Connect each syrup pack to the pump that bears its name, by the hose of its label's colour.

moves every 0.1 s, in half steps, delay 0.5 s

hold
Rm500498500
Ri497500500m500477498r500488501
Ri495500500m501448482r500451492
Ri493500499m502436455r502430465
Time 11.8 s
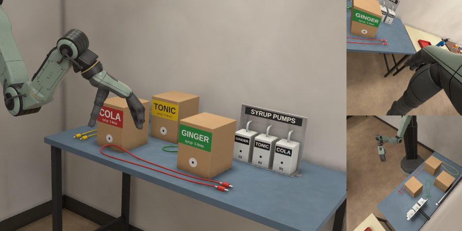C516 R464602563500600500598500519115t519487648i527625649m505626650r484626645e384598597

Rm502455450r503442438
Rm502481465r503474446
Rm501496487r501495471
Rm500499492
hold
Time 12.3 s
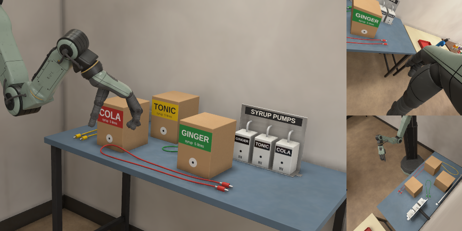C516 R464602563500600500598500519091t519487648i522623649m506571629r483575635e384598597

R500494500r500500499
R500480500e500482500
R500464500e500464500
R500454500e501456498
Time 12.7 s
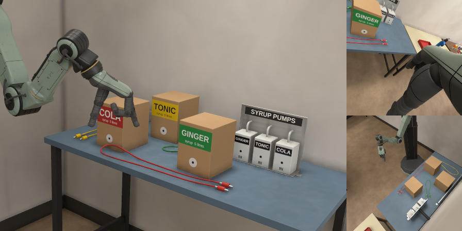C516 R464602563500600500598500519081t520487647i520621650m508553594r487548581e384598597

R499454502e501458498
R499458502e500460500
R500472500e496466505
hold
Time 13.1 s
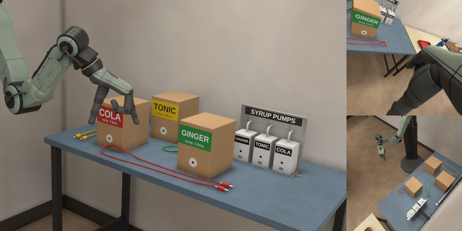C516 R464598563500600500598500519080t520487647i520621650m507552590r487548580e385594597

hold
hold
hold
hold
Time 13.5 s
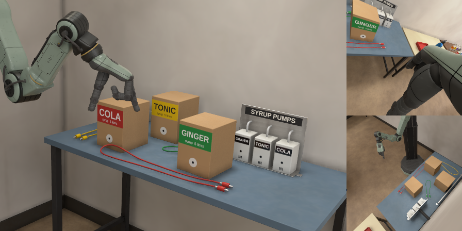C516 R464589563500600500598500519081t520487647i520621650m507552590r487548580e384585597

hold
B505500497
B513500493
B521500489
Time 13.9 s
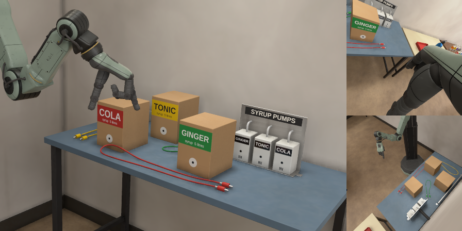C516 R464589563500600500598500519081t520487647i520621650m507552590r487548580e384585597

B528500486
B534499482
B541499478
B546499476
R501500498 B551499474
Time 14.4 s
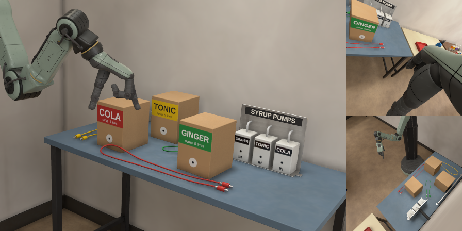C516 R466588562500600500598500518081t520487647i520621650m507552590r487548580e389585597

B555498471
B559498469
B561498469
B562498469
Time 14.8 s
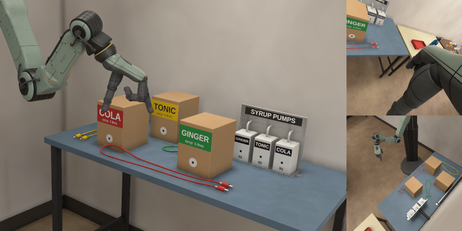C516 R478589556500600500599500512081t520487647i520621650m507552590r487548580e403585595

B562498468
B562498469
B560498470
B557498471
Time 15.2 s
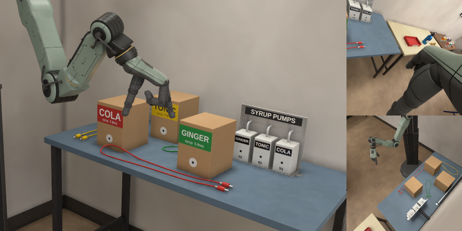C516 R495589546500600500600500503081t520487647i520621650m507552590r487548580e425585591

B554499473
B549499475
B544499476
B538499479
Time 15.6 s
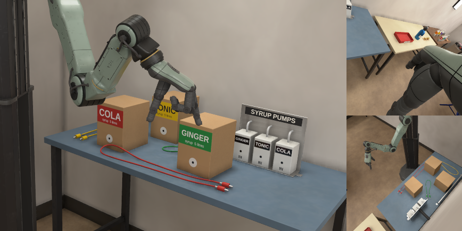C516 R513589533500600500600500493081t520487647i520621650m507552590r487548580e447584585

B531499484
R499498502 B524499488
R498498503 B517500493
B509500496
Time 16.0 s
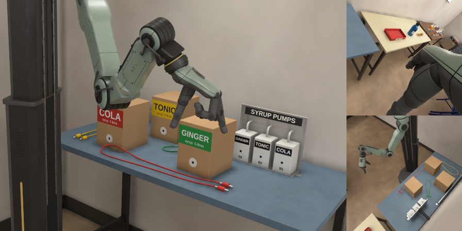C516 R527589520500600500599500485081t520487647i520621650m507552590r487548580e465584579

hold
hold
hold
hold
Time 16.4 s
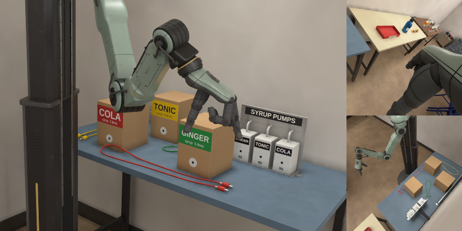C516 R534589513500600500598500480081t520487647i520621650m507552590r487548580e474584575

hold
hold
hold
hold
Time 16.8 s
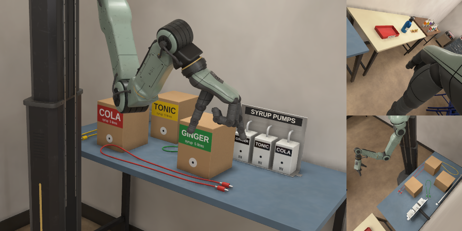C516 R534589513500600500598500480081t520487647i520621650m507552590r487548580e474585575

R501502511500498500500t500503501i500499500
R506508525503494500500t500506501i500498500
R511516547506490499500t500509501i500497500
R517522566507486498500i500501499
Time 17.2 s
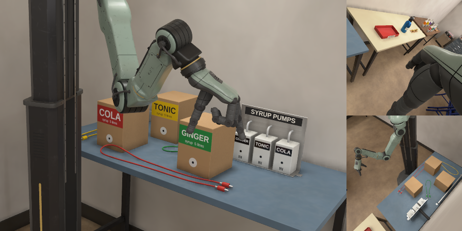C516 R534589512500600500598500480081t520487647i520621650m507552590r487548580e474585575

R519528583508484496500t500505500
R520530592510480497500
R520532594510480497500
R523532594510480497500t500505501i500504499m500500499
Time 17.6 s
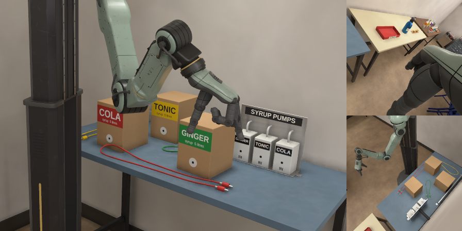C516 R535590516500600501598500483073t520492649i520615651m507552590r487548580e474586577

R523532594511480499500t500524501i500484502m501500497r500500497
R523532594511480499500t499499500i499507498m501500500r500501500
R523532594511478499500i499509497m500500501r500500501
R523530594512478501500
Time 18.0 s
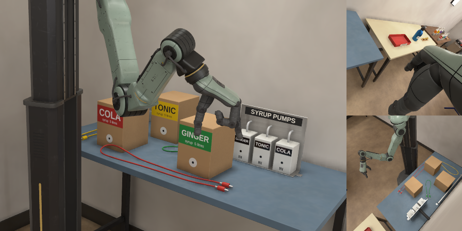C516 R539596535501600507600499496065t520498649i520612652m507552590r487548580e473592588

R522530596512478501500t501495499
R522530596512478501500
R523530594510478503500
R523530594512478504500t500516501i500494501m500500499r500500499
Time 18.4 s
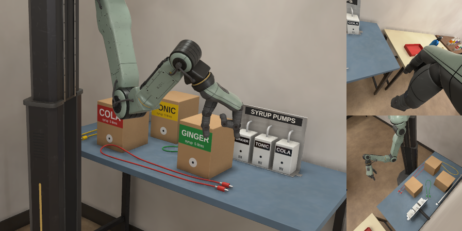C516 R544604557501599515599497511053t519507650i520607653m508552589r487549579e471596598

R522530596512478504500t501539499i502469501m500500496r500500496
R523530597510478503500t504558490i505447494
R523530597510478503500t499483499i499521496m500500502r500500501
R522530596511478506500i498539496r500500503
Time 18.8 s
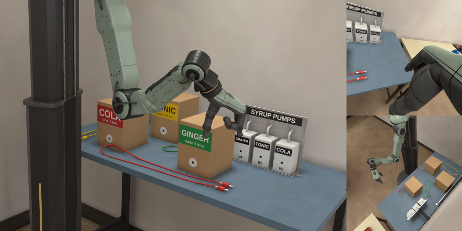C516 R549610578496597522596498528064t520498649i519611652m508552590r487548580e471599606

R523530594511478506500t498459502i497538498m500500503
R524530595511478506500t500493499i500506499
R523530597508478506500t501496499i500500499
R523528597508478506500t500497499
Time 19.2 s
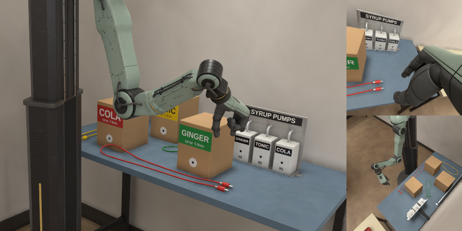C516 R554617600488595528590498544000t522544646i523570652m508553586r487548576e472600612

R525528598508478506500
R524530595508480506500
R524530593508480506500
R522528586508482506500
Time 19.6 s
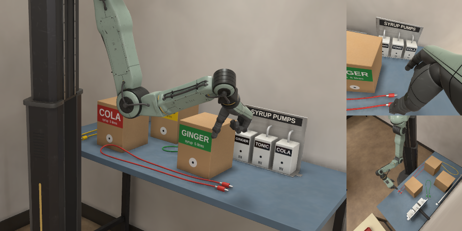C516 R558624621478592531581500559061t519502649i520613651m508552590r487548579e476599617

R515532565506486505500
R509538540503492502500
R504544518
R499546507501500498500
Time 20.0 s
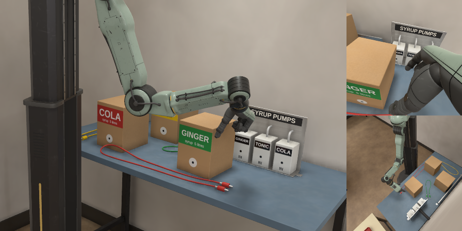C516 R563630643467589531570501572065t519498648i520613650m508552590r487548580e483597621

R499542502
R500532500
R500516500
hold
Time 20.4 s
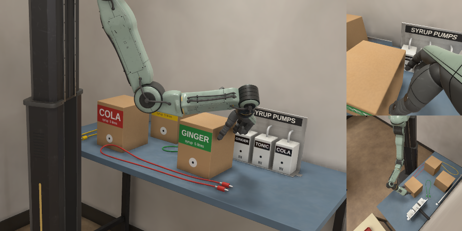C516 R565638656460586531562501578065t519498648i520614650m508552590r487548580e487596623

hold
R492500504
R484500510
R479500517
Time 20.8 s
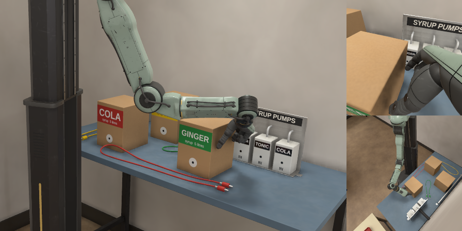C516 R565646656460586531562500578065t519498648i520613650m508552590r487548580e487596623

R475500519
R466502524502498501500t504501501
R457504530t507501501
R448504538503494502500t510500501i505500501
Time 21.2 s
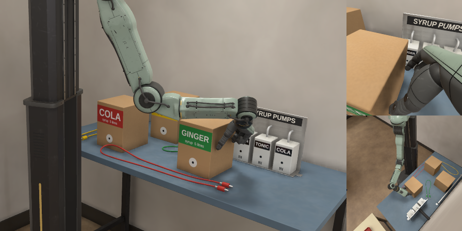C516 R564646657461587531562500578065t519498648i520613650m508552590r487548580e485597624

R440504544t513500502i506499502
R434504545t518498502i507497502
R431506543505492504500t523496502i507494503
R430510541506492505500t522497502i506492503
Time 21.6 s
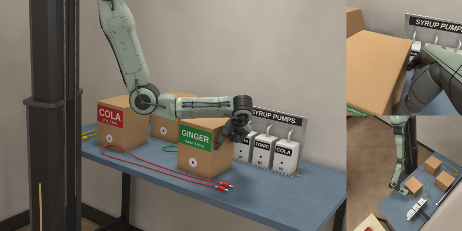C516 R562646658463588531564500577065t512499648i516614649m508552590r487548580e480599625

R427514542t517508503i505483504m500500497r500500498
R424518545t515520502i505471503m500499496r500500496
R438506540505494504500t512535499i506460501
R439506536t514536499i507456500m500500496r500500496
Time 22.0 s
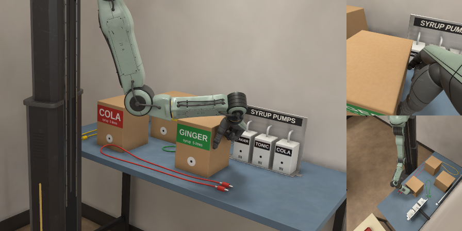C516 R557645663463588529564501577064t504503647i515620648m508552590r487548580e475600626

R433510534503490505500t515523500i506461500m500500496r500500497
R430512534502488507500t514503502i505473501m500500496r500500497
R434510535t514489503i504485501m500500496r500501497
R445510528t514482503i503492501m500500496r500501497
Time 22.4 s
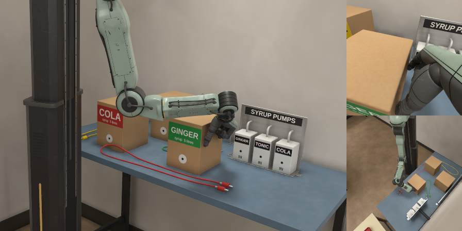C516 R549646668463588530563500578058t505508648i515617649m508552587r487548577e467602628

R454512520t515479503i503496501m500500496r500501497
Rt515478502i503498500m500501497r500501497
Rt515479502i503500500r500501498
Rt514485501i503501500m500501501r500501500
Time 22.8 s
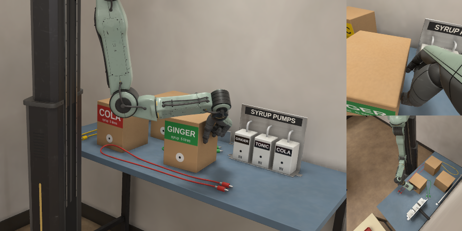C516 R544645672465588531564499577031t505530647i516608651m508552582r487549573e462603628

R475502513t514486501i503502500m500500503r500500503
R485500506t514487501i503502500m500500505r500499504
R498494496m500500505r500499504
R510482487i503503501m500500504r500499504
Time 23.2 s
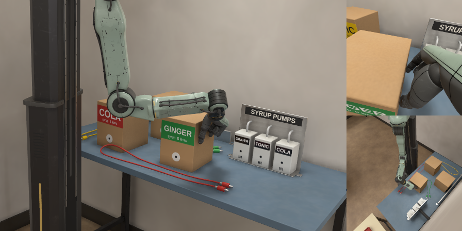C516 R542646673463588530562499578044t505517648i517608650m508553577r487550569e461603628

R520468485t510506500i502490500m500500503
R520450488502502501500t506527499i502471499m500500501
R520442498499506502500t504537496i503464496m500500498r500501498
R530454513496516499500t504546488i505456488m500500496r500500497
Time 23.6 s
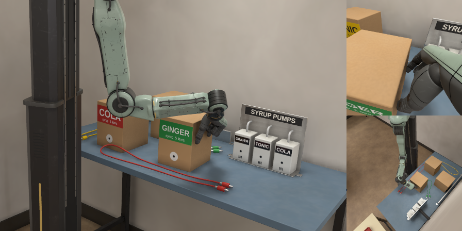C516 R541646673461587530561500580054t508508648i517609650m508553581r487550572e463603628

R546470526492526497500t500484499i499516498m500500506r500499505
R560480537490536497500t498473498i497526496
R568482546487544497500t499475492i498524492
R567482550487550497500t501498483i501501484m500500502r500500502
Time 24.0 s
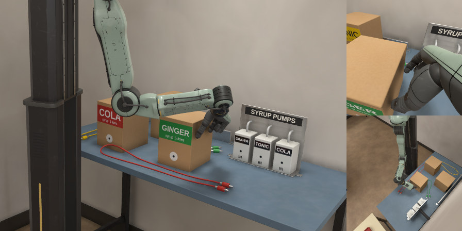C516 R545637670461587530561500579032t519521649i520590650m508553584r487549575e468602628

R563484552487552497500t502505487i502493489
R552488553487552497500t502507493i502492495
R541494555487552497500t501506498i501491499
R529502553487552497500t500505499i501495500
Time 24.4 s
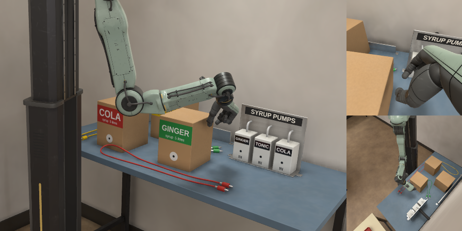C516 R556631677469589532577504564033t520520645i520592644m508553589r487548579e471601630

R519508553486552499500t500506500i501496500
R509514553487552500500t500503498i501492497m500500499r500500499
R501520551488552499500t501514495i503481492m500500496r500500497
R494526546487552500500t500499500i499501500m500500501r500500501
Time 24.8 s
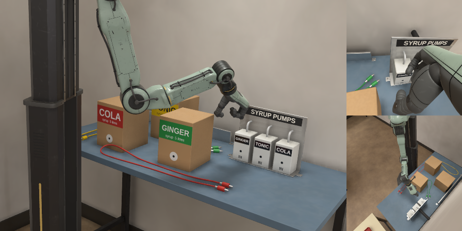C516 R569628688482593532595509529024t522525629i522585631m508552590r487548580e473600636

R491528547489552501500t500499502i499507503m500500501r500500501
R491532544490552503500m500500502
R489536540491550505500
R486540537492550507500
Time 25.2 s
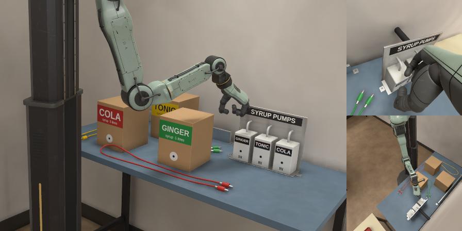C516 R573630700493596528599510490013t522532628i524576629m508552589r487548579e475599644

R484542533495552506500
R483544528497552508500
R482544524498552509500
R476546517501552508500
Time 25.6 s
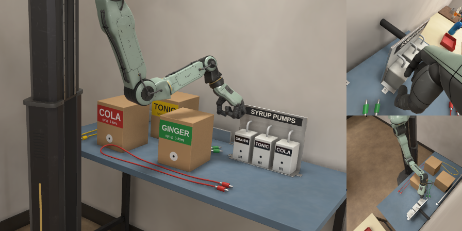C516 R572637709502598521587509451013t522533629i523579630m508552589r487548580e479595655

R474546510503550505500
R475544506506546505500
R476538502506542505500
R483526499505530504500
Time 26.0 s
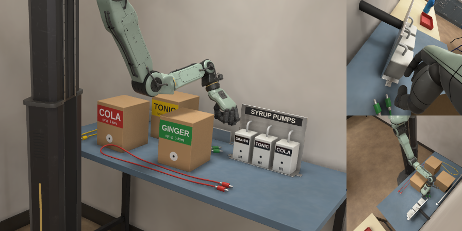C516 R568647716504599516561511421014t522533629i523579630m508552589r487548580e485588667

R490514500504516501500
R496506499503508500500
hold
hold
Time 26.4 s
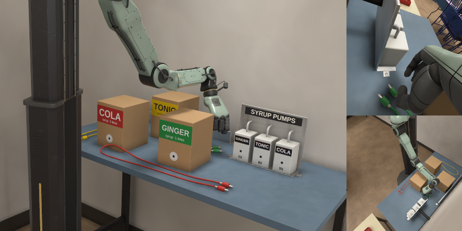C516 R563657718506598518528515405014t522533629i523579630m508552589r487548580e490583674

R500500500
R500502500i500501500
R499510502500500497500
R499522502501500496500t500499500
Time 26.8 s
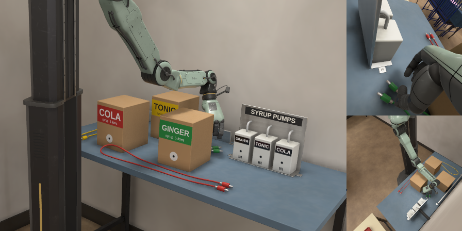C516 R561660718508598519516518403014t522533629i523579630m508552589r487548580e490583674

R499542502502498491500
R500558503503498487500i499501500
R500562503503500487500
R500554503501500488500
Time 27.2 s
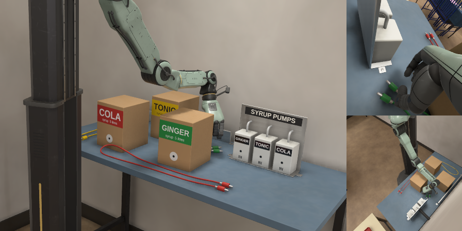C516 R561661718509598519516517403014t522533629i523580630m508552589r487548580e490583674

R499544502
R500534500
R501526498
R500520500
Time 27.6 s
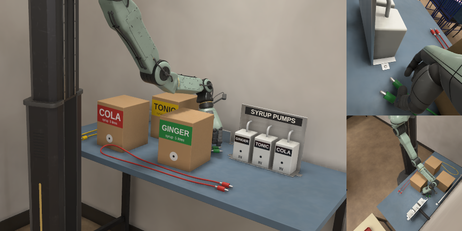C516 R561672719516597520518517403015t522532629i523581630m508552589r487548580e490582676

R497518498500500500500
Rt500498502
hold
Rt499497502
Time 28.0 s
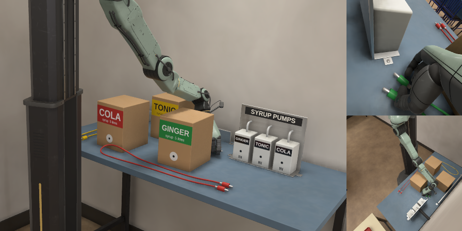C516 R562680719519596521519517403015t522533628i523581630m508552589r487548580e493578680

Rt499497503
Rt500496504
R495508496
R495504496t500499503i500498500
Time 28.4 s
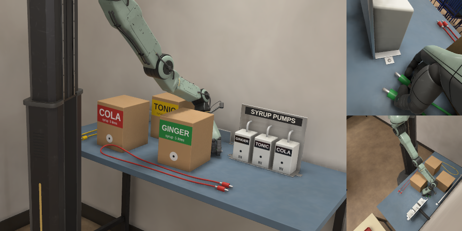C516 R562680719519595523519519404014t522534627i523581630m508552589r487548580e493578680

R497504498t500504501i501495500
hold
R497504498t500504500i501495500
Ri500495500
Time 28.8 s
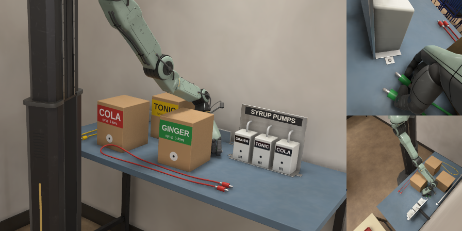C516 R562680719519595523519520404015t523532628i523581630m508552589r487548580e492579679

Ri500495500
Rt499502500i500495500
Rt499503500i500495500
Rt499499500i500500499
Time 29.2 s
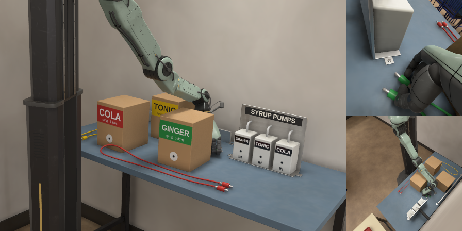C516 R562680719519596522519519404009t523536628i524576630m508552589r487548580e492579679

Rt500501499i500498498m500500499r500500499
Rt501504498i501495497m500500496r500500496
Rt501506497i501494497
Rt501506498m500500496r500500496
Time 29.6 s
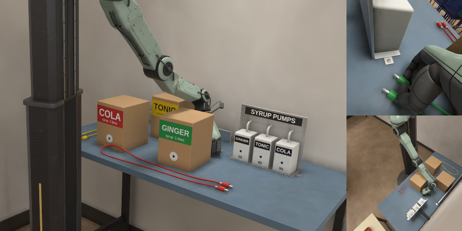C516 R562680719519596521519518403004t522538628i524571631m508552589r487548580e492579679

Rt501507498i501494498m500500496r500500497
Rm500500496r500500497
Ri501493498m500500496r500501497
Rt501508497m500500496r500501497
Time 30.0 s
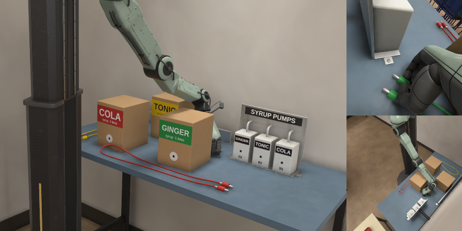C516 R562680719519596521519518403004t522538628i524570630m508552586r487548576e492578679

R500500500t501511495i502490495m500500496r500501497
R500488500t503521489i504482489m500501498r500501498
R500472500t504528484i506476483r500502499
R503450500498496506500t504525486i505479486m500501498r500501498
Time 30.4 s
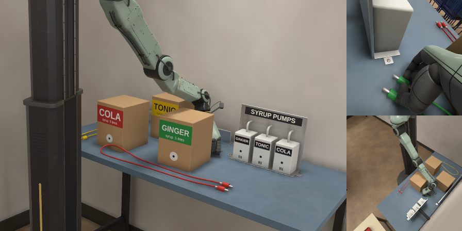C516 R562680719519596521519518403004t522538628i524569630m508553581r487549572e492578679

R506432499497490510500t503521489i504481489m500501497r500501497
R511426499492482517500r500501498
R517430495490476523500t503524487i505478486
R519432492489474524500t504527484i506475483
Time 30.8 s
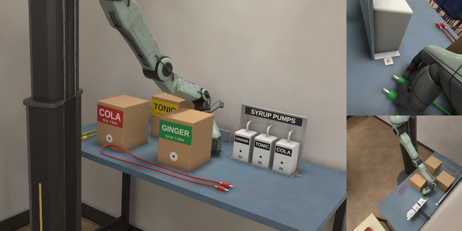C516 R562678719519596521519517403003t523539628i524569631m508553578r487550569e490581677

R517438485489472524500t504530481i506473480m500500501
R514444473490470523500t505532478i507471477
R511452460493470522500
R507468442498468519500
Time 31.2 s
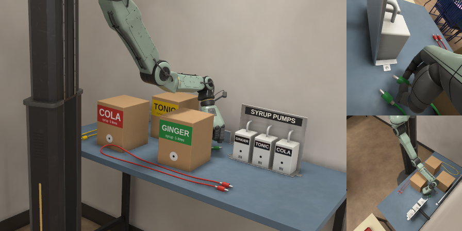C516 R563662718505598518529516405003t522539629i524569631m508554575r487552567e491582675

R505484428502466514500
R505506412507466508500
R510522406513466500500
R517534420517472488500
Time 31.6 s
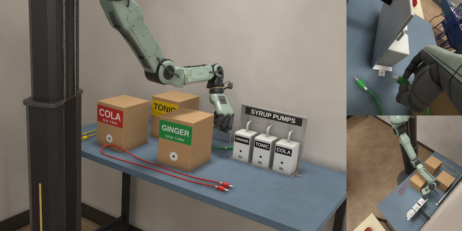C516 R565650712484598509546516413003t523540629i525569631m508554576r487552567e494582672

R524540437519478479500
R529544457521482473500
R532544469523486470500
R533542480523490470500
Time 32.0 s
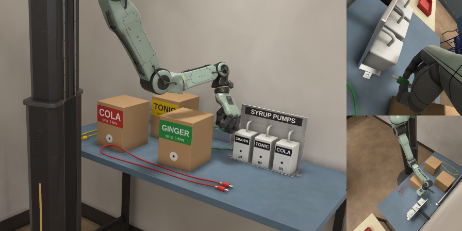C516 R567650695476597509566523429003t523540629i524569631m508554576r487552567e488591657

R530538488521492473500
R521528493516494480500
R514516495511498486500
R507508501506500492500
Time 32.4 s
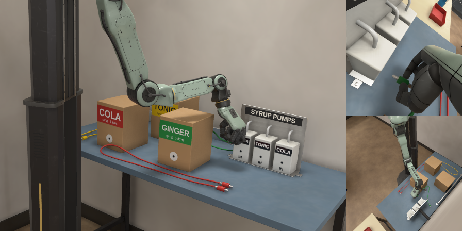C516 R574659684491597522579520443003t523540629i524569631m508554576r487552567e477598644

R500504500502500497500t505530479i507471478
Rt504527483i506474482m500500498r500501499
Rt504523486i505478485m500501497r499501498
R502500501t503520489i504481488
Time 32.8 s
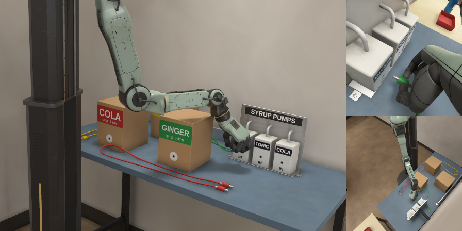C516 R579665683504594533585515449002t523540629i524569631m508554576r487552567e472600639

R502506504498500503500t502516491i503485491r500500499
R503510510497500508500m500499501
R505516514494500511500m500499502r500500501
R508518516493500512500
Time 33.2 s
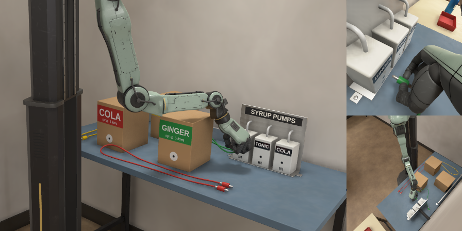C516 R579665683505594534585514449003t523540629i524569632m508555574r486553566e471601639

R508514516494500511500
R508508516497500508500t503518491i504483490m500500501r500499501
R508504516498500506500
R509502515t503516492i503485491
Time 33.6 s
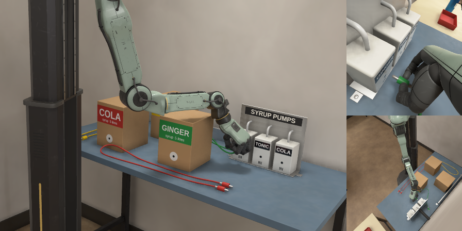C516 R580667684501595532584517448003t522540629i524569632m508554574r486552566e475599641

R510498513
R509500512t502513494i502488494
R509498512t501504498i501496498
Rt501500500i499500500
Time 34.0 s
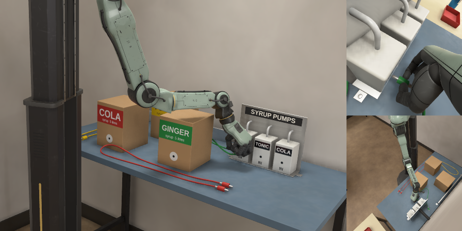C516 R581670688494596529583521448003t522539629i524569632m508554575r486552567e481597645

Rt501499500i500501500
Rt501499500i500501500
Rt500499500i500501500
R498500499t500497500i499503500
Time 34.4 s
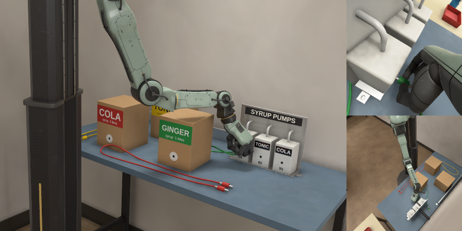C516 R583670689494596529582521447003t522539629i524569632m508554576r486551567e483596646

Rt500496500i499507499m500499504r500499504
Rt500498500i500505499m500498508r500499506
Rt500501500m500498509r500499506
R498500499m500500508r500499506
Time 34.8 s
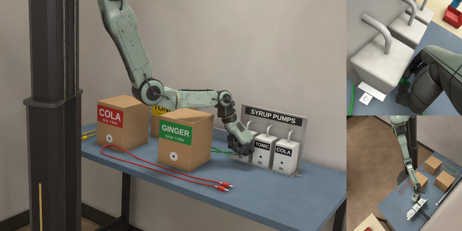C516 R583670690494596529583521448005t522538629i524571632m508554576r486551567e484596647

R492502491500504500500i500499500m500500506r500499506
R487502485501506498500r501499505
R485502480501508498500
R485504480500508500500
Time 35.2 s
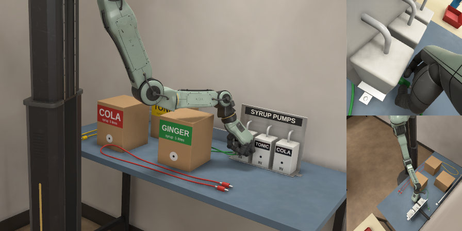C516 R583670690494596529583521448010t522535629i524576631m508552583r486550573e484596647

R490502490
hold
hold
Rt500501500i500498500
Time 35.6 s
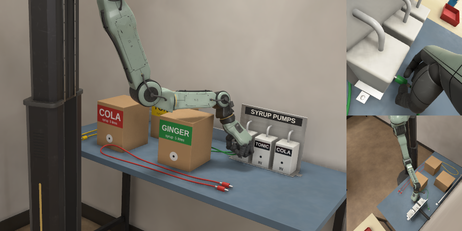C516 R581670687496596529581521444008t522536629i524576631m508552589r487549579e481597645

Rt500504500i501495500
Ri501495500
Rt500503500i501495500
Rt500503500i500495500
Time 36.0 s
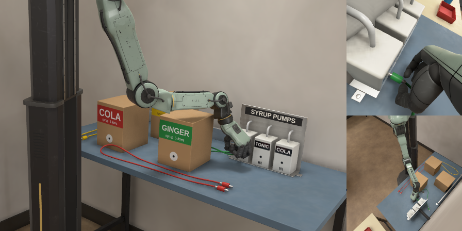C516 R580671686496596529579521443008t522537629i524576631m508552589r487549579e479598644

Ri500495500
Rt500504500i500495500
Rt500504497i501495497
Rt502513492i503487491m500500497r500500497
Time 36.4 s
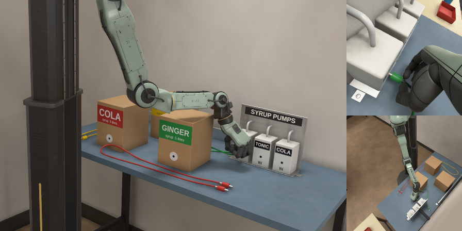C516 R580671686496596529579521443002t522540629i525570631m508552589r487549579e479598644

R500500500t503521487i505480485m500500496
R502498504t503525485i505476483r500500496
R511494521495502503500t503526484i504475482m500500496r499500497
R520490536489504507500i506475482m500500496r499500497
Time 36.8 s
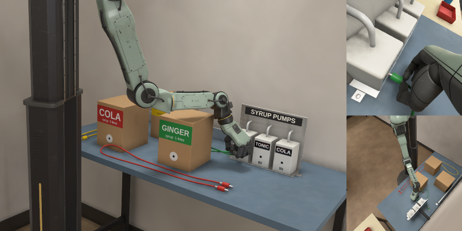C516 R580671686496596529579521443000t522542629i524567632m508552589r487549579e479598644

R520488536493504505500t504527483i506474481m500500496r500500497
Rt505527482i507473480m500500496r500501497
R510498516500494500500t505528481i507472478m500500497r500501497
R508500506501490498500
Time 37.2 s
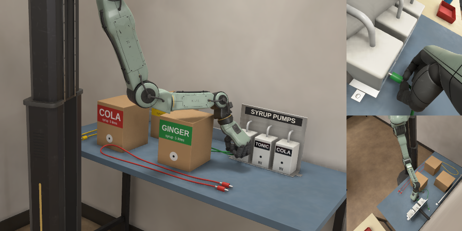C516 R579671686495596527579521442000t522544628i525566631m508552584r487549575e481597646

R506500505t505529480i507471477m500501498r500501498
R506500505
R506500505t506529479i508470476m500501498r500501498
hold
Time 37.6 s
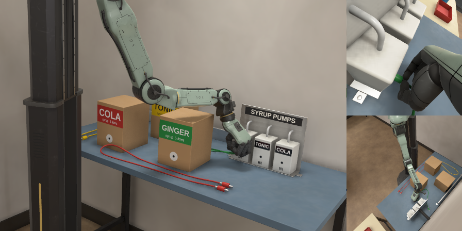C516 R580670687492597524577521440000t522545629i525566632m508552579r486550571e484595648

Rt506530479
R503500505t504522485i505478483m500500503r500499502
R503498502t502511494i502489493m500499508r500498507
R502488501t501498500i500503499m500499511r500498510
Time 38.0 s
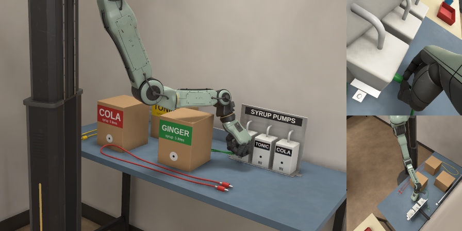C516 R580670687492597524579521443000t522545629i525566632m508553577r486551568e484595647

R498474499t501500500i500502499r500498508
R492458494497502500500t501497500i500504499m500500506r500499505
R483450492493506502500t500502500i500498500r500500502
R478456503484512508500t499505500i500495500
R474468517476520512500
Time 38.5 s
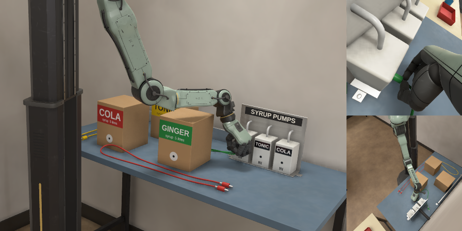C516 R580669687492597524579521443000t522545629i524567632m508552584r486549575e483596647

R470472535472528516500t500504500i501495500
R466472547470534519500t501502499i501497499m500500499
R467472555474534517500t501506496i501494496m500500497r500500497
R469474559479534514500t500503498i500497498m500499496r500500496
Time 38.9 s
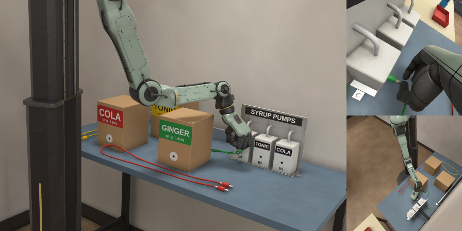C516 R577660686491598519576519438000t522546629i525567631m508552590r486548580e482596648

R471478566484532508500t500502499i500498499m500500496
R476486576489530501500m500500496r500500497
R482500575498526493500t500501499m500500497r500501497
R492516565509520482500m500501497
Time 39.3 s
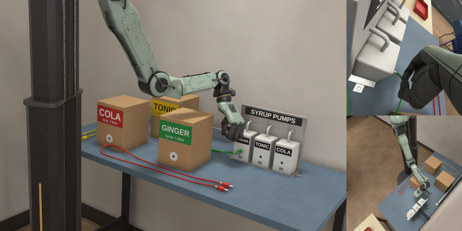C516 R570654695482598502557512419000t522549628i525564631m508552589r486548579e492587662

R500534548519514472500i501499499
R508546532526510464500
R512552520527506463500
R515550510526504464500
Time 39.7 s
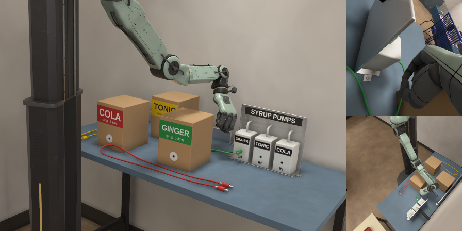C516 R565651710482598499537506407000t522549628i525564631m508552584r486549574e500574679

R513542505522502472500
R509528502515500481500i500498499
R506514499509500489500
hold
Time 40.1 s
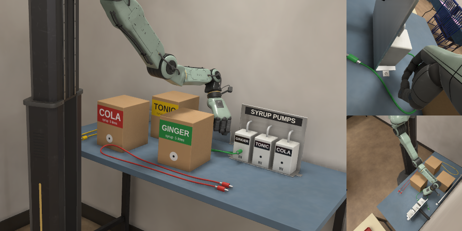C516 R567661719506599515531513406000t522548628i526564630m508553582r486549573e493579677

hold
hold
hold
R503512500501500498500
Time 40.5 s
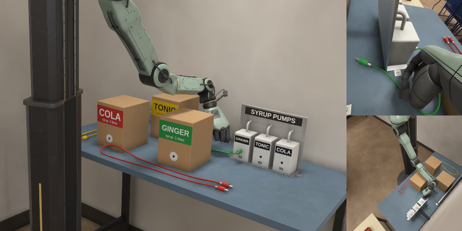C516 R570667720521594526532519407000t522548628i526564630m508553582r486549573e488585672

R506526499502502497500
R508540499504504495500
R511550499504504495500
R510548497502502497500
R504534498
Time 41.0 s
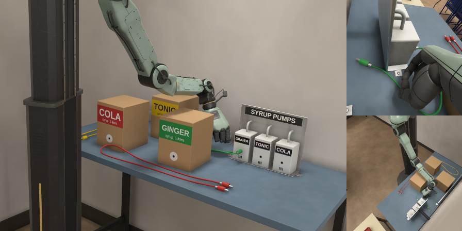C516 R570667721522594527532519407000t522548628i526564630m508553582r486549573e488585672

R492520501
R480510502499498504500
R466504504496492512500t500503499i500497499m500500501
R452502506494490518500t501507497i501493496m499500500
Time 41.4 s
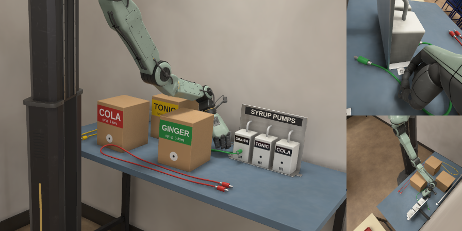C516 R572677720525592529530520407000t522548628i526564630m508553582r486549573e492581676

R447502507491486521500t501510495i501490494m500500498r500501498
R447502507492482524500m500500496r500501497
R448502505490480525500i502490495r500501497
R446502504489476527500m500500497r500501497
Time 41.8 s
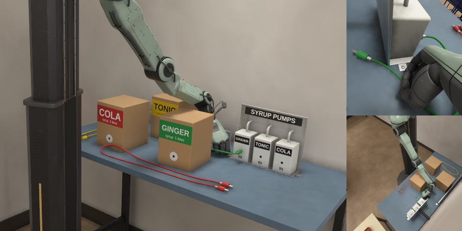C516 R570681721523593529531521407000t522549628i526564630m508553582r486549573e492580676

R448502505487474526500m500501497
R449502503487474526500r500501498
R452504503487474526500
R455504503487474526500
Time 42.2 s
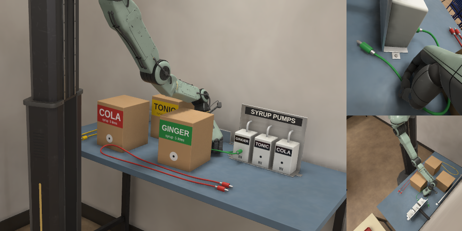C516 R558681722505597524538521410000t522550627i525563630m508553579r486550571e489583675

R458504502488476521500
R464502500489480517500
R476488499494488511500
R487474500
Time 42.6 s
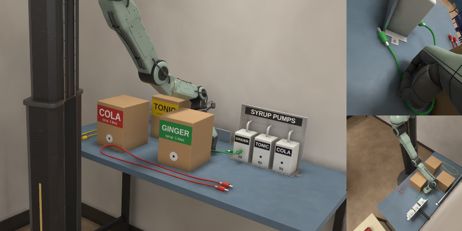C516 R547680723484598515551521417000t522550627i525563630m508554576r486552568e488582677

R497466500
R501470498
R501484498i502491494
R500496500t501505498i501495497m500501497r500501498
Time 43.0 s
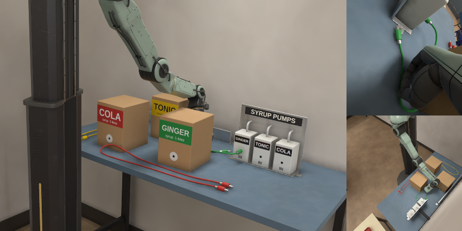C516 R539680723470595503561522424000t522550627i525563630m508554576r486552568e487582679

Rt501500500i500500499r500501497
Rt501499500i500501500m500500501r500500501
Rt500499500m500498505r500498504
R507498498502504497500m500498506r500498505
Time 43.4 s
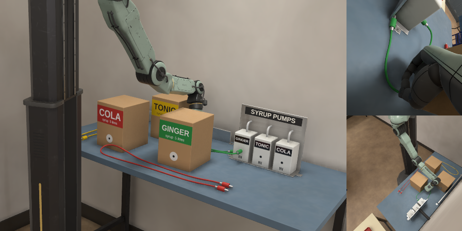C516 R539673723469595503561523424000t522550627i525563630m508554576r486552568e485584676

R517498498505508494500m500499505r500498504
R529500495510514487500m500500503r500499503
R542500495513522480500t501504498i500496498m500500502
R553500493517528475500t501508496i501492495m499500500r500501500
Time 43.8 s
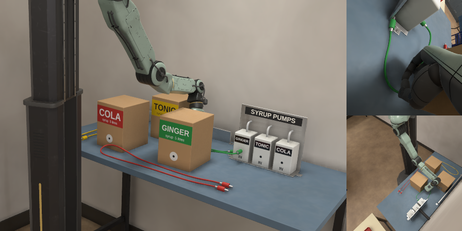C516 R539673723469595503561523424000t522549628i526564631m508554575r486552567e485584676

R558500494518530471500m500500496r500501497
R559502493516530470500t501502499i501498499
R559502496515530468500t501498500i500501500r500501497
R558502497515530468500t500498500m500501500r500500499
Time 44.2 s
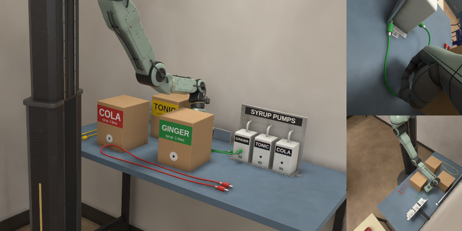C516 R544673722476597510557523421000t522548628i526564631m508553581r486550572e485585673

R554504496512530469500t500499500m500500502r500499502
R544510496508524473500t500502499i500498499m500500504r500499503
R530516498506516482500t501506497i501494497
R516522500503508490500t502510495i502491495m500500499r500501500
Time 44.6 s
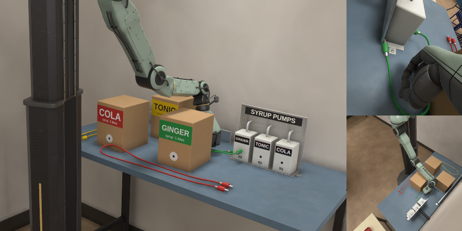C516 R558673722501597525542523412000t522549627i526563630m508553577r486551569e486587671

R506526499501504496500t501505498i501496498m500500497r500501497
R499524502t500499501i498501501m500500497
R492520504499498502500t500498501i497502501m500501498
R480510510497494508500m500500501r500499501
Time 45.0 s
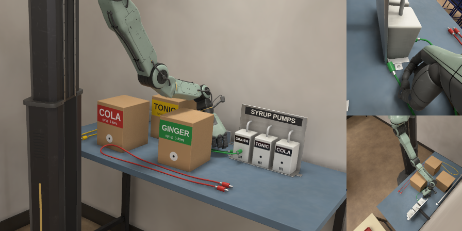C516 R570675721526592530529523407000t522548627i526564630m508553580r486550571e489584673

R466502514496492512500t500502499i500498499m500500503r500499503
R458502518496490515500t501507497i501494497
R458502521496488515500t502510495i502491495m499500500r500501500
R462502523495484516500m500500498r500501498
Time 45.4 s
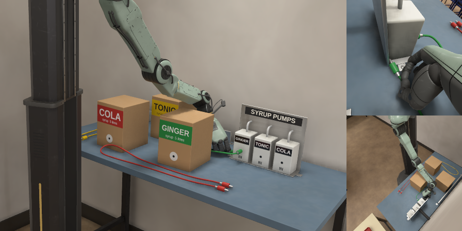C516 R571680722530590531527523406000t522549627i527564630m508553578r486551569e492580677

R464500523494484518500t502509496i500492496m500500497r500501497
R470498519495486513500
R478494516495488509500m500501498
R487478507498494506500i499492496r500500499
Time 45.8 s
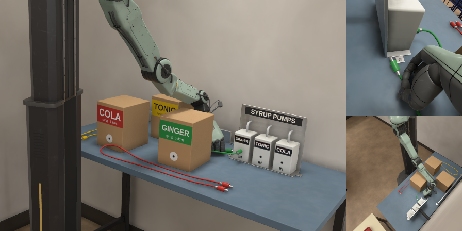C516 R564681725520593530531523408000t522549627i527563629m508553580r486550571e489581678

R498462503t502509496i499491495
R498464499
R501472498
R500484500
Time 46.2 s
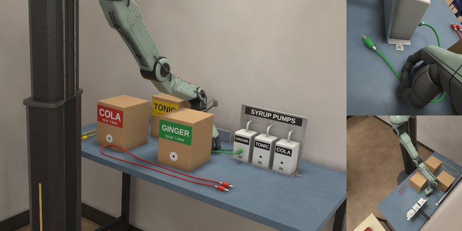C516 R556681729507596527539522411000t522550627i528562629m508553577r486551568e488580680

hold
hold
Rt502505498i500495497m500501497r500501498
R501500498t501500500i499500500
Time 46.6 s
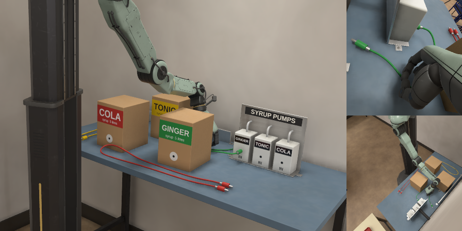C516 R555674730505596527540523411000t521550627i527562630m508554576r486551567e486584676

R501500496t501499500i499501500m500499501r500500501 B500500501
Rt501499500m500498505r500499504 B501500503
R500500497m500498506r500498505 B502500505
R498500496500502500500m500499505r500498504 B503500507
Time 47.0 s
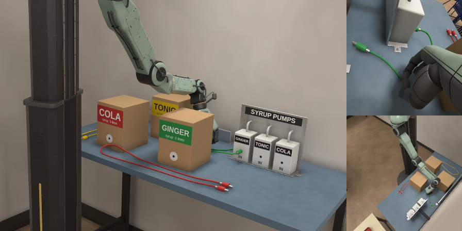C516 R555673730505596527540523411000t521550627i527562630m508554576r486551567e485584676

R498500493r500499503 B504500509
R500500490500502500500m500500502 B505500511
R503500487500504500500 B505500512
R502500484500504500500 B505500514
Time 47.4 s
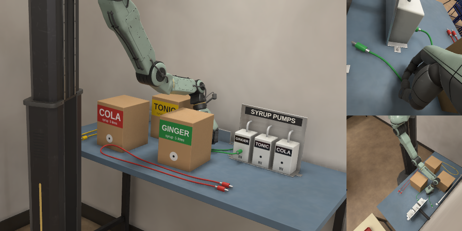C516 R555673730505596527540523411000t521548628i525564630m508553577r486551569e485584676

R502500481500504500500 B506500516
R503500480500506500500t501501500 B507500517
R506500477500506500500i500498500 B508500518
R507500475500506500500 B508500520
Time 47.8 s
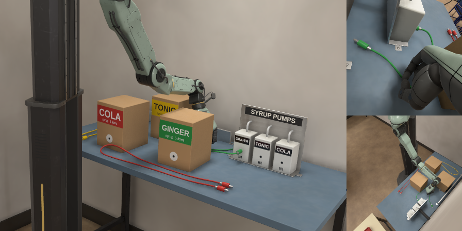C516 R553673732505596527541523412000t521548628i525564630m508553581r486550572e485585676

R508500473500508500500i500498499 B509500521
R508500471500508500500 B509500521
R510500467500508500500 B509500522
R510500465500508500500 B509500523
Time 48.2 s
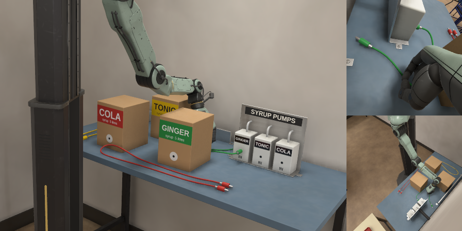C516 R552673733505596527542523412000t521548628i525564630m508553582r486550572e485587675

R510500465498508499500 B510500524
R510500467498510499500 B510500524
R511500466500510500500 B510500524
R512500461500510500500 B510500524
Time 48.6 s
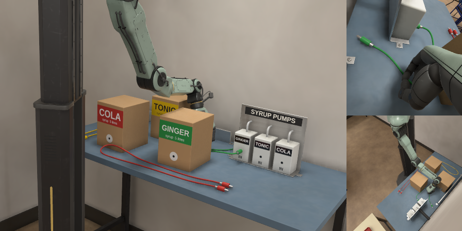C516 R551673734504596527543523413000t521548628i525564631m508553582r486550572e486590674

R512500461500510500500 B510500523
R514500463500510500500 B510500523
R513500464500508500500 B509500523
R511500466499508502500 B509500522
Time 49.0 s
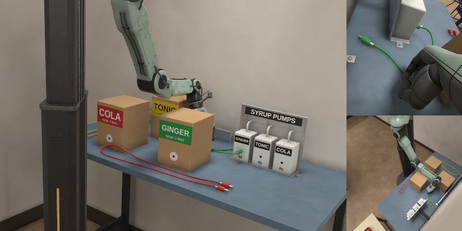C516 R551673734504596527543523413000t521548628i525564630m508553582r486550572e487592672

R511502466497508500500 B509500521
R513500467498508499500i501499499 B508500520
R515500468500510500500 B507500519
R513500470500508500500 B507500517
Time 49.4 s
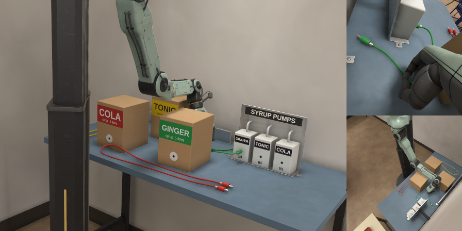C516 R551672734504596527543523413000t521548628i525564630m508553582r486550572e488594671

R512500471500508500500 B507500516
R511500473500508500500 B506500515
R511500476500506500500 B506500513
R510500477500506500500 B505500511
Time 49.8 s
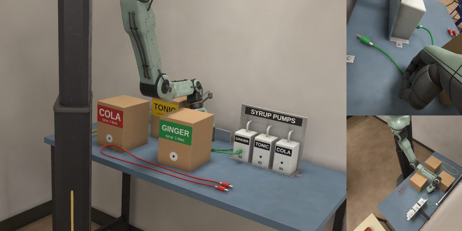C516 R551673734504596527543522413000t521548628i526564630m508553582r486550572e490595670

R510500480500506500500 B504500509
R509500482 B503500507
R508498486498504499500 B502500505
R506500489 B501500504
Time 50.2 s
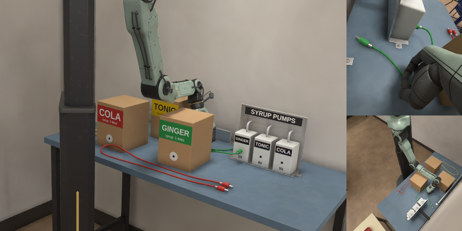C516 R552673733504596527542523412000t521548628i526564630m508553582r486550572e491597669

R506500492500502500500
R506500492
R507500495500502500500
R502500497
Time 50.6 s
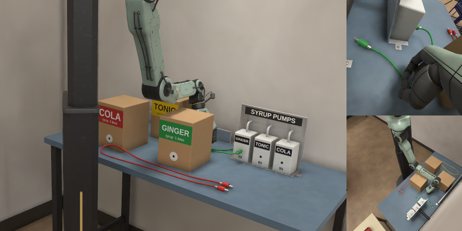C516 R553673731504596527541523412000t521548628i526564630m508553582r486550572e492597668

hold
R500500500
Rt501502499
hold
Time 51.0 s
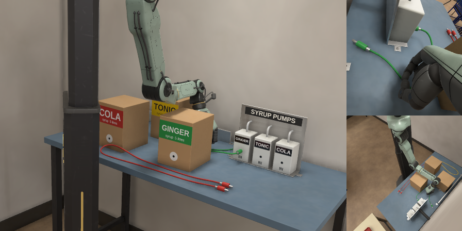C516 R554673730505596527540523411000t521548628i526564630m508553582r486550572e492597668

hold
R508496503500498497500
R515492510499496494500t501501500r500500501
R529486518499494489500t501499500i499500500m500500502r500499502
R543480526497490485500t500498500i499502500m500500505r500499505
R557474534498486480500t500494501i499507501m500500507r500499506
R568470540500484474500t500497500i499503500m500500503
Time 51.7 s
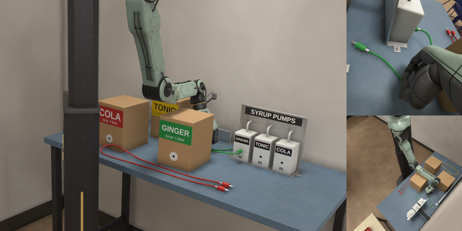C516 R555673730505596526540522411000t522549628i526564630m508553582r486550572e492597668

R572468538498486473500t500495500i499505500m500500503
R569470531498492476500t500498500i499502500
R567474515499502479500t500495500i499505500
R565480495498514483500t500493501i499507500
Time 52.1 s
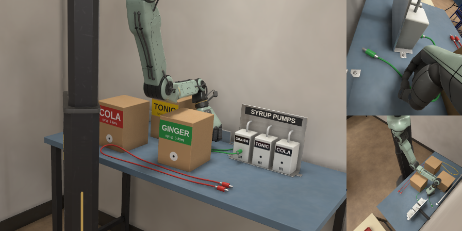C516 R563669735512596525547517414000t522547628i525565630m508552585r486549576e495595672

R556484480496522489500t501491501i499509500
R543488475495524496500
R527494478497520498500t500497500
R514498485498512499500
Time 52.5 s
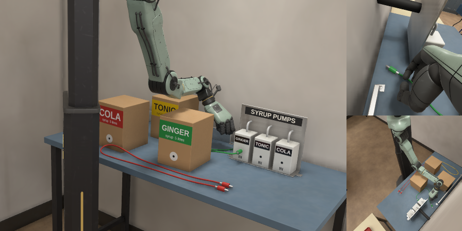C516 R579662742527593526556506418000t522542628i524571631m508552589r486549579e500591679

R506498492500506500500
hold
R500500500
hold
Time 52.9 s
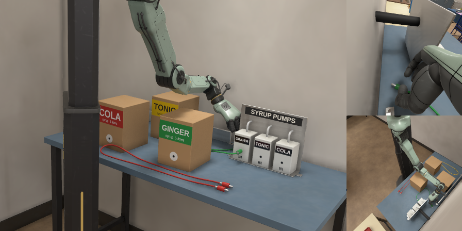C516 R590659738536591518543501410014t522533629i523580631m508552590r486549579e506586685

hold
R500510500e500508503
R500524500e502524501
R500534500e500538500
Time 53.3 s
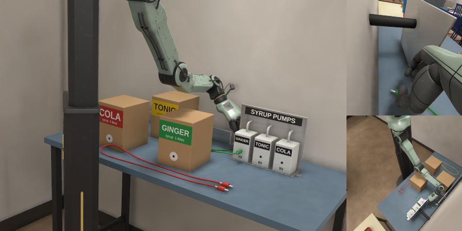C516 R592659736537591517540500408014t522533629i523580631m508552590r486549579e507585686

R500532500e500536500
R500520500e500522500
R500506500e502508501
Re502500501
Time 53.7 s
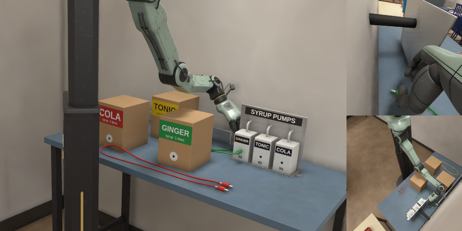C516 R592661736537591516540500408014t522533629i523580631m508552590r486549579e508587686

hold
hold
hold
R501512498
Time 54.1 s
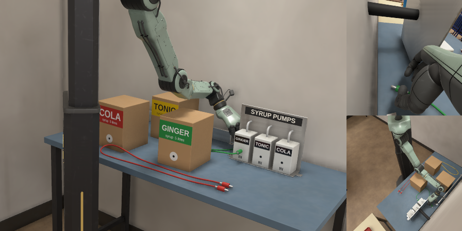C516 R592667737537591516540500408014t522533629i523580631m508552590r486549579e507592686

R501524496500500497500
R502540494501500496500
R502550494501498496500
R502546497
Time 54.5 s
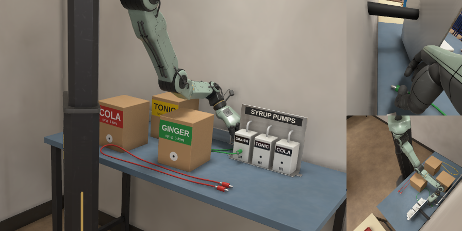C516 R592666737537591516540500408014t522533629i523580631m508552590r486549579e507592686

R501536498501500498500
R500528500
R500520500
R500510500
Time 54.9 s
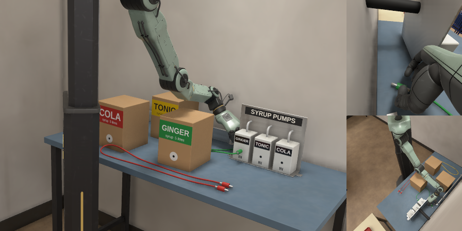C516 R592675735540590517540499408014t522533629i523580631m508552590r486549579e509590688

hold
hold
Rt500502500i500498500
Rt500505500i500495500
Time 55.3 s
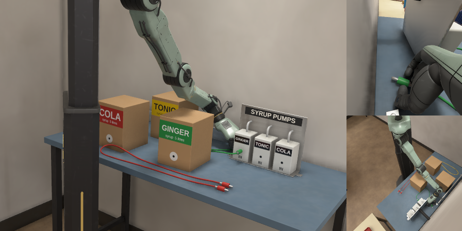C516 R592681736540590517540500408014t522533629i523580631m508552590r486549579e512586693

hold
Ri501495500
Ri501495500
Ri501495500
Rt500502500i501495500
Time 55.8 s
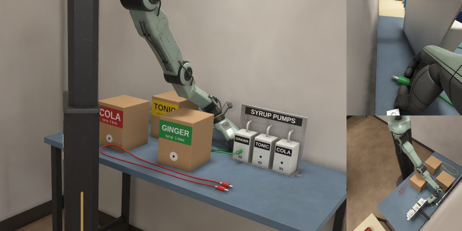C516 R592681736540590517540500408011t522535629i523578631m508552590r486549579e512585693

Rt500499500i500499499
Rt500502498i500497497m500500497r500500498
Rt500505497i500494496m500499496r500500496
Rt500503498i501497498
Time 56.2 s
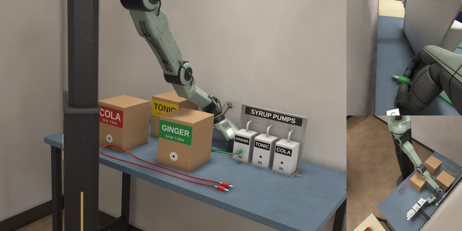C516 R592681736540590517540500408005t523538629i524572631m508552590r486549579e513585693

Rt500502500i500498500m500500496r500500497
Rm500500496r500500497
Rm500500496r500500497
Rt500503500i501496499m500500496r500501497
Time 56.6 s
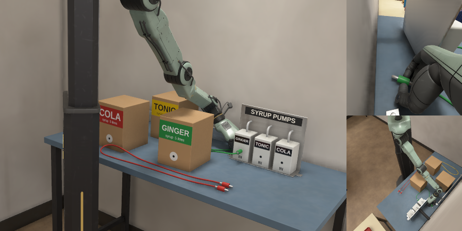C516 R592682735540590517540500408004t523538628i524571630m508552587r486549577e513585693

R500498500t500505499i501495498m500501498
R500488500t501510497i502491496m500501499
R500476500t502515493i503486492m500501499r500501498
R496460502500498500500t502515493m500501497
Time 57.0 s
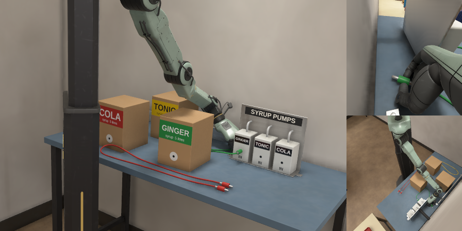C516 R592682735540590517540500408004t523538628i524571631m508552582r486549573e513585693

R492446507499494502500t502515493i502485492r500501497
R481442518495484503500t503518492i502482490m500501498r500501498
R468444528493474505500t503521490i502479488m500500499
R459446524495472506500t504524487i505477485m500500499r500501499
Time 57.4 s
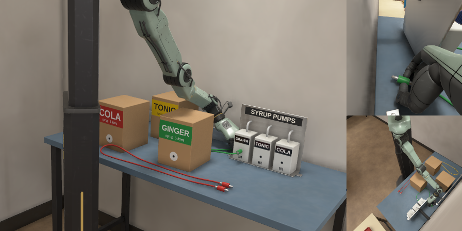C516 R592679736540590517540500408003t522539628i525570631m508553580r486550571e511588690

R458446515495474506500t504527485i506475483
R456446504497476508500t505531481i506471479
R455448493498478509500i507471479
R454448481497478510500
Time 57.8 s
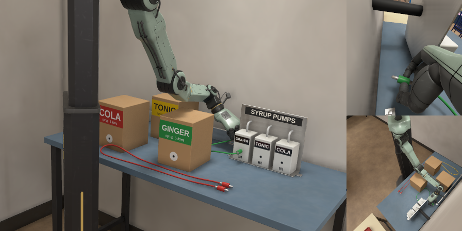C516 R588667739535592519550499414003t522540628i524570630m508554577r486551568e503595683

R450446473499478512500
R445444467499480512500
R444446461499480514500
R447450461499482514500
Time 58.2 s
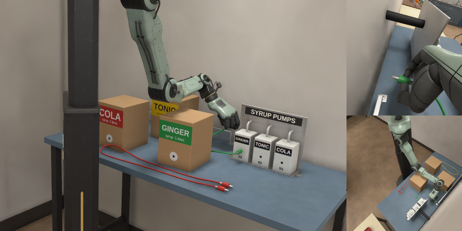C516 R578655740526594522565500424002t522541627i525570630m508554576r486552567e496602674

R459460465499486512500
R472474478499490507500
R484486488499494504500
Rt506528483i507472480m500500499
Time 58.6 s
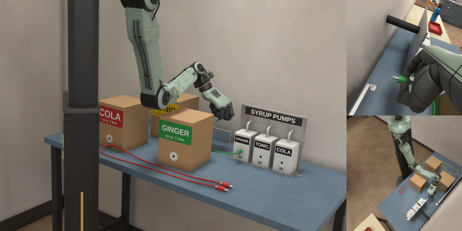C516 R566643733514596525576506436002t522541628i524570630m508554576r486552567e489606663

Rt505525486i506475483m500501498r500501499
Rt504521489i505478486m500501497r500501497
Rt503517491i504481489m500501497
Rt503514494i503485492m500500499r500500499 B500500498
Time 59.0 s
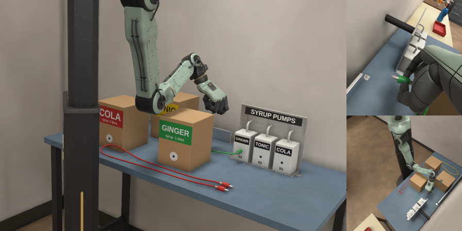C516 R558636728506596526581510442002t522541628i524570630m508554576r486552567e486608658

Rt503514494m500500501r500500501 B499500492
B498500483
B496500473
Rm500499501 B495500464
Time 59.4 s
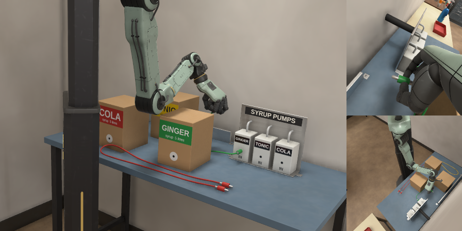C516 R558636728506597525581510442003t522540628i524570631m508555573r486553565e486608658

R500500497 B494500457
B494500450
R501500498 B493500445
B492500440
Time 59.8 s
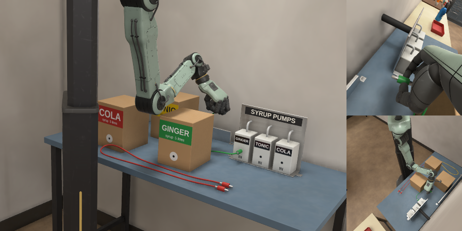C516 R562636723507597525578510438003t523540628i524570631m508555574r486553566e487608656

B492500437
R498498499 B492501436
B491501436
B491501437
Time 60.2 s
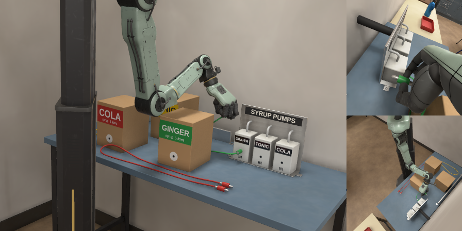C516 R571636705511597524568510427003t523540628i524570631m508554575r486553566e487608651

B492500440
B493500445
B494500450
B494500456
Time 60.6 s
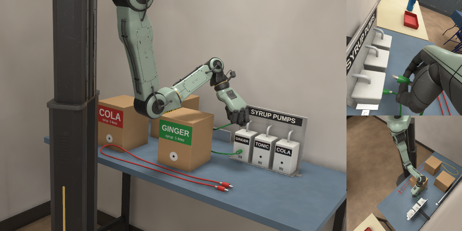C516 R580636680515597521552510415003t523540628i524570631m508554575r486553566e486608643

B495500463
B496500472
B498500481
R500500503 B499500491
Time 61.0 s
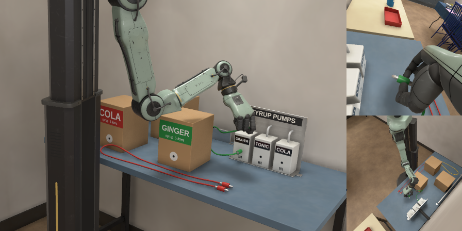C516 R583636657519597518537510408003t523540628i524570631m508554575r486553566e484608637

hold
hold
hold
hold
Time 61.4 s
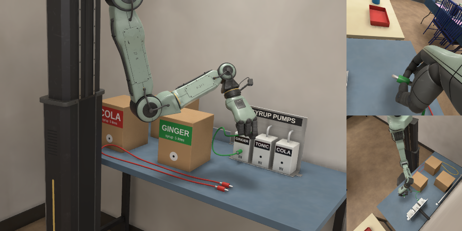C516 R583636645520597516528510405003t523540628i524570631m508554575r486553566e483608634

hold
hold
R494504501497496500500
R486510499493492499500
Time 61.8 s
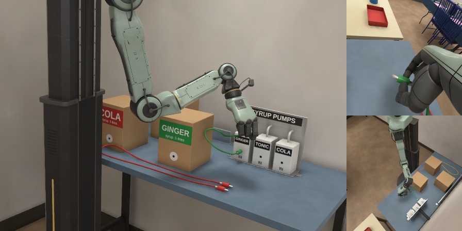C516 R583636645520597516528510405003t523540628i524570631m508554575r486553566e483608634

R467518497488486499500
R448524495484482500500
R428522492483482505500
R413518488484482508500
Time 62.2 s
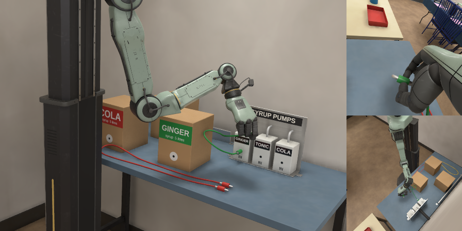C516 R582637645520597516529509405003t523540628i524570631m508554575r486553566e482608634

R404514486485484509500
R403512485491486508500t502518491i504482489m500500501r500499501
R403512485496488505500t502521489i504480487
R401514486502488504500t503524487i505477485
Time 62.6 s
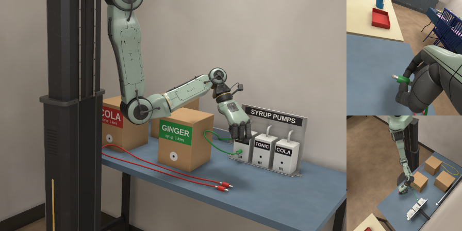C516 R571641644517598507540500409003t523540628i524570631m508554575r486553566e471610630

R400514488506486502500t504527484i506475482
R402518489510484500500t504529482i506472480
R404526499514482498500t505530481i507471478
R409534510517482498500t504530482
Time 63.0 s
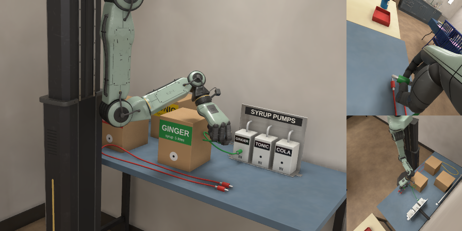C516 R550644640513599501550495414003t523540628i524570631m508554575r486552567e452610620

R420546524523480500500
R432558538527478501500
R445564548527478501500
R454566553527480501500t504531481i507470478
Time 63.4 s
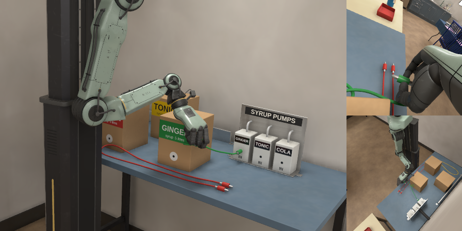C516 R528648639513599509560500420002t523541627i524570630m508554576r486552567e432604603

R466558550526484503500
R474550543520486503500
R484534533516490502500
R491522521512494501500
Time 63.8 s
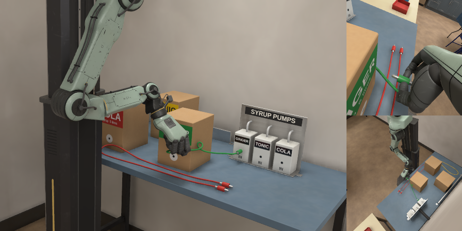C516 R513660647510596528572512432002t523541628i524570630m508554576r486552567e425595585

R497510510
Rt504529482i506471479
Rt504526486i506474483m500501498r500501499
Rt503522488i505477486m500501497r500501498
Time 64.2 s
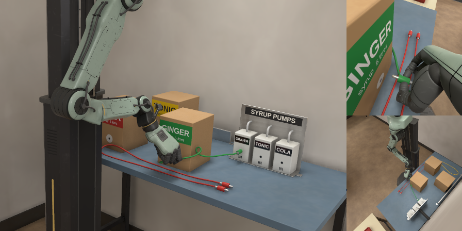C516 R507670657506590543578523442002t522541628i524570631m508554576r486552567e427594580

Rt503518491i504480489
R500502503495500503500t502515493i503483491m500500499
R502502507491500505500m500500501
R504500511489500507500m500500502r500500501
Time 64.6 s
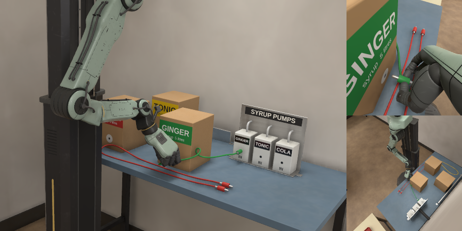C516 R506671658505589545579524444002t522541628i525570631m508554575r486552567e427594580

R504500511488500509500
R505498514488500509500t504517492i495484490
R505500514492500507500t505520490i496481488m500499501r500499501
R506500515496500505500t505523488i498477485
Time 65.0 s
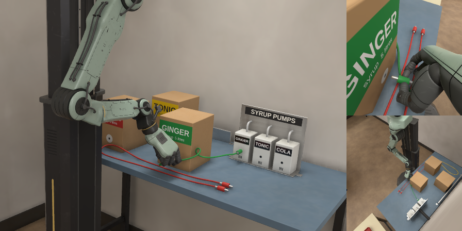C516 R506672659503591542578524443002t521541628i531569631m508555573r486552565e429595581

R509500515t506526485i505473482
R509500515t505523488i505476485m500500499r500501499
R509500515t504520490i504478487m500501499
Rt503515493i503484490m500500502r500499502
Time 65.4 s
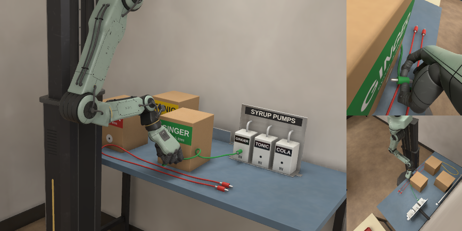C516 R507672661498594535577524441002t520541628i526570631m508555575r486552567e433599586

R504498511t503505498i501496496m500499507r500496507
Rt502497501i497504498m500498509r500498508
Rt502495501i494505499m500500507r500497509
Rt502496501i497505499m500500507r500500507
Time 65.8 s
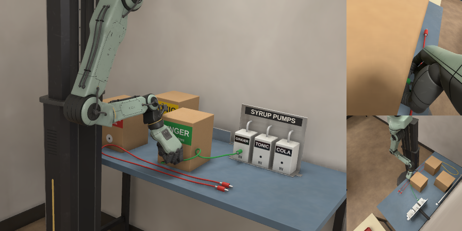C516 R508672663497594534576524440002t520541628i524570632m508554575r486552566e435601589

Rm500500506r500500505
Ri499501500
hold
R498500496501498498500
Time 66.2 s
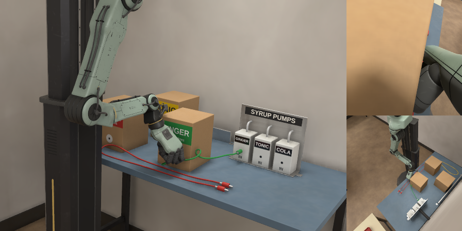C516 R509672664497594535577525441005t522539628i524574630m508553583r486549575e435601589

R496498492501496498500
R491496485502492497500t499501500i499499500
R488496480504488498500i499498500
R489496481504490498500
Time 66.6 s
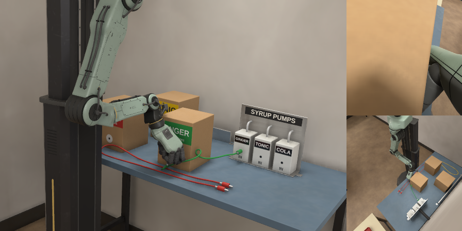C516 R509672664497594535577524441009t523536629i523577630m508553589r486549580e436601589

R493498489502494497500
R497500495501498498500
R498500499
hold
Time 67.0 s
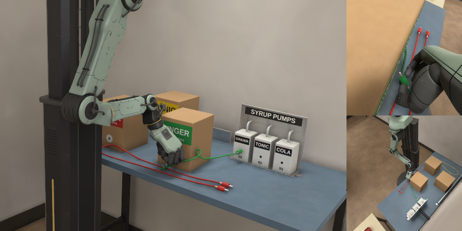C516 R507671661496593536580524446009t522537629i523577631m508553589r486549580e431598586

Ri500498500
Rt500503500i500495500
Ri500499500
Rt500503500i500501500
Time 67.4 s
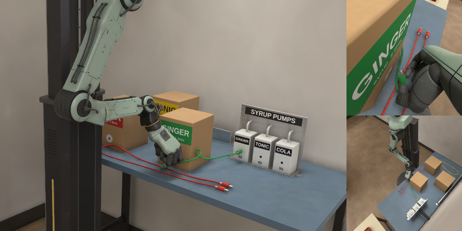C516 R506671660496593537582524448008t522537629i523576631m508553589r486549580e428596584

Rt501503500
Rt500503500
Rt500503500
Rt500503500
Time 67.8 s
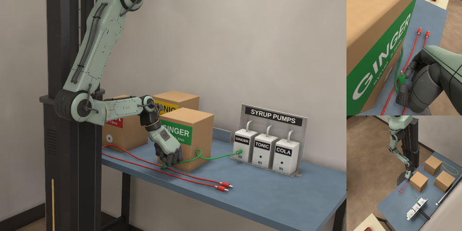C516 R506671660496593537582524448004t522539629i524573631m508553589r486549580e428597584

Rt500503500
Rt501503498i501495498r500500499
Rt501510493i502487493m500500497r500500497
Rt502513492i503485492m500500496r500500496
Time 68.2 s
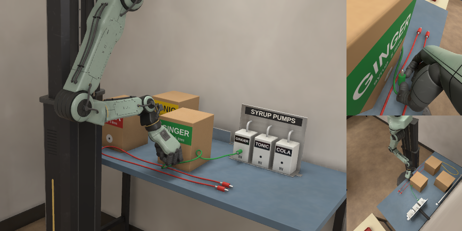C516 R506671660496593537582524448002t522543629i524575631m508553589r486549580e428597584

R502500504i502490495
R512496524493502505500t501508497i501493498m500500496r500500497
R520492543488504509500t501509496i501492498m500500496r500500497
R516492535t499496504i499503505m500500505r500500504
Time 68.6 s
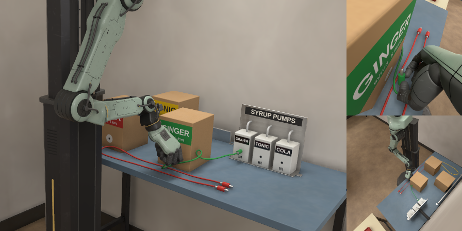C516 R506671660496593537582524448000t523547627i524570629m508553589r486549579e428597584

Rt499499503i499500504
R508500506500494500500i500499503r500500505
R508506496500492500500i500497501
R505506497500494500500t501503499i501497499
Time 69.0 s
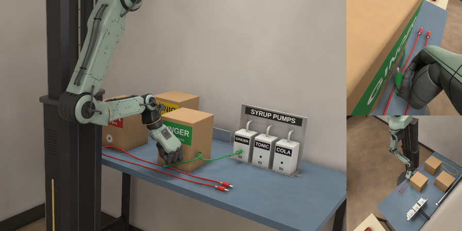C516 R508670663494594533580524445000t523551625i525565627m508553583r486549574e434600589

Rt503516490i503486491m500500497r500500497
Rt505526481i505476482m500499496
R500500500t506529478i506473479r500500496
R500500500t506529478m500500496r500500497
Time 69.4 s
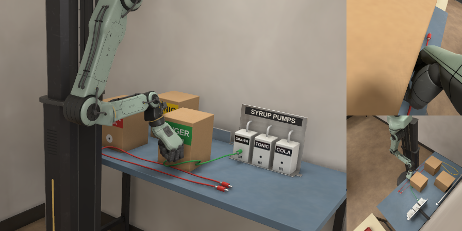C516 R508670663493594532581524447000t522549629i525565630m508553590r486549580e433600590

Rm500500496r500500497
Rm500500496r500500497
Rm500500496r500501497
Ri506473479m500500496r500501497
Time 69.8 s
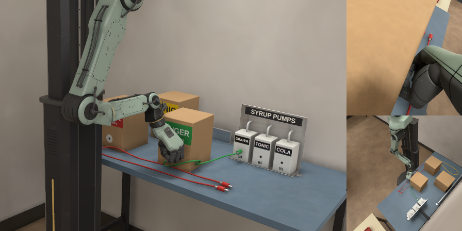C516 R508670663492594532582524448000t522551628i526564629m508552586r486549577e433600590

Rt506528478i506474480m500500496r500501497
Rt505524481i505478483m500500497r500501497
Rt504520485i504482487m500500497r500501497
Rt504515488i504486490m500501497r500501497
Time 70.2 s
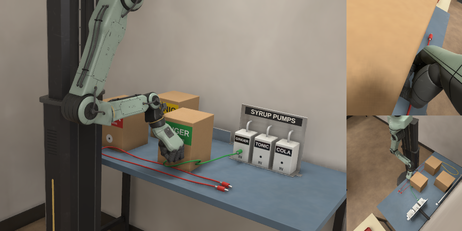C516 R508670663492594532582524448000t522552628i525564629m508552581r486549572e433600590

R498502496t502511491i502490493m500501497r500501497
R493504489503502500500t502506494i503495496m500501497r500501497
R488504483504502498500t501502497i502499499m500501497r500501497
R486504479505502497500t500497500i500504502
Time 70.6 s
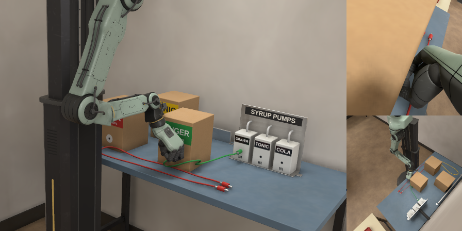C516 R508670663492594532582524448000t522552628i525564629m508552576r486551569e433600590

R486494479505502494500t499497500i498505502m500501502r500500502
R488474480503502492500m500500506r500499505
R490458487501500493500t502511494i502490494m500499508r500498506
R491450488499500492500t504523486i504478485
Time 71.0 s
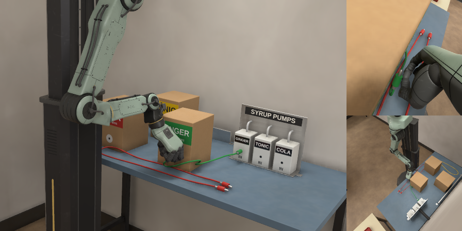C516 R507671661493594533582525448000t522550627i528564628m509554572r486552565e431599587

R491446488499500492500t500493503i498505502m499499512r500498511
R492446491499500492500t500495503i498504503
R492454491499502492500i500503503
R493466492499502494500i500500501m500500502r500500502
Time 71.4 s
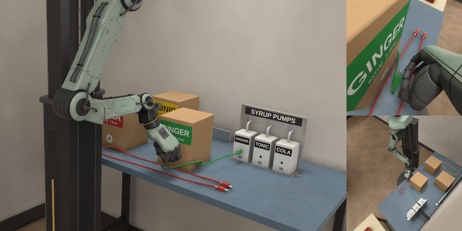C516 R505666657498593536582522448000t522550626i527566629m509554577r486551569e428594580

R498478496500500497500t500501501i499498501
Ri499497500
Rt501502498i500498498
Rt503515491i503486491m500500497r500500497
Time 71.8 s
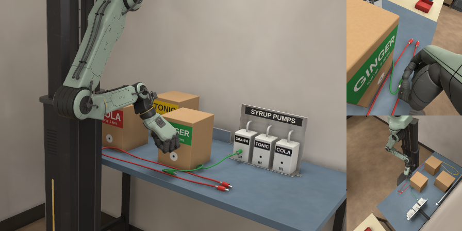C516 R503654654505594535583516447000t522547628i526568630m508553589r486549579e432591572

R500500500t505525482i505478482m500500496r500500496
R504500498500502500500t504521486i505481486m500500496
R509500495500508500500t502516489i503487491m500500496r500500497
R520502490499518502500t502513491i503489493m500500498
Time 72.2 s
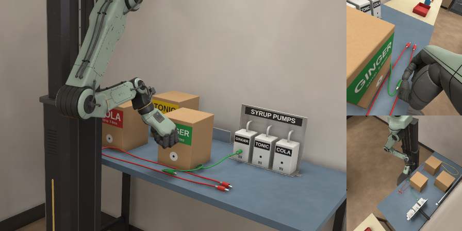C516 R503651654506594535584514447000t522548628i525565630m508552589r486549580e433590570

R535504482499528502500t501505496i501496497m500500501r500500501
R547504476499538504500t500494500i500507501m500499504r500500504
R557504473499544504500t499490502i499511503m500499504r500500505
R562506470499548504500t499490502m500500503
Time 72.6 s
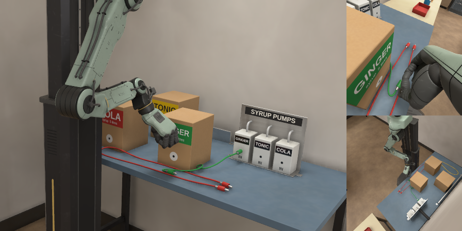C516 R504651653507594535582515445000t523550627i525563628m508552585r486549575e432590571

R565506469499552504500m500501502
R565504472499552504500t500496500i499503500m500501502
R564504476499552504500i499501500
R562506480499552502500t500498501i499502500
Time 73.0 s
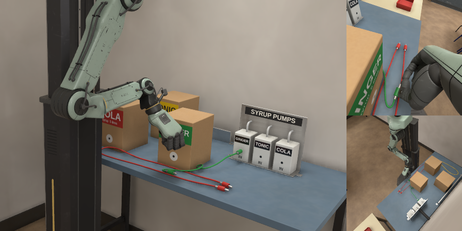C516 R514652648513594532564517425000t522545627i525569629m508552587r486548578e426597587

R560506486499552502500
R558506487499552502500t501498501i500503500
R556508483497552500500t501498500
R550512475498552499500t501497500i500503500
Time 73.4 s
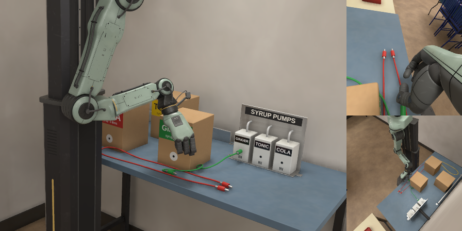C516 R528654642521594526530519406006t522538628i524575631m508552590r486549580e433605606

R543518465501552496500t500497500
R535522456502548491500
R527522453500542490500
R520518458499532492500
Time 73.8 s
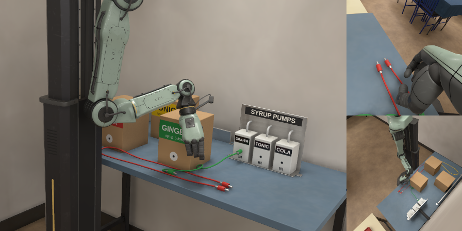C516 R541655638529595516491519402010t522536629i524578631m508553590r486549580e449610619

R511512470499520494500
R505506484500512497500t500501500i500499500
hold
R500500500498500499500
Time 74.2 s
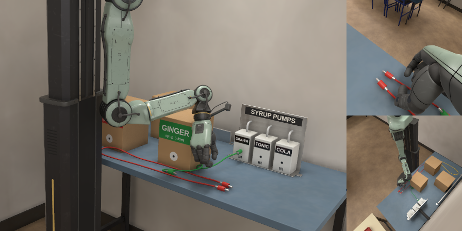C516 R550660628537593505457522412014t522533629i523580631m508553590r486549580e458611625

R500500500
hold
R501504498
R505514497
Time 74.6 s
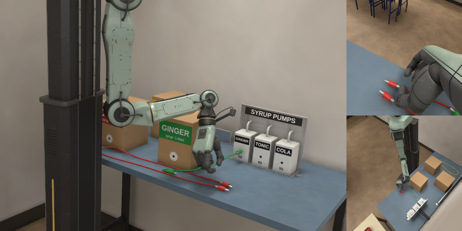C516 R552661624540592501449523417013t522534629i523579631m508553590r486549580e460611625

R511526493
R515542487
R517550485500502500500
R514550488
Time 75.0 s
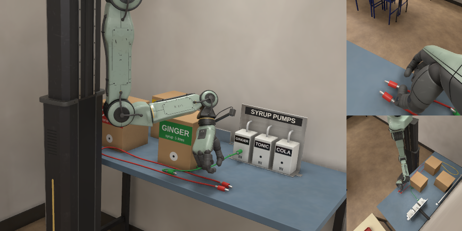C516 R552662623540592500449523417012t523534629i523579631m508553590r486549580e460611625

R512544491
R505538497
R500530500
R499522502
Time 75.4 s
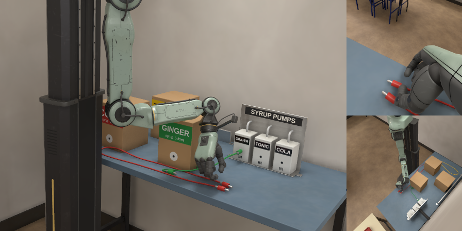C516 R555670621540592500449522417012t523534629i523579631m508553590r486549580e462611626

R500514500
R500506500
hold
Ri500499501
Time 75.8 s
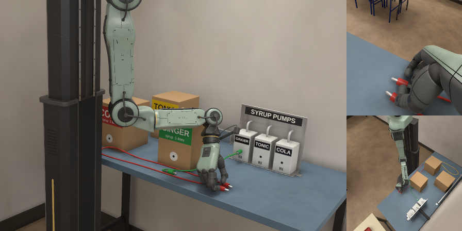C516 R557679620540592500448522417012t523534629i523579631m508553590r486549580e464611626

Rt500504500i500496501
hold
Rt500504500i500495500
Ri500495500
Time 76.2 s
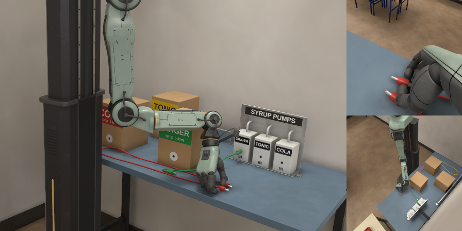C516 R556680620540592499448522417012t523534629i524578630m508553590r486549580e464611626

Rt500502500i501495500
Rt500497500i501495500
Rt500499499i500499499
Rt500503497i500498498m500500497r500500498
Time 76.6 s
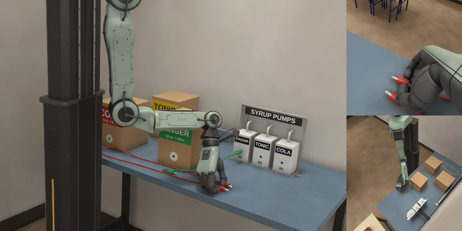C516 R556680620540592499448522417006t523538629i524574631m508553590r486549580e464611626

Rt500508496i500496497m500499496r500500496
Rt501507497
Rt501507498i501494498m500500496r500500496
Rm500500496r500500497
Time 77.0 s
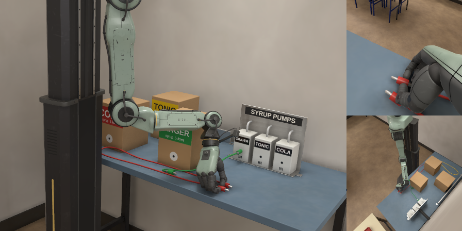C516 R556681620540592499448522417005t523537629i525570630m508553590r486549580e464611626

Rm500500496r500500497
Rm500500496r500501497
Rt501509497i502491496m500500496r500501497
R500490500t502518491i503483490m500501497
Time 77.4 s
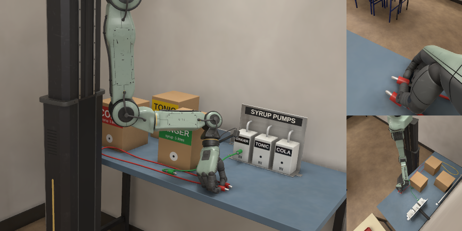C516 R557681620540592500448522417003t523539627i524570630m508552585r486549575e464611626

R500476500t504528483i506474482r500501498
R497458500500498500500t503527484m500501498r500501498
R492444501497496500500t503523487i503478485m500500497r500501497
R480432502492488501500t502519490i504481488m500501497r500501497
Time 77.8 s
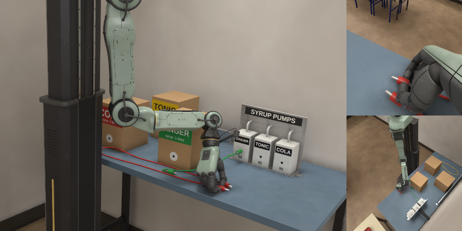C516 R556681620540592499448522417002t523539628i525570630m508552580r486549571e464611626

R469424504485480503500i504482488r500501498
R462418503481476505500t502522488i505479486r500501499
R464418504478474506500t503525485i506476483
R479436507478474506500t503527483i506474481
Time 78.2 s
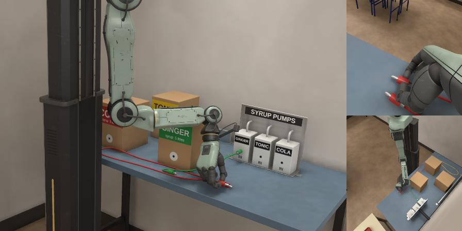C516 R556672620540592500450522416002t523540628i524569631m508553577r486551568e462611626

R495458509479478504500t504530480i507472478r500500501
R488474516487482500500
R468484521497484498500
R440486524507482491500m500500501
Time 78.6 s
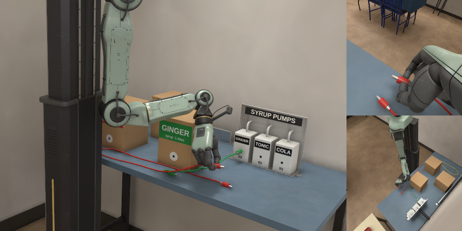C516 R548654621538592494465508407002t523540628i524570631m508554575r486552566e454611623

R416486526514482485500
R410488524516484482500
R420490518515486484500
R445494512511490489500
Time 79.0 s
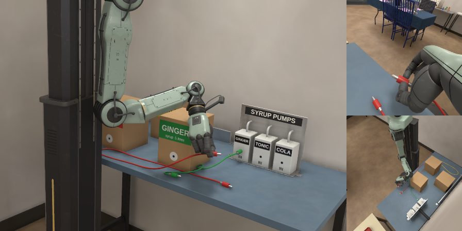C516 R544648624538592491479499402002t524541628i524570631m508554575r486552567e450610620

R468498508508494493500
R486500505
R494500501503498500500
hold
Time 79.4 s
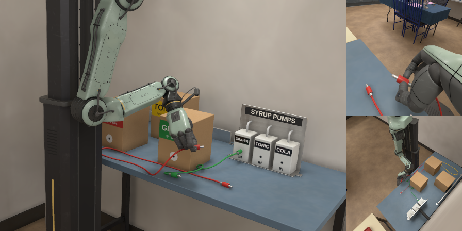C516 R526644630550587505492511401002t524541628i524570631m508554576r486552567e434604601

hold
hold
hold
hold
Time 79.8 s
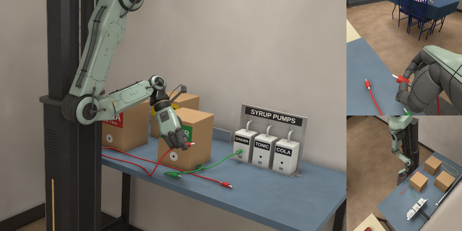C516 R522644631552585510495514401002t524541628i524570631m508554576r486552567e431601594

hold
B498500503
B492500510
Rt503529481i507471477 B483500520
R498498503 B475499530
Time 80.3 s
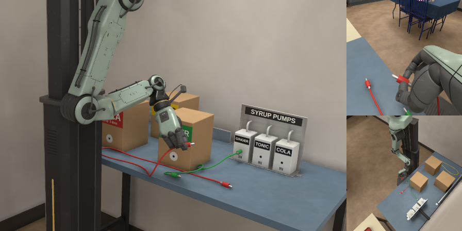C516 R522644631552585510496515401002t524541628i524570631m508554576r486552567e431601594

B468499539
Rt502527483i506473479m500500499 B461498546
R497500500t502524486i506475482m500501498r500501498 B456498552
Rt501520489i504479485m500501497r500501497 B452498557
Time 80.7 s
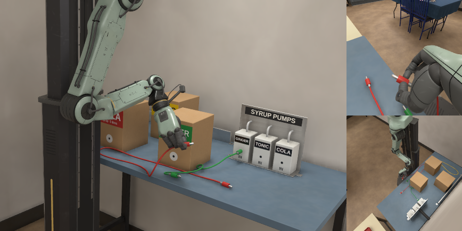C516 R520644634551585512498515401002t524541628i524570631m508554576r486552567e429601595

Rt501516491i504482488 B449497561
Rt500513494i503485491r500500499 B447497564
R499500502m500499501r500500501 B447497562
B448497561
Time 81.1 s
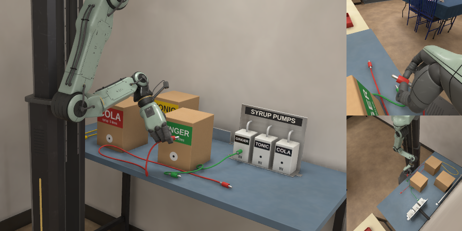C516 R503644651550585519512515402002t523541628i524570631m508554575r486552567e419601600

B450497559
B454497554
Rt502514493m500500501r500499501 B460498547
B466498540
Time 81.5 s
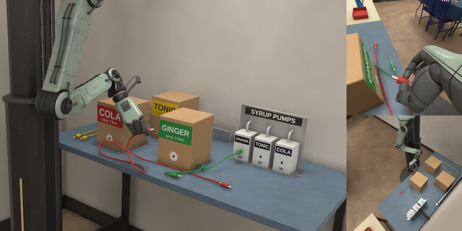C516 R476644670545585528531515406003t522540629i527569631m508555573r486552565e404601603

R504500498 B472499532
B480499523
B489499513
hold
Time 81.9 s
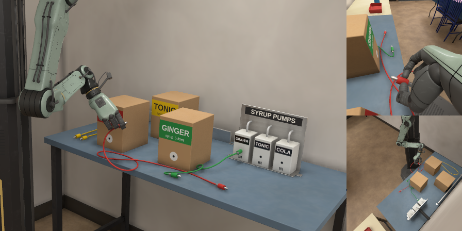C516 R450644683540585535546514413003t522540629i527569631m508554574r486552566e391602604

hold
hold
hold
hold
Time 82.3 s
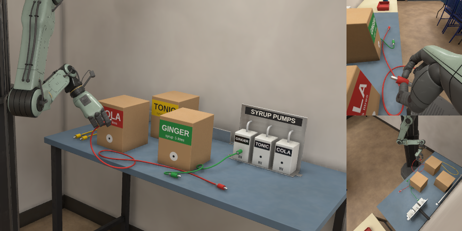C516 R438644686537585538553515416003t522540629i527569631m508554575r486551567e384601604

hold
Rt503514493m500500501
hold
hold
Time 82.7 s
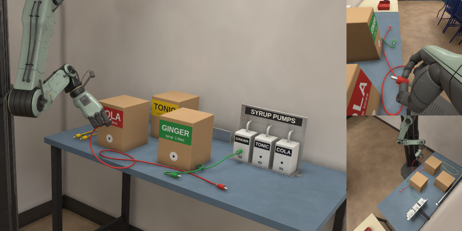C516 R439644686537585538553515416003t522540629i527569631m508554575r486551567e384601604

hold
hold
hold
hold
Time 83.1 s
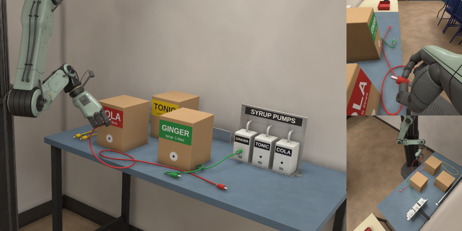C516 R438644686537585538553515416003t523540629i527569631m508554576r486551567e384601604

hold
R498508503499498502500
R494518508496492505500
R491536518494486508500
R486552525491482511500t503514493i500485490
R483566532489476514500t504516492i501484489
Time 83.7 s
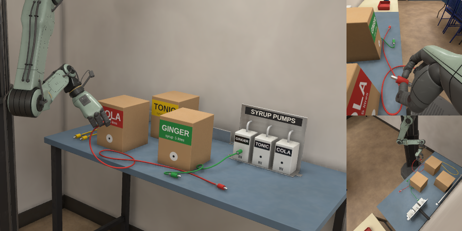C516 R438644686537585538553515416003t523540629i527569631m508554576r486551567e384601604

R480572535488472516500t504519490i500481486
R480568532487474513500t504522488i502479485
R482558529489478511500t503525486i505477484
R487540520493484509500t504528484i506475481
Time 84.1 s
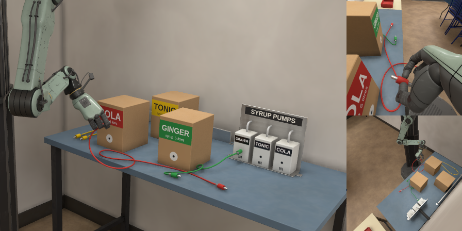C516 R436650689530588538558514420003t523540629i527569631m508554576r486551567e385602606

R493522512495490506500t504531481i507473478
R496510505
Rt503527484i506475481m500500499r500501500
Rt502523487i505478484m500501497r500501498
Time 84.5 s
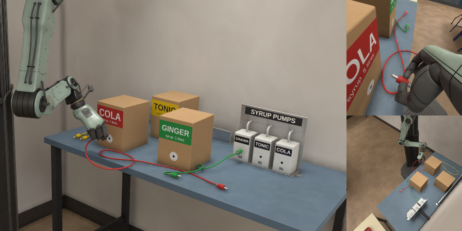C516 R431666696515593533571513431003t525540629i525569630m508554576r486551567e386605611

Rt501519490i504481487
Rt501515493i503485490r500501498
Rt501513494i503486491m500500501r500501500
Rr500500501
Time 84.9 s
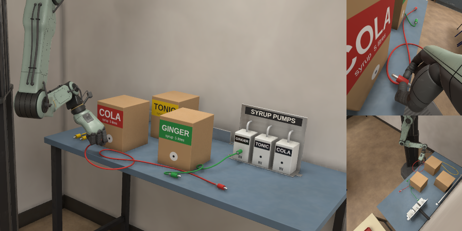C516 R430671698509595531575514435002t525540629i524569630m508554576r486551567e386605613

Ri498485490m500499502
hold
hold
Rt502514493i503487491r500499501
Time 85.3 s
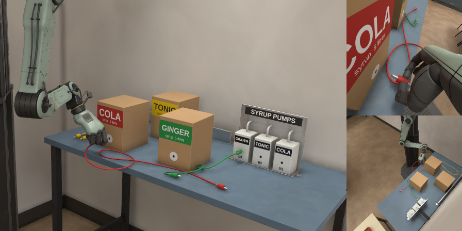C516 R430670698509595531575514435003t524540629i529569631m508555573r486552565e386605613

hold
hold
hold
hold
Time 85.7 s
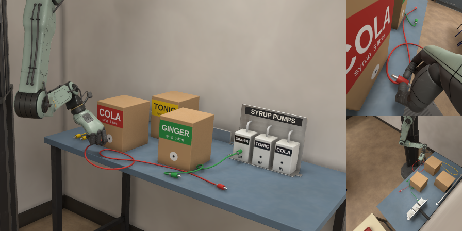C516 R430670698509595531575514435003t525540629i524569630m508554575r486552566e386605613

hold
R505500504500496503500
R508498509501490506500
R513498515498482509500
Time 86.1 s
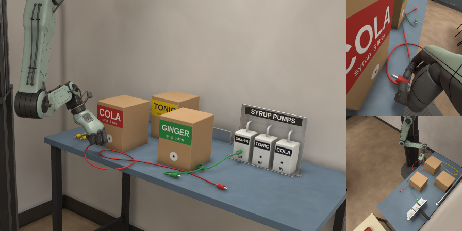C516 R430670698509595531575514435003t525540629i525569630m508554575r486551567e386605613

R516498518497478510500
R512498517498482509500
R509498512499488507500i503486491
R505500507499494504500
Rt501514494
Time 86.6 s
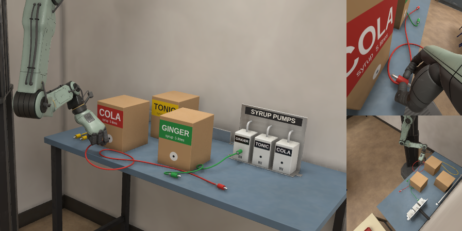C516 R431670700504595531578516439003t525540629i525569630m508554575r486551567e383605614

Rt502514493i497485490
hold
hold
hold
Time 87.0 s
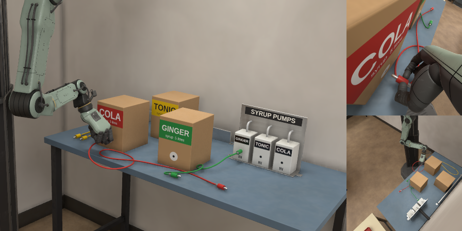C516 R433670703494595530584521449003t525540629i529569631m508554575r486551567e381606617

Ri501486491
hold
R506502505
R511506509
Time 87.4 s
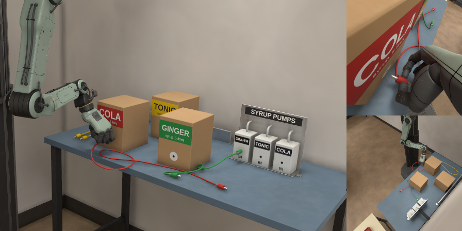C516 R433670703494595529584521449003t524540629i527569630m508554575r486551567e381606617

R513506513
R512502514
R510498513
R509498512
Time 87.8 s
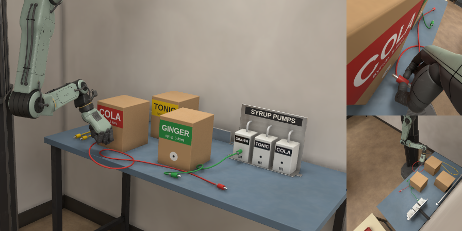C516 R433670703494595529584521449003t525540629i524569630m508554575r486551567e381606617

R507498513
R507498513t502518492i503484490
Rt503521489i504481487
Rt503523487i504478484
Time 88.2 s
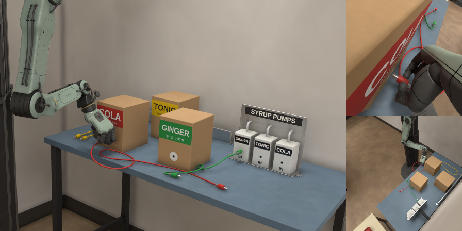C516 R436671706494595529584521449003t525540629i524569630m508554575r486551567e381607621

Rt504526485i504474481
Rt505529482i506473478
Rt505530481i507472478
hold
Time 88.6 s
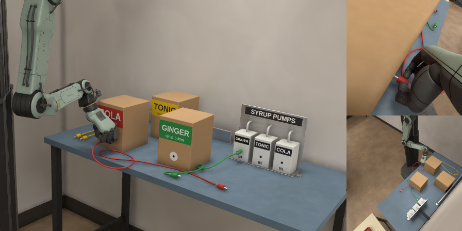C516 R437671707494596529584520449002t524540629i527570631m508554575r486551567e382608623

R503500505
R514498524500504500500
R522496543500506500500
R521494542t504530480i507472479
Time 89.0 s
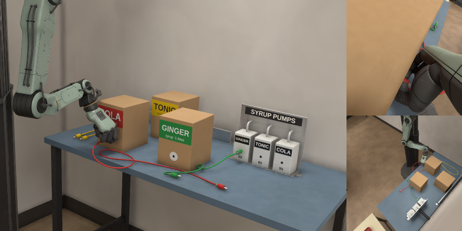C516 R437671708494595529584521449002t524540629i524569630m508554575r486551567e382608623

hold
R512498520503496500500
R510500510503492500500
R509500507
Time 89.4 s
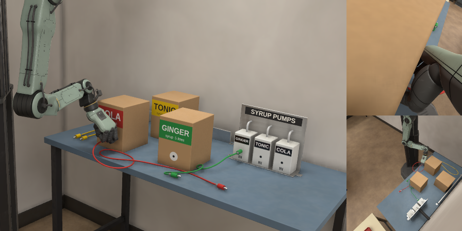C516 R438670710495596529583520448002t523541629i524570631m508554575r486551567e383609627

hold
hold
R506500505
R503500502t505523486i505477484
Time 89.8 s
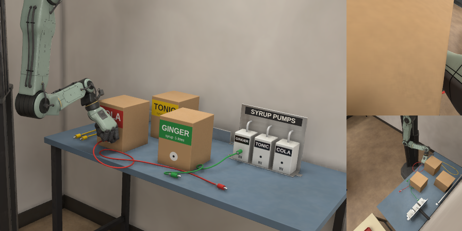C516 R438670710495595529582521447002t520541628i524570631m508554575r486551567e383608626

R503500502t501508496i501491496
Rt499500500i500500501
R503502502500498500500t500499500i500501500
hold
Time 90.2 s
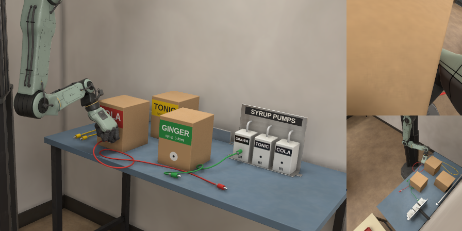C516 R438670710494595530583521449002t521541628i524570631m508554575r486551567e383608625

Rt501500500i500501500
Rt501498500i500503500
Rt501495500i499507499m500499504r500499504
R500500500t501495500i499507499m500498508r500498506
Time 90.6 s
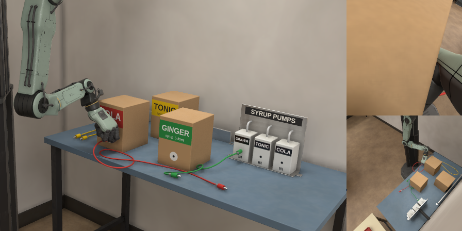C516 R438670710494595530584521449004t520539629i524570632m508554575r486551567e382608625

Rt501497500i499503499m500499510r500499507
Rt501502500i500497500m500500510r500498509
R497500498504504498500t501506500i501495500m500500507
R493500492509508495500t501503499i501498499
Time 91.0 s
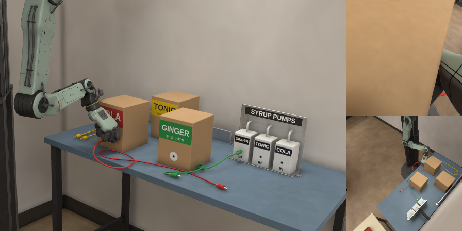C516 R439671710494595530584521450007t521537629i524573631m508554575r486551567e383608625

R484502482516512490500t501512495i502489495m500500498r500500499
R474502472518516486500t500498500i499503500m500501500r500500501
R477502472516514490500m500500501r500500501
R485500480511508493500i499507502
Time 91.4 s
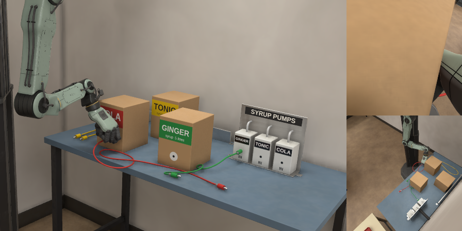C516 R439671710495595530584521449011t522535629i523576631m508552587r487549577e382608624

R493500492505504497500i500502501
hold
hold
hold
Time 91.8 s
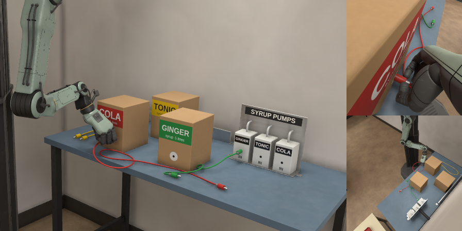C516 R435671706505591541580520444005t523539627i524573629m508553588r487548579e382605614

R498486499t500498501i500501500
R497470498i499502500
R492458497500494503500t500497500i499503500
R486452499501486506500t500499500i500501500
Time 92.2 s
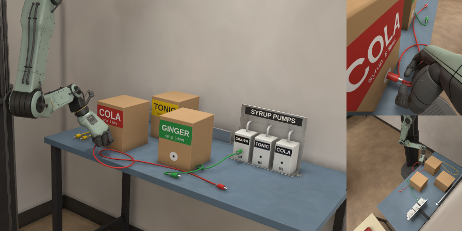C516 R434671705509589544579521442010t522536628i524577631m508552590r487548580e383604611

R473462502499474512500t500499500i500501500
R461476505496462518500
R455482508497456520500
R454484510495452519500
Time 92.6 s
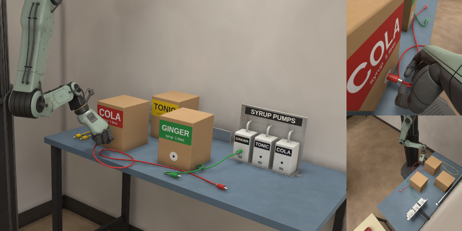C516 R433666704508590544579521443012t522534629i523579631m508552590r487548580e383604610

R453486511494450518500
R453488511493450515500
R452490513493450512500
R452492513493450512500
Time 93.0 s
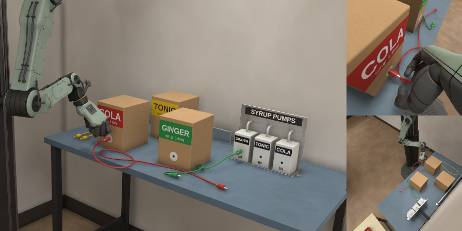C516 R426659705489590542588529461014t522533629i523580631m508552590r487548580e379602606

R453494514491448511500
R455498515493448509500
R455500518495448506500
R460500519496448505500
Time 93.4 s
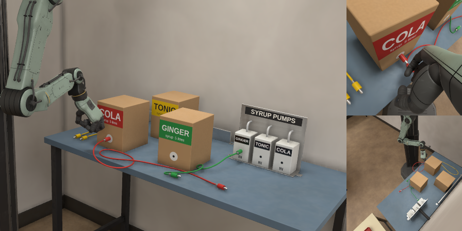C516 R414656707465589528592538493014t522533629i523580631m508552590r487548580e378602608

R464502520496448505500
R468504521496448505500
R472504523499450504500
R475506526502450504500
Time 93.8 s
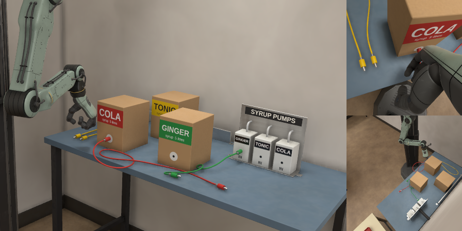C516 R403655709452587507585545527014t522533629i523580631m508552590r487548580e380605612

R482508526503448505500
R486508527503448505500
R489508530503450505500
R493510532506450505500
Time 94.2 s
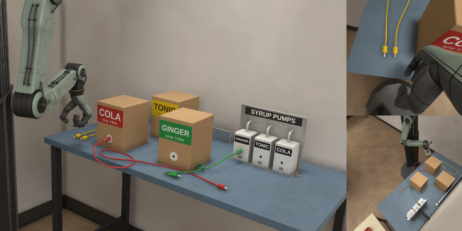C516 R395655713451586484567548556014t522533629i523580631m508552590r487548580e384607620

R497512536506448505500
R500512536506448505500
R503512538507450508500
R509514540508450509500
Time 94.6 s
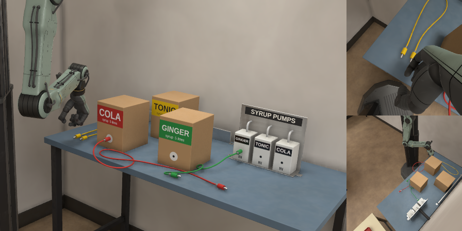C516 R391657718458585468538549578014t522533629i523580631m508552590r487548580e386609630

R512514543508450509500
R514514544508450509500
R515514545508450509500
R517514544507450511500
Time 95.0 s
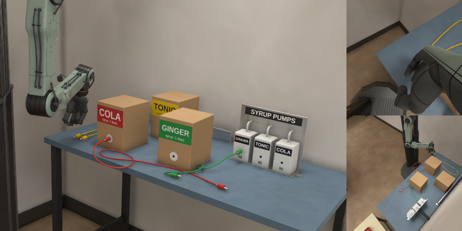C516 R391660725470585457502546589014t522533629i523580631m508552590r487548580e390611642

R518514545506450512500
R517516546506452512500
R517516546506452512500
R518514545506450512500
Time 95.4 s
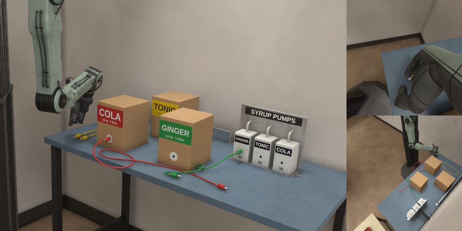C516 R394663735482586452465540585014t522533629i523580631m508552590r487548580e395610658

R518512542504454511500
R514512537503462510500
R510508526501474508500
R508504516501484506500
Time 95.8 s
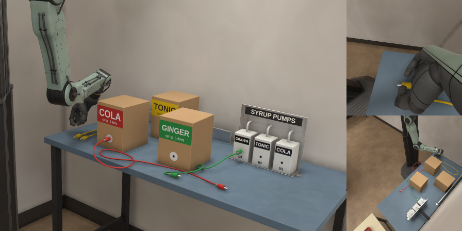C516 R398667745493587450432532566014t522533629i523580631m508552590r487548580e401606677

R503502505502492501500
hold
hold
hold
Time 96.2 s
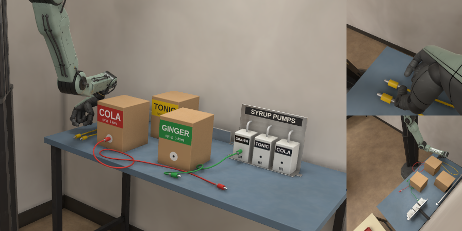C516 R402670753501587451412524541014t522533629i523580631m508552590r487548580e406598693

R496504489
R490510477
R484518462500498500500
R483524454500496500500
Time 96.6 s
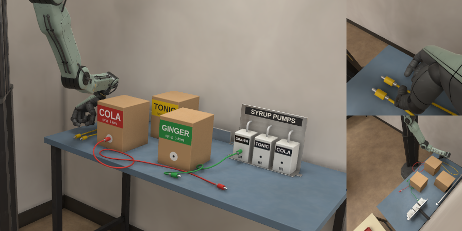C516 R403670755502587451410523536014t522533629i523580631m508552590r487548580e406597695

R487532467
R494536488
R498532499
R502522501
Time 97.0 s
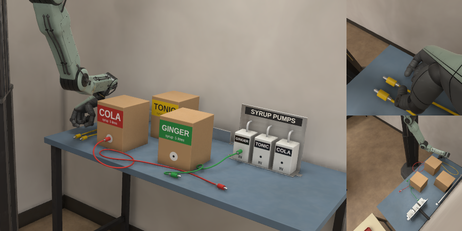C516 R402672751502588452410523537014t522533629i523580631m508552590r487548580e404600690

R500510500
hold
Rt500504500i500498501
Rt500505500i500496501
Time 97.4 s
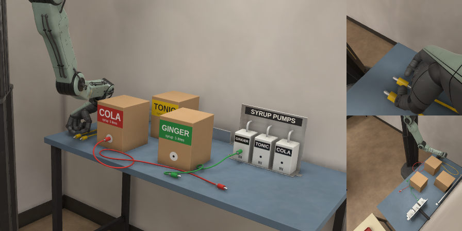C516 R399679745503587451409523535014t522533629i523580631m508552590r487548580e403601688

hold
Ri500495500
R502504497t500502500i500495500
Rt500497500i501495500
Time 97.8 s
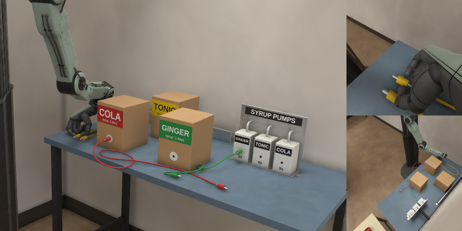C516 R399680746503588452409522535014t522533629i523579630m508552590r487548580e404601688

Ri501495500
Ri501495500
Ri500495500
Rt500501500i499500500
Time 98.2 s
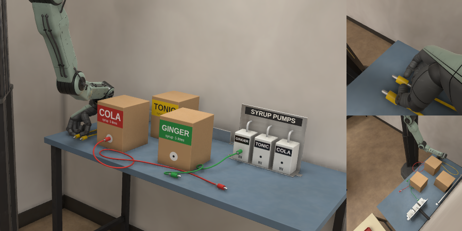C516 R399680746503588452409522535007t522538629i524574630m508552590r487548580e404601688

Rt500504499i500499499m500500499r500500499
Rt501507497i501497497m500499496r500500496
Rt501507497i501494497
Rm500500496r500500496
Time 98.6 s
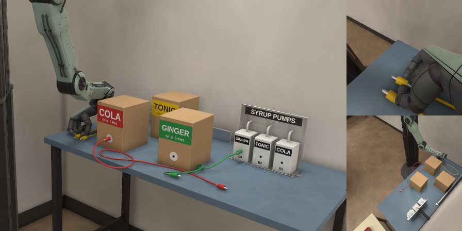C516 R399681746503588452409522535007t522535629i525569631m508552590r487548580e404601688

Rt500507498i501493497m500500496r500500497
Rm500500496r500500497
Rm500500496r500501497
Rm500500496r500501497
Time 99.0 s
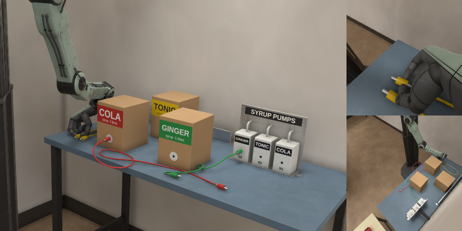C516 R400681746503588452409522535004t523537628i525568630m508552587r487548577e404601688

hold
R500496500t501514494i503486492m500501498r500501498
R500482500t503525486i505477484
R502464501500504500500t504529483i506473480m500502498r500501498
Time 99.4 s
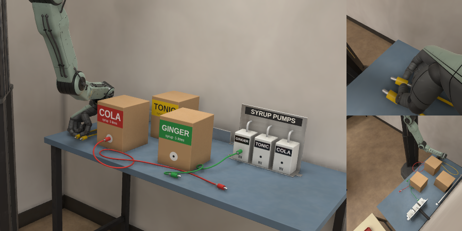C516 R400681746503588452409522535003t522538629i524568630m508552582r487548573e404601688

R505448507500510500500t504525486i504476483m500501497r500501497
R513442515497518500500t503521489i504479485m500500497r500501497
R520446526496528499500t502519490i504481487m500501497r500501498
R525454533496536499500t503522488i505478484m500501499r500501499
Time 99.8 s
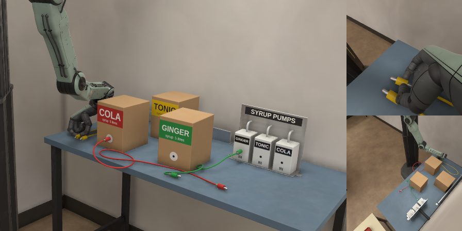C516 R400680746503588452409523535003t522538629i526568631m508552579r487550570e403601687

R525456533496538499500t502519490i504481486
R527454531496538499500t502515492i503484489
R525454530497536500500t501514493i503485490
R526456528497536500500
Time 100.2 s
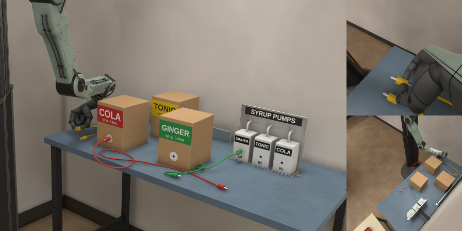C516 R401669748498587451413523544003t522539629i525568631m508553575r486551567e405602686

R528458529496538499500m500500501r500500501
R528458529496538499500
R529458528497536500500
R530458526497536500500t502514494
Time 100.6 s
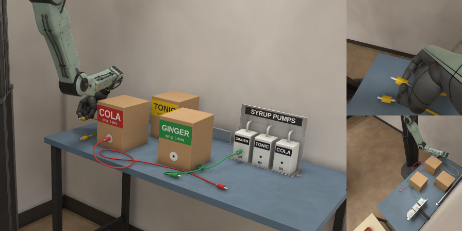C516 R406658755485586451430525567004t522538628i525568631m508555575r486552566e408601687

R532460525497536500500
R534460521497536500500
R535462520496536502500
R536464518496538502500
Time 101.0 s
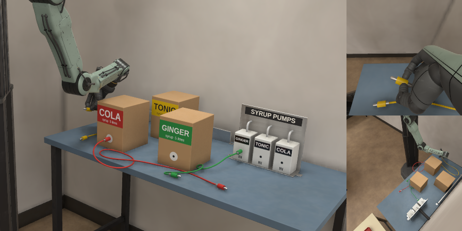C516 R412649762471585455451527583004t522538628i525568631m508555575r486552567e411600687

R538466517499538502500
R540466514499536502500
R543468513496536502500
R544470512496536502500
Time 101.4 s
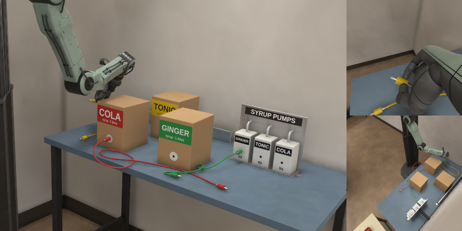C516 R418640768459583463476529593004t522538629i525568631m508555576r486552567e413600687

R547470509498538503500
R548470507499538502500
R550474501499536502500
R550476498499536502500
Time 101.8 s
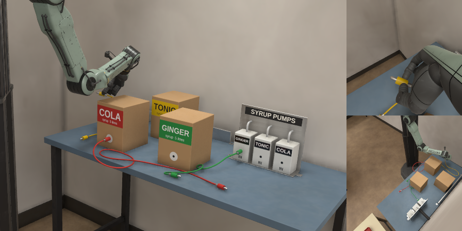C516 R427632772448582475503531595004t522538629i525568631m508555576r486552567e416599686

R551478494498536503500
R553480491498536503500
R554482486499538502500
R554484483499538502500
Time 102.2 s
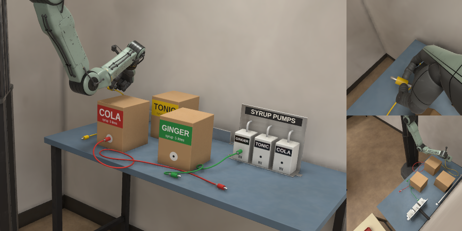C516 R437625774442580489529533590004t522538629i525568631m508555576r486552567e419599685

R554486479499536504500
R555488475499536504500
R555490472498536503500
R555492469498536503500t502515493i503483488
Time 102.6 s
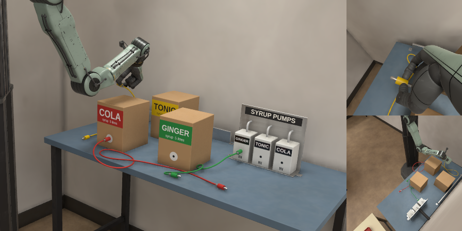C516 R449620774439579505552535578004t522538629i525568631m508555576r486552567e420600682

R553496465498536503500t502514494i503484489
R554500461499538504500
R552504457499538504500t502515493i503483488
R550508453498536503500t502514494i503485490
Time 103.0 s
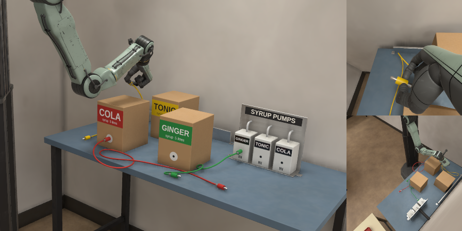C516 R461618769440577522571538560004t522538629i525568631m508555576r486552567e422601678

R549510450498536503500
R546516447498536506500t502515493i502483488
R542522446498536506500
R541532448497536508500
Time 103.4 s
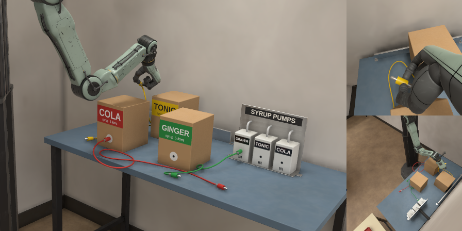C516 R473617762446575538584541537004t522538629i524568631m508555576r486552567e422602673

R538540451497536508500t503518492i504482488
R532554456495536509500t503521490i505480485
R524568463496536512500t503524488i505477483
R515582474496532515500t503527485i506475480
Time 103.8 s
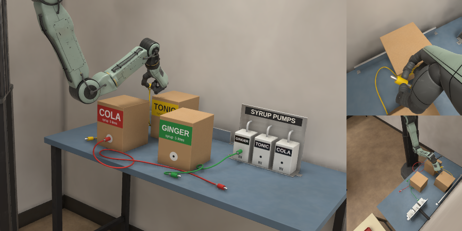C516 R484620751456574551589545512004t522538629i525567631m508555576r486552567e420604668

R508596483495530516500t504530482i507473477
R502604494495528516500t504531481i507471475
R496606502498526516500i507471476
R493598509499524514500
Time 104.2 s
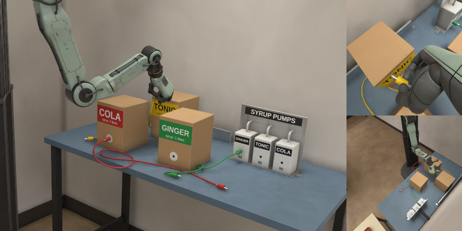C516 R493630741466572560585551487004t523538629i525567631m508555576r486552567e417606663

R489588514499518512500
R489566514498514509500
R491542511498510506500
R496522505
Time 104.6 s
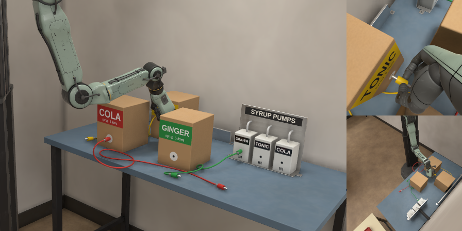C516 R494651739471570565572561467004t523538629i525568631m508555576r486552567e415607662

R499508502t503527484i506473478m500500499r500500499
Rt503523487i506476482m500500497r500501498
Rt502519490i505480485m500501497r500501497
Rt501515493i503483488
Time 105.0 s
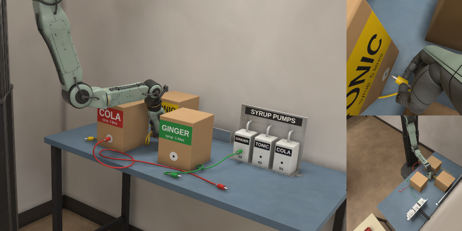C516 R493668741473568569562567458004t523538629i525568631m508555576r486552567e415606663

Rt501513494i503485490m500500501r499500500
R502500501500498500500
R503500502497494500500m500499502r500500502
R506500505494490501500
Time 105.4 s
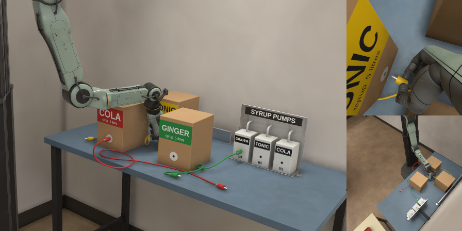C516 R492670742474568568561567457004t523538629i524567631m508555574r486553566e415606664

R508500506493486502500
R508498506492486501500
R509498507492486501500
R508498509493488499500
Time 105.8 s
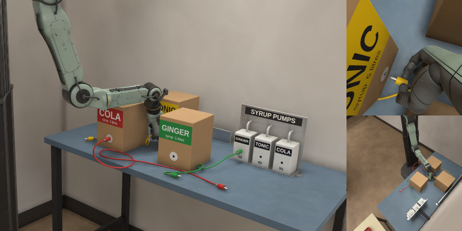C516 R492670742473568568562567458004t522538629i527567631m508555574r486552566e416606664

R509498512496494499500
R509500515499498502500
R510500513
R510500510t504515493i501483488m500500501
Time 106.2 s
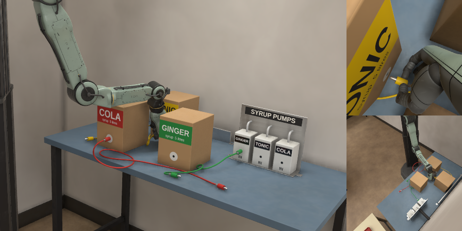C516 R494670743466572561565565461004t522538629i527567631m508554575r486552567e421604668

Rt506519492i502481486
Rt507522489i503478483
R505498507t507525487i506476481
Rt505528485i507474478
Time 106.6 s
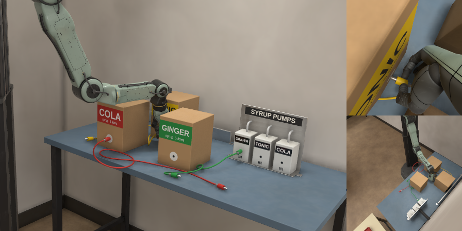C516 R495670745462573557566564462003t520538629i527567631m508554575r486552567e425602671

Rt505530483i507471476
hold
hold
Ri507471475
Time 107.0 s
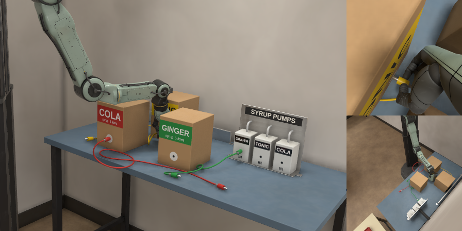C516 R496670746462573557566564462004t522538628i525567631m508554576r486552567e425602671

hold
hold
R499500504500506500500
R498502503500512500500
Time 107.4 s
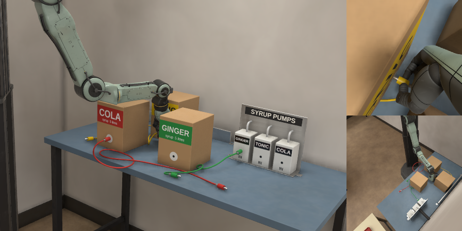C516 R496670746462573557566564462003t522539628i525568631m508554576r486552567e425602671

R499502504
R502500507
R505500507500502500500
R507500508
R505498509
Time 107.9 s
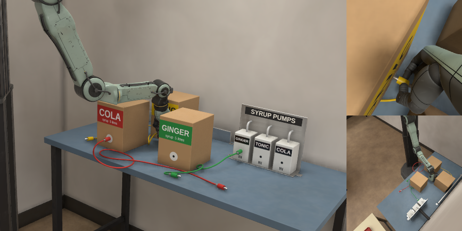C516 R496671746464573558565564460003t522539628i525568631m508554576r486552567e425602671

R507498511
hold
hold
hold
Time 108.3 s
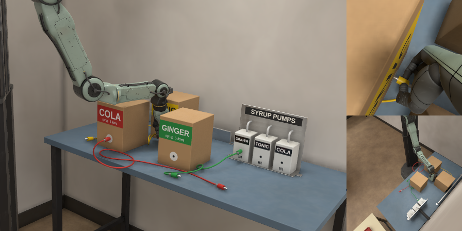C516 R496671746465573559564564458003t522539628i525568631m508554576r486552567e425602672

hold
hold
R511496521500504500500
R519492538500506500500
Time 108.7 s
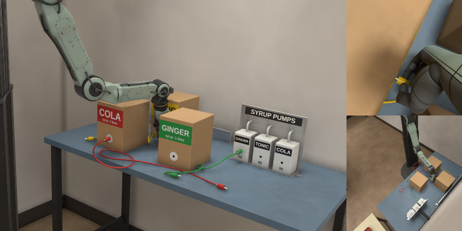C516 R497671747466573559564564458003t522539628i525568631m508554576r486552567e426601672

R519490538501506498500t506530481i507471477
R513494525501502498500
R510496513502496497500
R506500505501492498500
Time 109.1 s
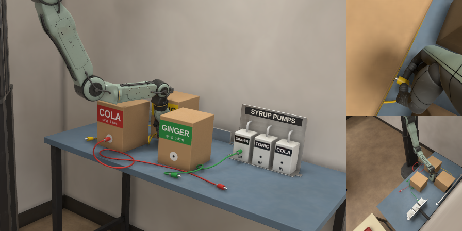C516 R497671748466573559563565457003t521539628i525568631m508554576r486552567e426601673

R504502501501494498500
hold
hold
Rt504523487i505477484
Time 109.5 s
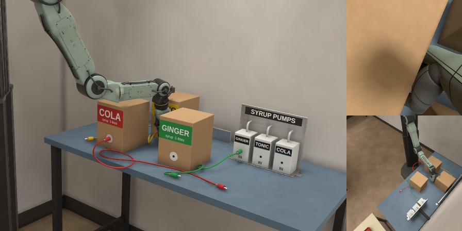C516 R498670750467573560562564456002t520540628i524569631m508554576r486552567e427600674

Rt501508496i502491495
Rt500499500i499500500
Ri500501500
Rt500499500i500501500
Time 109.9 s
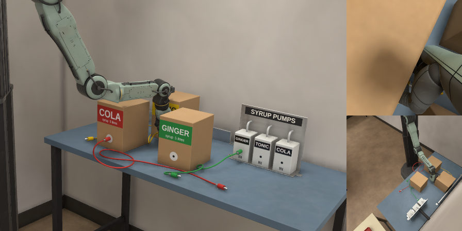C516 R498670750466573559564564458003t521540628i524568631m508554576r486552567e427600674

Rt500499500i500501500
R500502500t500497500i499502500
Rt501493500i499508499m500499504r500498504
Ri499508499m500498508r500498506
Rt501498500i499504499m500498509r500499506
R498500499t501502501i500497500m500499510r500498509
R497500495500502500500t501506501i501495500
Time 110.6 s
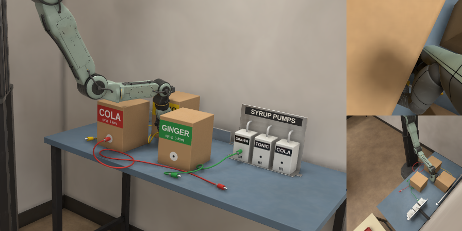C516 R499670750466573559564564458007t521537628i524571632m508554576r486552567e428600674

R490500490501504498500t501503499i501497499
R484498482502506497500t501513495i502489494m500501498r500500499
R479498478504508498500t499500500i499503500m500501500r500500501
R482500481503508500500t500498502
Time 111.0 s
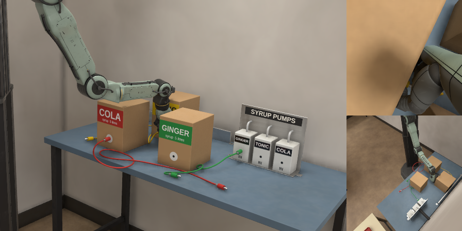C516 R499671750466573559564564458013t522532628i523577631m508552586r486550575e428600674

R487500487503506500500t500495502i499508503
R494500495i499503501
R497502498t500499500
hold
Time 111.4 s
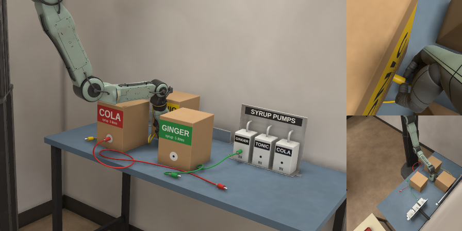C516 R496670747470572562563564456003t523540627i524571628m508553588r486549578e422603670

R500500500
R500498500
R500488500
R498474499r501500500
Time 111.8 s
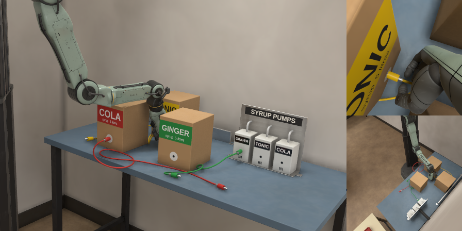C516 R494670745471572563562564455011t522535629i523578631m508553589r486548580e420604668

R500450497498498499500
R500430497497492500500
R499412502496482502500
R499402504494470501500r499500500
R489398507494462498500
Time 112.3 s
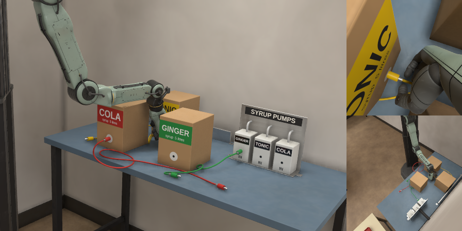C516 R494669745471572563562564455011t522535629i523578631m508553589r486549580e419604668

R478400508492456497500t500499500i500501500
R464412510493452492500
R453426514496450489500
R445442515499450489500
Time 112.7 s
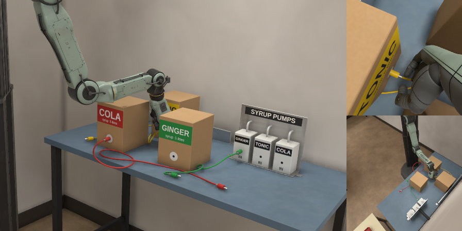C516 R493652744466573559566563459011t522535629i523578631m508553589r487549580e422603670

R442454516501450488500t500499500
R442466518503450490500
R446474521503450490500i500501500
R447482522503450492500
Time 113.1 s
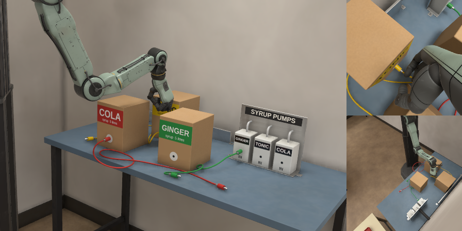C516 R487632746454578541579557480012t522535629i523578631m508553589r486548580e425601674

R449488523504450495500t500499500
R452492526504450495500
R453496527504450495500
R454500530504450498500
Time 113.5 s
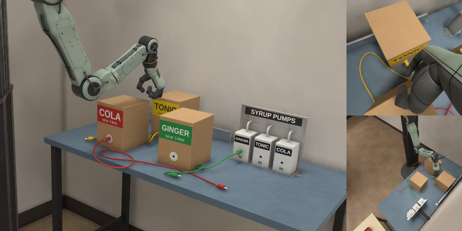C516 R474623749449583523586549512013t522534629i523579631m508553589r486548580e421602675

R454504530504452498500i500501500
R455508528504452498500
R457512525503450500500
R459514524503450500500
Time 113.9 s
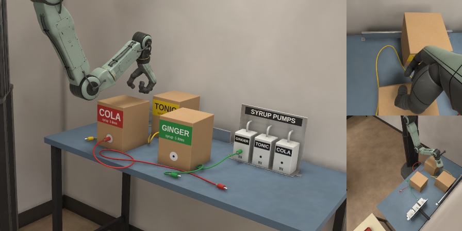C516 R463621753448585505577544545014t522533629i523579631m508553589r486548580e420602678

R460516522504450501500t500499500
R461520518504452501500
R460524515504452501500
R460528509503450502500
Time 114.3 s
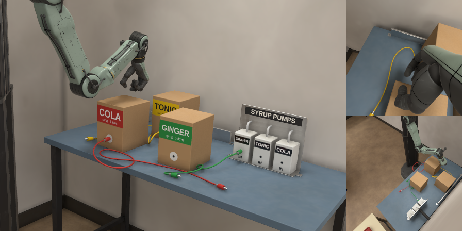C516 R453622759451587488555541572014t522533629i523580631m508553589r486548580e419600682

R462530506503450502500t500499500i500501500
R462534503503452502500
R464538500502452504500
R465542496502450504500
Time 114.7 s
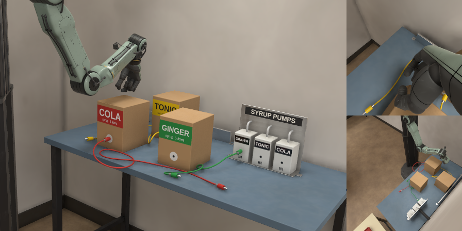C516 R444626763459587472524540589015t522532629i523580631m508553589r486548580e419599686

R466544491502450504500
R466546489501452506500
R467548487499452504500
R468550485499450504500
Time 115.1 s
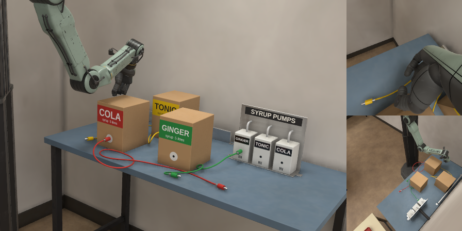C516 R436634763471587460488538592016t522532629i523581631m508553589r486548580e417598689

R468552483498450506500
R469554481498452506500
R472554478498452506500
R471554475498452506500
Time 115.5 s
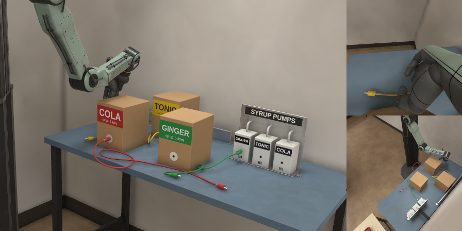C516 R429644761485586452453537580017t522531629i523581631m508553589r486548580e415597692

R473554473498452506500
R476548476496458505500
R480540480498466503500
R487528485499476502500
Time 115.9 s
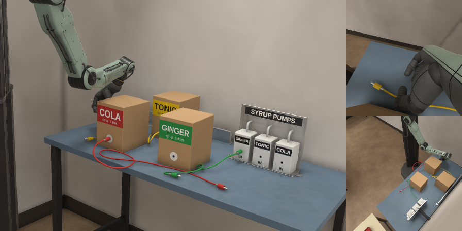C516 R423656757501585447425535556017t522531629i523581631m508553589r486548580e413596696

R493518489499486502500
R498508496499494502500
hold
hold
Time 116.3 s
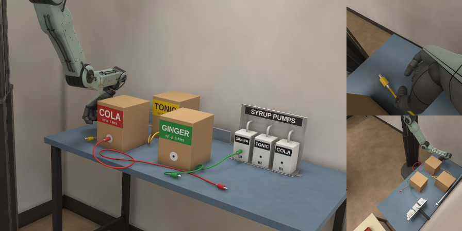C516 R418667751516584448409533526017t522531629i523581631m508553589r486548580e410595698

hold
R499502494500496500500t500499500i499501500
R497504488499492504500
R494506478497484508500t500497500i499502499
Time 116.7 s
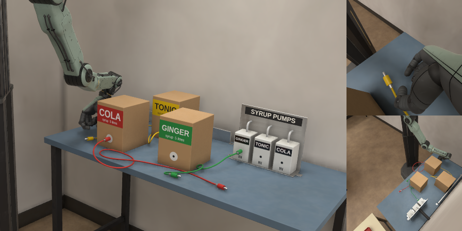C516 R417670749520583449407532517017t522531629i523581631m508553589r486548580e409594699

R495508468495476509500t500499500i500501499
R494512459496470512500t500496500i500503500
R492512458495468513500t500498500i500502500
R494514465494474511500t500497500i499503500
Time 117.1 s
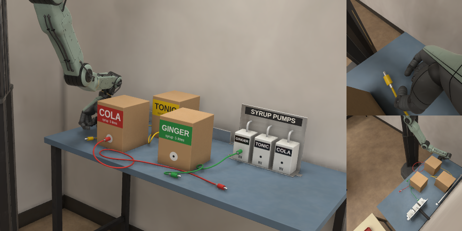C516 R417671748520584449406531514017t522531629i523582631m508553589r486548580e409595699

R497516475494482508500t500498500
R498522486495490503500
R498526496499496502500i500501500
R500524500
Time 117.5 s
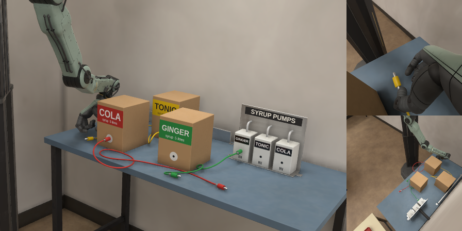C516 R415673740524584451403523492022t522528629i523585630m508553589r486548580e407596697

R500518500
R500510500
hold
hold
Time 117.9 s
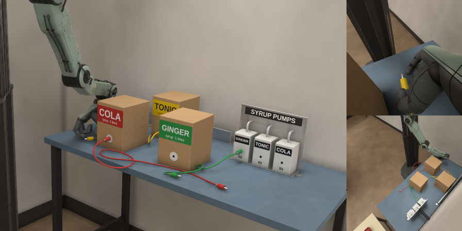C516 R415678737525583451403519483025t522526629i522587630m508553589r486548580e407595698

Rt500502500i499499501
Rt500505500i500496501
hold
Rt500504500i500495500
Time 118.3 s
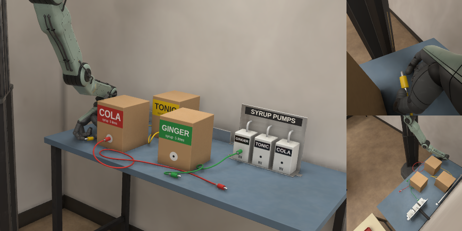C516 R415680737525584451403518483025t522526629i523586630m508553589r486548580e407594700

Ri500495500
Rt501500500i500495500
Rt500496500i500495500
Rt500499500i500499500
Rt500503499i500498499m500500499r500500499
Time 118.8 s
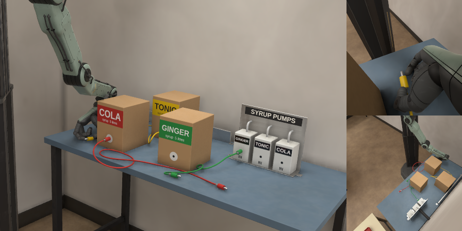C516 R415680737525584451403518483018t522530629i523582630m508553589r486548580e407594700

Rt500507498i501496498m500500496r500500496
Rt500507498i501495498
Rm500500496r500500496
Rt501506499i501494499m500500496r500500497
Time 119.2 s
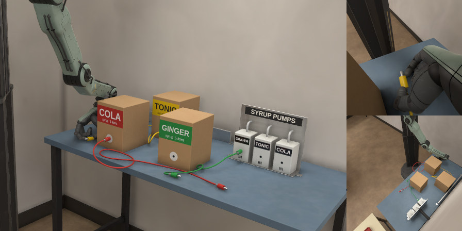C516 R415680737525584451403518483017t522529629i523577630m508553589r486548580e407594699

Rt500505499m500500496r500500497
Rm500500496r500501497
Rt499503500m500500496r500501497
Ri500497499r500501497
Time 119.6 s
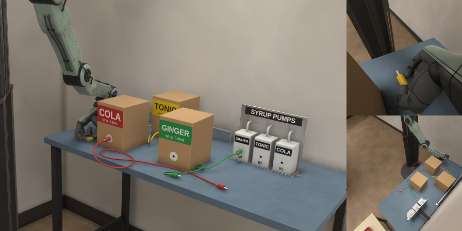C516 R415680737525584451403519483009t523535627i524574629m508553585r486549576e407595699

Rt500503500m500500497r500501497
R498500499t500501500i500498500m500501497r500501497
R492498501500502500500t500502500i500497500m500501499
R481498505500506500500m500500501r500501500
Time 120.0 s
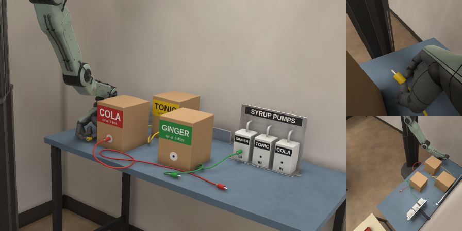C516 R415680737525584451403519483004t523539627i525571629m508553580r486549572e407594700

R465498509500514500500t500503499r500500501
R455498508500522500500t500504499i500497499
R454498507502528501500i501496499m500500501
R458500508506532502500t501505498i501495498m500501500
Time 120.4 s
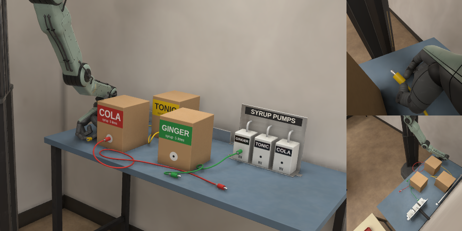C516 R414680737525583451403519483004t523539628i524570630m508554576r486551568e407595699

R461502508506534502500m500500499r500501499
R462502506504536501500t501506497i501494497m500500498
R462502506504534501500t500507497
R464502504506534499500i501493496r500500499
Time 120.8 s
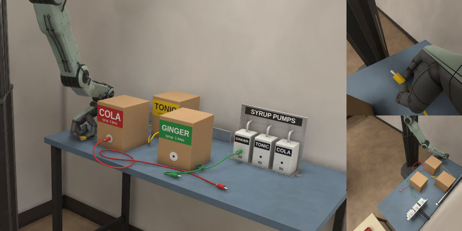C516 R405680739517584448402519499004t523539629i524570631m508553578r486551569e405597697

R465500506506532499500t500507497
R468500505504530501500t501508497i502492496
R476500504504522501500
R486502502503514500500t501506498i501494498
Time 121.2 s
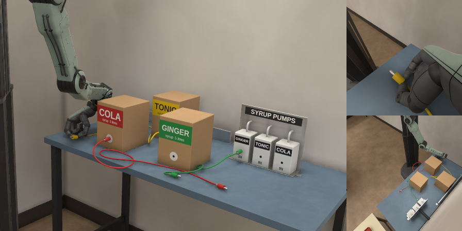C516 R396680740503586448405518525003t523539629i524569631m508554576r486552568e403601688

R493502499t500502499i500498499
Rt500500499i500501500
Rt500499500i500501500
Rt500499500i500502500
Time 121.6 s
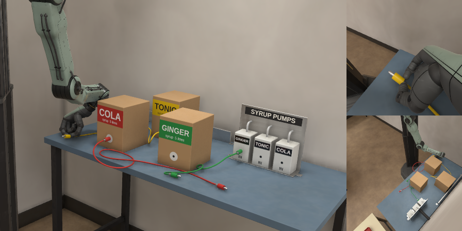C516 R389680742493587452413518545003t523539629i525569630m508554576r486551567e400605679

Rt500498500
Rt500496500i499504500
Rt500493500i499508500m500499504r500499503
Rt500495500i499508500m500499508r500499506
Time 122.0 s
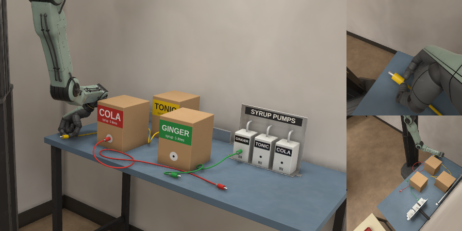C516 R388681742491588453414518548004t523539629i525570631m508554576r486551567e399606678

Rt499498500m500498509r500499506
Ri499503500m500500507r500499507
Ri499502500m500500505r500499506
R499500502i499502500r500499505
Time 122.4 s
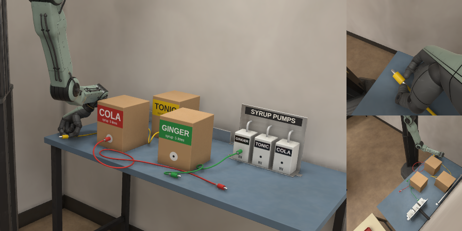C516 R388681742491588453414517548010t523535629i524574631m508553577r486551568e399605678

Rm500500502
R500500500
R500500497500504500500t500499500i499502501
R497498495501516498500i499503501
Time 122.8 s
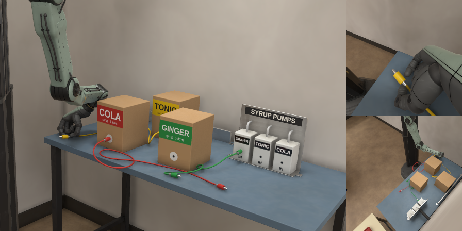C516 R388681742491588453414517548014t522533629i523579630m508552587r486549577e399605678

R492496491500528497500
R490498487500532497500
R491502488501528498500i500499500
R496506492501518498500
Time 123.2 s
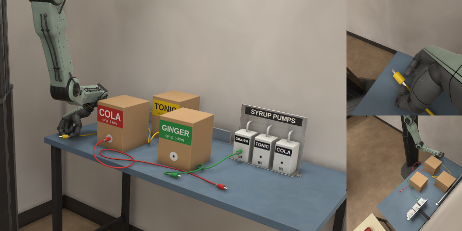C516 R387680742491588453414517549015t522533629i523580630m508552589r486549579e399606678

R500508497i500498500
R500508500i500499500
Ri500499500
Rt500503500i500497501
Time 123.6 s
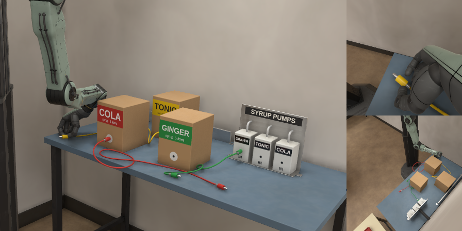C516 R385680740483588456427519566016t522532629i523583631m508552589r486549579e397608668

Rt500505500i500496501
Ri500496501
Rt500503500i500496501
Rt500502500i500496501
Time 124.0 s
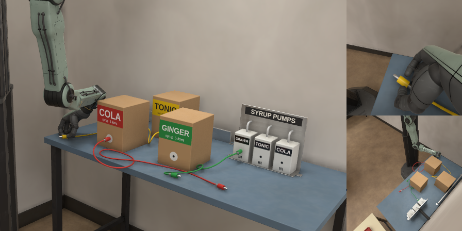C516 R385681740481588457429518568015t522532629i523580630m508552589r486549579e397609666

Rt500502500i500496501
Rt500497500i500495501
Rt500499500i500499500
Rt500503498i500498498m500500499r500500499
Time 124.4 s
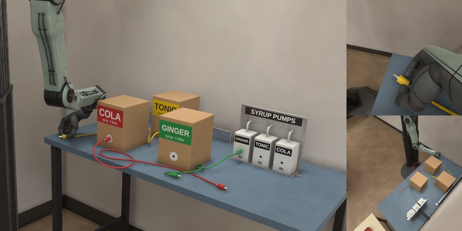C516 R385681740481588457429518568008t522536629i524575630m508552589r486549579e397609666

Rt501507497i501497498m500500496r500500496
Rt501508497i501495498
Rt501506498m500500496r500500496
Rt501506498i501494498m500500496r500500497
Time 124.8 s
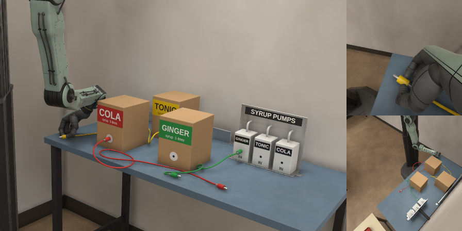C516 R385681740481588457429518568007t522535629i524571631m508552589r486549579e397609666

Rt501506498m500500496r500501497
Rt501507498i501493497m500500496r500501497
Rm500500496r500501497
hold
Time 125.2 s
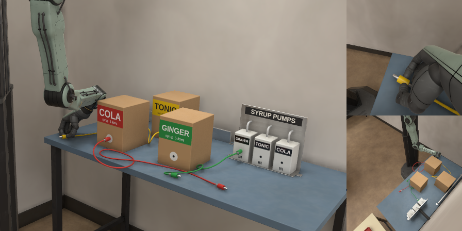C516 R385681740481588457429518568004t522539628i524571630m508552585r486549575e397609666

R500496497t502515494i503486493m500501498r500501498
R500484497t504525487i505477486m500501500
R502466501498502499500t504529483i505474481m500501499r500501498
R505450507498506499500t504524486i504477484m500501497r500501497
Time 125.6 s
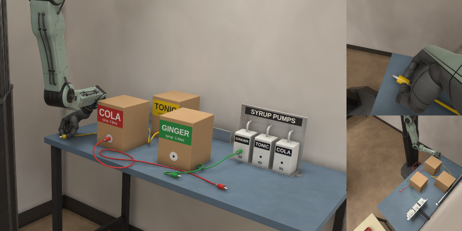C516 R385681740481588457429518568003t522539628i524570630m508552580r486550571e397609666

R513442510498514499500t504521489i504479487
R522444517500524497500t504519490i504480488m500501497r500501498
R530450523498532496500t504522488i505477485m500500499
R532450525497536498500t505525486i506475483
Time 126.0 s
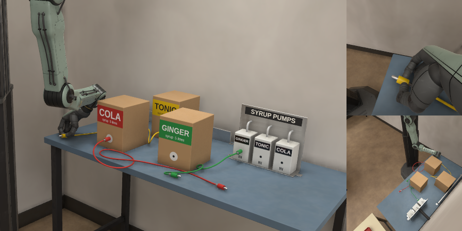C516 R385677740482588457430519569002t521541628i525570631m508553578r486551569e396609665

R532452525498538499500t505528483i506473480m500500501r500500501
R533454523498536499500t506531480i507470477
R534454521498536499500
R537456521500536500500
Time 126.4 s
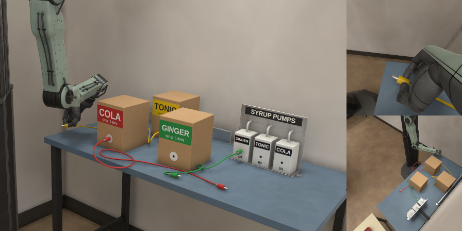C516 R390665743476589460443521580002t521541628i524570631m508554574r486552566e397609663

R535458520500536500500t506530481
R535460520501538498500
R536462523501536498500
R537462521502536501500
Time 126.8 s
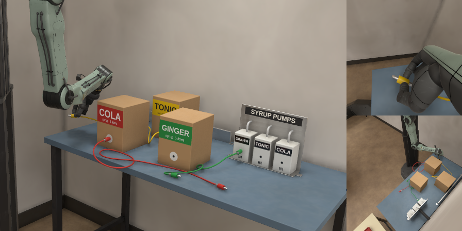C516 R396654749467588467468522592002t521541628i525570631m508554575r486552567e397609662

R538464522502536501500
R538466522503536500500
R540466524503536500500
R540468524503538500500t506529482i507471478
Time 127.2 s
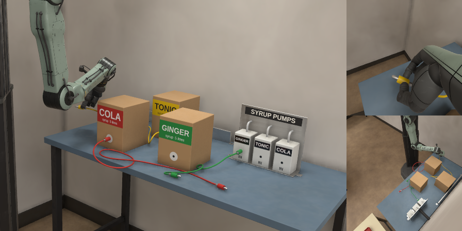C516 R404645754459589478495522598002t521541628i525570631m508554575r486552567e398610661

R540470526503538500500
R542472525503536500500t505526484i506473480
R543472526501536498500t506529482i507471478
R542474528501536498500
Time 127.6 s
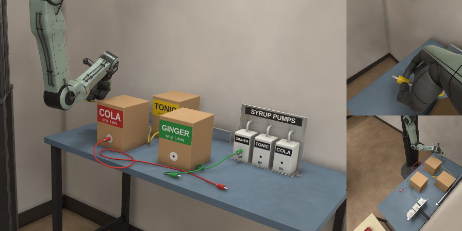C516 R413637760454588492523520595002t521541628i525570631m508554575r486552567e399609661

R542476528503536500500
R543476529503536500500t506530481i507470476
R543476529502536497500
R543478529502538497500
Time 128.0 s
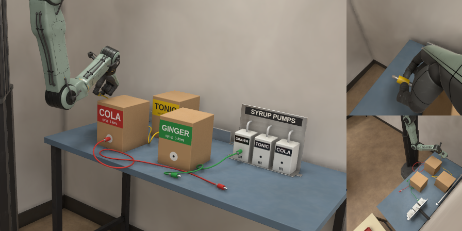C516 R422631766454588507549519585002t522541628i524570631m508554575r486552567e400609664

R545480530502538497500
R545480530502536497500
R543480529501536498500
R542480528501534498500
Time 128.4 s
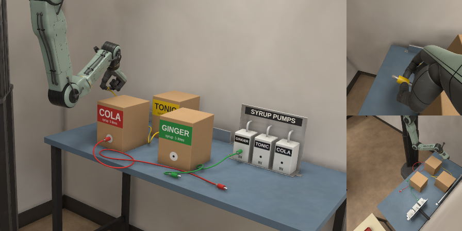C516 R432626773458588521571517569002t522541628i524570631m508554575r486552567e402608668

R534484524502528497500
R523490516501518498500
R511492509501510498500t506527484i507472479r500500499
Rt505523487i505475482m500501498r500501498
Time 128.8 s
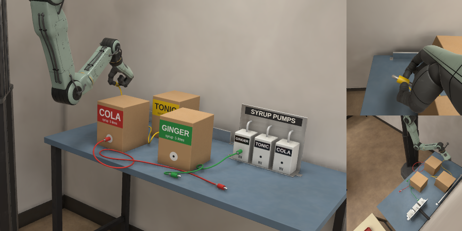C516 R442621780467588533587516546002t522541628i524570631m508554575r486552567e404606674

Rt505519490i505479485m500501497r500501497
Rt504515493i504482488r500501498
Rt503513494i503484490m500499500r501500500
hold
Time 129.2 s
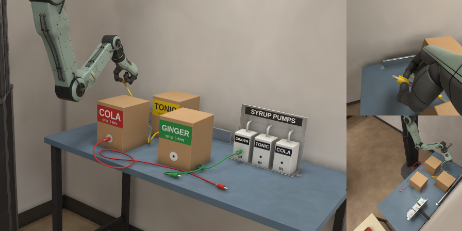C516 R448618785473588539593514532002t522541628i524570631m508554575r486552567e405605678

Rm500499502r500500502
Ri498484489m500500502
hold
Rt504515493r500499500
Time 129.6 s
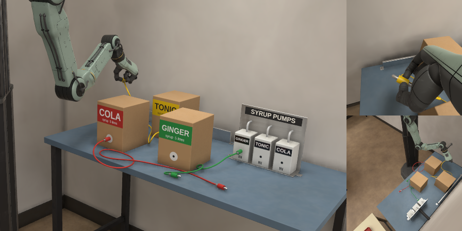C516 R448618785474588539594514532003t523541629i526570631m508555573r486553565e405605678

hold
hold
hold
hold
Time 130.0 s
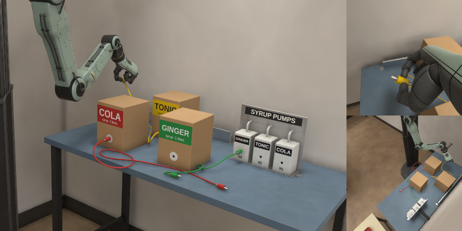C516 R448618785473588539594514532002t522540629i530569631m508554575r486553567e405605678

hold
hold
Rt505515493
hold
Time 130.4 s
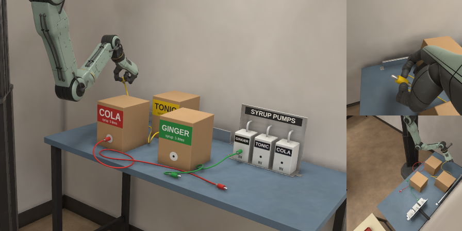C516 R448618785473588539594514532002t523540629i529569631m508554575r487552567e405605678

hold
hold
hold
hold
hold
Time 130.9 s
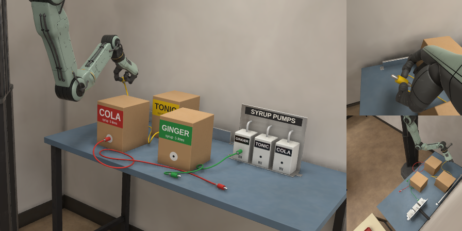C516 R448618785473588539594514532002t524540629i529569631m508554575r487552567e405605678

R501500498503506502500
R502498497508514503500
R501496496513522505500
R501494496518526509500
R502492494523530510500
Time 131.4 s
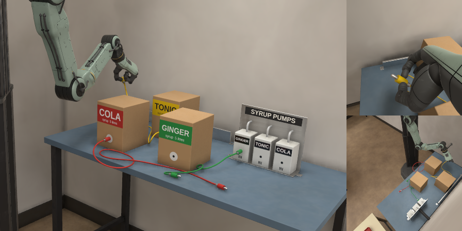C516 R448618785473588539594514532003t524540629i529569631m508554575r487552567e405605678

R502494494524532508500
R502494494523532506500t505515493i499483489
R499494494522532504500t505517492i499482488
R498494496523532503500t504515493i500484490
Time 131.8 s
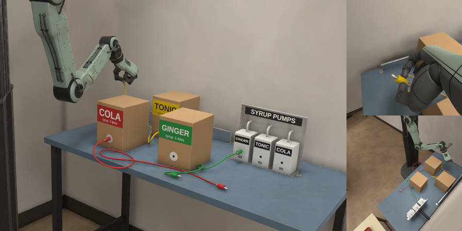C516 R448617784476583551597516519003t524540629i529569631m508554575r487552567e403606675

R500494497523532503500i503486491
R498496496523532503500
R498496496523530500500
R500498497518524499500
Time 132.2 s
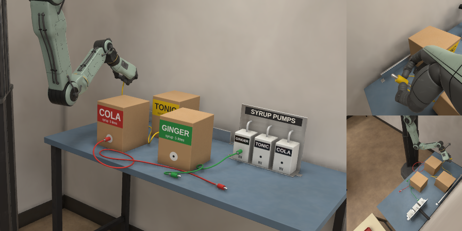C516 R449615784487571569598520498003t527540629i524569630m508554575r487552567e399608668

R500498500511516499500
R500498500506508499500
hold
hold
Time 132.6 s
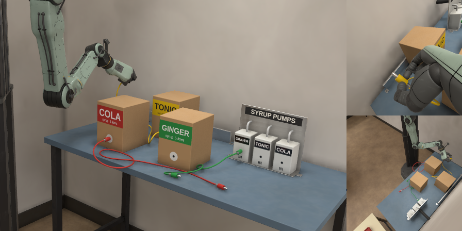C516 R450614784504557582595523479003t527540629i524569630m508554575r487552567e396609664

hold
hold
hold
Rt500515493 B500500499
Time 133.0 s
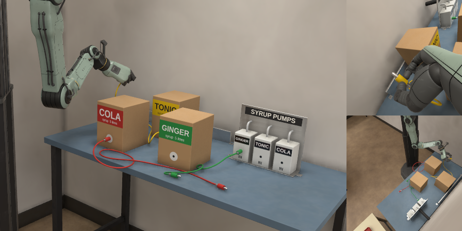C516 R450613784511552584593524473003t527540629i524569630m508554575r487552567e395609663

B502500496
B507500489
B511500482
B515500478
B519500472
B523500465
R501500498 B526500460
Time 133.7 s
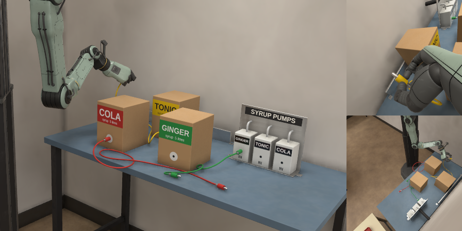C516 R452613783512552584593524472003t526540629i524569631m508554575r487552567e396609663

B528499456
R504500498 B531499451
B533499447
Rt499515493i503485491 B534499444
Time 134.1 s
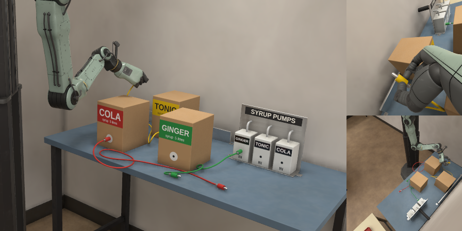C516 R473613775520553583590524463003t526540629i524569631m508554575r487552567e407609661

B535499441
R500498497 B535499439
B535499439
Rt500519491i503482488 B534499439
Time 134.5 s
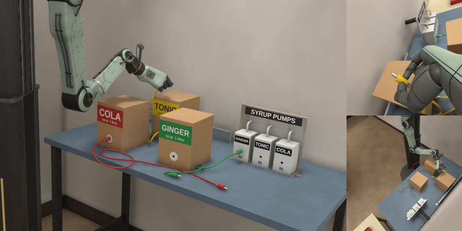C516 R507613757534553578582524449003t526540629i524569631m508554575r487552567e423609656

Rt501522488i504479485 B533499441
R498500499500502500500t502525486i505476483 B531499444
Rt502528484i506474481 B528499448
R499498502t501524487i505477484r500501500 B526500452
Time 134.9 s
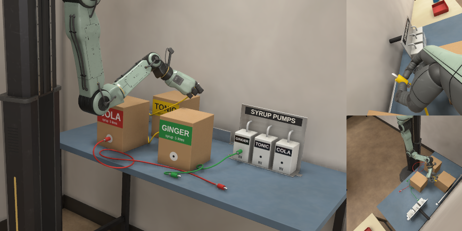C516 R543613729548553570571524434003t525540629i525569631m508554575r487552567e440609646

Rt501520490i505480487m500500498r500501499 B523500458
Rt500518491i504482488m500500499 B519500463
Rt501521489i505479485 B515500469
R496498502t501524486i506476482m500500501r500499501 B511500477
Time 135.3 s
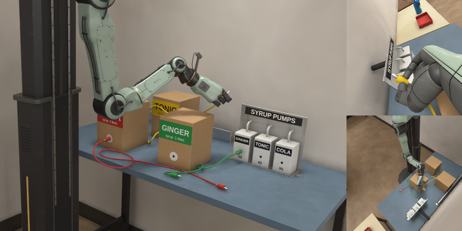C516 R570613698560553560557524421003t525540629i524569631m508554575r487552567e454609635

Rt501527484i506474480 B507500485
R496500505t502530481i507472477m500500501
R499500504t502531480i507471476
hold
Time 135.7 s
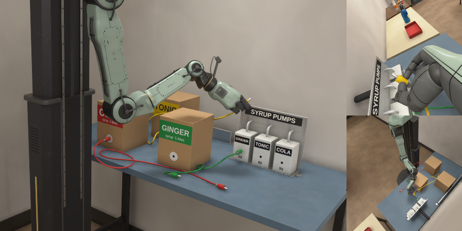C516 R585613675567553552547524415003t525540629i524569631m508554574r487553566e461609627

hold
hold
B500500500
hold
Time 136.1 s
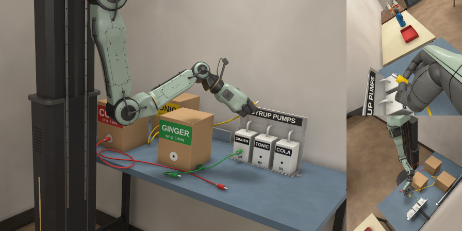C516 R588613668569553550544524414002t525540629i524569631m508554575r487552567e463609626

hold
hold
hold
hold
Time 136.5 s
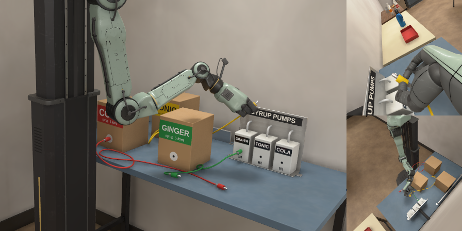C516 R588613668569553550544524414002t525541629i524569631m508554575r487552567e463609626

R501508498499496502500
R502518497496492505500
R505534497493488509500
R509548495489482514500
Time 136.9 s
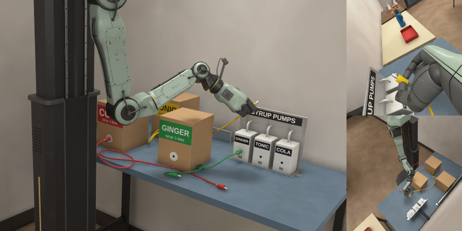C516 R588613669569553550544524414002t525541629i524569631m508554575r487552567e463609626

R512560494488478516500
R512566494485476516500
R512570494482474516500
R512570494482474516500
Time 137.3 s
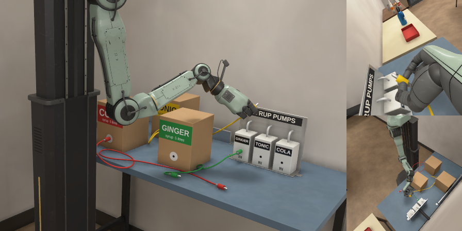C516 R588617668564557552548523415002t525541629i524569631m508554575r487552567e463609625

R512570497482474516500
R514568498482476514500
R514568498480476512500i507470475
R514570501479476514500
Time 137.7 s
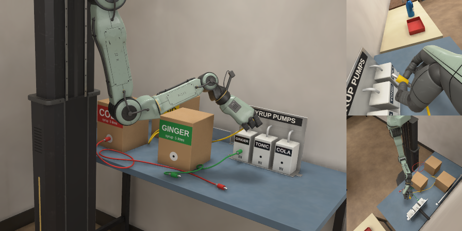C516 R590633667546570555560521423002t525541629i524569631m508554575r487552567e466609625

R516570502479476514500
R519568505479476511500
R518562509480478510500
R517554511482482506500
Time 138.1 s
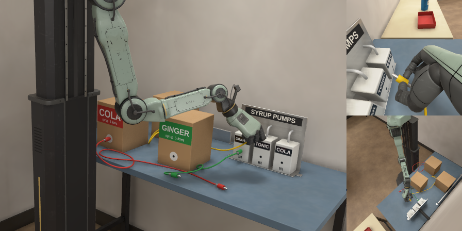C516 R593649667527581551572518433002t525541629i524569631m508554575r487552567e472608626

R513538510486488505500
R508522506492492504500t501530481
R503508502
hold
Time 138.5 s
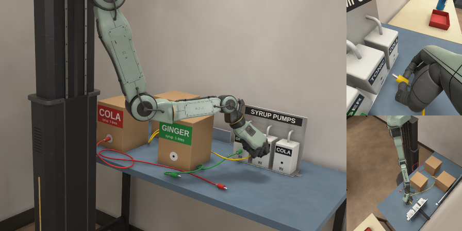C516 R596664668511591541582515445002t525541629i524569631m508554575r487552567e481604629

hold
hold
R503500505495498503500
R507498511489498507500
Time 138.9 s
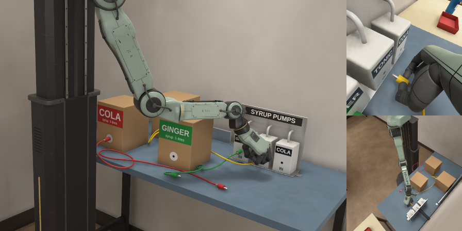C516 R598671669505593535585514449002t524541629i524570631m508554575r487552567e487602631

R510496516487498507500
R510498520484498508500
R510498520488500506500
R512498517
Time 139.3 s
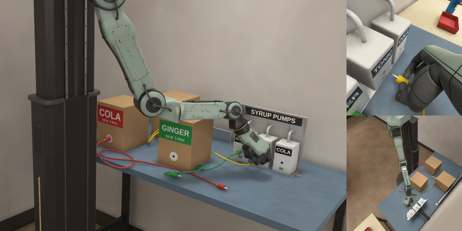C516 R598671669504594534585514449002t524541629i524570631m508554575r487552567e487602632

R510500513
R509498512
R507498511
hold
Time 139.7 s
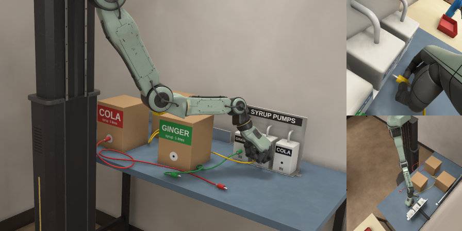C516 R600670673499597524585514449002t524541629i524570631m508554575r487552567e494597637

hold
hold
hold
hold
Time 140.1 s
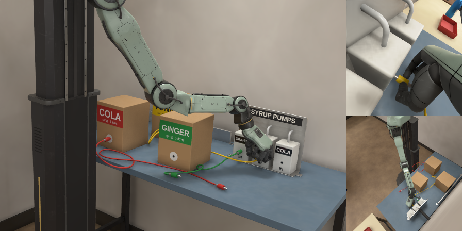C516 R601670675499597524584514448002t523541629i524570631m508554575r487552567e497596639

hold
hold
hold
R504498508507500495500
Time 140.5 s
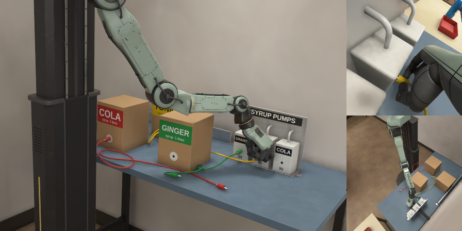C516 R602670675499597524585514448002t523541629i524570631m508554575r487552567e497596639

R506498512513500493500i508469474
R509496517
R511494521
R510494523501500498500
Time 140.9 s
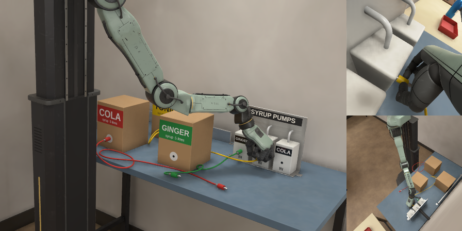C516 R602670675499597524584514448002t523541629i524570631m508554575r487552567e497596639

R508494519502502497500t507530479i507470477
R506496512502500497500
R503498505501496498500
R505498504
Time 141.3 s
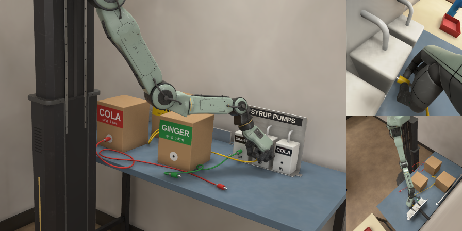C516 R602671676502596530584515448002t520542629i524570631m508554575r487552567e496596638

hold
R503498505
hold
Rt505523486i505475484
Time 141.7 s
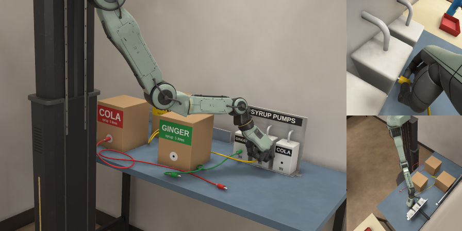C516 R602671676503595531584514448001t520542628i524571631m508554575r487552567e495597638

R502498504t502508496i502491496
R502498501t502502500i500498499m500498510r500498508
R500500500501502498500t503503500
R495502496505504497500t503502500i500500498r500499507
R487504487509508495500t503499500i499503498m499500507r500499506
R482504478511514493500t502501499i500501498m500499504r500499505
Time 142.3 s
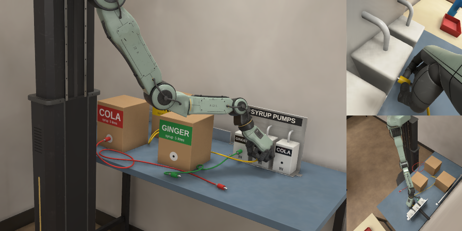C516 R602670676502595531585514449002t520542628i524571632m508554575r487552567e495597638

R482504478509512495500t500497499i499504499m500500503
R487502485507508495500t500495499i499505500
Rt499495500i499504501m500501501
R498502499i500501501
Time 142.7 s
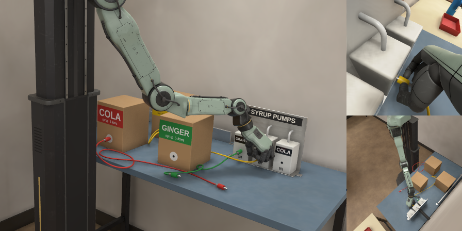C516 R602670675506594534583514446003t523540630i524572631m508552586r487549576e492599636

hold
hold
Rt499502500i500498500
Rt499505500i500495500
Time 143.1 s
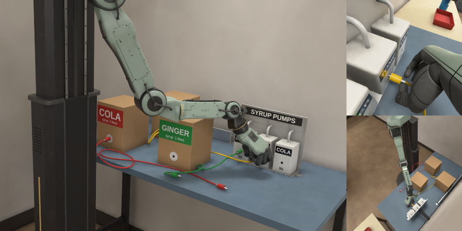C516 R599671672512592538580514441010t523536628i523578630m508552589r487549580e487602633

Rt500505500
Ri500495500
Ri500495500
Ri501495500
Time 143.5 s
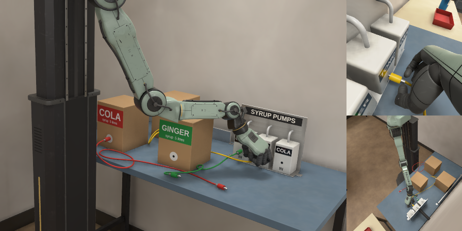C516 R599671672512592538580514441010t522536629i524577631m508553590r487549580e487602633

Rt500502500i501495500
Rt500504500i501495500
Rt500504500i501495500
Rt501505497i501494496m500500499
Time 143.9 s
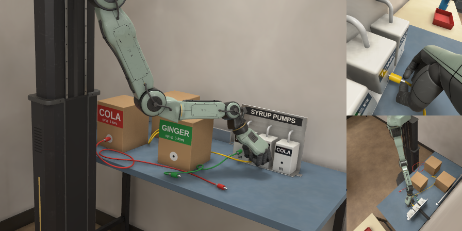C516 R599671672512592538580514441002t522541629i524571631m508553590r487549580e487602633

Rt502517491i503483489m500500497r500500497
Rt502514492i503486491m500499496r500500496
R502498504499500502500m500500496
R510494520493502505500t502514493m500500496r500500497
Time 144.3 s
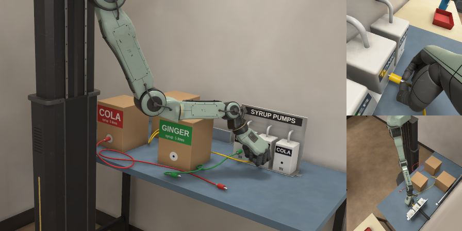C516 R599671672512592538580514441000t522542629i525566632m508553590r487549580e487602633

R516490538489504507500t502515492i503485491r500501497
R516488538493502505500m500500498
hold
R511498519498494499500t503516492i503483490m500500499r500500499
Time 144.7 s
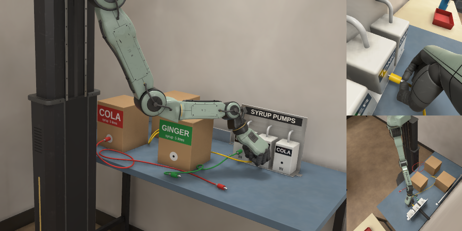C516 R599671672511592537580514441000t522543629i525565631m508552586r487549576e487602633

R507500508500490497500
R507500508t503516491i503482489m500500499
R507500508t503517490i504481488
R505500509
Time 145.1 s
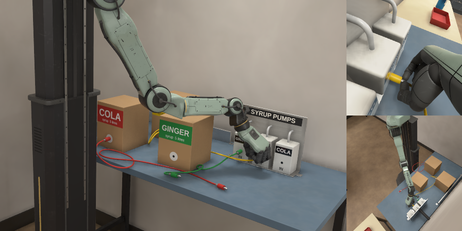C516 R600670673508594532577515438000t521544628i525566631m508553583r487550573e492599637

R505500507t503519489i504480487m500500499r500501499
R504500508
hold
R502500507t504520488i505479486
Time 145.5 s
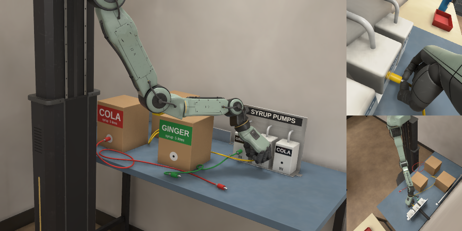C516 R600670673507594532580514441000t521544629i525566632m508553582r487549572e491599636

R502500504m500500499
Rt503514492i503486490m500500501r500499501
R500500503t502502497i501499496m500498504r500498505
Rt501493500i499509499m500497506r500499507
Rt500492500i498511499m499501508r500499506
Rt500491502i498511501
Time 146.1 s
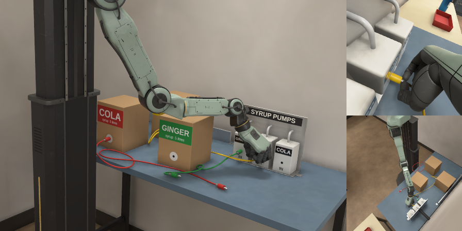C516 R600670673507594532580514441000t521544629i525566632m508553581r487550572e491600636

Rt500497501i499504501m500501502
Rm500500501r500500501
R500498500t500502500i500498500
R498488499t500505500i501495500
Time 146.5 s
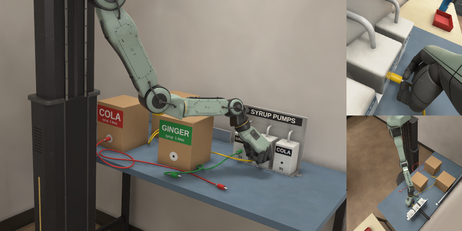C516 R600670673507594532580514442003t522539628i524573630m508551587r487549578e491600636

R497474495t500498500i500501500
R488464486500502500500t500494500i499505500
R477460477502504501500t500497500i500503500
R456476465501508498500t500496500i500503500
R436496455500514500500
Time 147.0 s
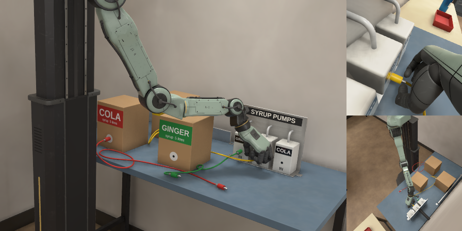C516 R600670673507594532580514442008t522537629i523577631m508552590r487548580e490600635

R421508446502520501500
R414508441502522501500
R408508439502524501500
R407508440503526502500t500499500i499501500
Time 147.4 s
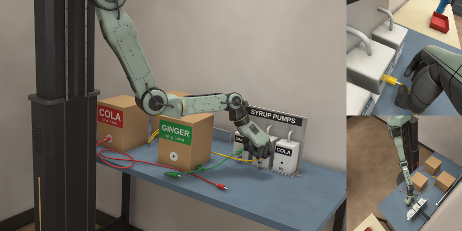C516 R596662670508594533579514440012t522534629i523579631m508552590r487548580e483603632

R405508446505526504500
R402506454505528504500
R396506461508530503500
R394508470508532503500
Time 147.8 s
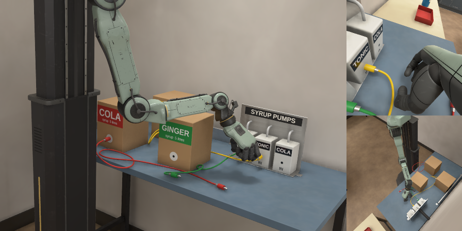C516 R579663657513594532569514429015t522532629i523580631m508552590r487548580e465609624

R392510479507534501500
R390510488507534498500
R393512497504534495500
R397516506503536492500
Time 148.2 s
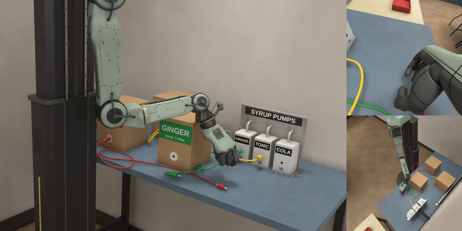C516 R558664646519593533552519417017t522531629i523581631m508552590r487548580e446611616

R407516509503532492500
R416514510502528494500
R422514512501528496500
R423516514501526496500
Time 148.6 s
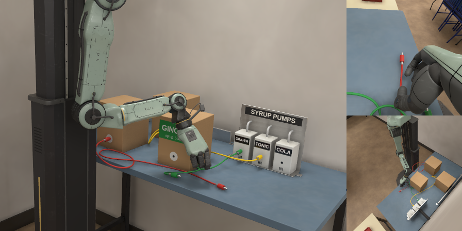C516 R534665642528591532530523407017t522531629i523581631m508552590r487548580e430609606

R427516512499524494500
R444512510500520497500
R465508509500512500500
R483504505500506500500
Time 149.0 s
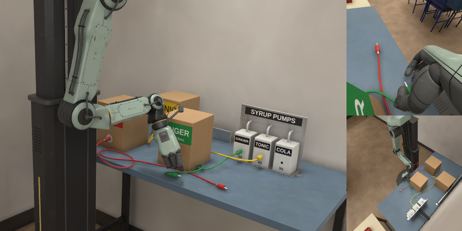C516 R515668644541588524508523403017t522531629i523581631m508552590r487548580e430607594

hold
hold
R510504497
R521506496499502502500
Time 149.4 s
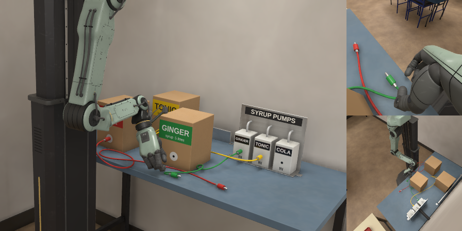C516 R502670646548586517493523403017t522531629i523581631m508552590r487548580e435607590

R538510494
R552514492500502500500
R549518493501504498500
R538522494
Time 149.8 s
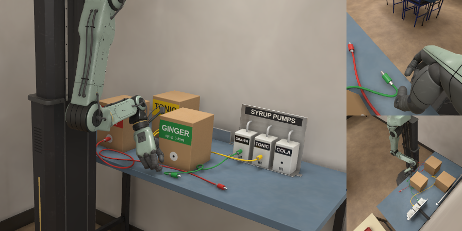C516 R501671646549586516492523403017t522531629i523581631m508552590r487548580e435607591

R521526496
R507528498
R498526499
R498520499
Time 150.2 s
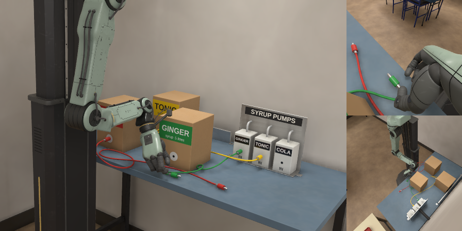C516 R510673645548586515490523403017t522531629i523581631m508552590r487548580e434608597

R500510500i500501500
Rt500502500i500499501
Rt500505500i500496501
R500506503502500501500
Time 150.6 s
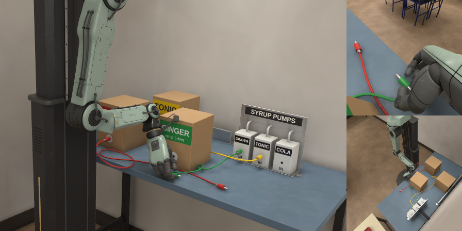C516 R514679644549586515489523403017t522531629i523581631m508552590r487548580e434608599

Rt500504500i500496501
Rt500498500i500496501
Ri500496501
Ri500495501
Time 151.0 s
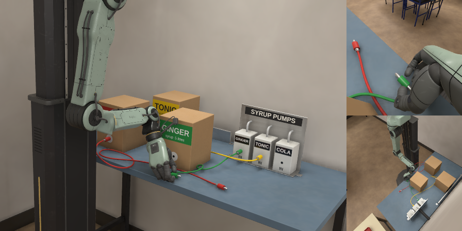C516 R514680643549586514489522403015t522532629i524580629m508552590r487548580e435608599

R502506501i500495500
Ri500495500
Ri501495500
Ri501495500
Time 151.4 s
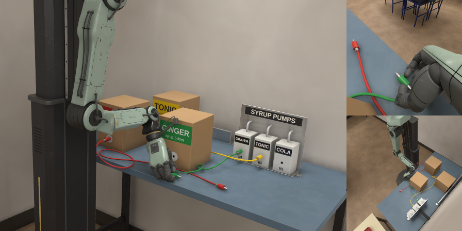C516 R513680643549586514489522403010t522534629i524575630m508552590r487548580e435609600

Rt500501499i500500499
Rt500504498i500499498m500500498r500500499
Rt500507498i500496498m500499496r500500496
Rt501507498i501494498
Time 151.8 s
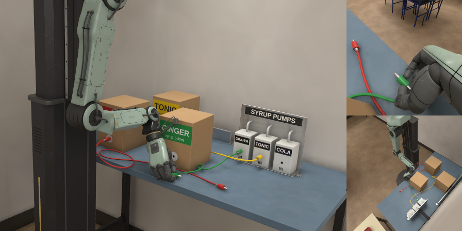C516 R513681643549586514489522403010t522533629i524571631m508552590r487548580e435609600

Rm500500496r500500496
Rt500506498i501493497m500500496r500500497
Rm500500496r500500497
Rt500505498m500500496r500500497
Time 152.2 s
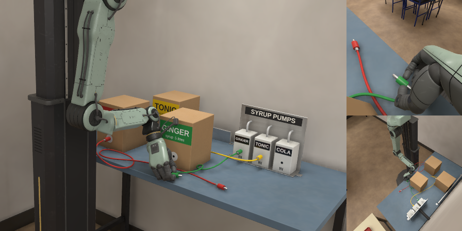C516 R514681643549586514489522403007t522535628i525569629m508552589r487548579e435609600

Rt501508497i502490495m500500496r500501497
R500494500500498500500t502518492i504481489m500501497
R502482497500494497500t504528484i507473480r500501498
R503460492497488495500t504528483m500501498r500501498
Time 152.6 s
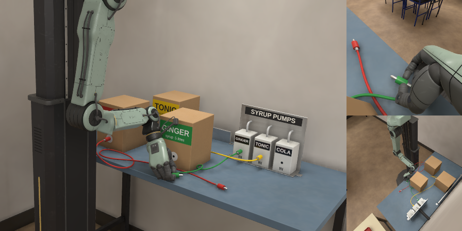C516 R514681644549586514489522403003t523538628i525568630m508552583r487548574e434609600

R503442490495482493500t504527485i506474482m500501497r500501497
R505428491496478492500t503523488i505477485m500500497r500501497
R509420492496476489500t503521489i505479486m500501497r500501497
R511414496497472485500t503524487i505476483r500502499
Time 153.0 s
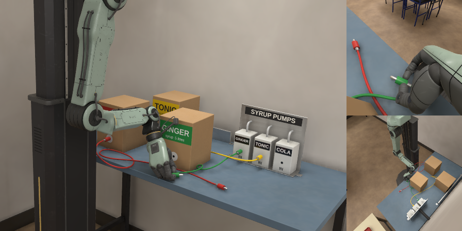C516 R514680644549586515490522403003t522538628i525567631m508552579r487549571e434608599

R513412500496470482500t504527484i506474480m500501500
R513412500496468482500t504530482i507472478
R512414501498468483500t505532479i507470474
R508426503500468484500
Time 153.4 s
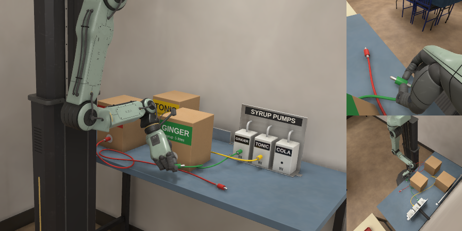C516 R515666642551584519505519402003t522538629i525567632m508553576r487551567e429606592

R502440504500466487500r500499500
R491466508501464493500
R480490512500464500500
R469514517496466505500
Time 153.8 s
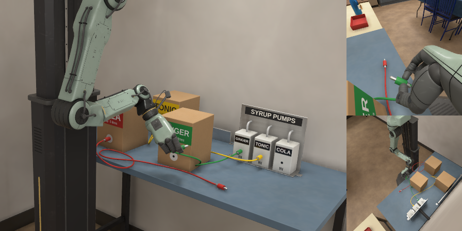C516 R518647642555579529530515406004t522538629i525567632m508554575r487552567e423602583

R464532520495468509500
R463544522493468512500
R464550523492468514500
R472560523489468514500
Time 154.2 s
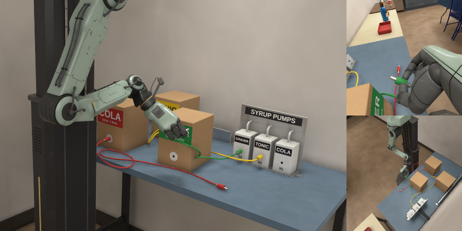C516 R517636644550575543554512417003t522538629i525567632m508554575r487552567e415596576

R480566525488472516500
R492568524486476517500
R501566521486480515500
R505564519487484513500
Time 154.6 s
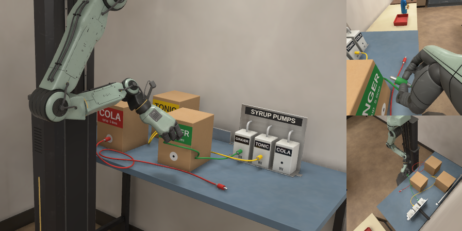C516 R509643649533581549572513432003t522538629i525567632m508554575r487552567e412593571

R508558516489488511500
R506542512491492508500
R504526508493494505500
R502512504
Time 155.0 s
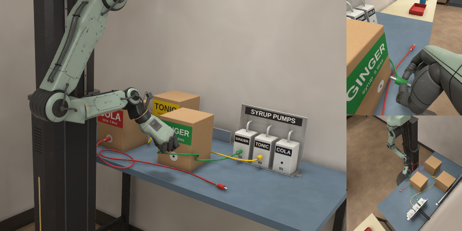C516 R505658654513588545583515446003t522538629i525567632m508554575r487552567e413597578

Rt504528483i506471477r500501500
Rt504525486i506474481m500501498r499501498
Rt503521489i505478484m500501497
Rt503517491i504481487r500501498
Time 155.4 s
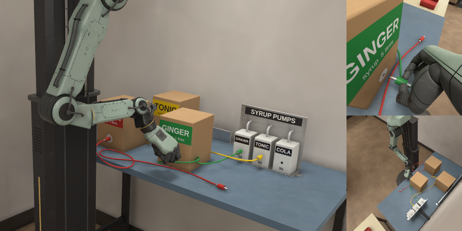C516 R506670657503592539586517452003t522538629i525567632m508554575r487552567e417601585

R503498505497504500500t502515492i504483488m500500501r500501500
R507496511496506502500m500499502r500500501
R509496512495508503500
R507496511495506503500
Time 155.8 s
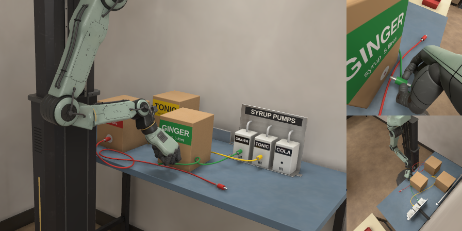C516 R506671657503592538586517452004t522538629i525567632m508555574r486552566e417601585

R504496508498504503500
hold
R500500500
hold
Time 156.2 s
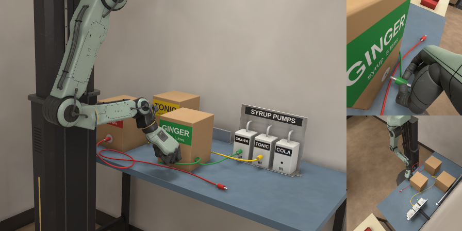C516 R507670658503593536584517449004t522538629i524567632m508555574r486552566e421602586

hold
hold
R502502501501496498500
R503502502501494498500
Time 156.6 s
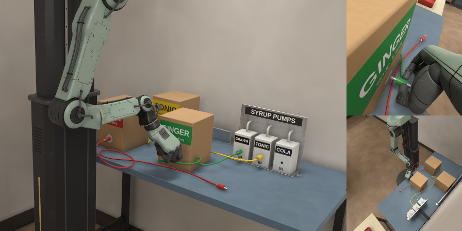C516 R508670660502594535583518447004t522538629i524567632m508554574r486552566e423603588

R506502505501496498500
R508500509
R507500511
R508500516
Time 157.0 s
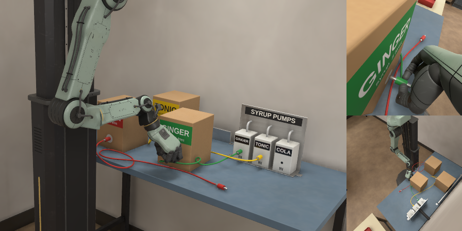C516 R508670660502594535583518448004t522538629i524567632m508554574r486552566e422603588

R516496535500504500500t503519491i504480486m500500501r500499501
R522494550501508498500t504522489i505477483
R518494542t505525487i506475481
R511494529503500500500t506528484i506473479
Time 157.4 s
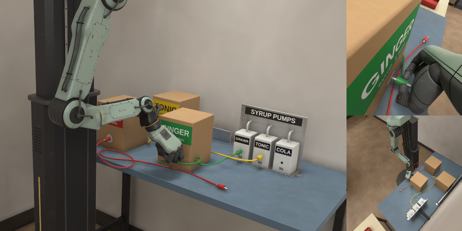C516 R509670661502593536584517449004t522538629i524567632m508554574r486552566e423604589

R506498512502494501500t507531481i507470476
R506500502501492498500t508532480i508469475
R504500501501494498500
hold
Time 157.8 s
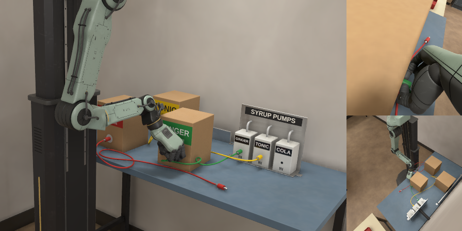C516 R511670666504594535582517446003t519538628i525568632m508554575r486551567e428606592

hold
Rt506525486i506475482
Rt502509496i502490495
Rt500499500i500501500
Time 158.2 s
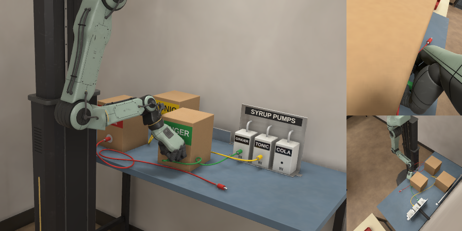C516 R511670666503593536584517449003t519539628i524568632m508554575r486551567e426605592

hold
Ri500501500
R503502502t501499500i500501500
Rt501497500i500503500
Rt502493500i499508498m500499504r500499504
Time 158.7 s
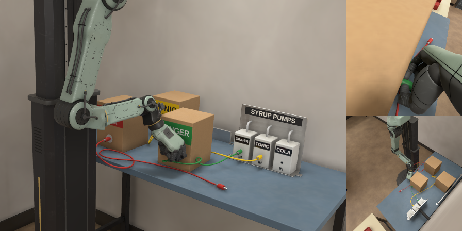C516 R512670666503593536584517449004t519539629i524568632m508554575r486551567e426605592

Rt502490500i498513498m500498508r500499506
Rt502494500i498512498m500498509r500499506
R498500499t502503500i500497499m500500510r501498509
R493500492500502500500t501509500i501491500
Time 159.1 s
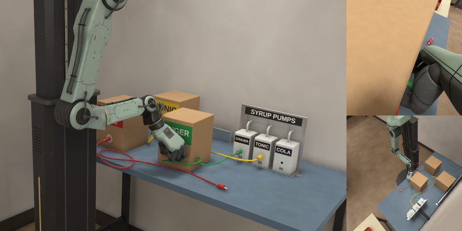C516 R512670666503593536584517449007t519536629i524570632m508554575r486551567e426606592

R488500486504502498500t501503499i500498499
R482502481505504497500t501513495i502490495m500500498r500500499
R477504474507506495500t500499500i499504500m500500501r500500501
R480504477507504495500i499504502m500500501
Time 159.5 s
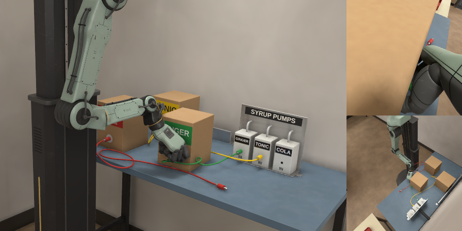C516 R512670666502593536584518449019t522529629i523582630m508552586r486549575e426606592

R484504482505502497500i499507503r500500501
R492502491503502500500
hold
hold
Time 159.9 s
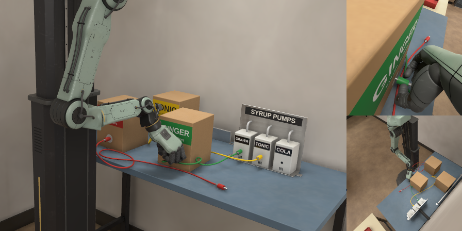C516 R509671662506592539583517447004t523539627i524573628m508553588r487548579e423603587

hold
Rt500501501i500498500
Rt500505501i500495500
Rt500505500i500495500
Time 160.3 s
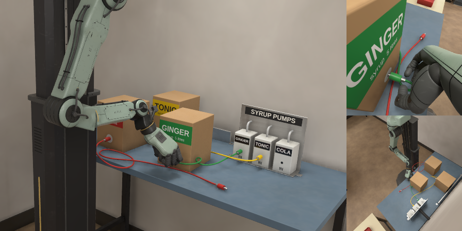C516 R506671660508591542583518447013t522534628i523580631m508553590r487548580e420601584

Ri501495500
Ri501494500
Ri501494500
Rt500501500i500494500
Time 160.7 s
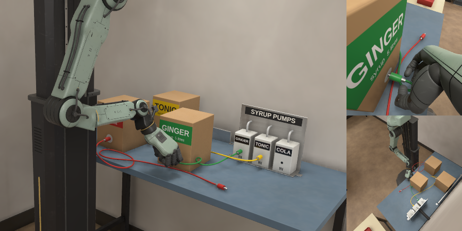C516 R507671660507591542583518447011t522535629i523578631m508553590r487548580e420601584

Rt500502500i500494500
Rt500504500i501494499
Rt500504500i500499499
Rt500500499i500498499
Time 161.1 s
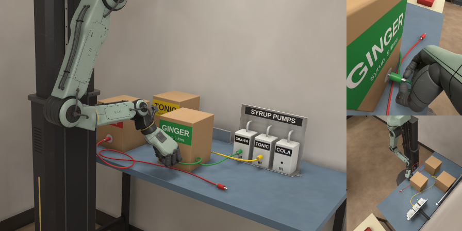C516 R507671660507591542583518447003t522539629i524570631m508553590r487548580e420601584

Rt502512494i503487493m500500498r500500498
Rt503523486i505476484m500499496r500500496
Rt505531480i504470476
R506496512t505531479m500500496r500500496
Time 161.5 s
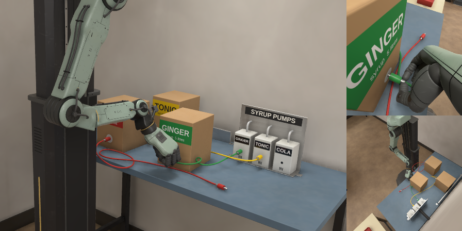C516 R507671660507591542583518447000t522541629i525566631m508553589r487548580e420601584

R512494530493502502500t506530481m500500496r500500497
R520488549489504507500i507471476m500500496r500500497
R521486547493502505500t508531479i507470475m500500496r500500497
Ri508469474m500500496r500501497
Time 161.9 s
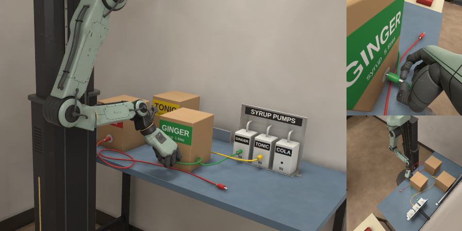C516 R506671659507591542582518446000t520543628i527564632m508552586r487548576e420601584

R517496524501494498500m500500496r500501497
R516498512502490497500
R511500506501494498500t510530478m500501498r499501498
R506498505
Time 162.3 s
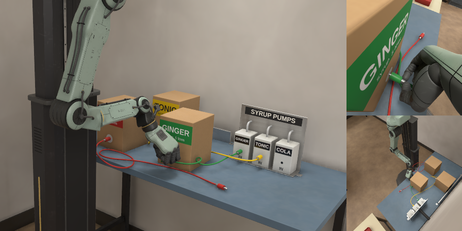C516 R507671661505593536580518443000t518545628i525565631m508552581r487549572e426604588

hold
Rm500501499r500502499
hold
hold
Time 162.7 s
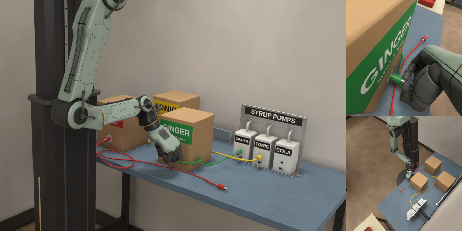C516 R508671662504593536583517446000t518545628i525565631m508553577r487550569e425604588

hold
R503498502
R502498501t510530478
Rt508522486i505478483m500500502r500498502
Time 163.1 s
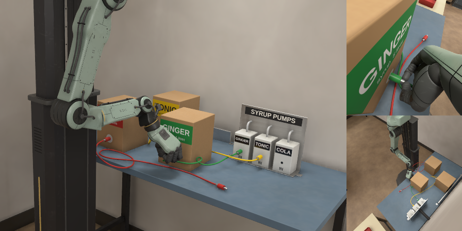C516 R508671662504593536583517447000t518546628i525564631m508554576r486552568e425604588

Rt505505496i501496494m500499505r500497508
Rt505493501i499510499m500497510r500498507
Rt505491501i499513499m500499510r501498508
Rt504491501i498513501r500499506
Rt501495500i499505501m500500503
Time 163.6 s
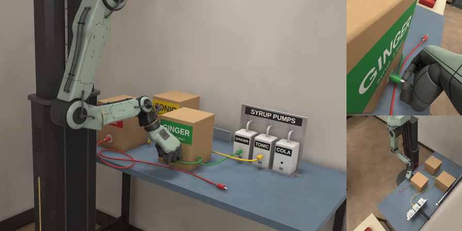C516 R508671662504593536583517447000t518545628i525564631m508554576r486552568e424604588

Rt500499500i500500501m500500502
R498498499t499502500
R498488499t499505500i500496500
R498476496t500498500i500502500
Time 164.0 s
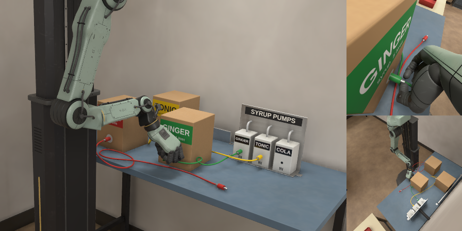C516 R508670663504593536583517447008t523537629i524576630m508552587r487548578e424604588

R496464489500502500500t500495500i499504500
R496460482499506502500t500497500i500502500
R507472478498516503500t500498500i500501500
R521488476496526505500
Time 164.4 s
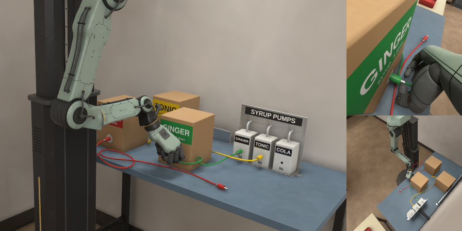C516 R508669662504593536583517447007t522537629i524576631m508552589r486548580e424604588

R532498472493536505500
R540502465492544507500
R544502463494548508500
R545504462495550509500
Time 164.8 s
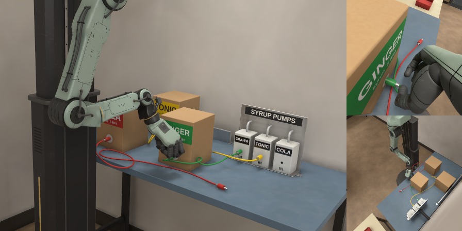C516 R508662659505593535579518442012t522534629i523578631m508552589r486548580e423603588

R545504462495550509500
R547504463495550509500
R547504463497550508500
R547506463499550507500
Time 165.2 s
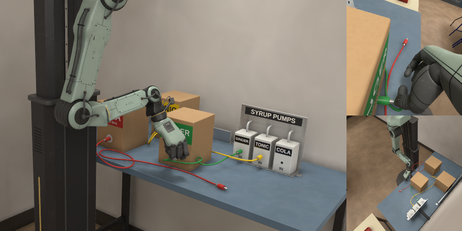C516 R517662651510595530556519420013t522533629i523579631m508552589r486548580e427607598

R547508463501550506500
R546510465499550504500
R545512469500550500500
R544514473500550497500
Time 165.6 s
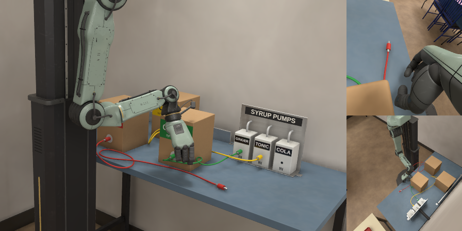C516 R527663643514596523521520404013t522533629i523579631m508552589r486548580e437610610

R540516478499550494500
R536518483497550490500
R534520486493548489500
R534520489490546490500
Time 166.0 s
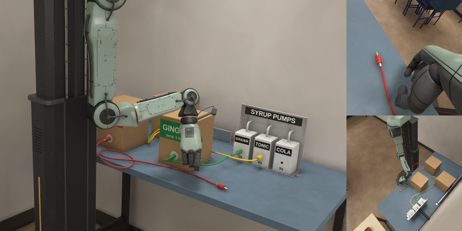C516 R537665635520596518483522404013t522533629i523579631m508552589r486548580e450611618

R531516493489544491500
R527514498491540493500
R518510499491528495500
R510504500494516498500
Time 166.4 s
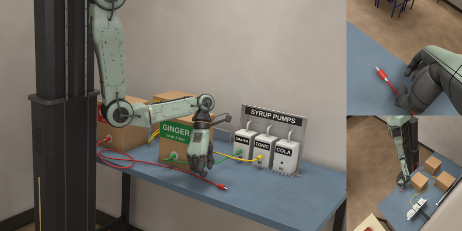C516 R546669630530595507449522417013t522533629i523579631m508552589r486548580e461610622

R503500500498508499500
hold
hold
hold
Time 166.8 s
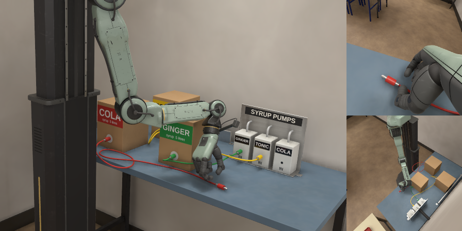C516 R552673628535593490428519433013t522533629i523579631m508552589r486548580e472607627

R508504493
R514508485
R518514481
R518522481500502500500
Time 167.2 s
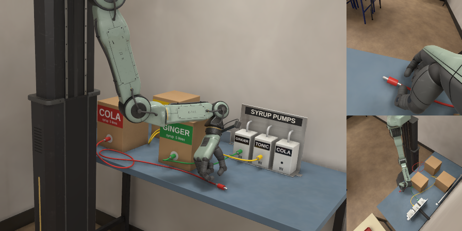C516 R553673628535593488426519435013t522533629i523579631m508552589r486548580e473607627

R510526487
R502526497
R500524500
R500518500
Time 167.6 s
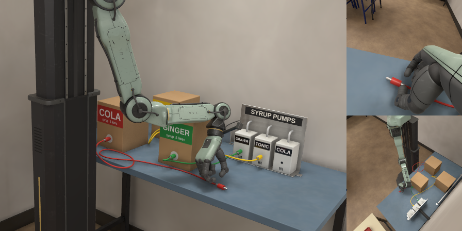C516 R555675626535593488426519435013t522533629i523579631m508552589r486548580e475607627

hold
R500506500
Rt500504500i500498501
Rt500505500i500496501
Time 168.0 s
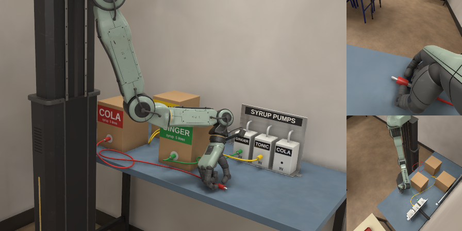C516 R557680624535593487426519436013t522533629i523579631m508552589r486548580e477606627

hold
Rt500503500i500496501
Ri500496501
Ri500496501
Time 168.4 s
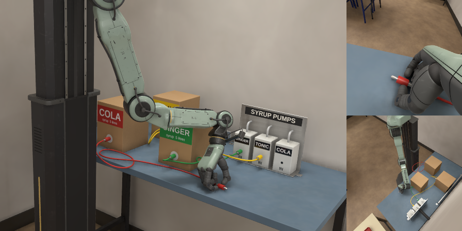C516 R556681624535593487425519436012t522534629i524577630m508552589r486548580e478606627

Rt500498499i500501500
Rt500501498i500499499m500500499r500500499
Rt501504497i501496498m500500496r500500496
Rt501506498i501494498
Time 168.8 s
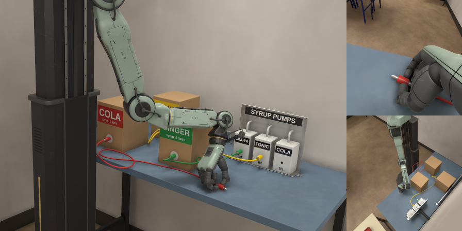C516 R556681624535593487425519436005t522539629i524573630m508552589r486548580e478606627

Rm500500496r500500496
Rt500506499i501494498m500500496r500500497
Rt500506498m500500496r500500497
Ri501493498m500500496r500501497
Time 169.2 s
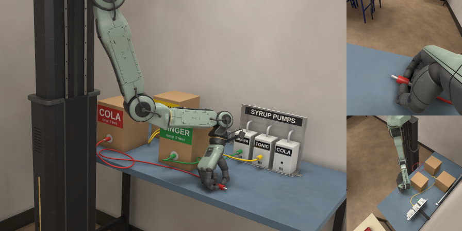C516 R556681624535593487425519436004t522539628i524572630m508552588r486548578e478606627

Rm500500496r500501497
R502496501t502514494i503486494m500501497r500501497
R502484501t504524487i505477486r500501498
R503470500500498500500t504528483i505474482m500501499r500501498
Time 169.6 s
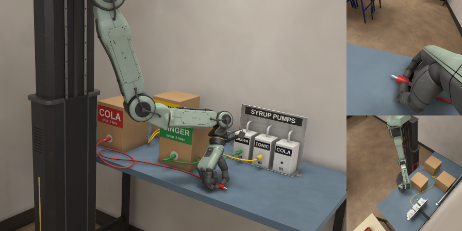C516 R556681624535593487425519436003t522540628i525571629m508552582r486548574e478606627

R506458499500494500500t503525485i503477484m500501497r500501497
R518460496500486500500t502522489i504479487r500501497
R536474496500476500500t502517492i504482490m500501497r500501497
R551486494498468499500t502515493i503485491r500502498
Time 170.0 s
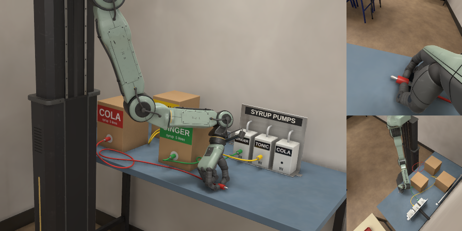C516 R557679624535593487426519436002t523540628i526570630m508553578r486550570e477606627

R556490493497466500500r500501500
R556488493499464502500t502516492i503483490m500500501
R556486496500462500500t503520489i499481488
R554488496498462499500t504523487i501478486
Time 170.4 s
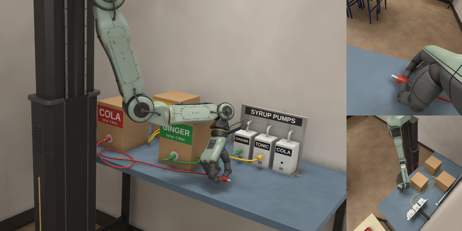C516 R561672624536593491433519428002t522541628i524570631m508554575r486551567e477606627

R552490498498462499500t505526485i506475483r500500501
R554490502498464499500t505528482i507473480
R552490505498464499500t505531480i507470477
R549492508498462499500
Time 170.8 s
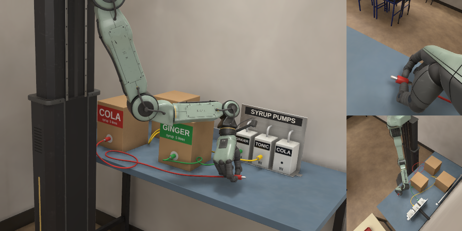C516 R574669623536593501455518412002t522541628i524570631m508555575r486552566e481605627

R547496511500462500500
R546496516500464500500
R542498520498464499500
R542500525500462497500
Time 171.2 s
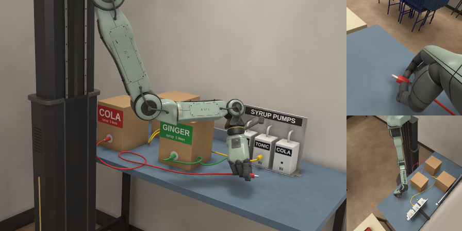C516 R585667623534593510482517403002t523541628i524570631m508555575r486552567e484604627

R539502528501462498500
R538502532500464500500
R536504536498464499500
R534506541500462497500
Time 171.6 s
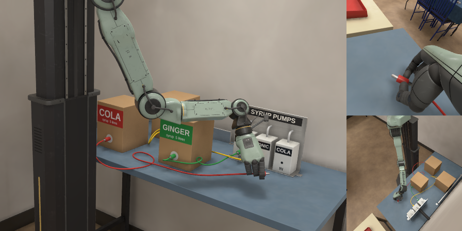C516 R596667627530594518510516402002t523542628i524570631m508555575r486552567e488602627

R532506543501462498500
R531508545500464500500
R530508546498464499500
R530508546500464497500
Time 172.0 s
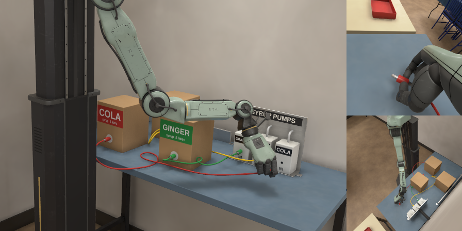C516 R604667635523594525537515409002t523542628i524570631m508555575r486552567e492600627

R528508545501464498500
R523506538501470498500
R515504527501480498500
R506504515500490500500
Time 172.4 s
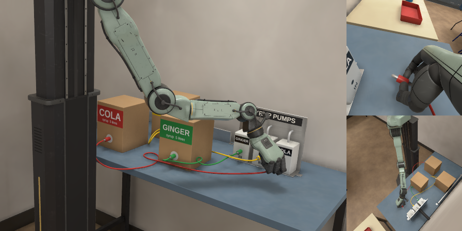C516 R611669645516594530562514423002t523542628i524570631m508555575r486552567e497597629

R503500505t504529482i507471478
Rt503525485i506474481m500500499r500500499
Rt503526485i506473481
Rt504529482i507471478m500499500
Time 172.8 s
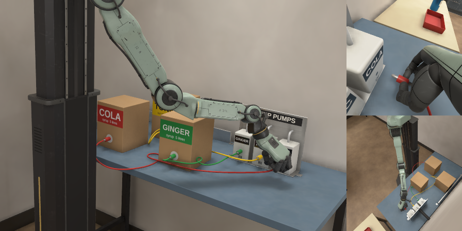C516 R615671653509594533577514438002t523542628i524570631m508555575r486552567e502594630

R502500504500498500500t504530481i507470477
R509498512499494502500i507470476r500500501
R514498518498490503500t504529482i507471477
R517500524495490503500t503525485i506474481m500501500r500500499
R516500525496492502500t503526485i506473480r500500499
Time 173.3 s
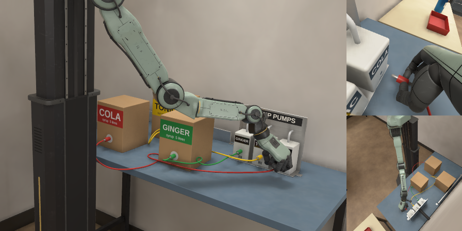C516 R616671654509594533578514439002t523541628i524570631m508555575r486552567e503594631

R512498520t503523487i506476483m500501499
R510498513t502520489i505478485
R510498513500500500500t503523487i506476483m500499500
R509500512t503526485i506473480r500500501
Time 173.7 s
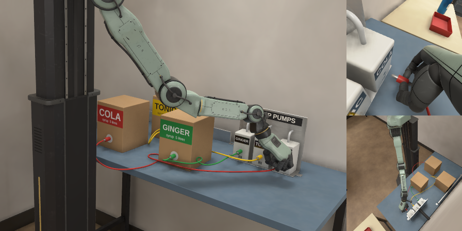C516 R618671657506595532581514443001t523542628i524570631m508554575r486552567e508590633

Rt504529483i507471478
R507498511t505530481i508470476m500500501
hold
hold
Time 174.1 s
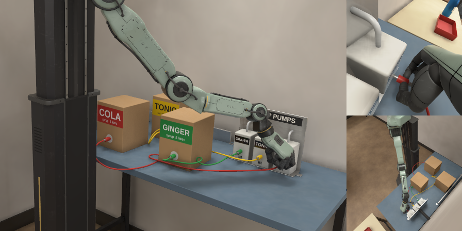C516 R620671660505595531582514445002t522541628i524570631m508555574r486552566e512587635

hold
R503496505
R505494507
R507494511500502500500
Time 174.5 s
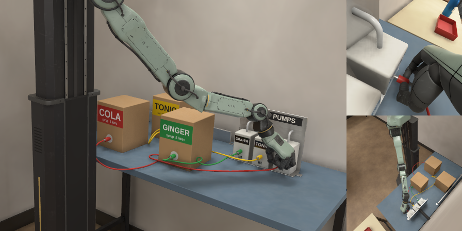C516 R620671661505595531582514444001t522542628i524570631m508554575r486552567e512586635

R508492516
R508492519
R508496522
R510496520
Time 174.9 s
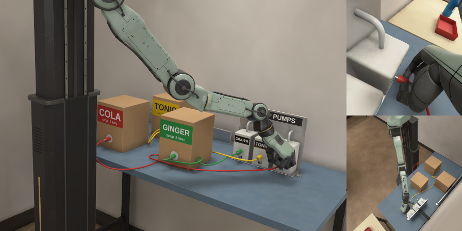C516 R621671661505595531582514444001t522542628i524570631m508554576r486552567e512586635

R512496520t505530480i507470478
R514494521
R516492522
R513490523
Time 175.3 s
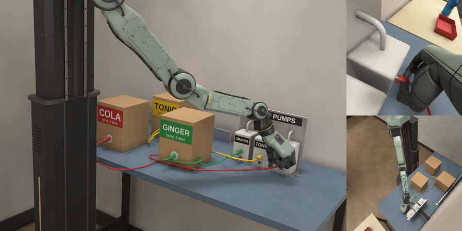C516 R621671662505595530581514443001t522542628i524571631m508554576r486552567e513585636

R508492522
R509492525501502498500
R510494526
R512494524498500499500
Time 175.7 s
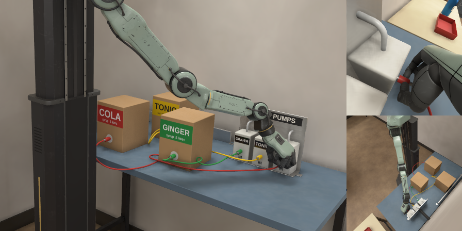C516 R621671662505595531581515443001t520542628i524571631m508554576r486552567e514584637

R510494523498498499500
R509496512501494498500
R506500502501490498500
R504500501
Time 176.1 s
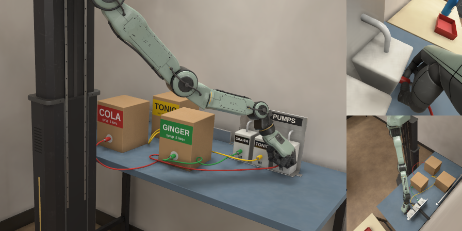C516 R622670663505595531580515441001t520543628i524571631m508554576r486552567e515583638

hold
hold
R503500502t504523486i505476484
R504498501t502508496i502491496
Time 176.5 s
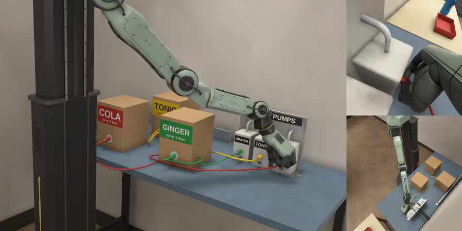C516 R622671663505595531580515442001t520542628i524571631m508554576r486552567e514584637

R503490500t499500500i500500501
R498476496i499500500
R489460491500496500500t500500499i500500499
R477448487t500501499i500499499
R462448493499490502500t501497500i500503500m500499506r500498505
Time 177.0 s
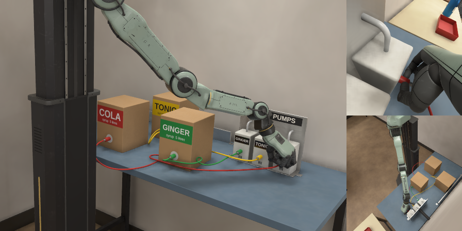C516 R621671663504595531582514444001t521542628i524571631m508554576r486552567e514584636

R449454503496482502500t501494501i499506500m500499507r500499506
R440456509496478502500t502498501i500502500m500500507r500499506
R430452511495474503500t501496501i500503500m500500507r500499506
R422448515495470503500m500499506r500498505
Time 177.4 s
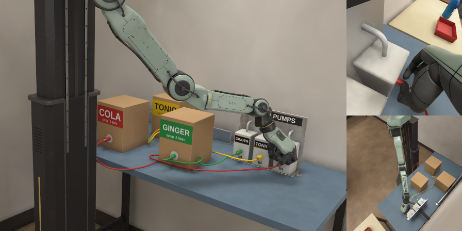C516 R620664662504595531582514445002t521541628i524571631m508554576r486552567e508590634

R417444519493468505500t500494500i499506499m500499505r500498505
R416442523492466504500t500499500i499502500
R417444529492464504500t500497500i499504500
R417446532492464504500i500502500
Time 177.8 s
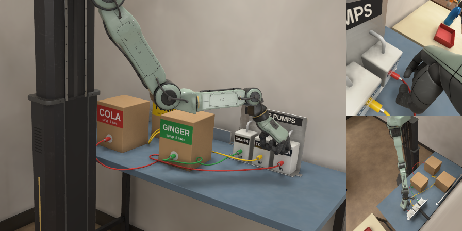C516 R609653662500596528589513456007t522537629i524575631m508553583r486551574e495598631

R416448533492464501500t500494500i499505500
R413450533492464501500t500498500i500501500
R412452535492464501500t500496500i499503500
R412456538490462500500t500498500i500502500
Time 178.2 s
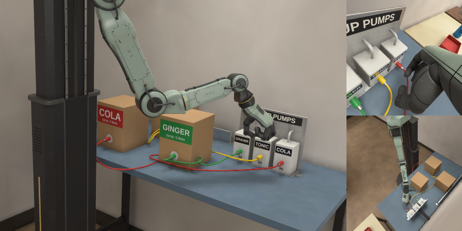C516 R591641666493597522597512478013t522534629i523579631m508552589r486548579e484603630

R410462541490462500500t500495500i499505500
R408466543491462498500t500499500i500501500
R407470541491460495500t500496500i500504500
R404476542492460494500t500498500i500502500
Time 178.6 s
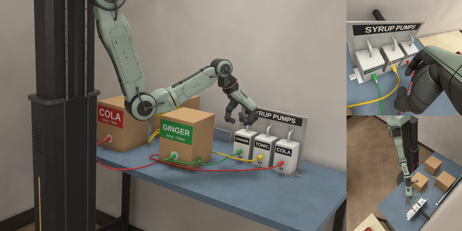C516 R572629673489599512599510503019t522529629i523583631m508552589r486548580e476606629

R403484543494462495500t499495503i499505502
R401492545494462495500t500499500i500501499
R401498545493462492500t498496505i499504504
R401504545496462492500
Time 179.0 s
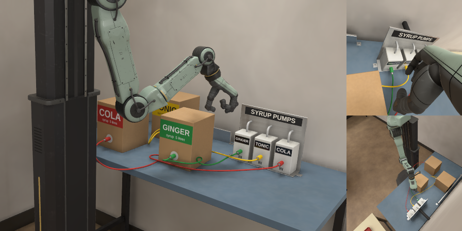C516 R552621681491600502595509530024t522526629i522586631m508552589r486548580e468608629

R401510542497462490500t496494510i498506509
R404514542497464490500t498493512i498507512
R415518537498468493500t500492512i499509513
R430522531498474496500t502492508i500507508
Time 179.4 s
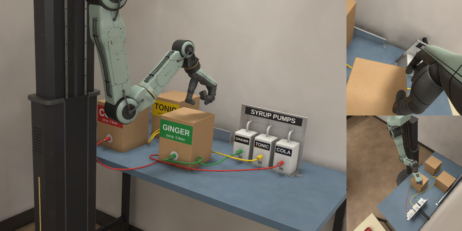C516 R532617691498600494583505556030t522522630i522590631m508552589r486548580e458610627

R453530521500482497500t502489504i501509503
R474540510501488498500t503489501i500510500
R492546501t502491500
R500548497t499496499i500504500
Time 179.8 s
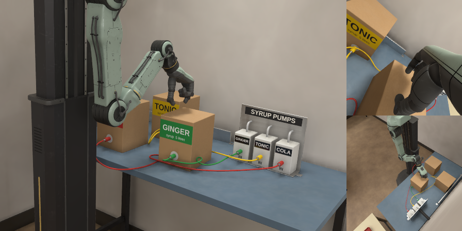C516 R511619700508599492565501576043t518514643i519599645m508552589r486548580e450611620

R501542498
R503530500t498500500
hold
R500504500
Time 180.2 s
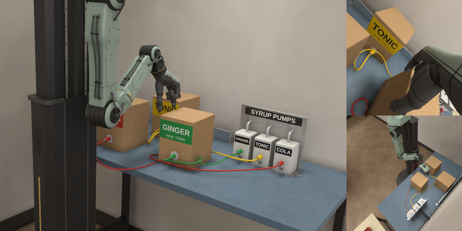C516 R503627704512599492555500584061t521501649i520612650m508552589r486548580e446611614

hold
hold
R507500495
R516500490
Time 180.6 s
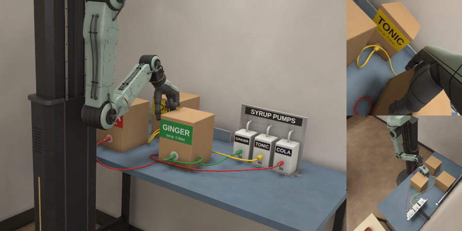C516 R503635703511599492555500584065t520499649i520614650m508552589r486548580e444611611

R522500484
R524500483500502500500
R525500481
R529502479
R536502477498504499500i497499500
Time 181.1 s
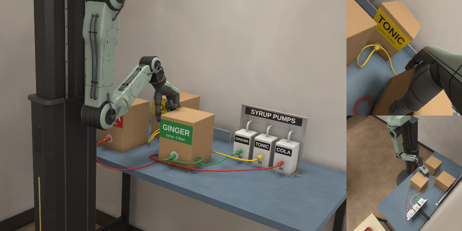C516 R504635703512599493555500584065t519499649i520614650m508552589r486548580e444611611

R542504472t490499499i494499499
R549506467t486499499
R554506463498506499500t483499499i489499499
R551506464498508499500t481499499i488499499
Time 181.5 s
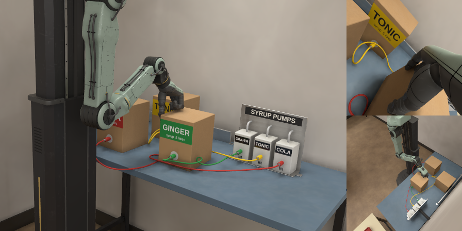C516 R508634700511599493555500584065t525499649i523614650m508552589r486548580e444611611

R547504466t480499499
R547504466t479499498i488498499
R546502467500506497500t479498498m499501500
R549502467t479499497
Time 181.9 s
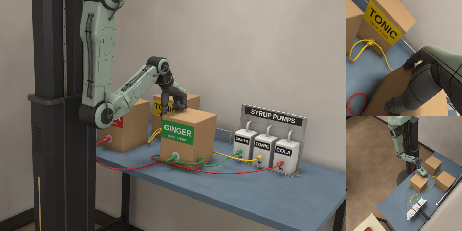C516 R513634697511599493555500583065t530499649i527614650m508552589r486548580e444611612

R549502467497506498500t479499497i489497499
R545502469i489498499m500500501
R541502474t479500498i488498499
R532502479t480500498i488498499
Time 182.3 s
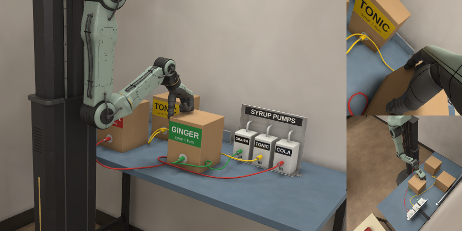C516 R519634692510599493557500582065t525499649i523615650m508552589r486548580e444611613

Ri488499498
Rt489503499i493499499
Rt498514501i499489501m500500497r500500498
Rt501527501i501477501m500499496r500500496
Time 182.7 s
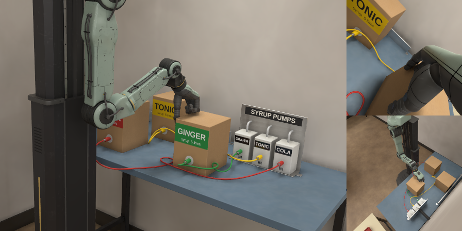C516 R525634689510599493558499581066t521498648i522613651m508553590r486548580e445611615

R516500490t501531500i501471500m500500496
R504500495t498518499i498479499m500500496r500500496
R492498504t497500499i497496499m500500496r500500497
R480490512498504499500t497489501i497507500m500500496r500501497
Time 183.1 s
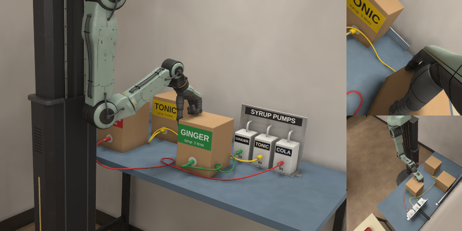C516 R526634688510599493558499581066t519498649i520613651m508553590r486548580e445611615

R471480521t498486500i498512500m500500496r500501497
R476460522i499508499m500500507r500500507
R489440514t499492499i499508499m500500508r500500507
R503442512t499491499i499508499m500500507r500500506
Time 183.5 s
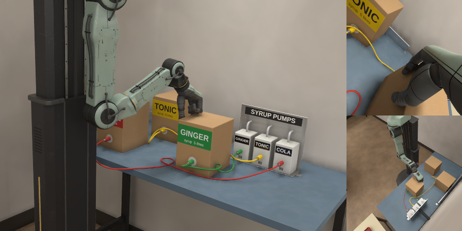C516 R526634688511599492559500581028t523524649i523591651m508553584r486548575e445611615

R505470507t500489499i500510499
R503492502
R501500498t500496500i500504500
hold
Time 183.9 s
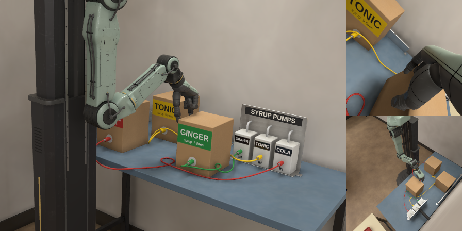C516 R522628691512599492560500580048t520510649i520602651m508552585r486548576e448611617

R500498500
R509466515
R523420533
R526408538
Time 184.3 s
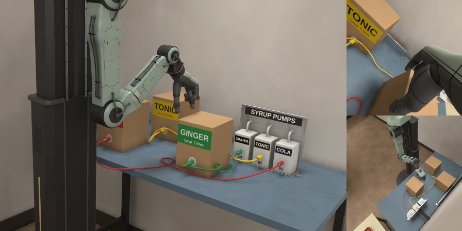C516 R522622693511599492560500580064t520499648i520613650m508552589r486549579e450611619

R519438528
R510470513
R502488501
hold
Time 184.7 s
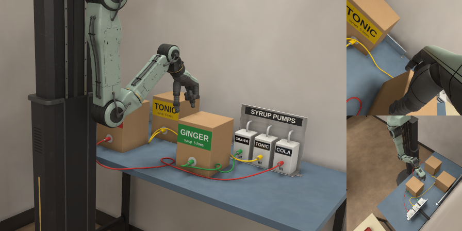C516 R523616695511599492560500580065t519499649i519614650m508552589r486549579e457610626

hold
hold
hold
hold
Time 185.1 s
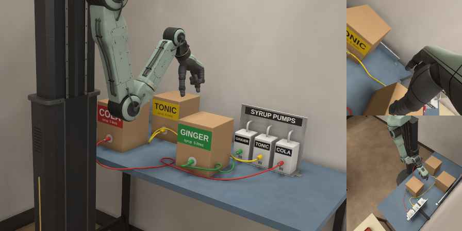C516 R527605700511599491560500580065t519499649i519614650m508552589r486549579e464608634

hold
hold
hold
hold
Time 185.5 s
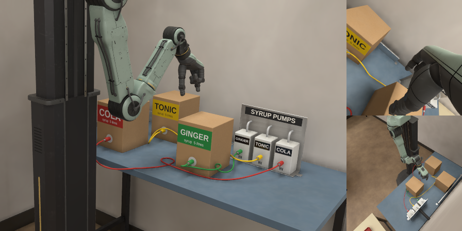C516 R527604700511599492560500580065t519499649i519614650m508552589r486549579e464608634

hold
hold
hold
hold
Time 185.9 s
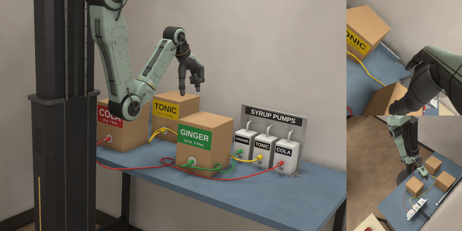C516 R527604699511599492560500580065t519499649i519614650m508552589r486549579e464608634

hold
hold
hold
hold
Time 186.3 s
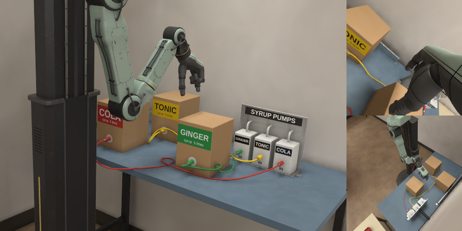C516 R527604699511599492560500580065t519499649i519614650m508552589r486549579e464608634

hold
hold
hold
hold
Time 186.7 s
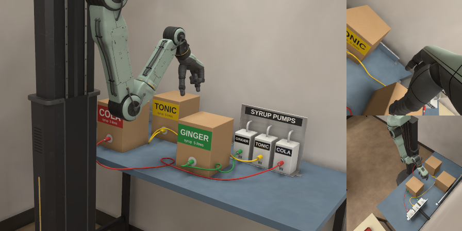C516 R527604700511599492560500580065t519499649i519614650m508552589r486549579e464608634

done
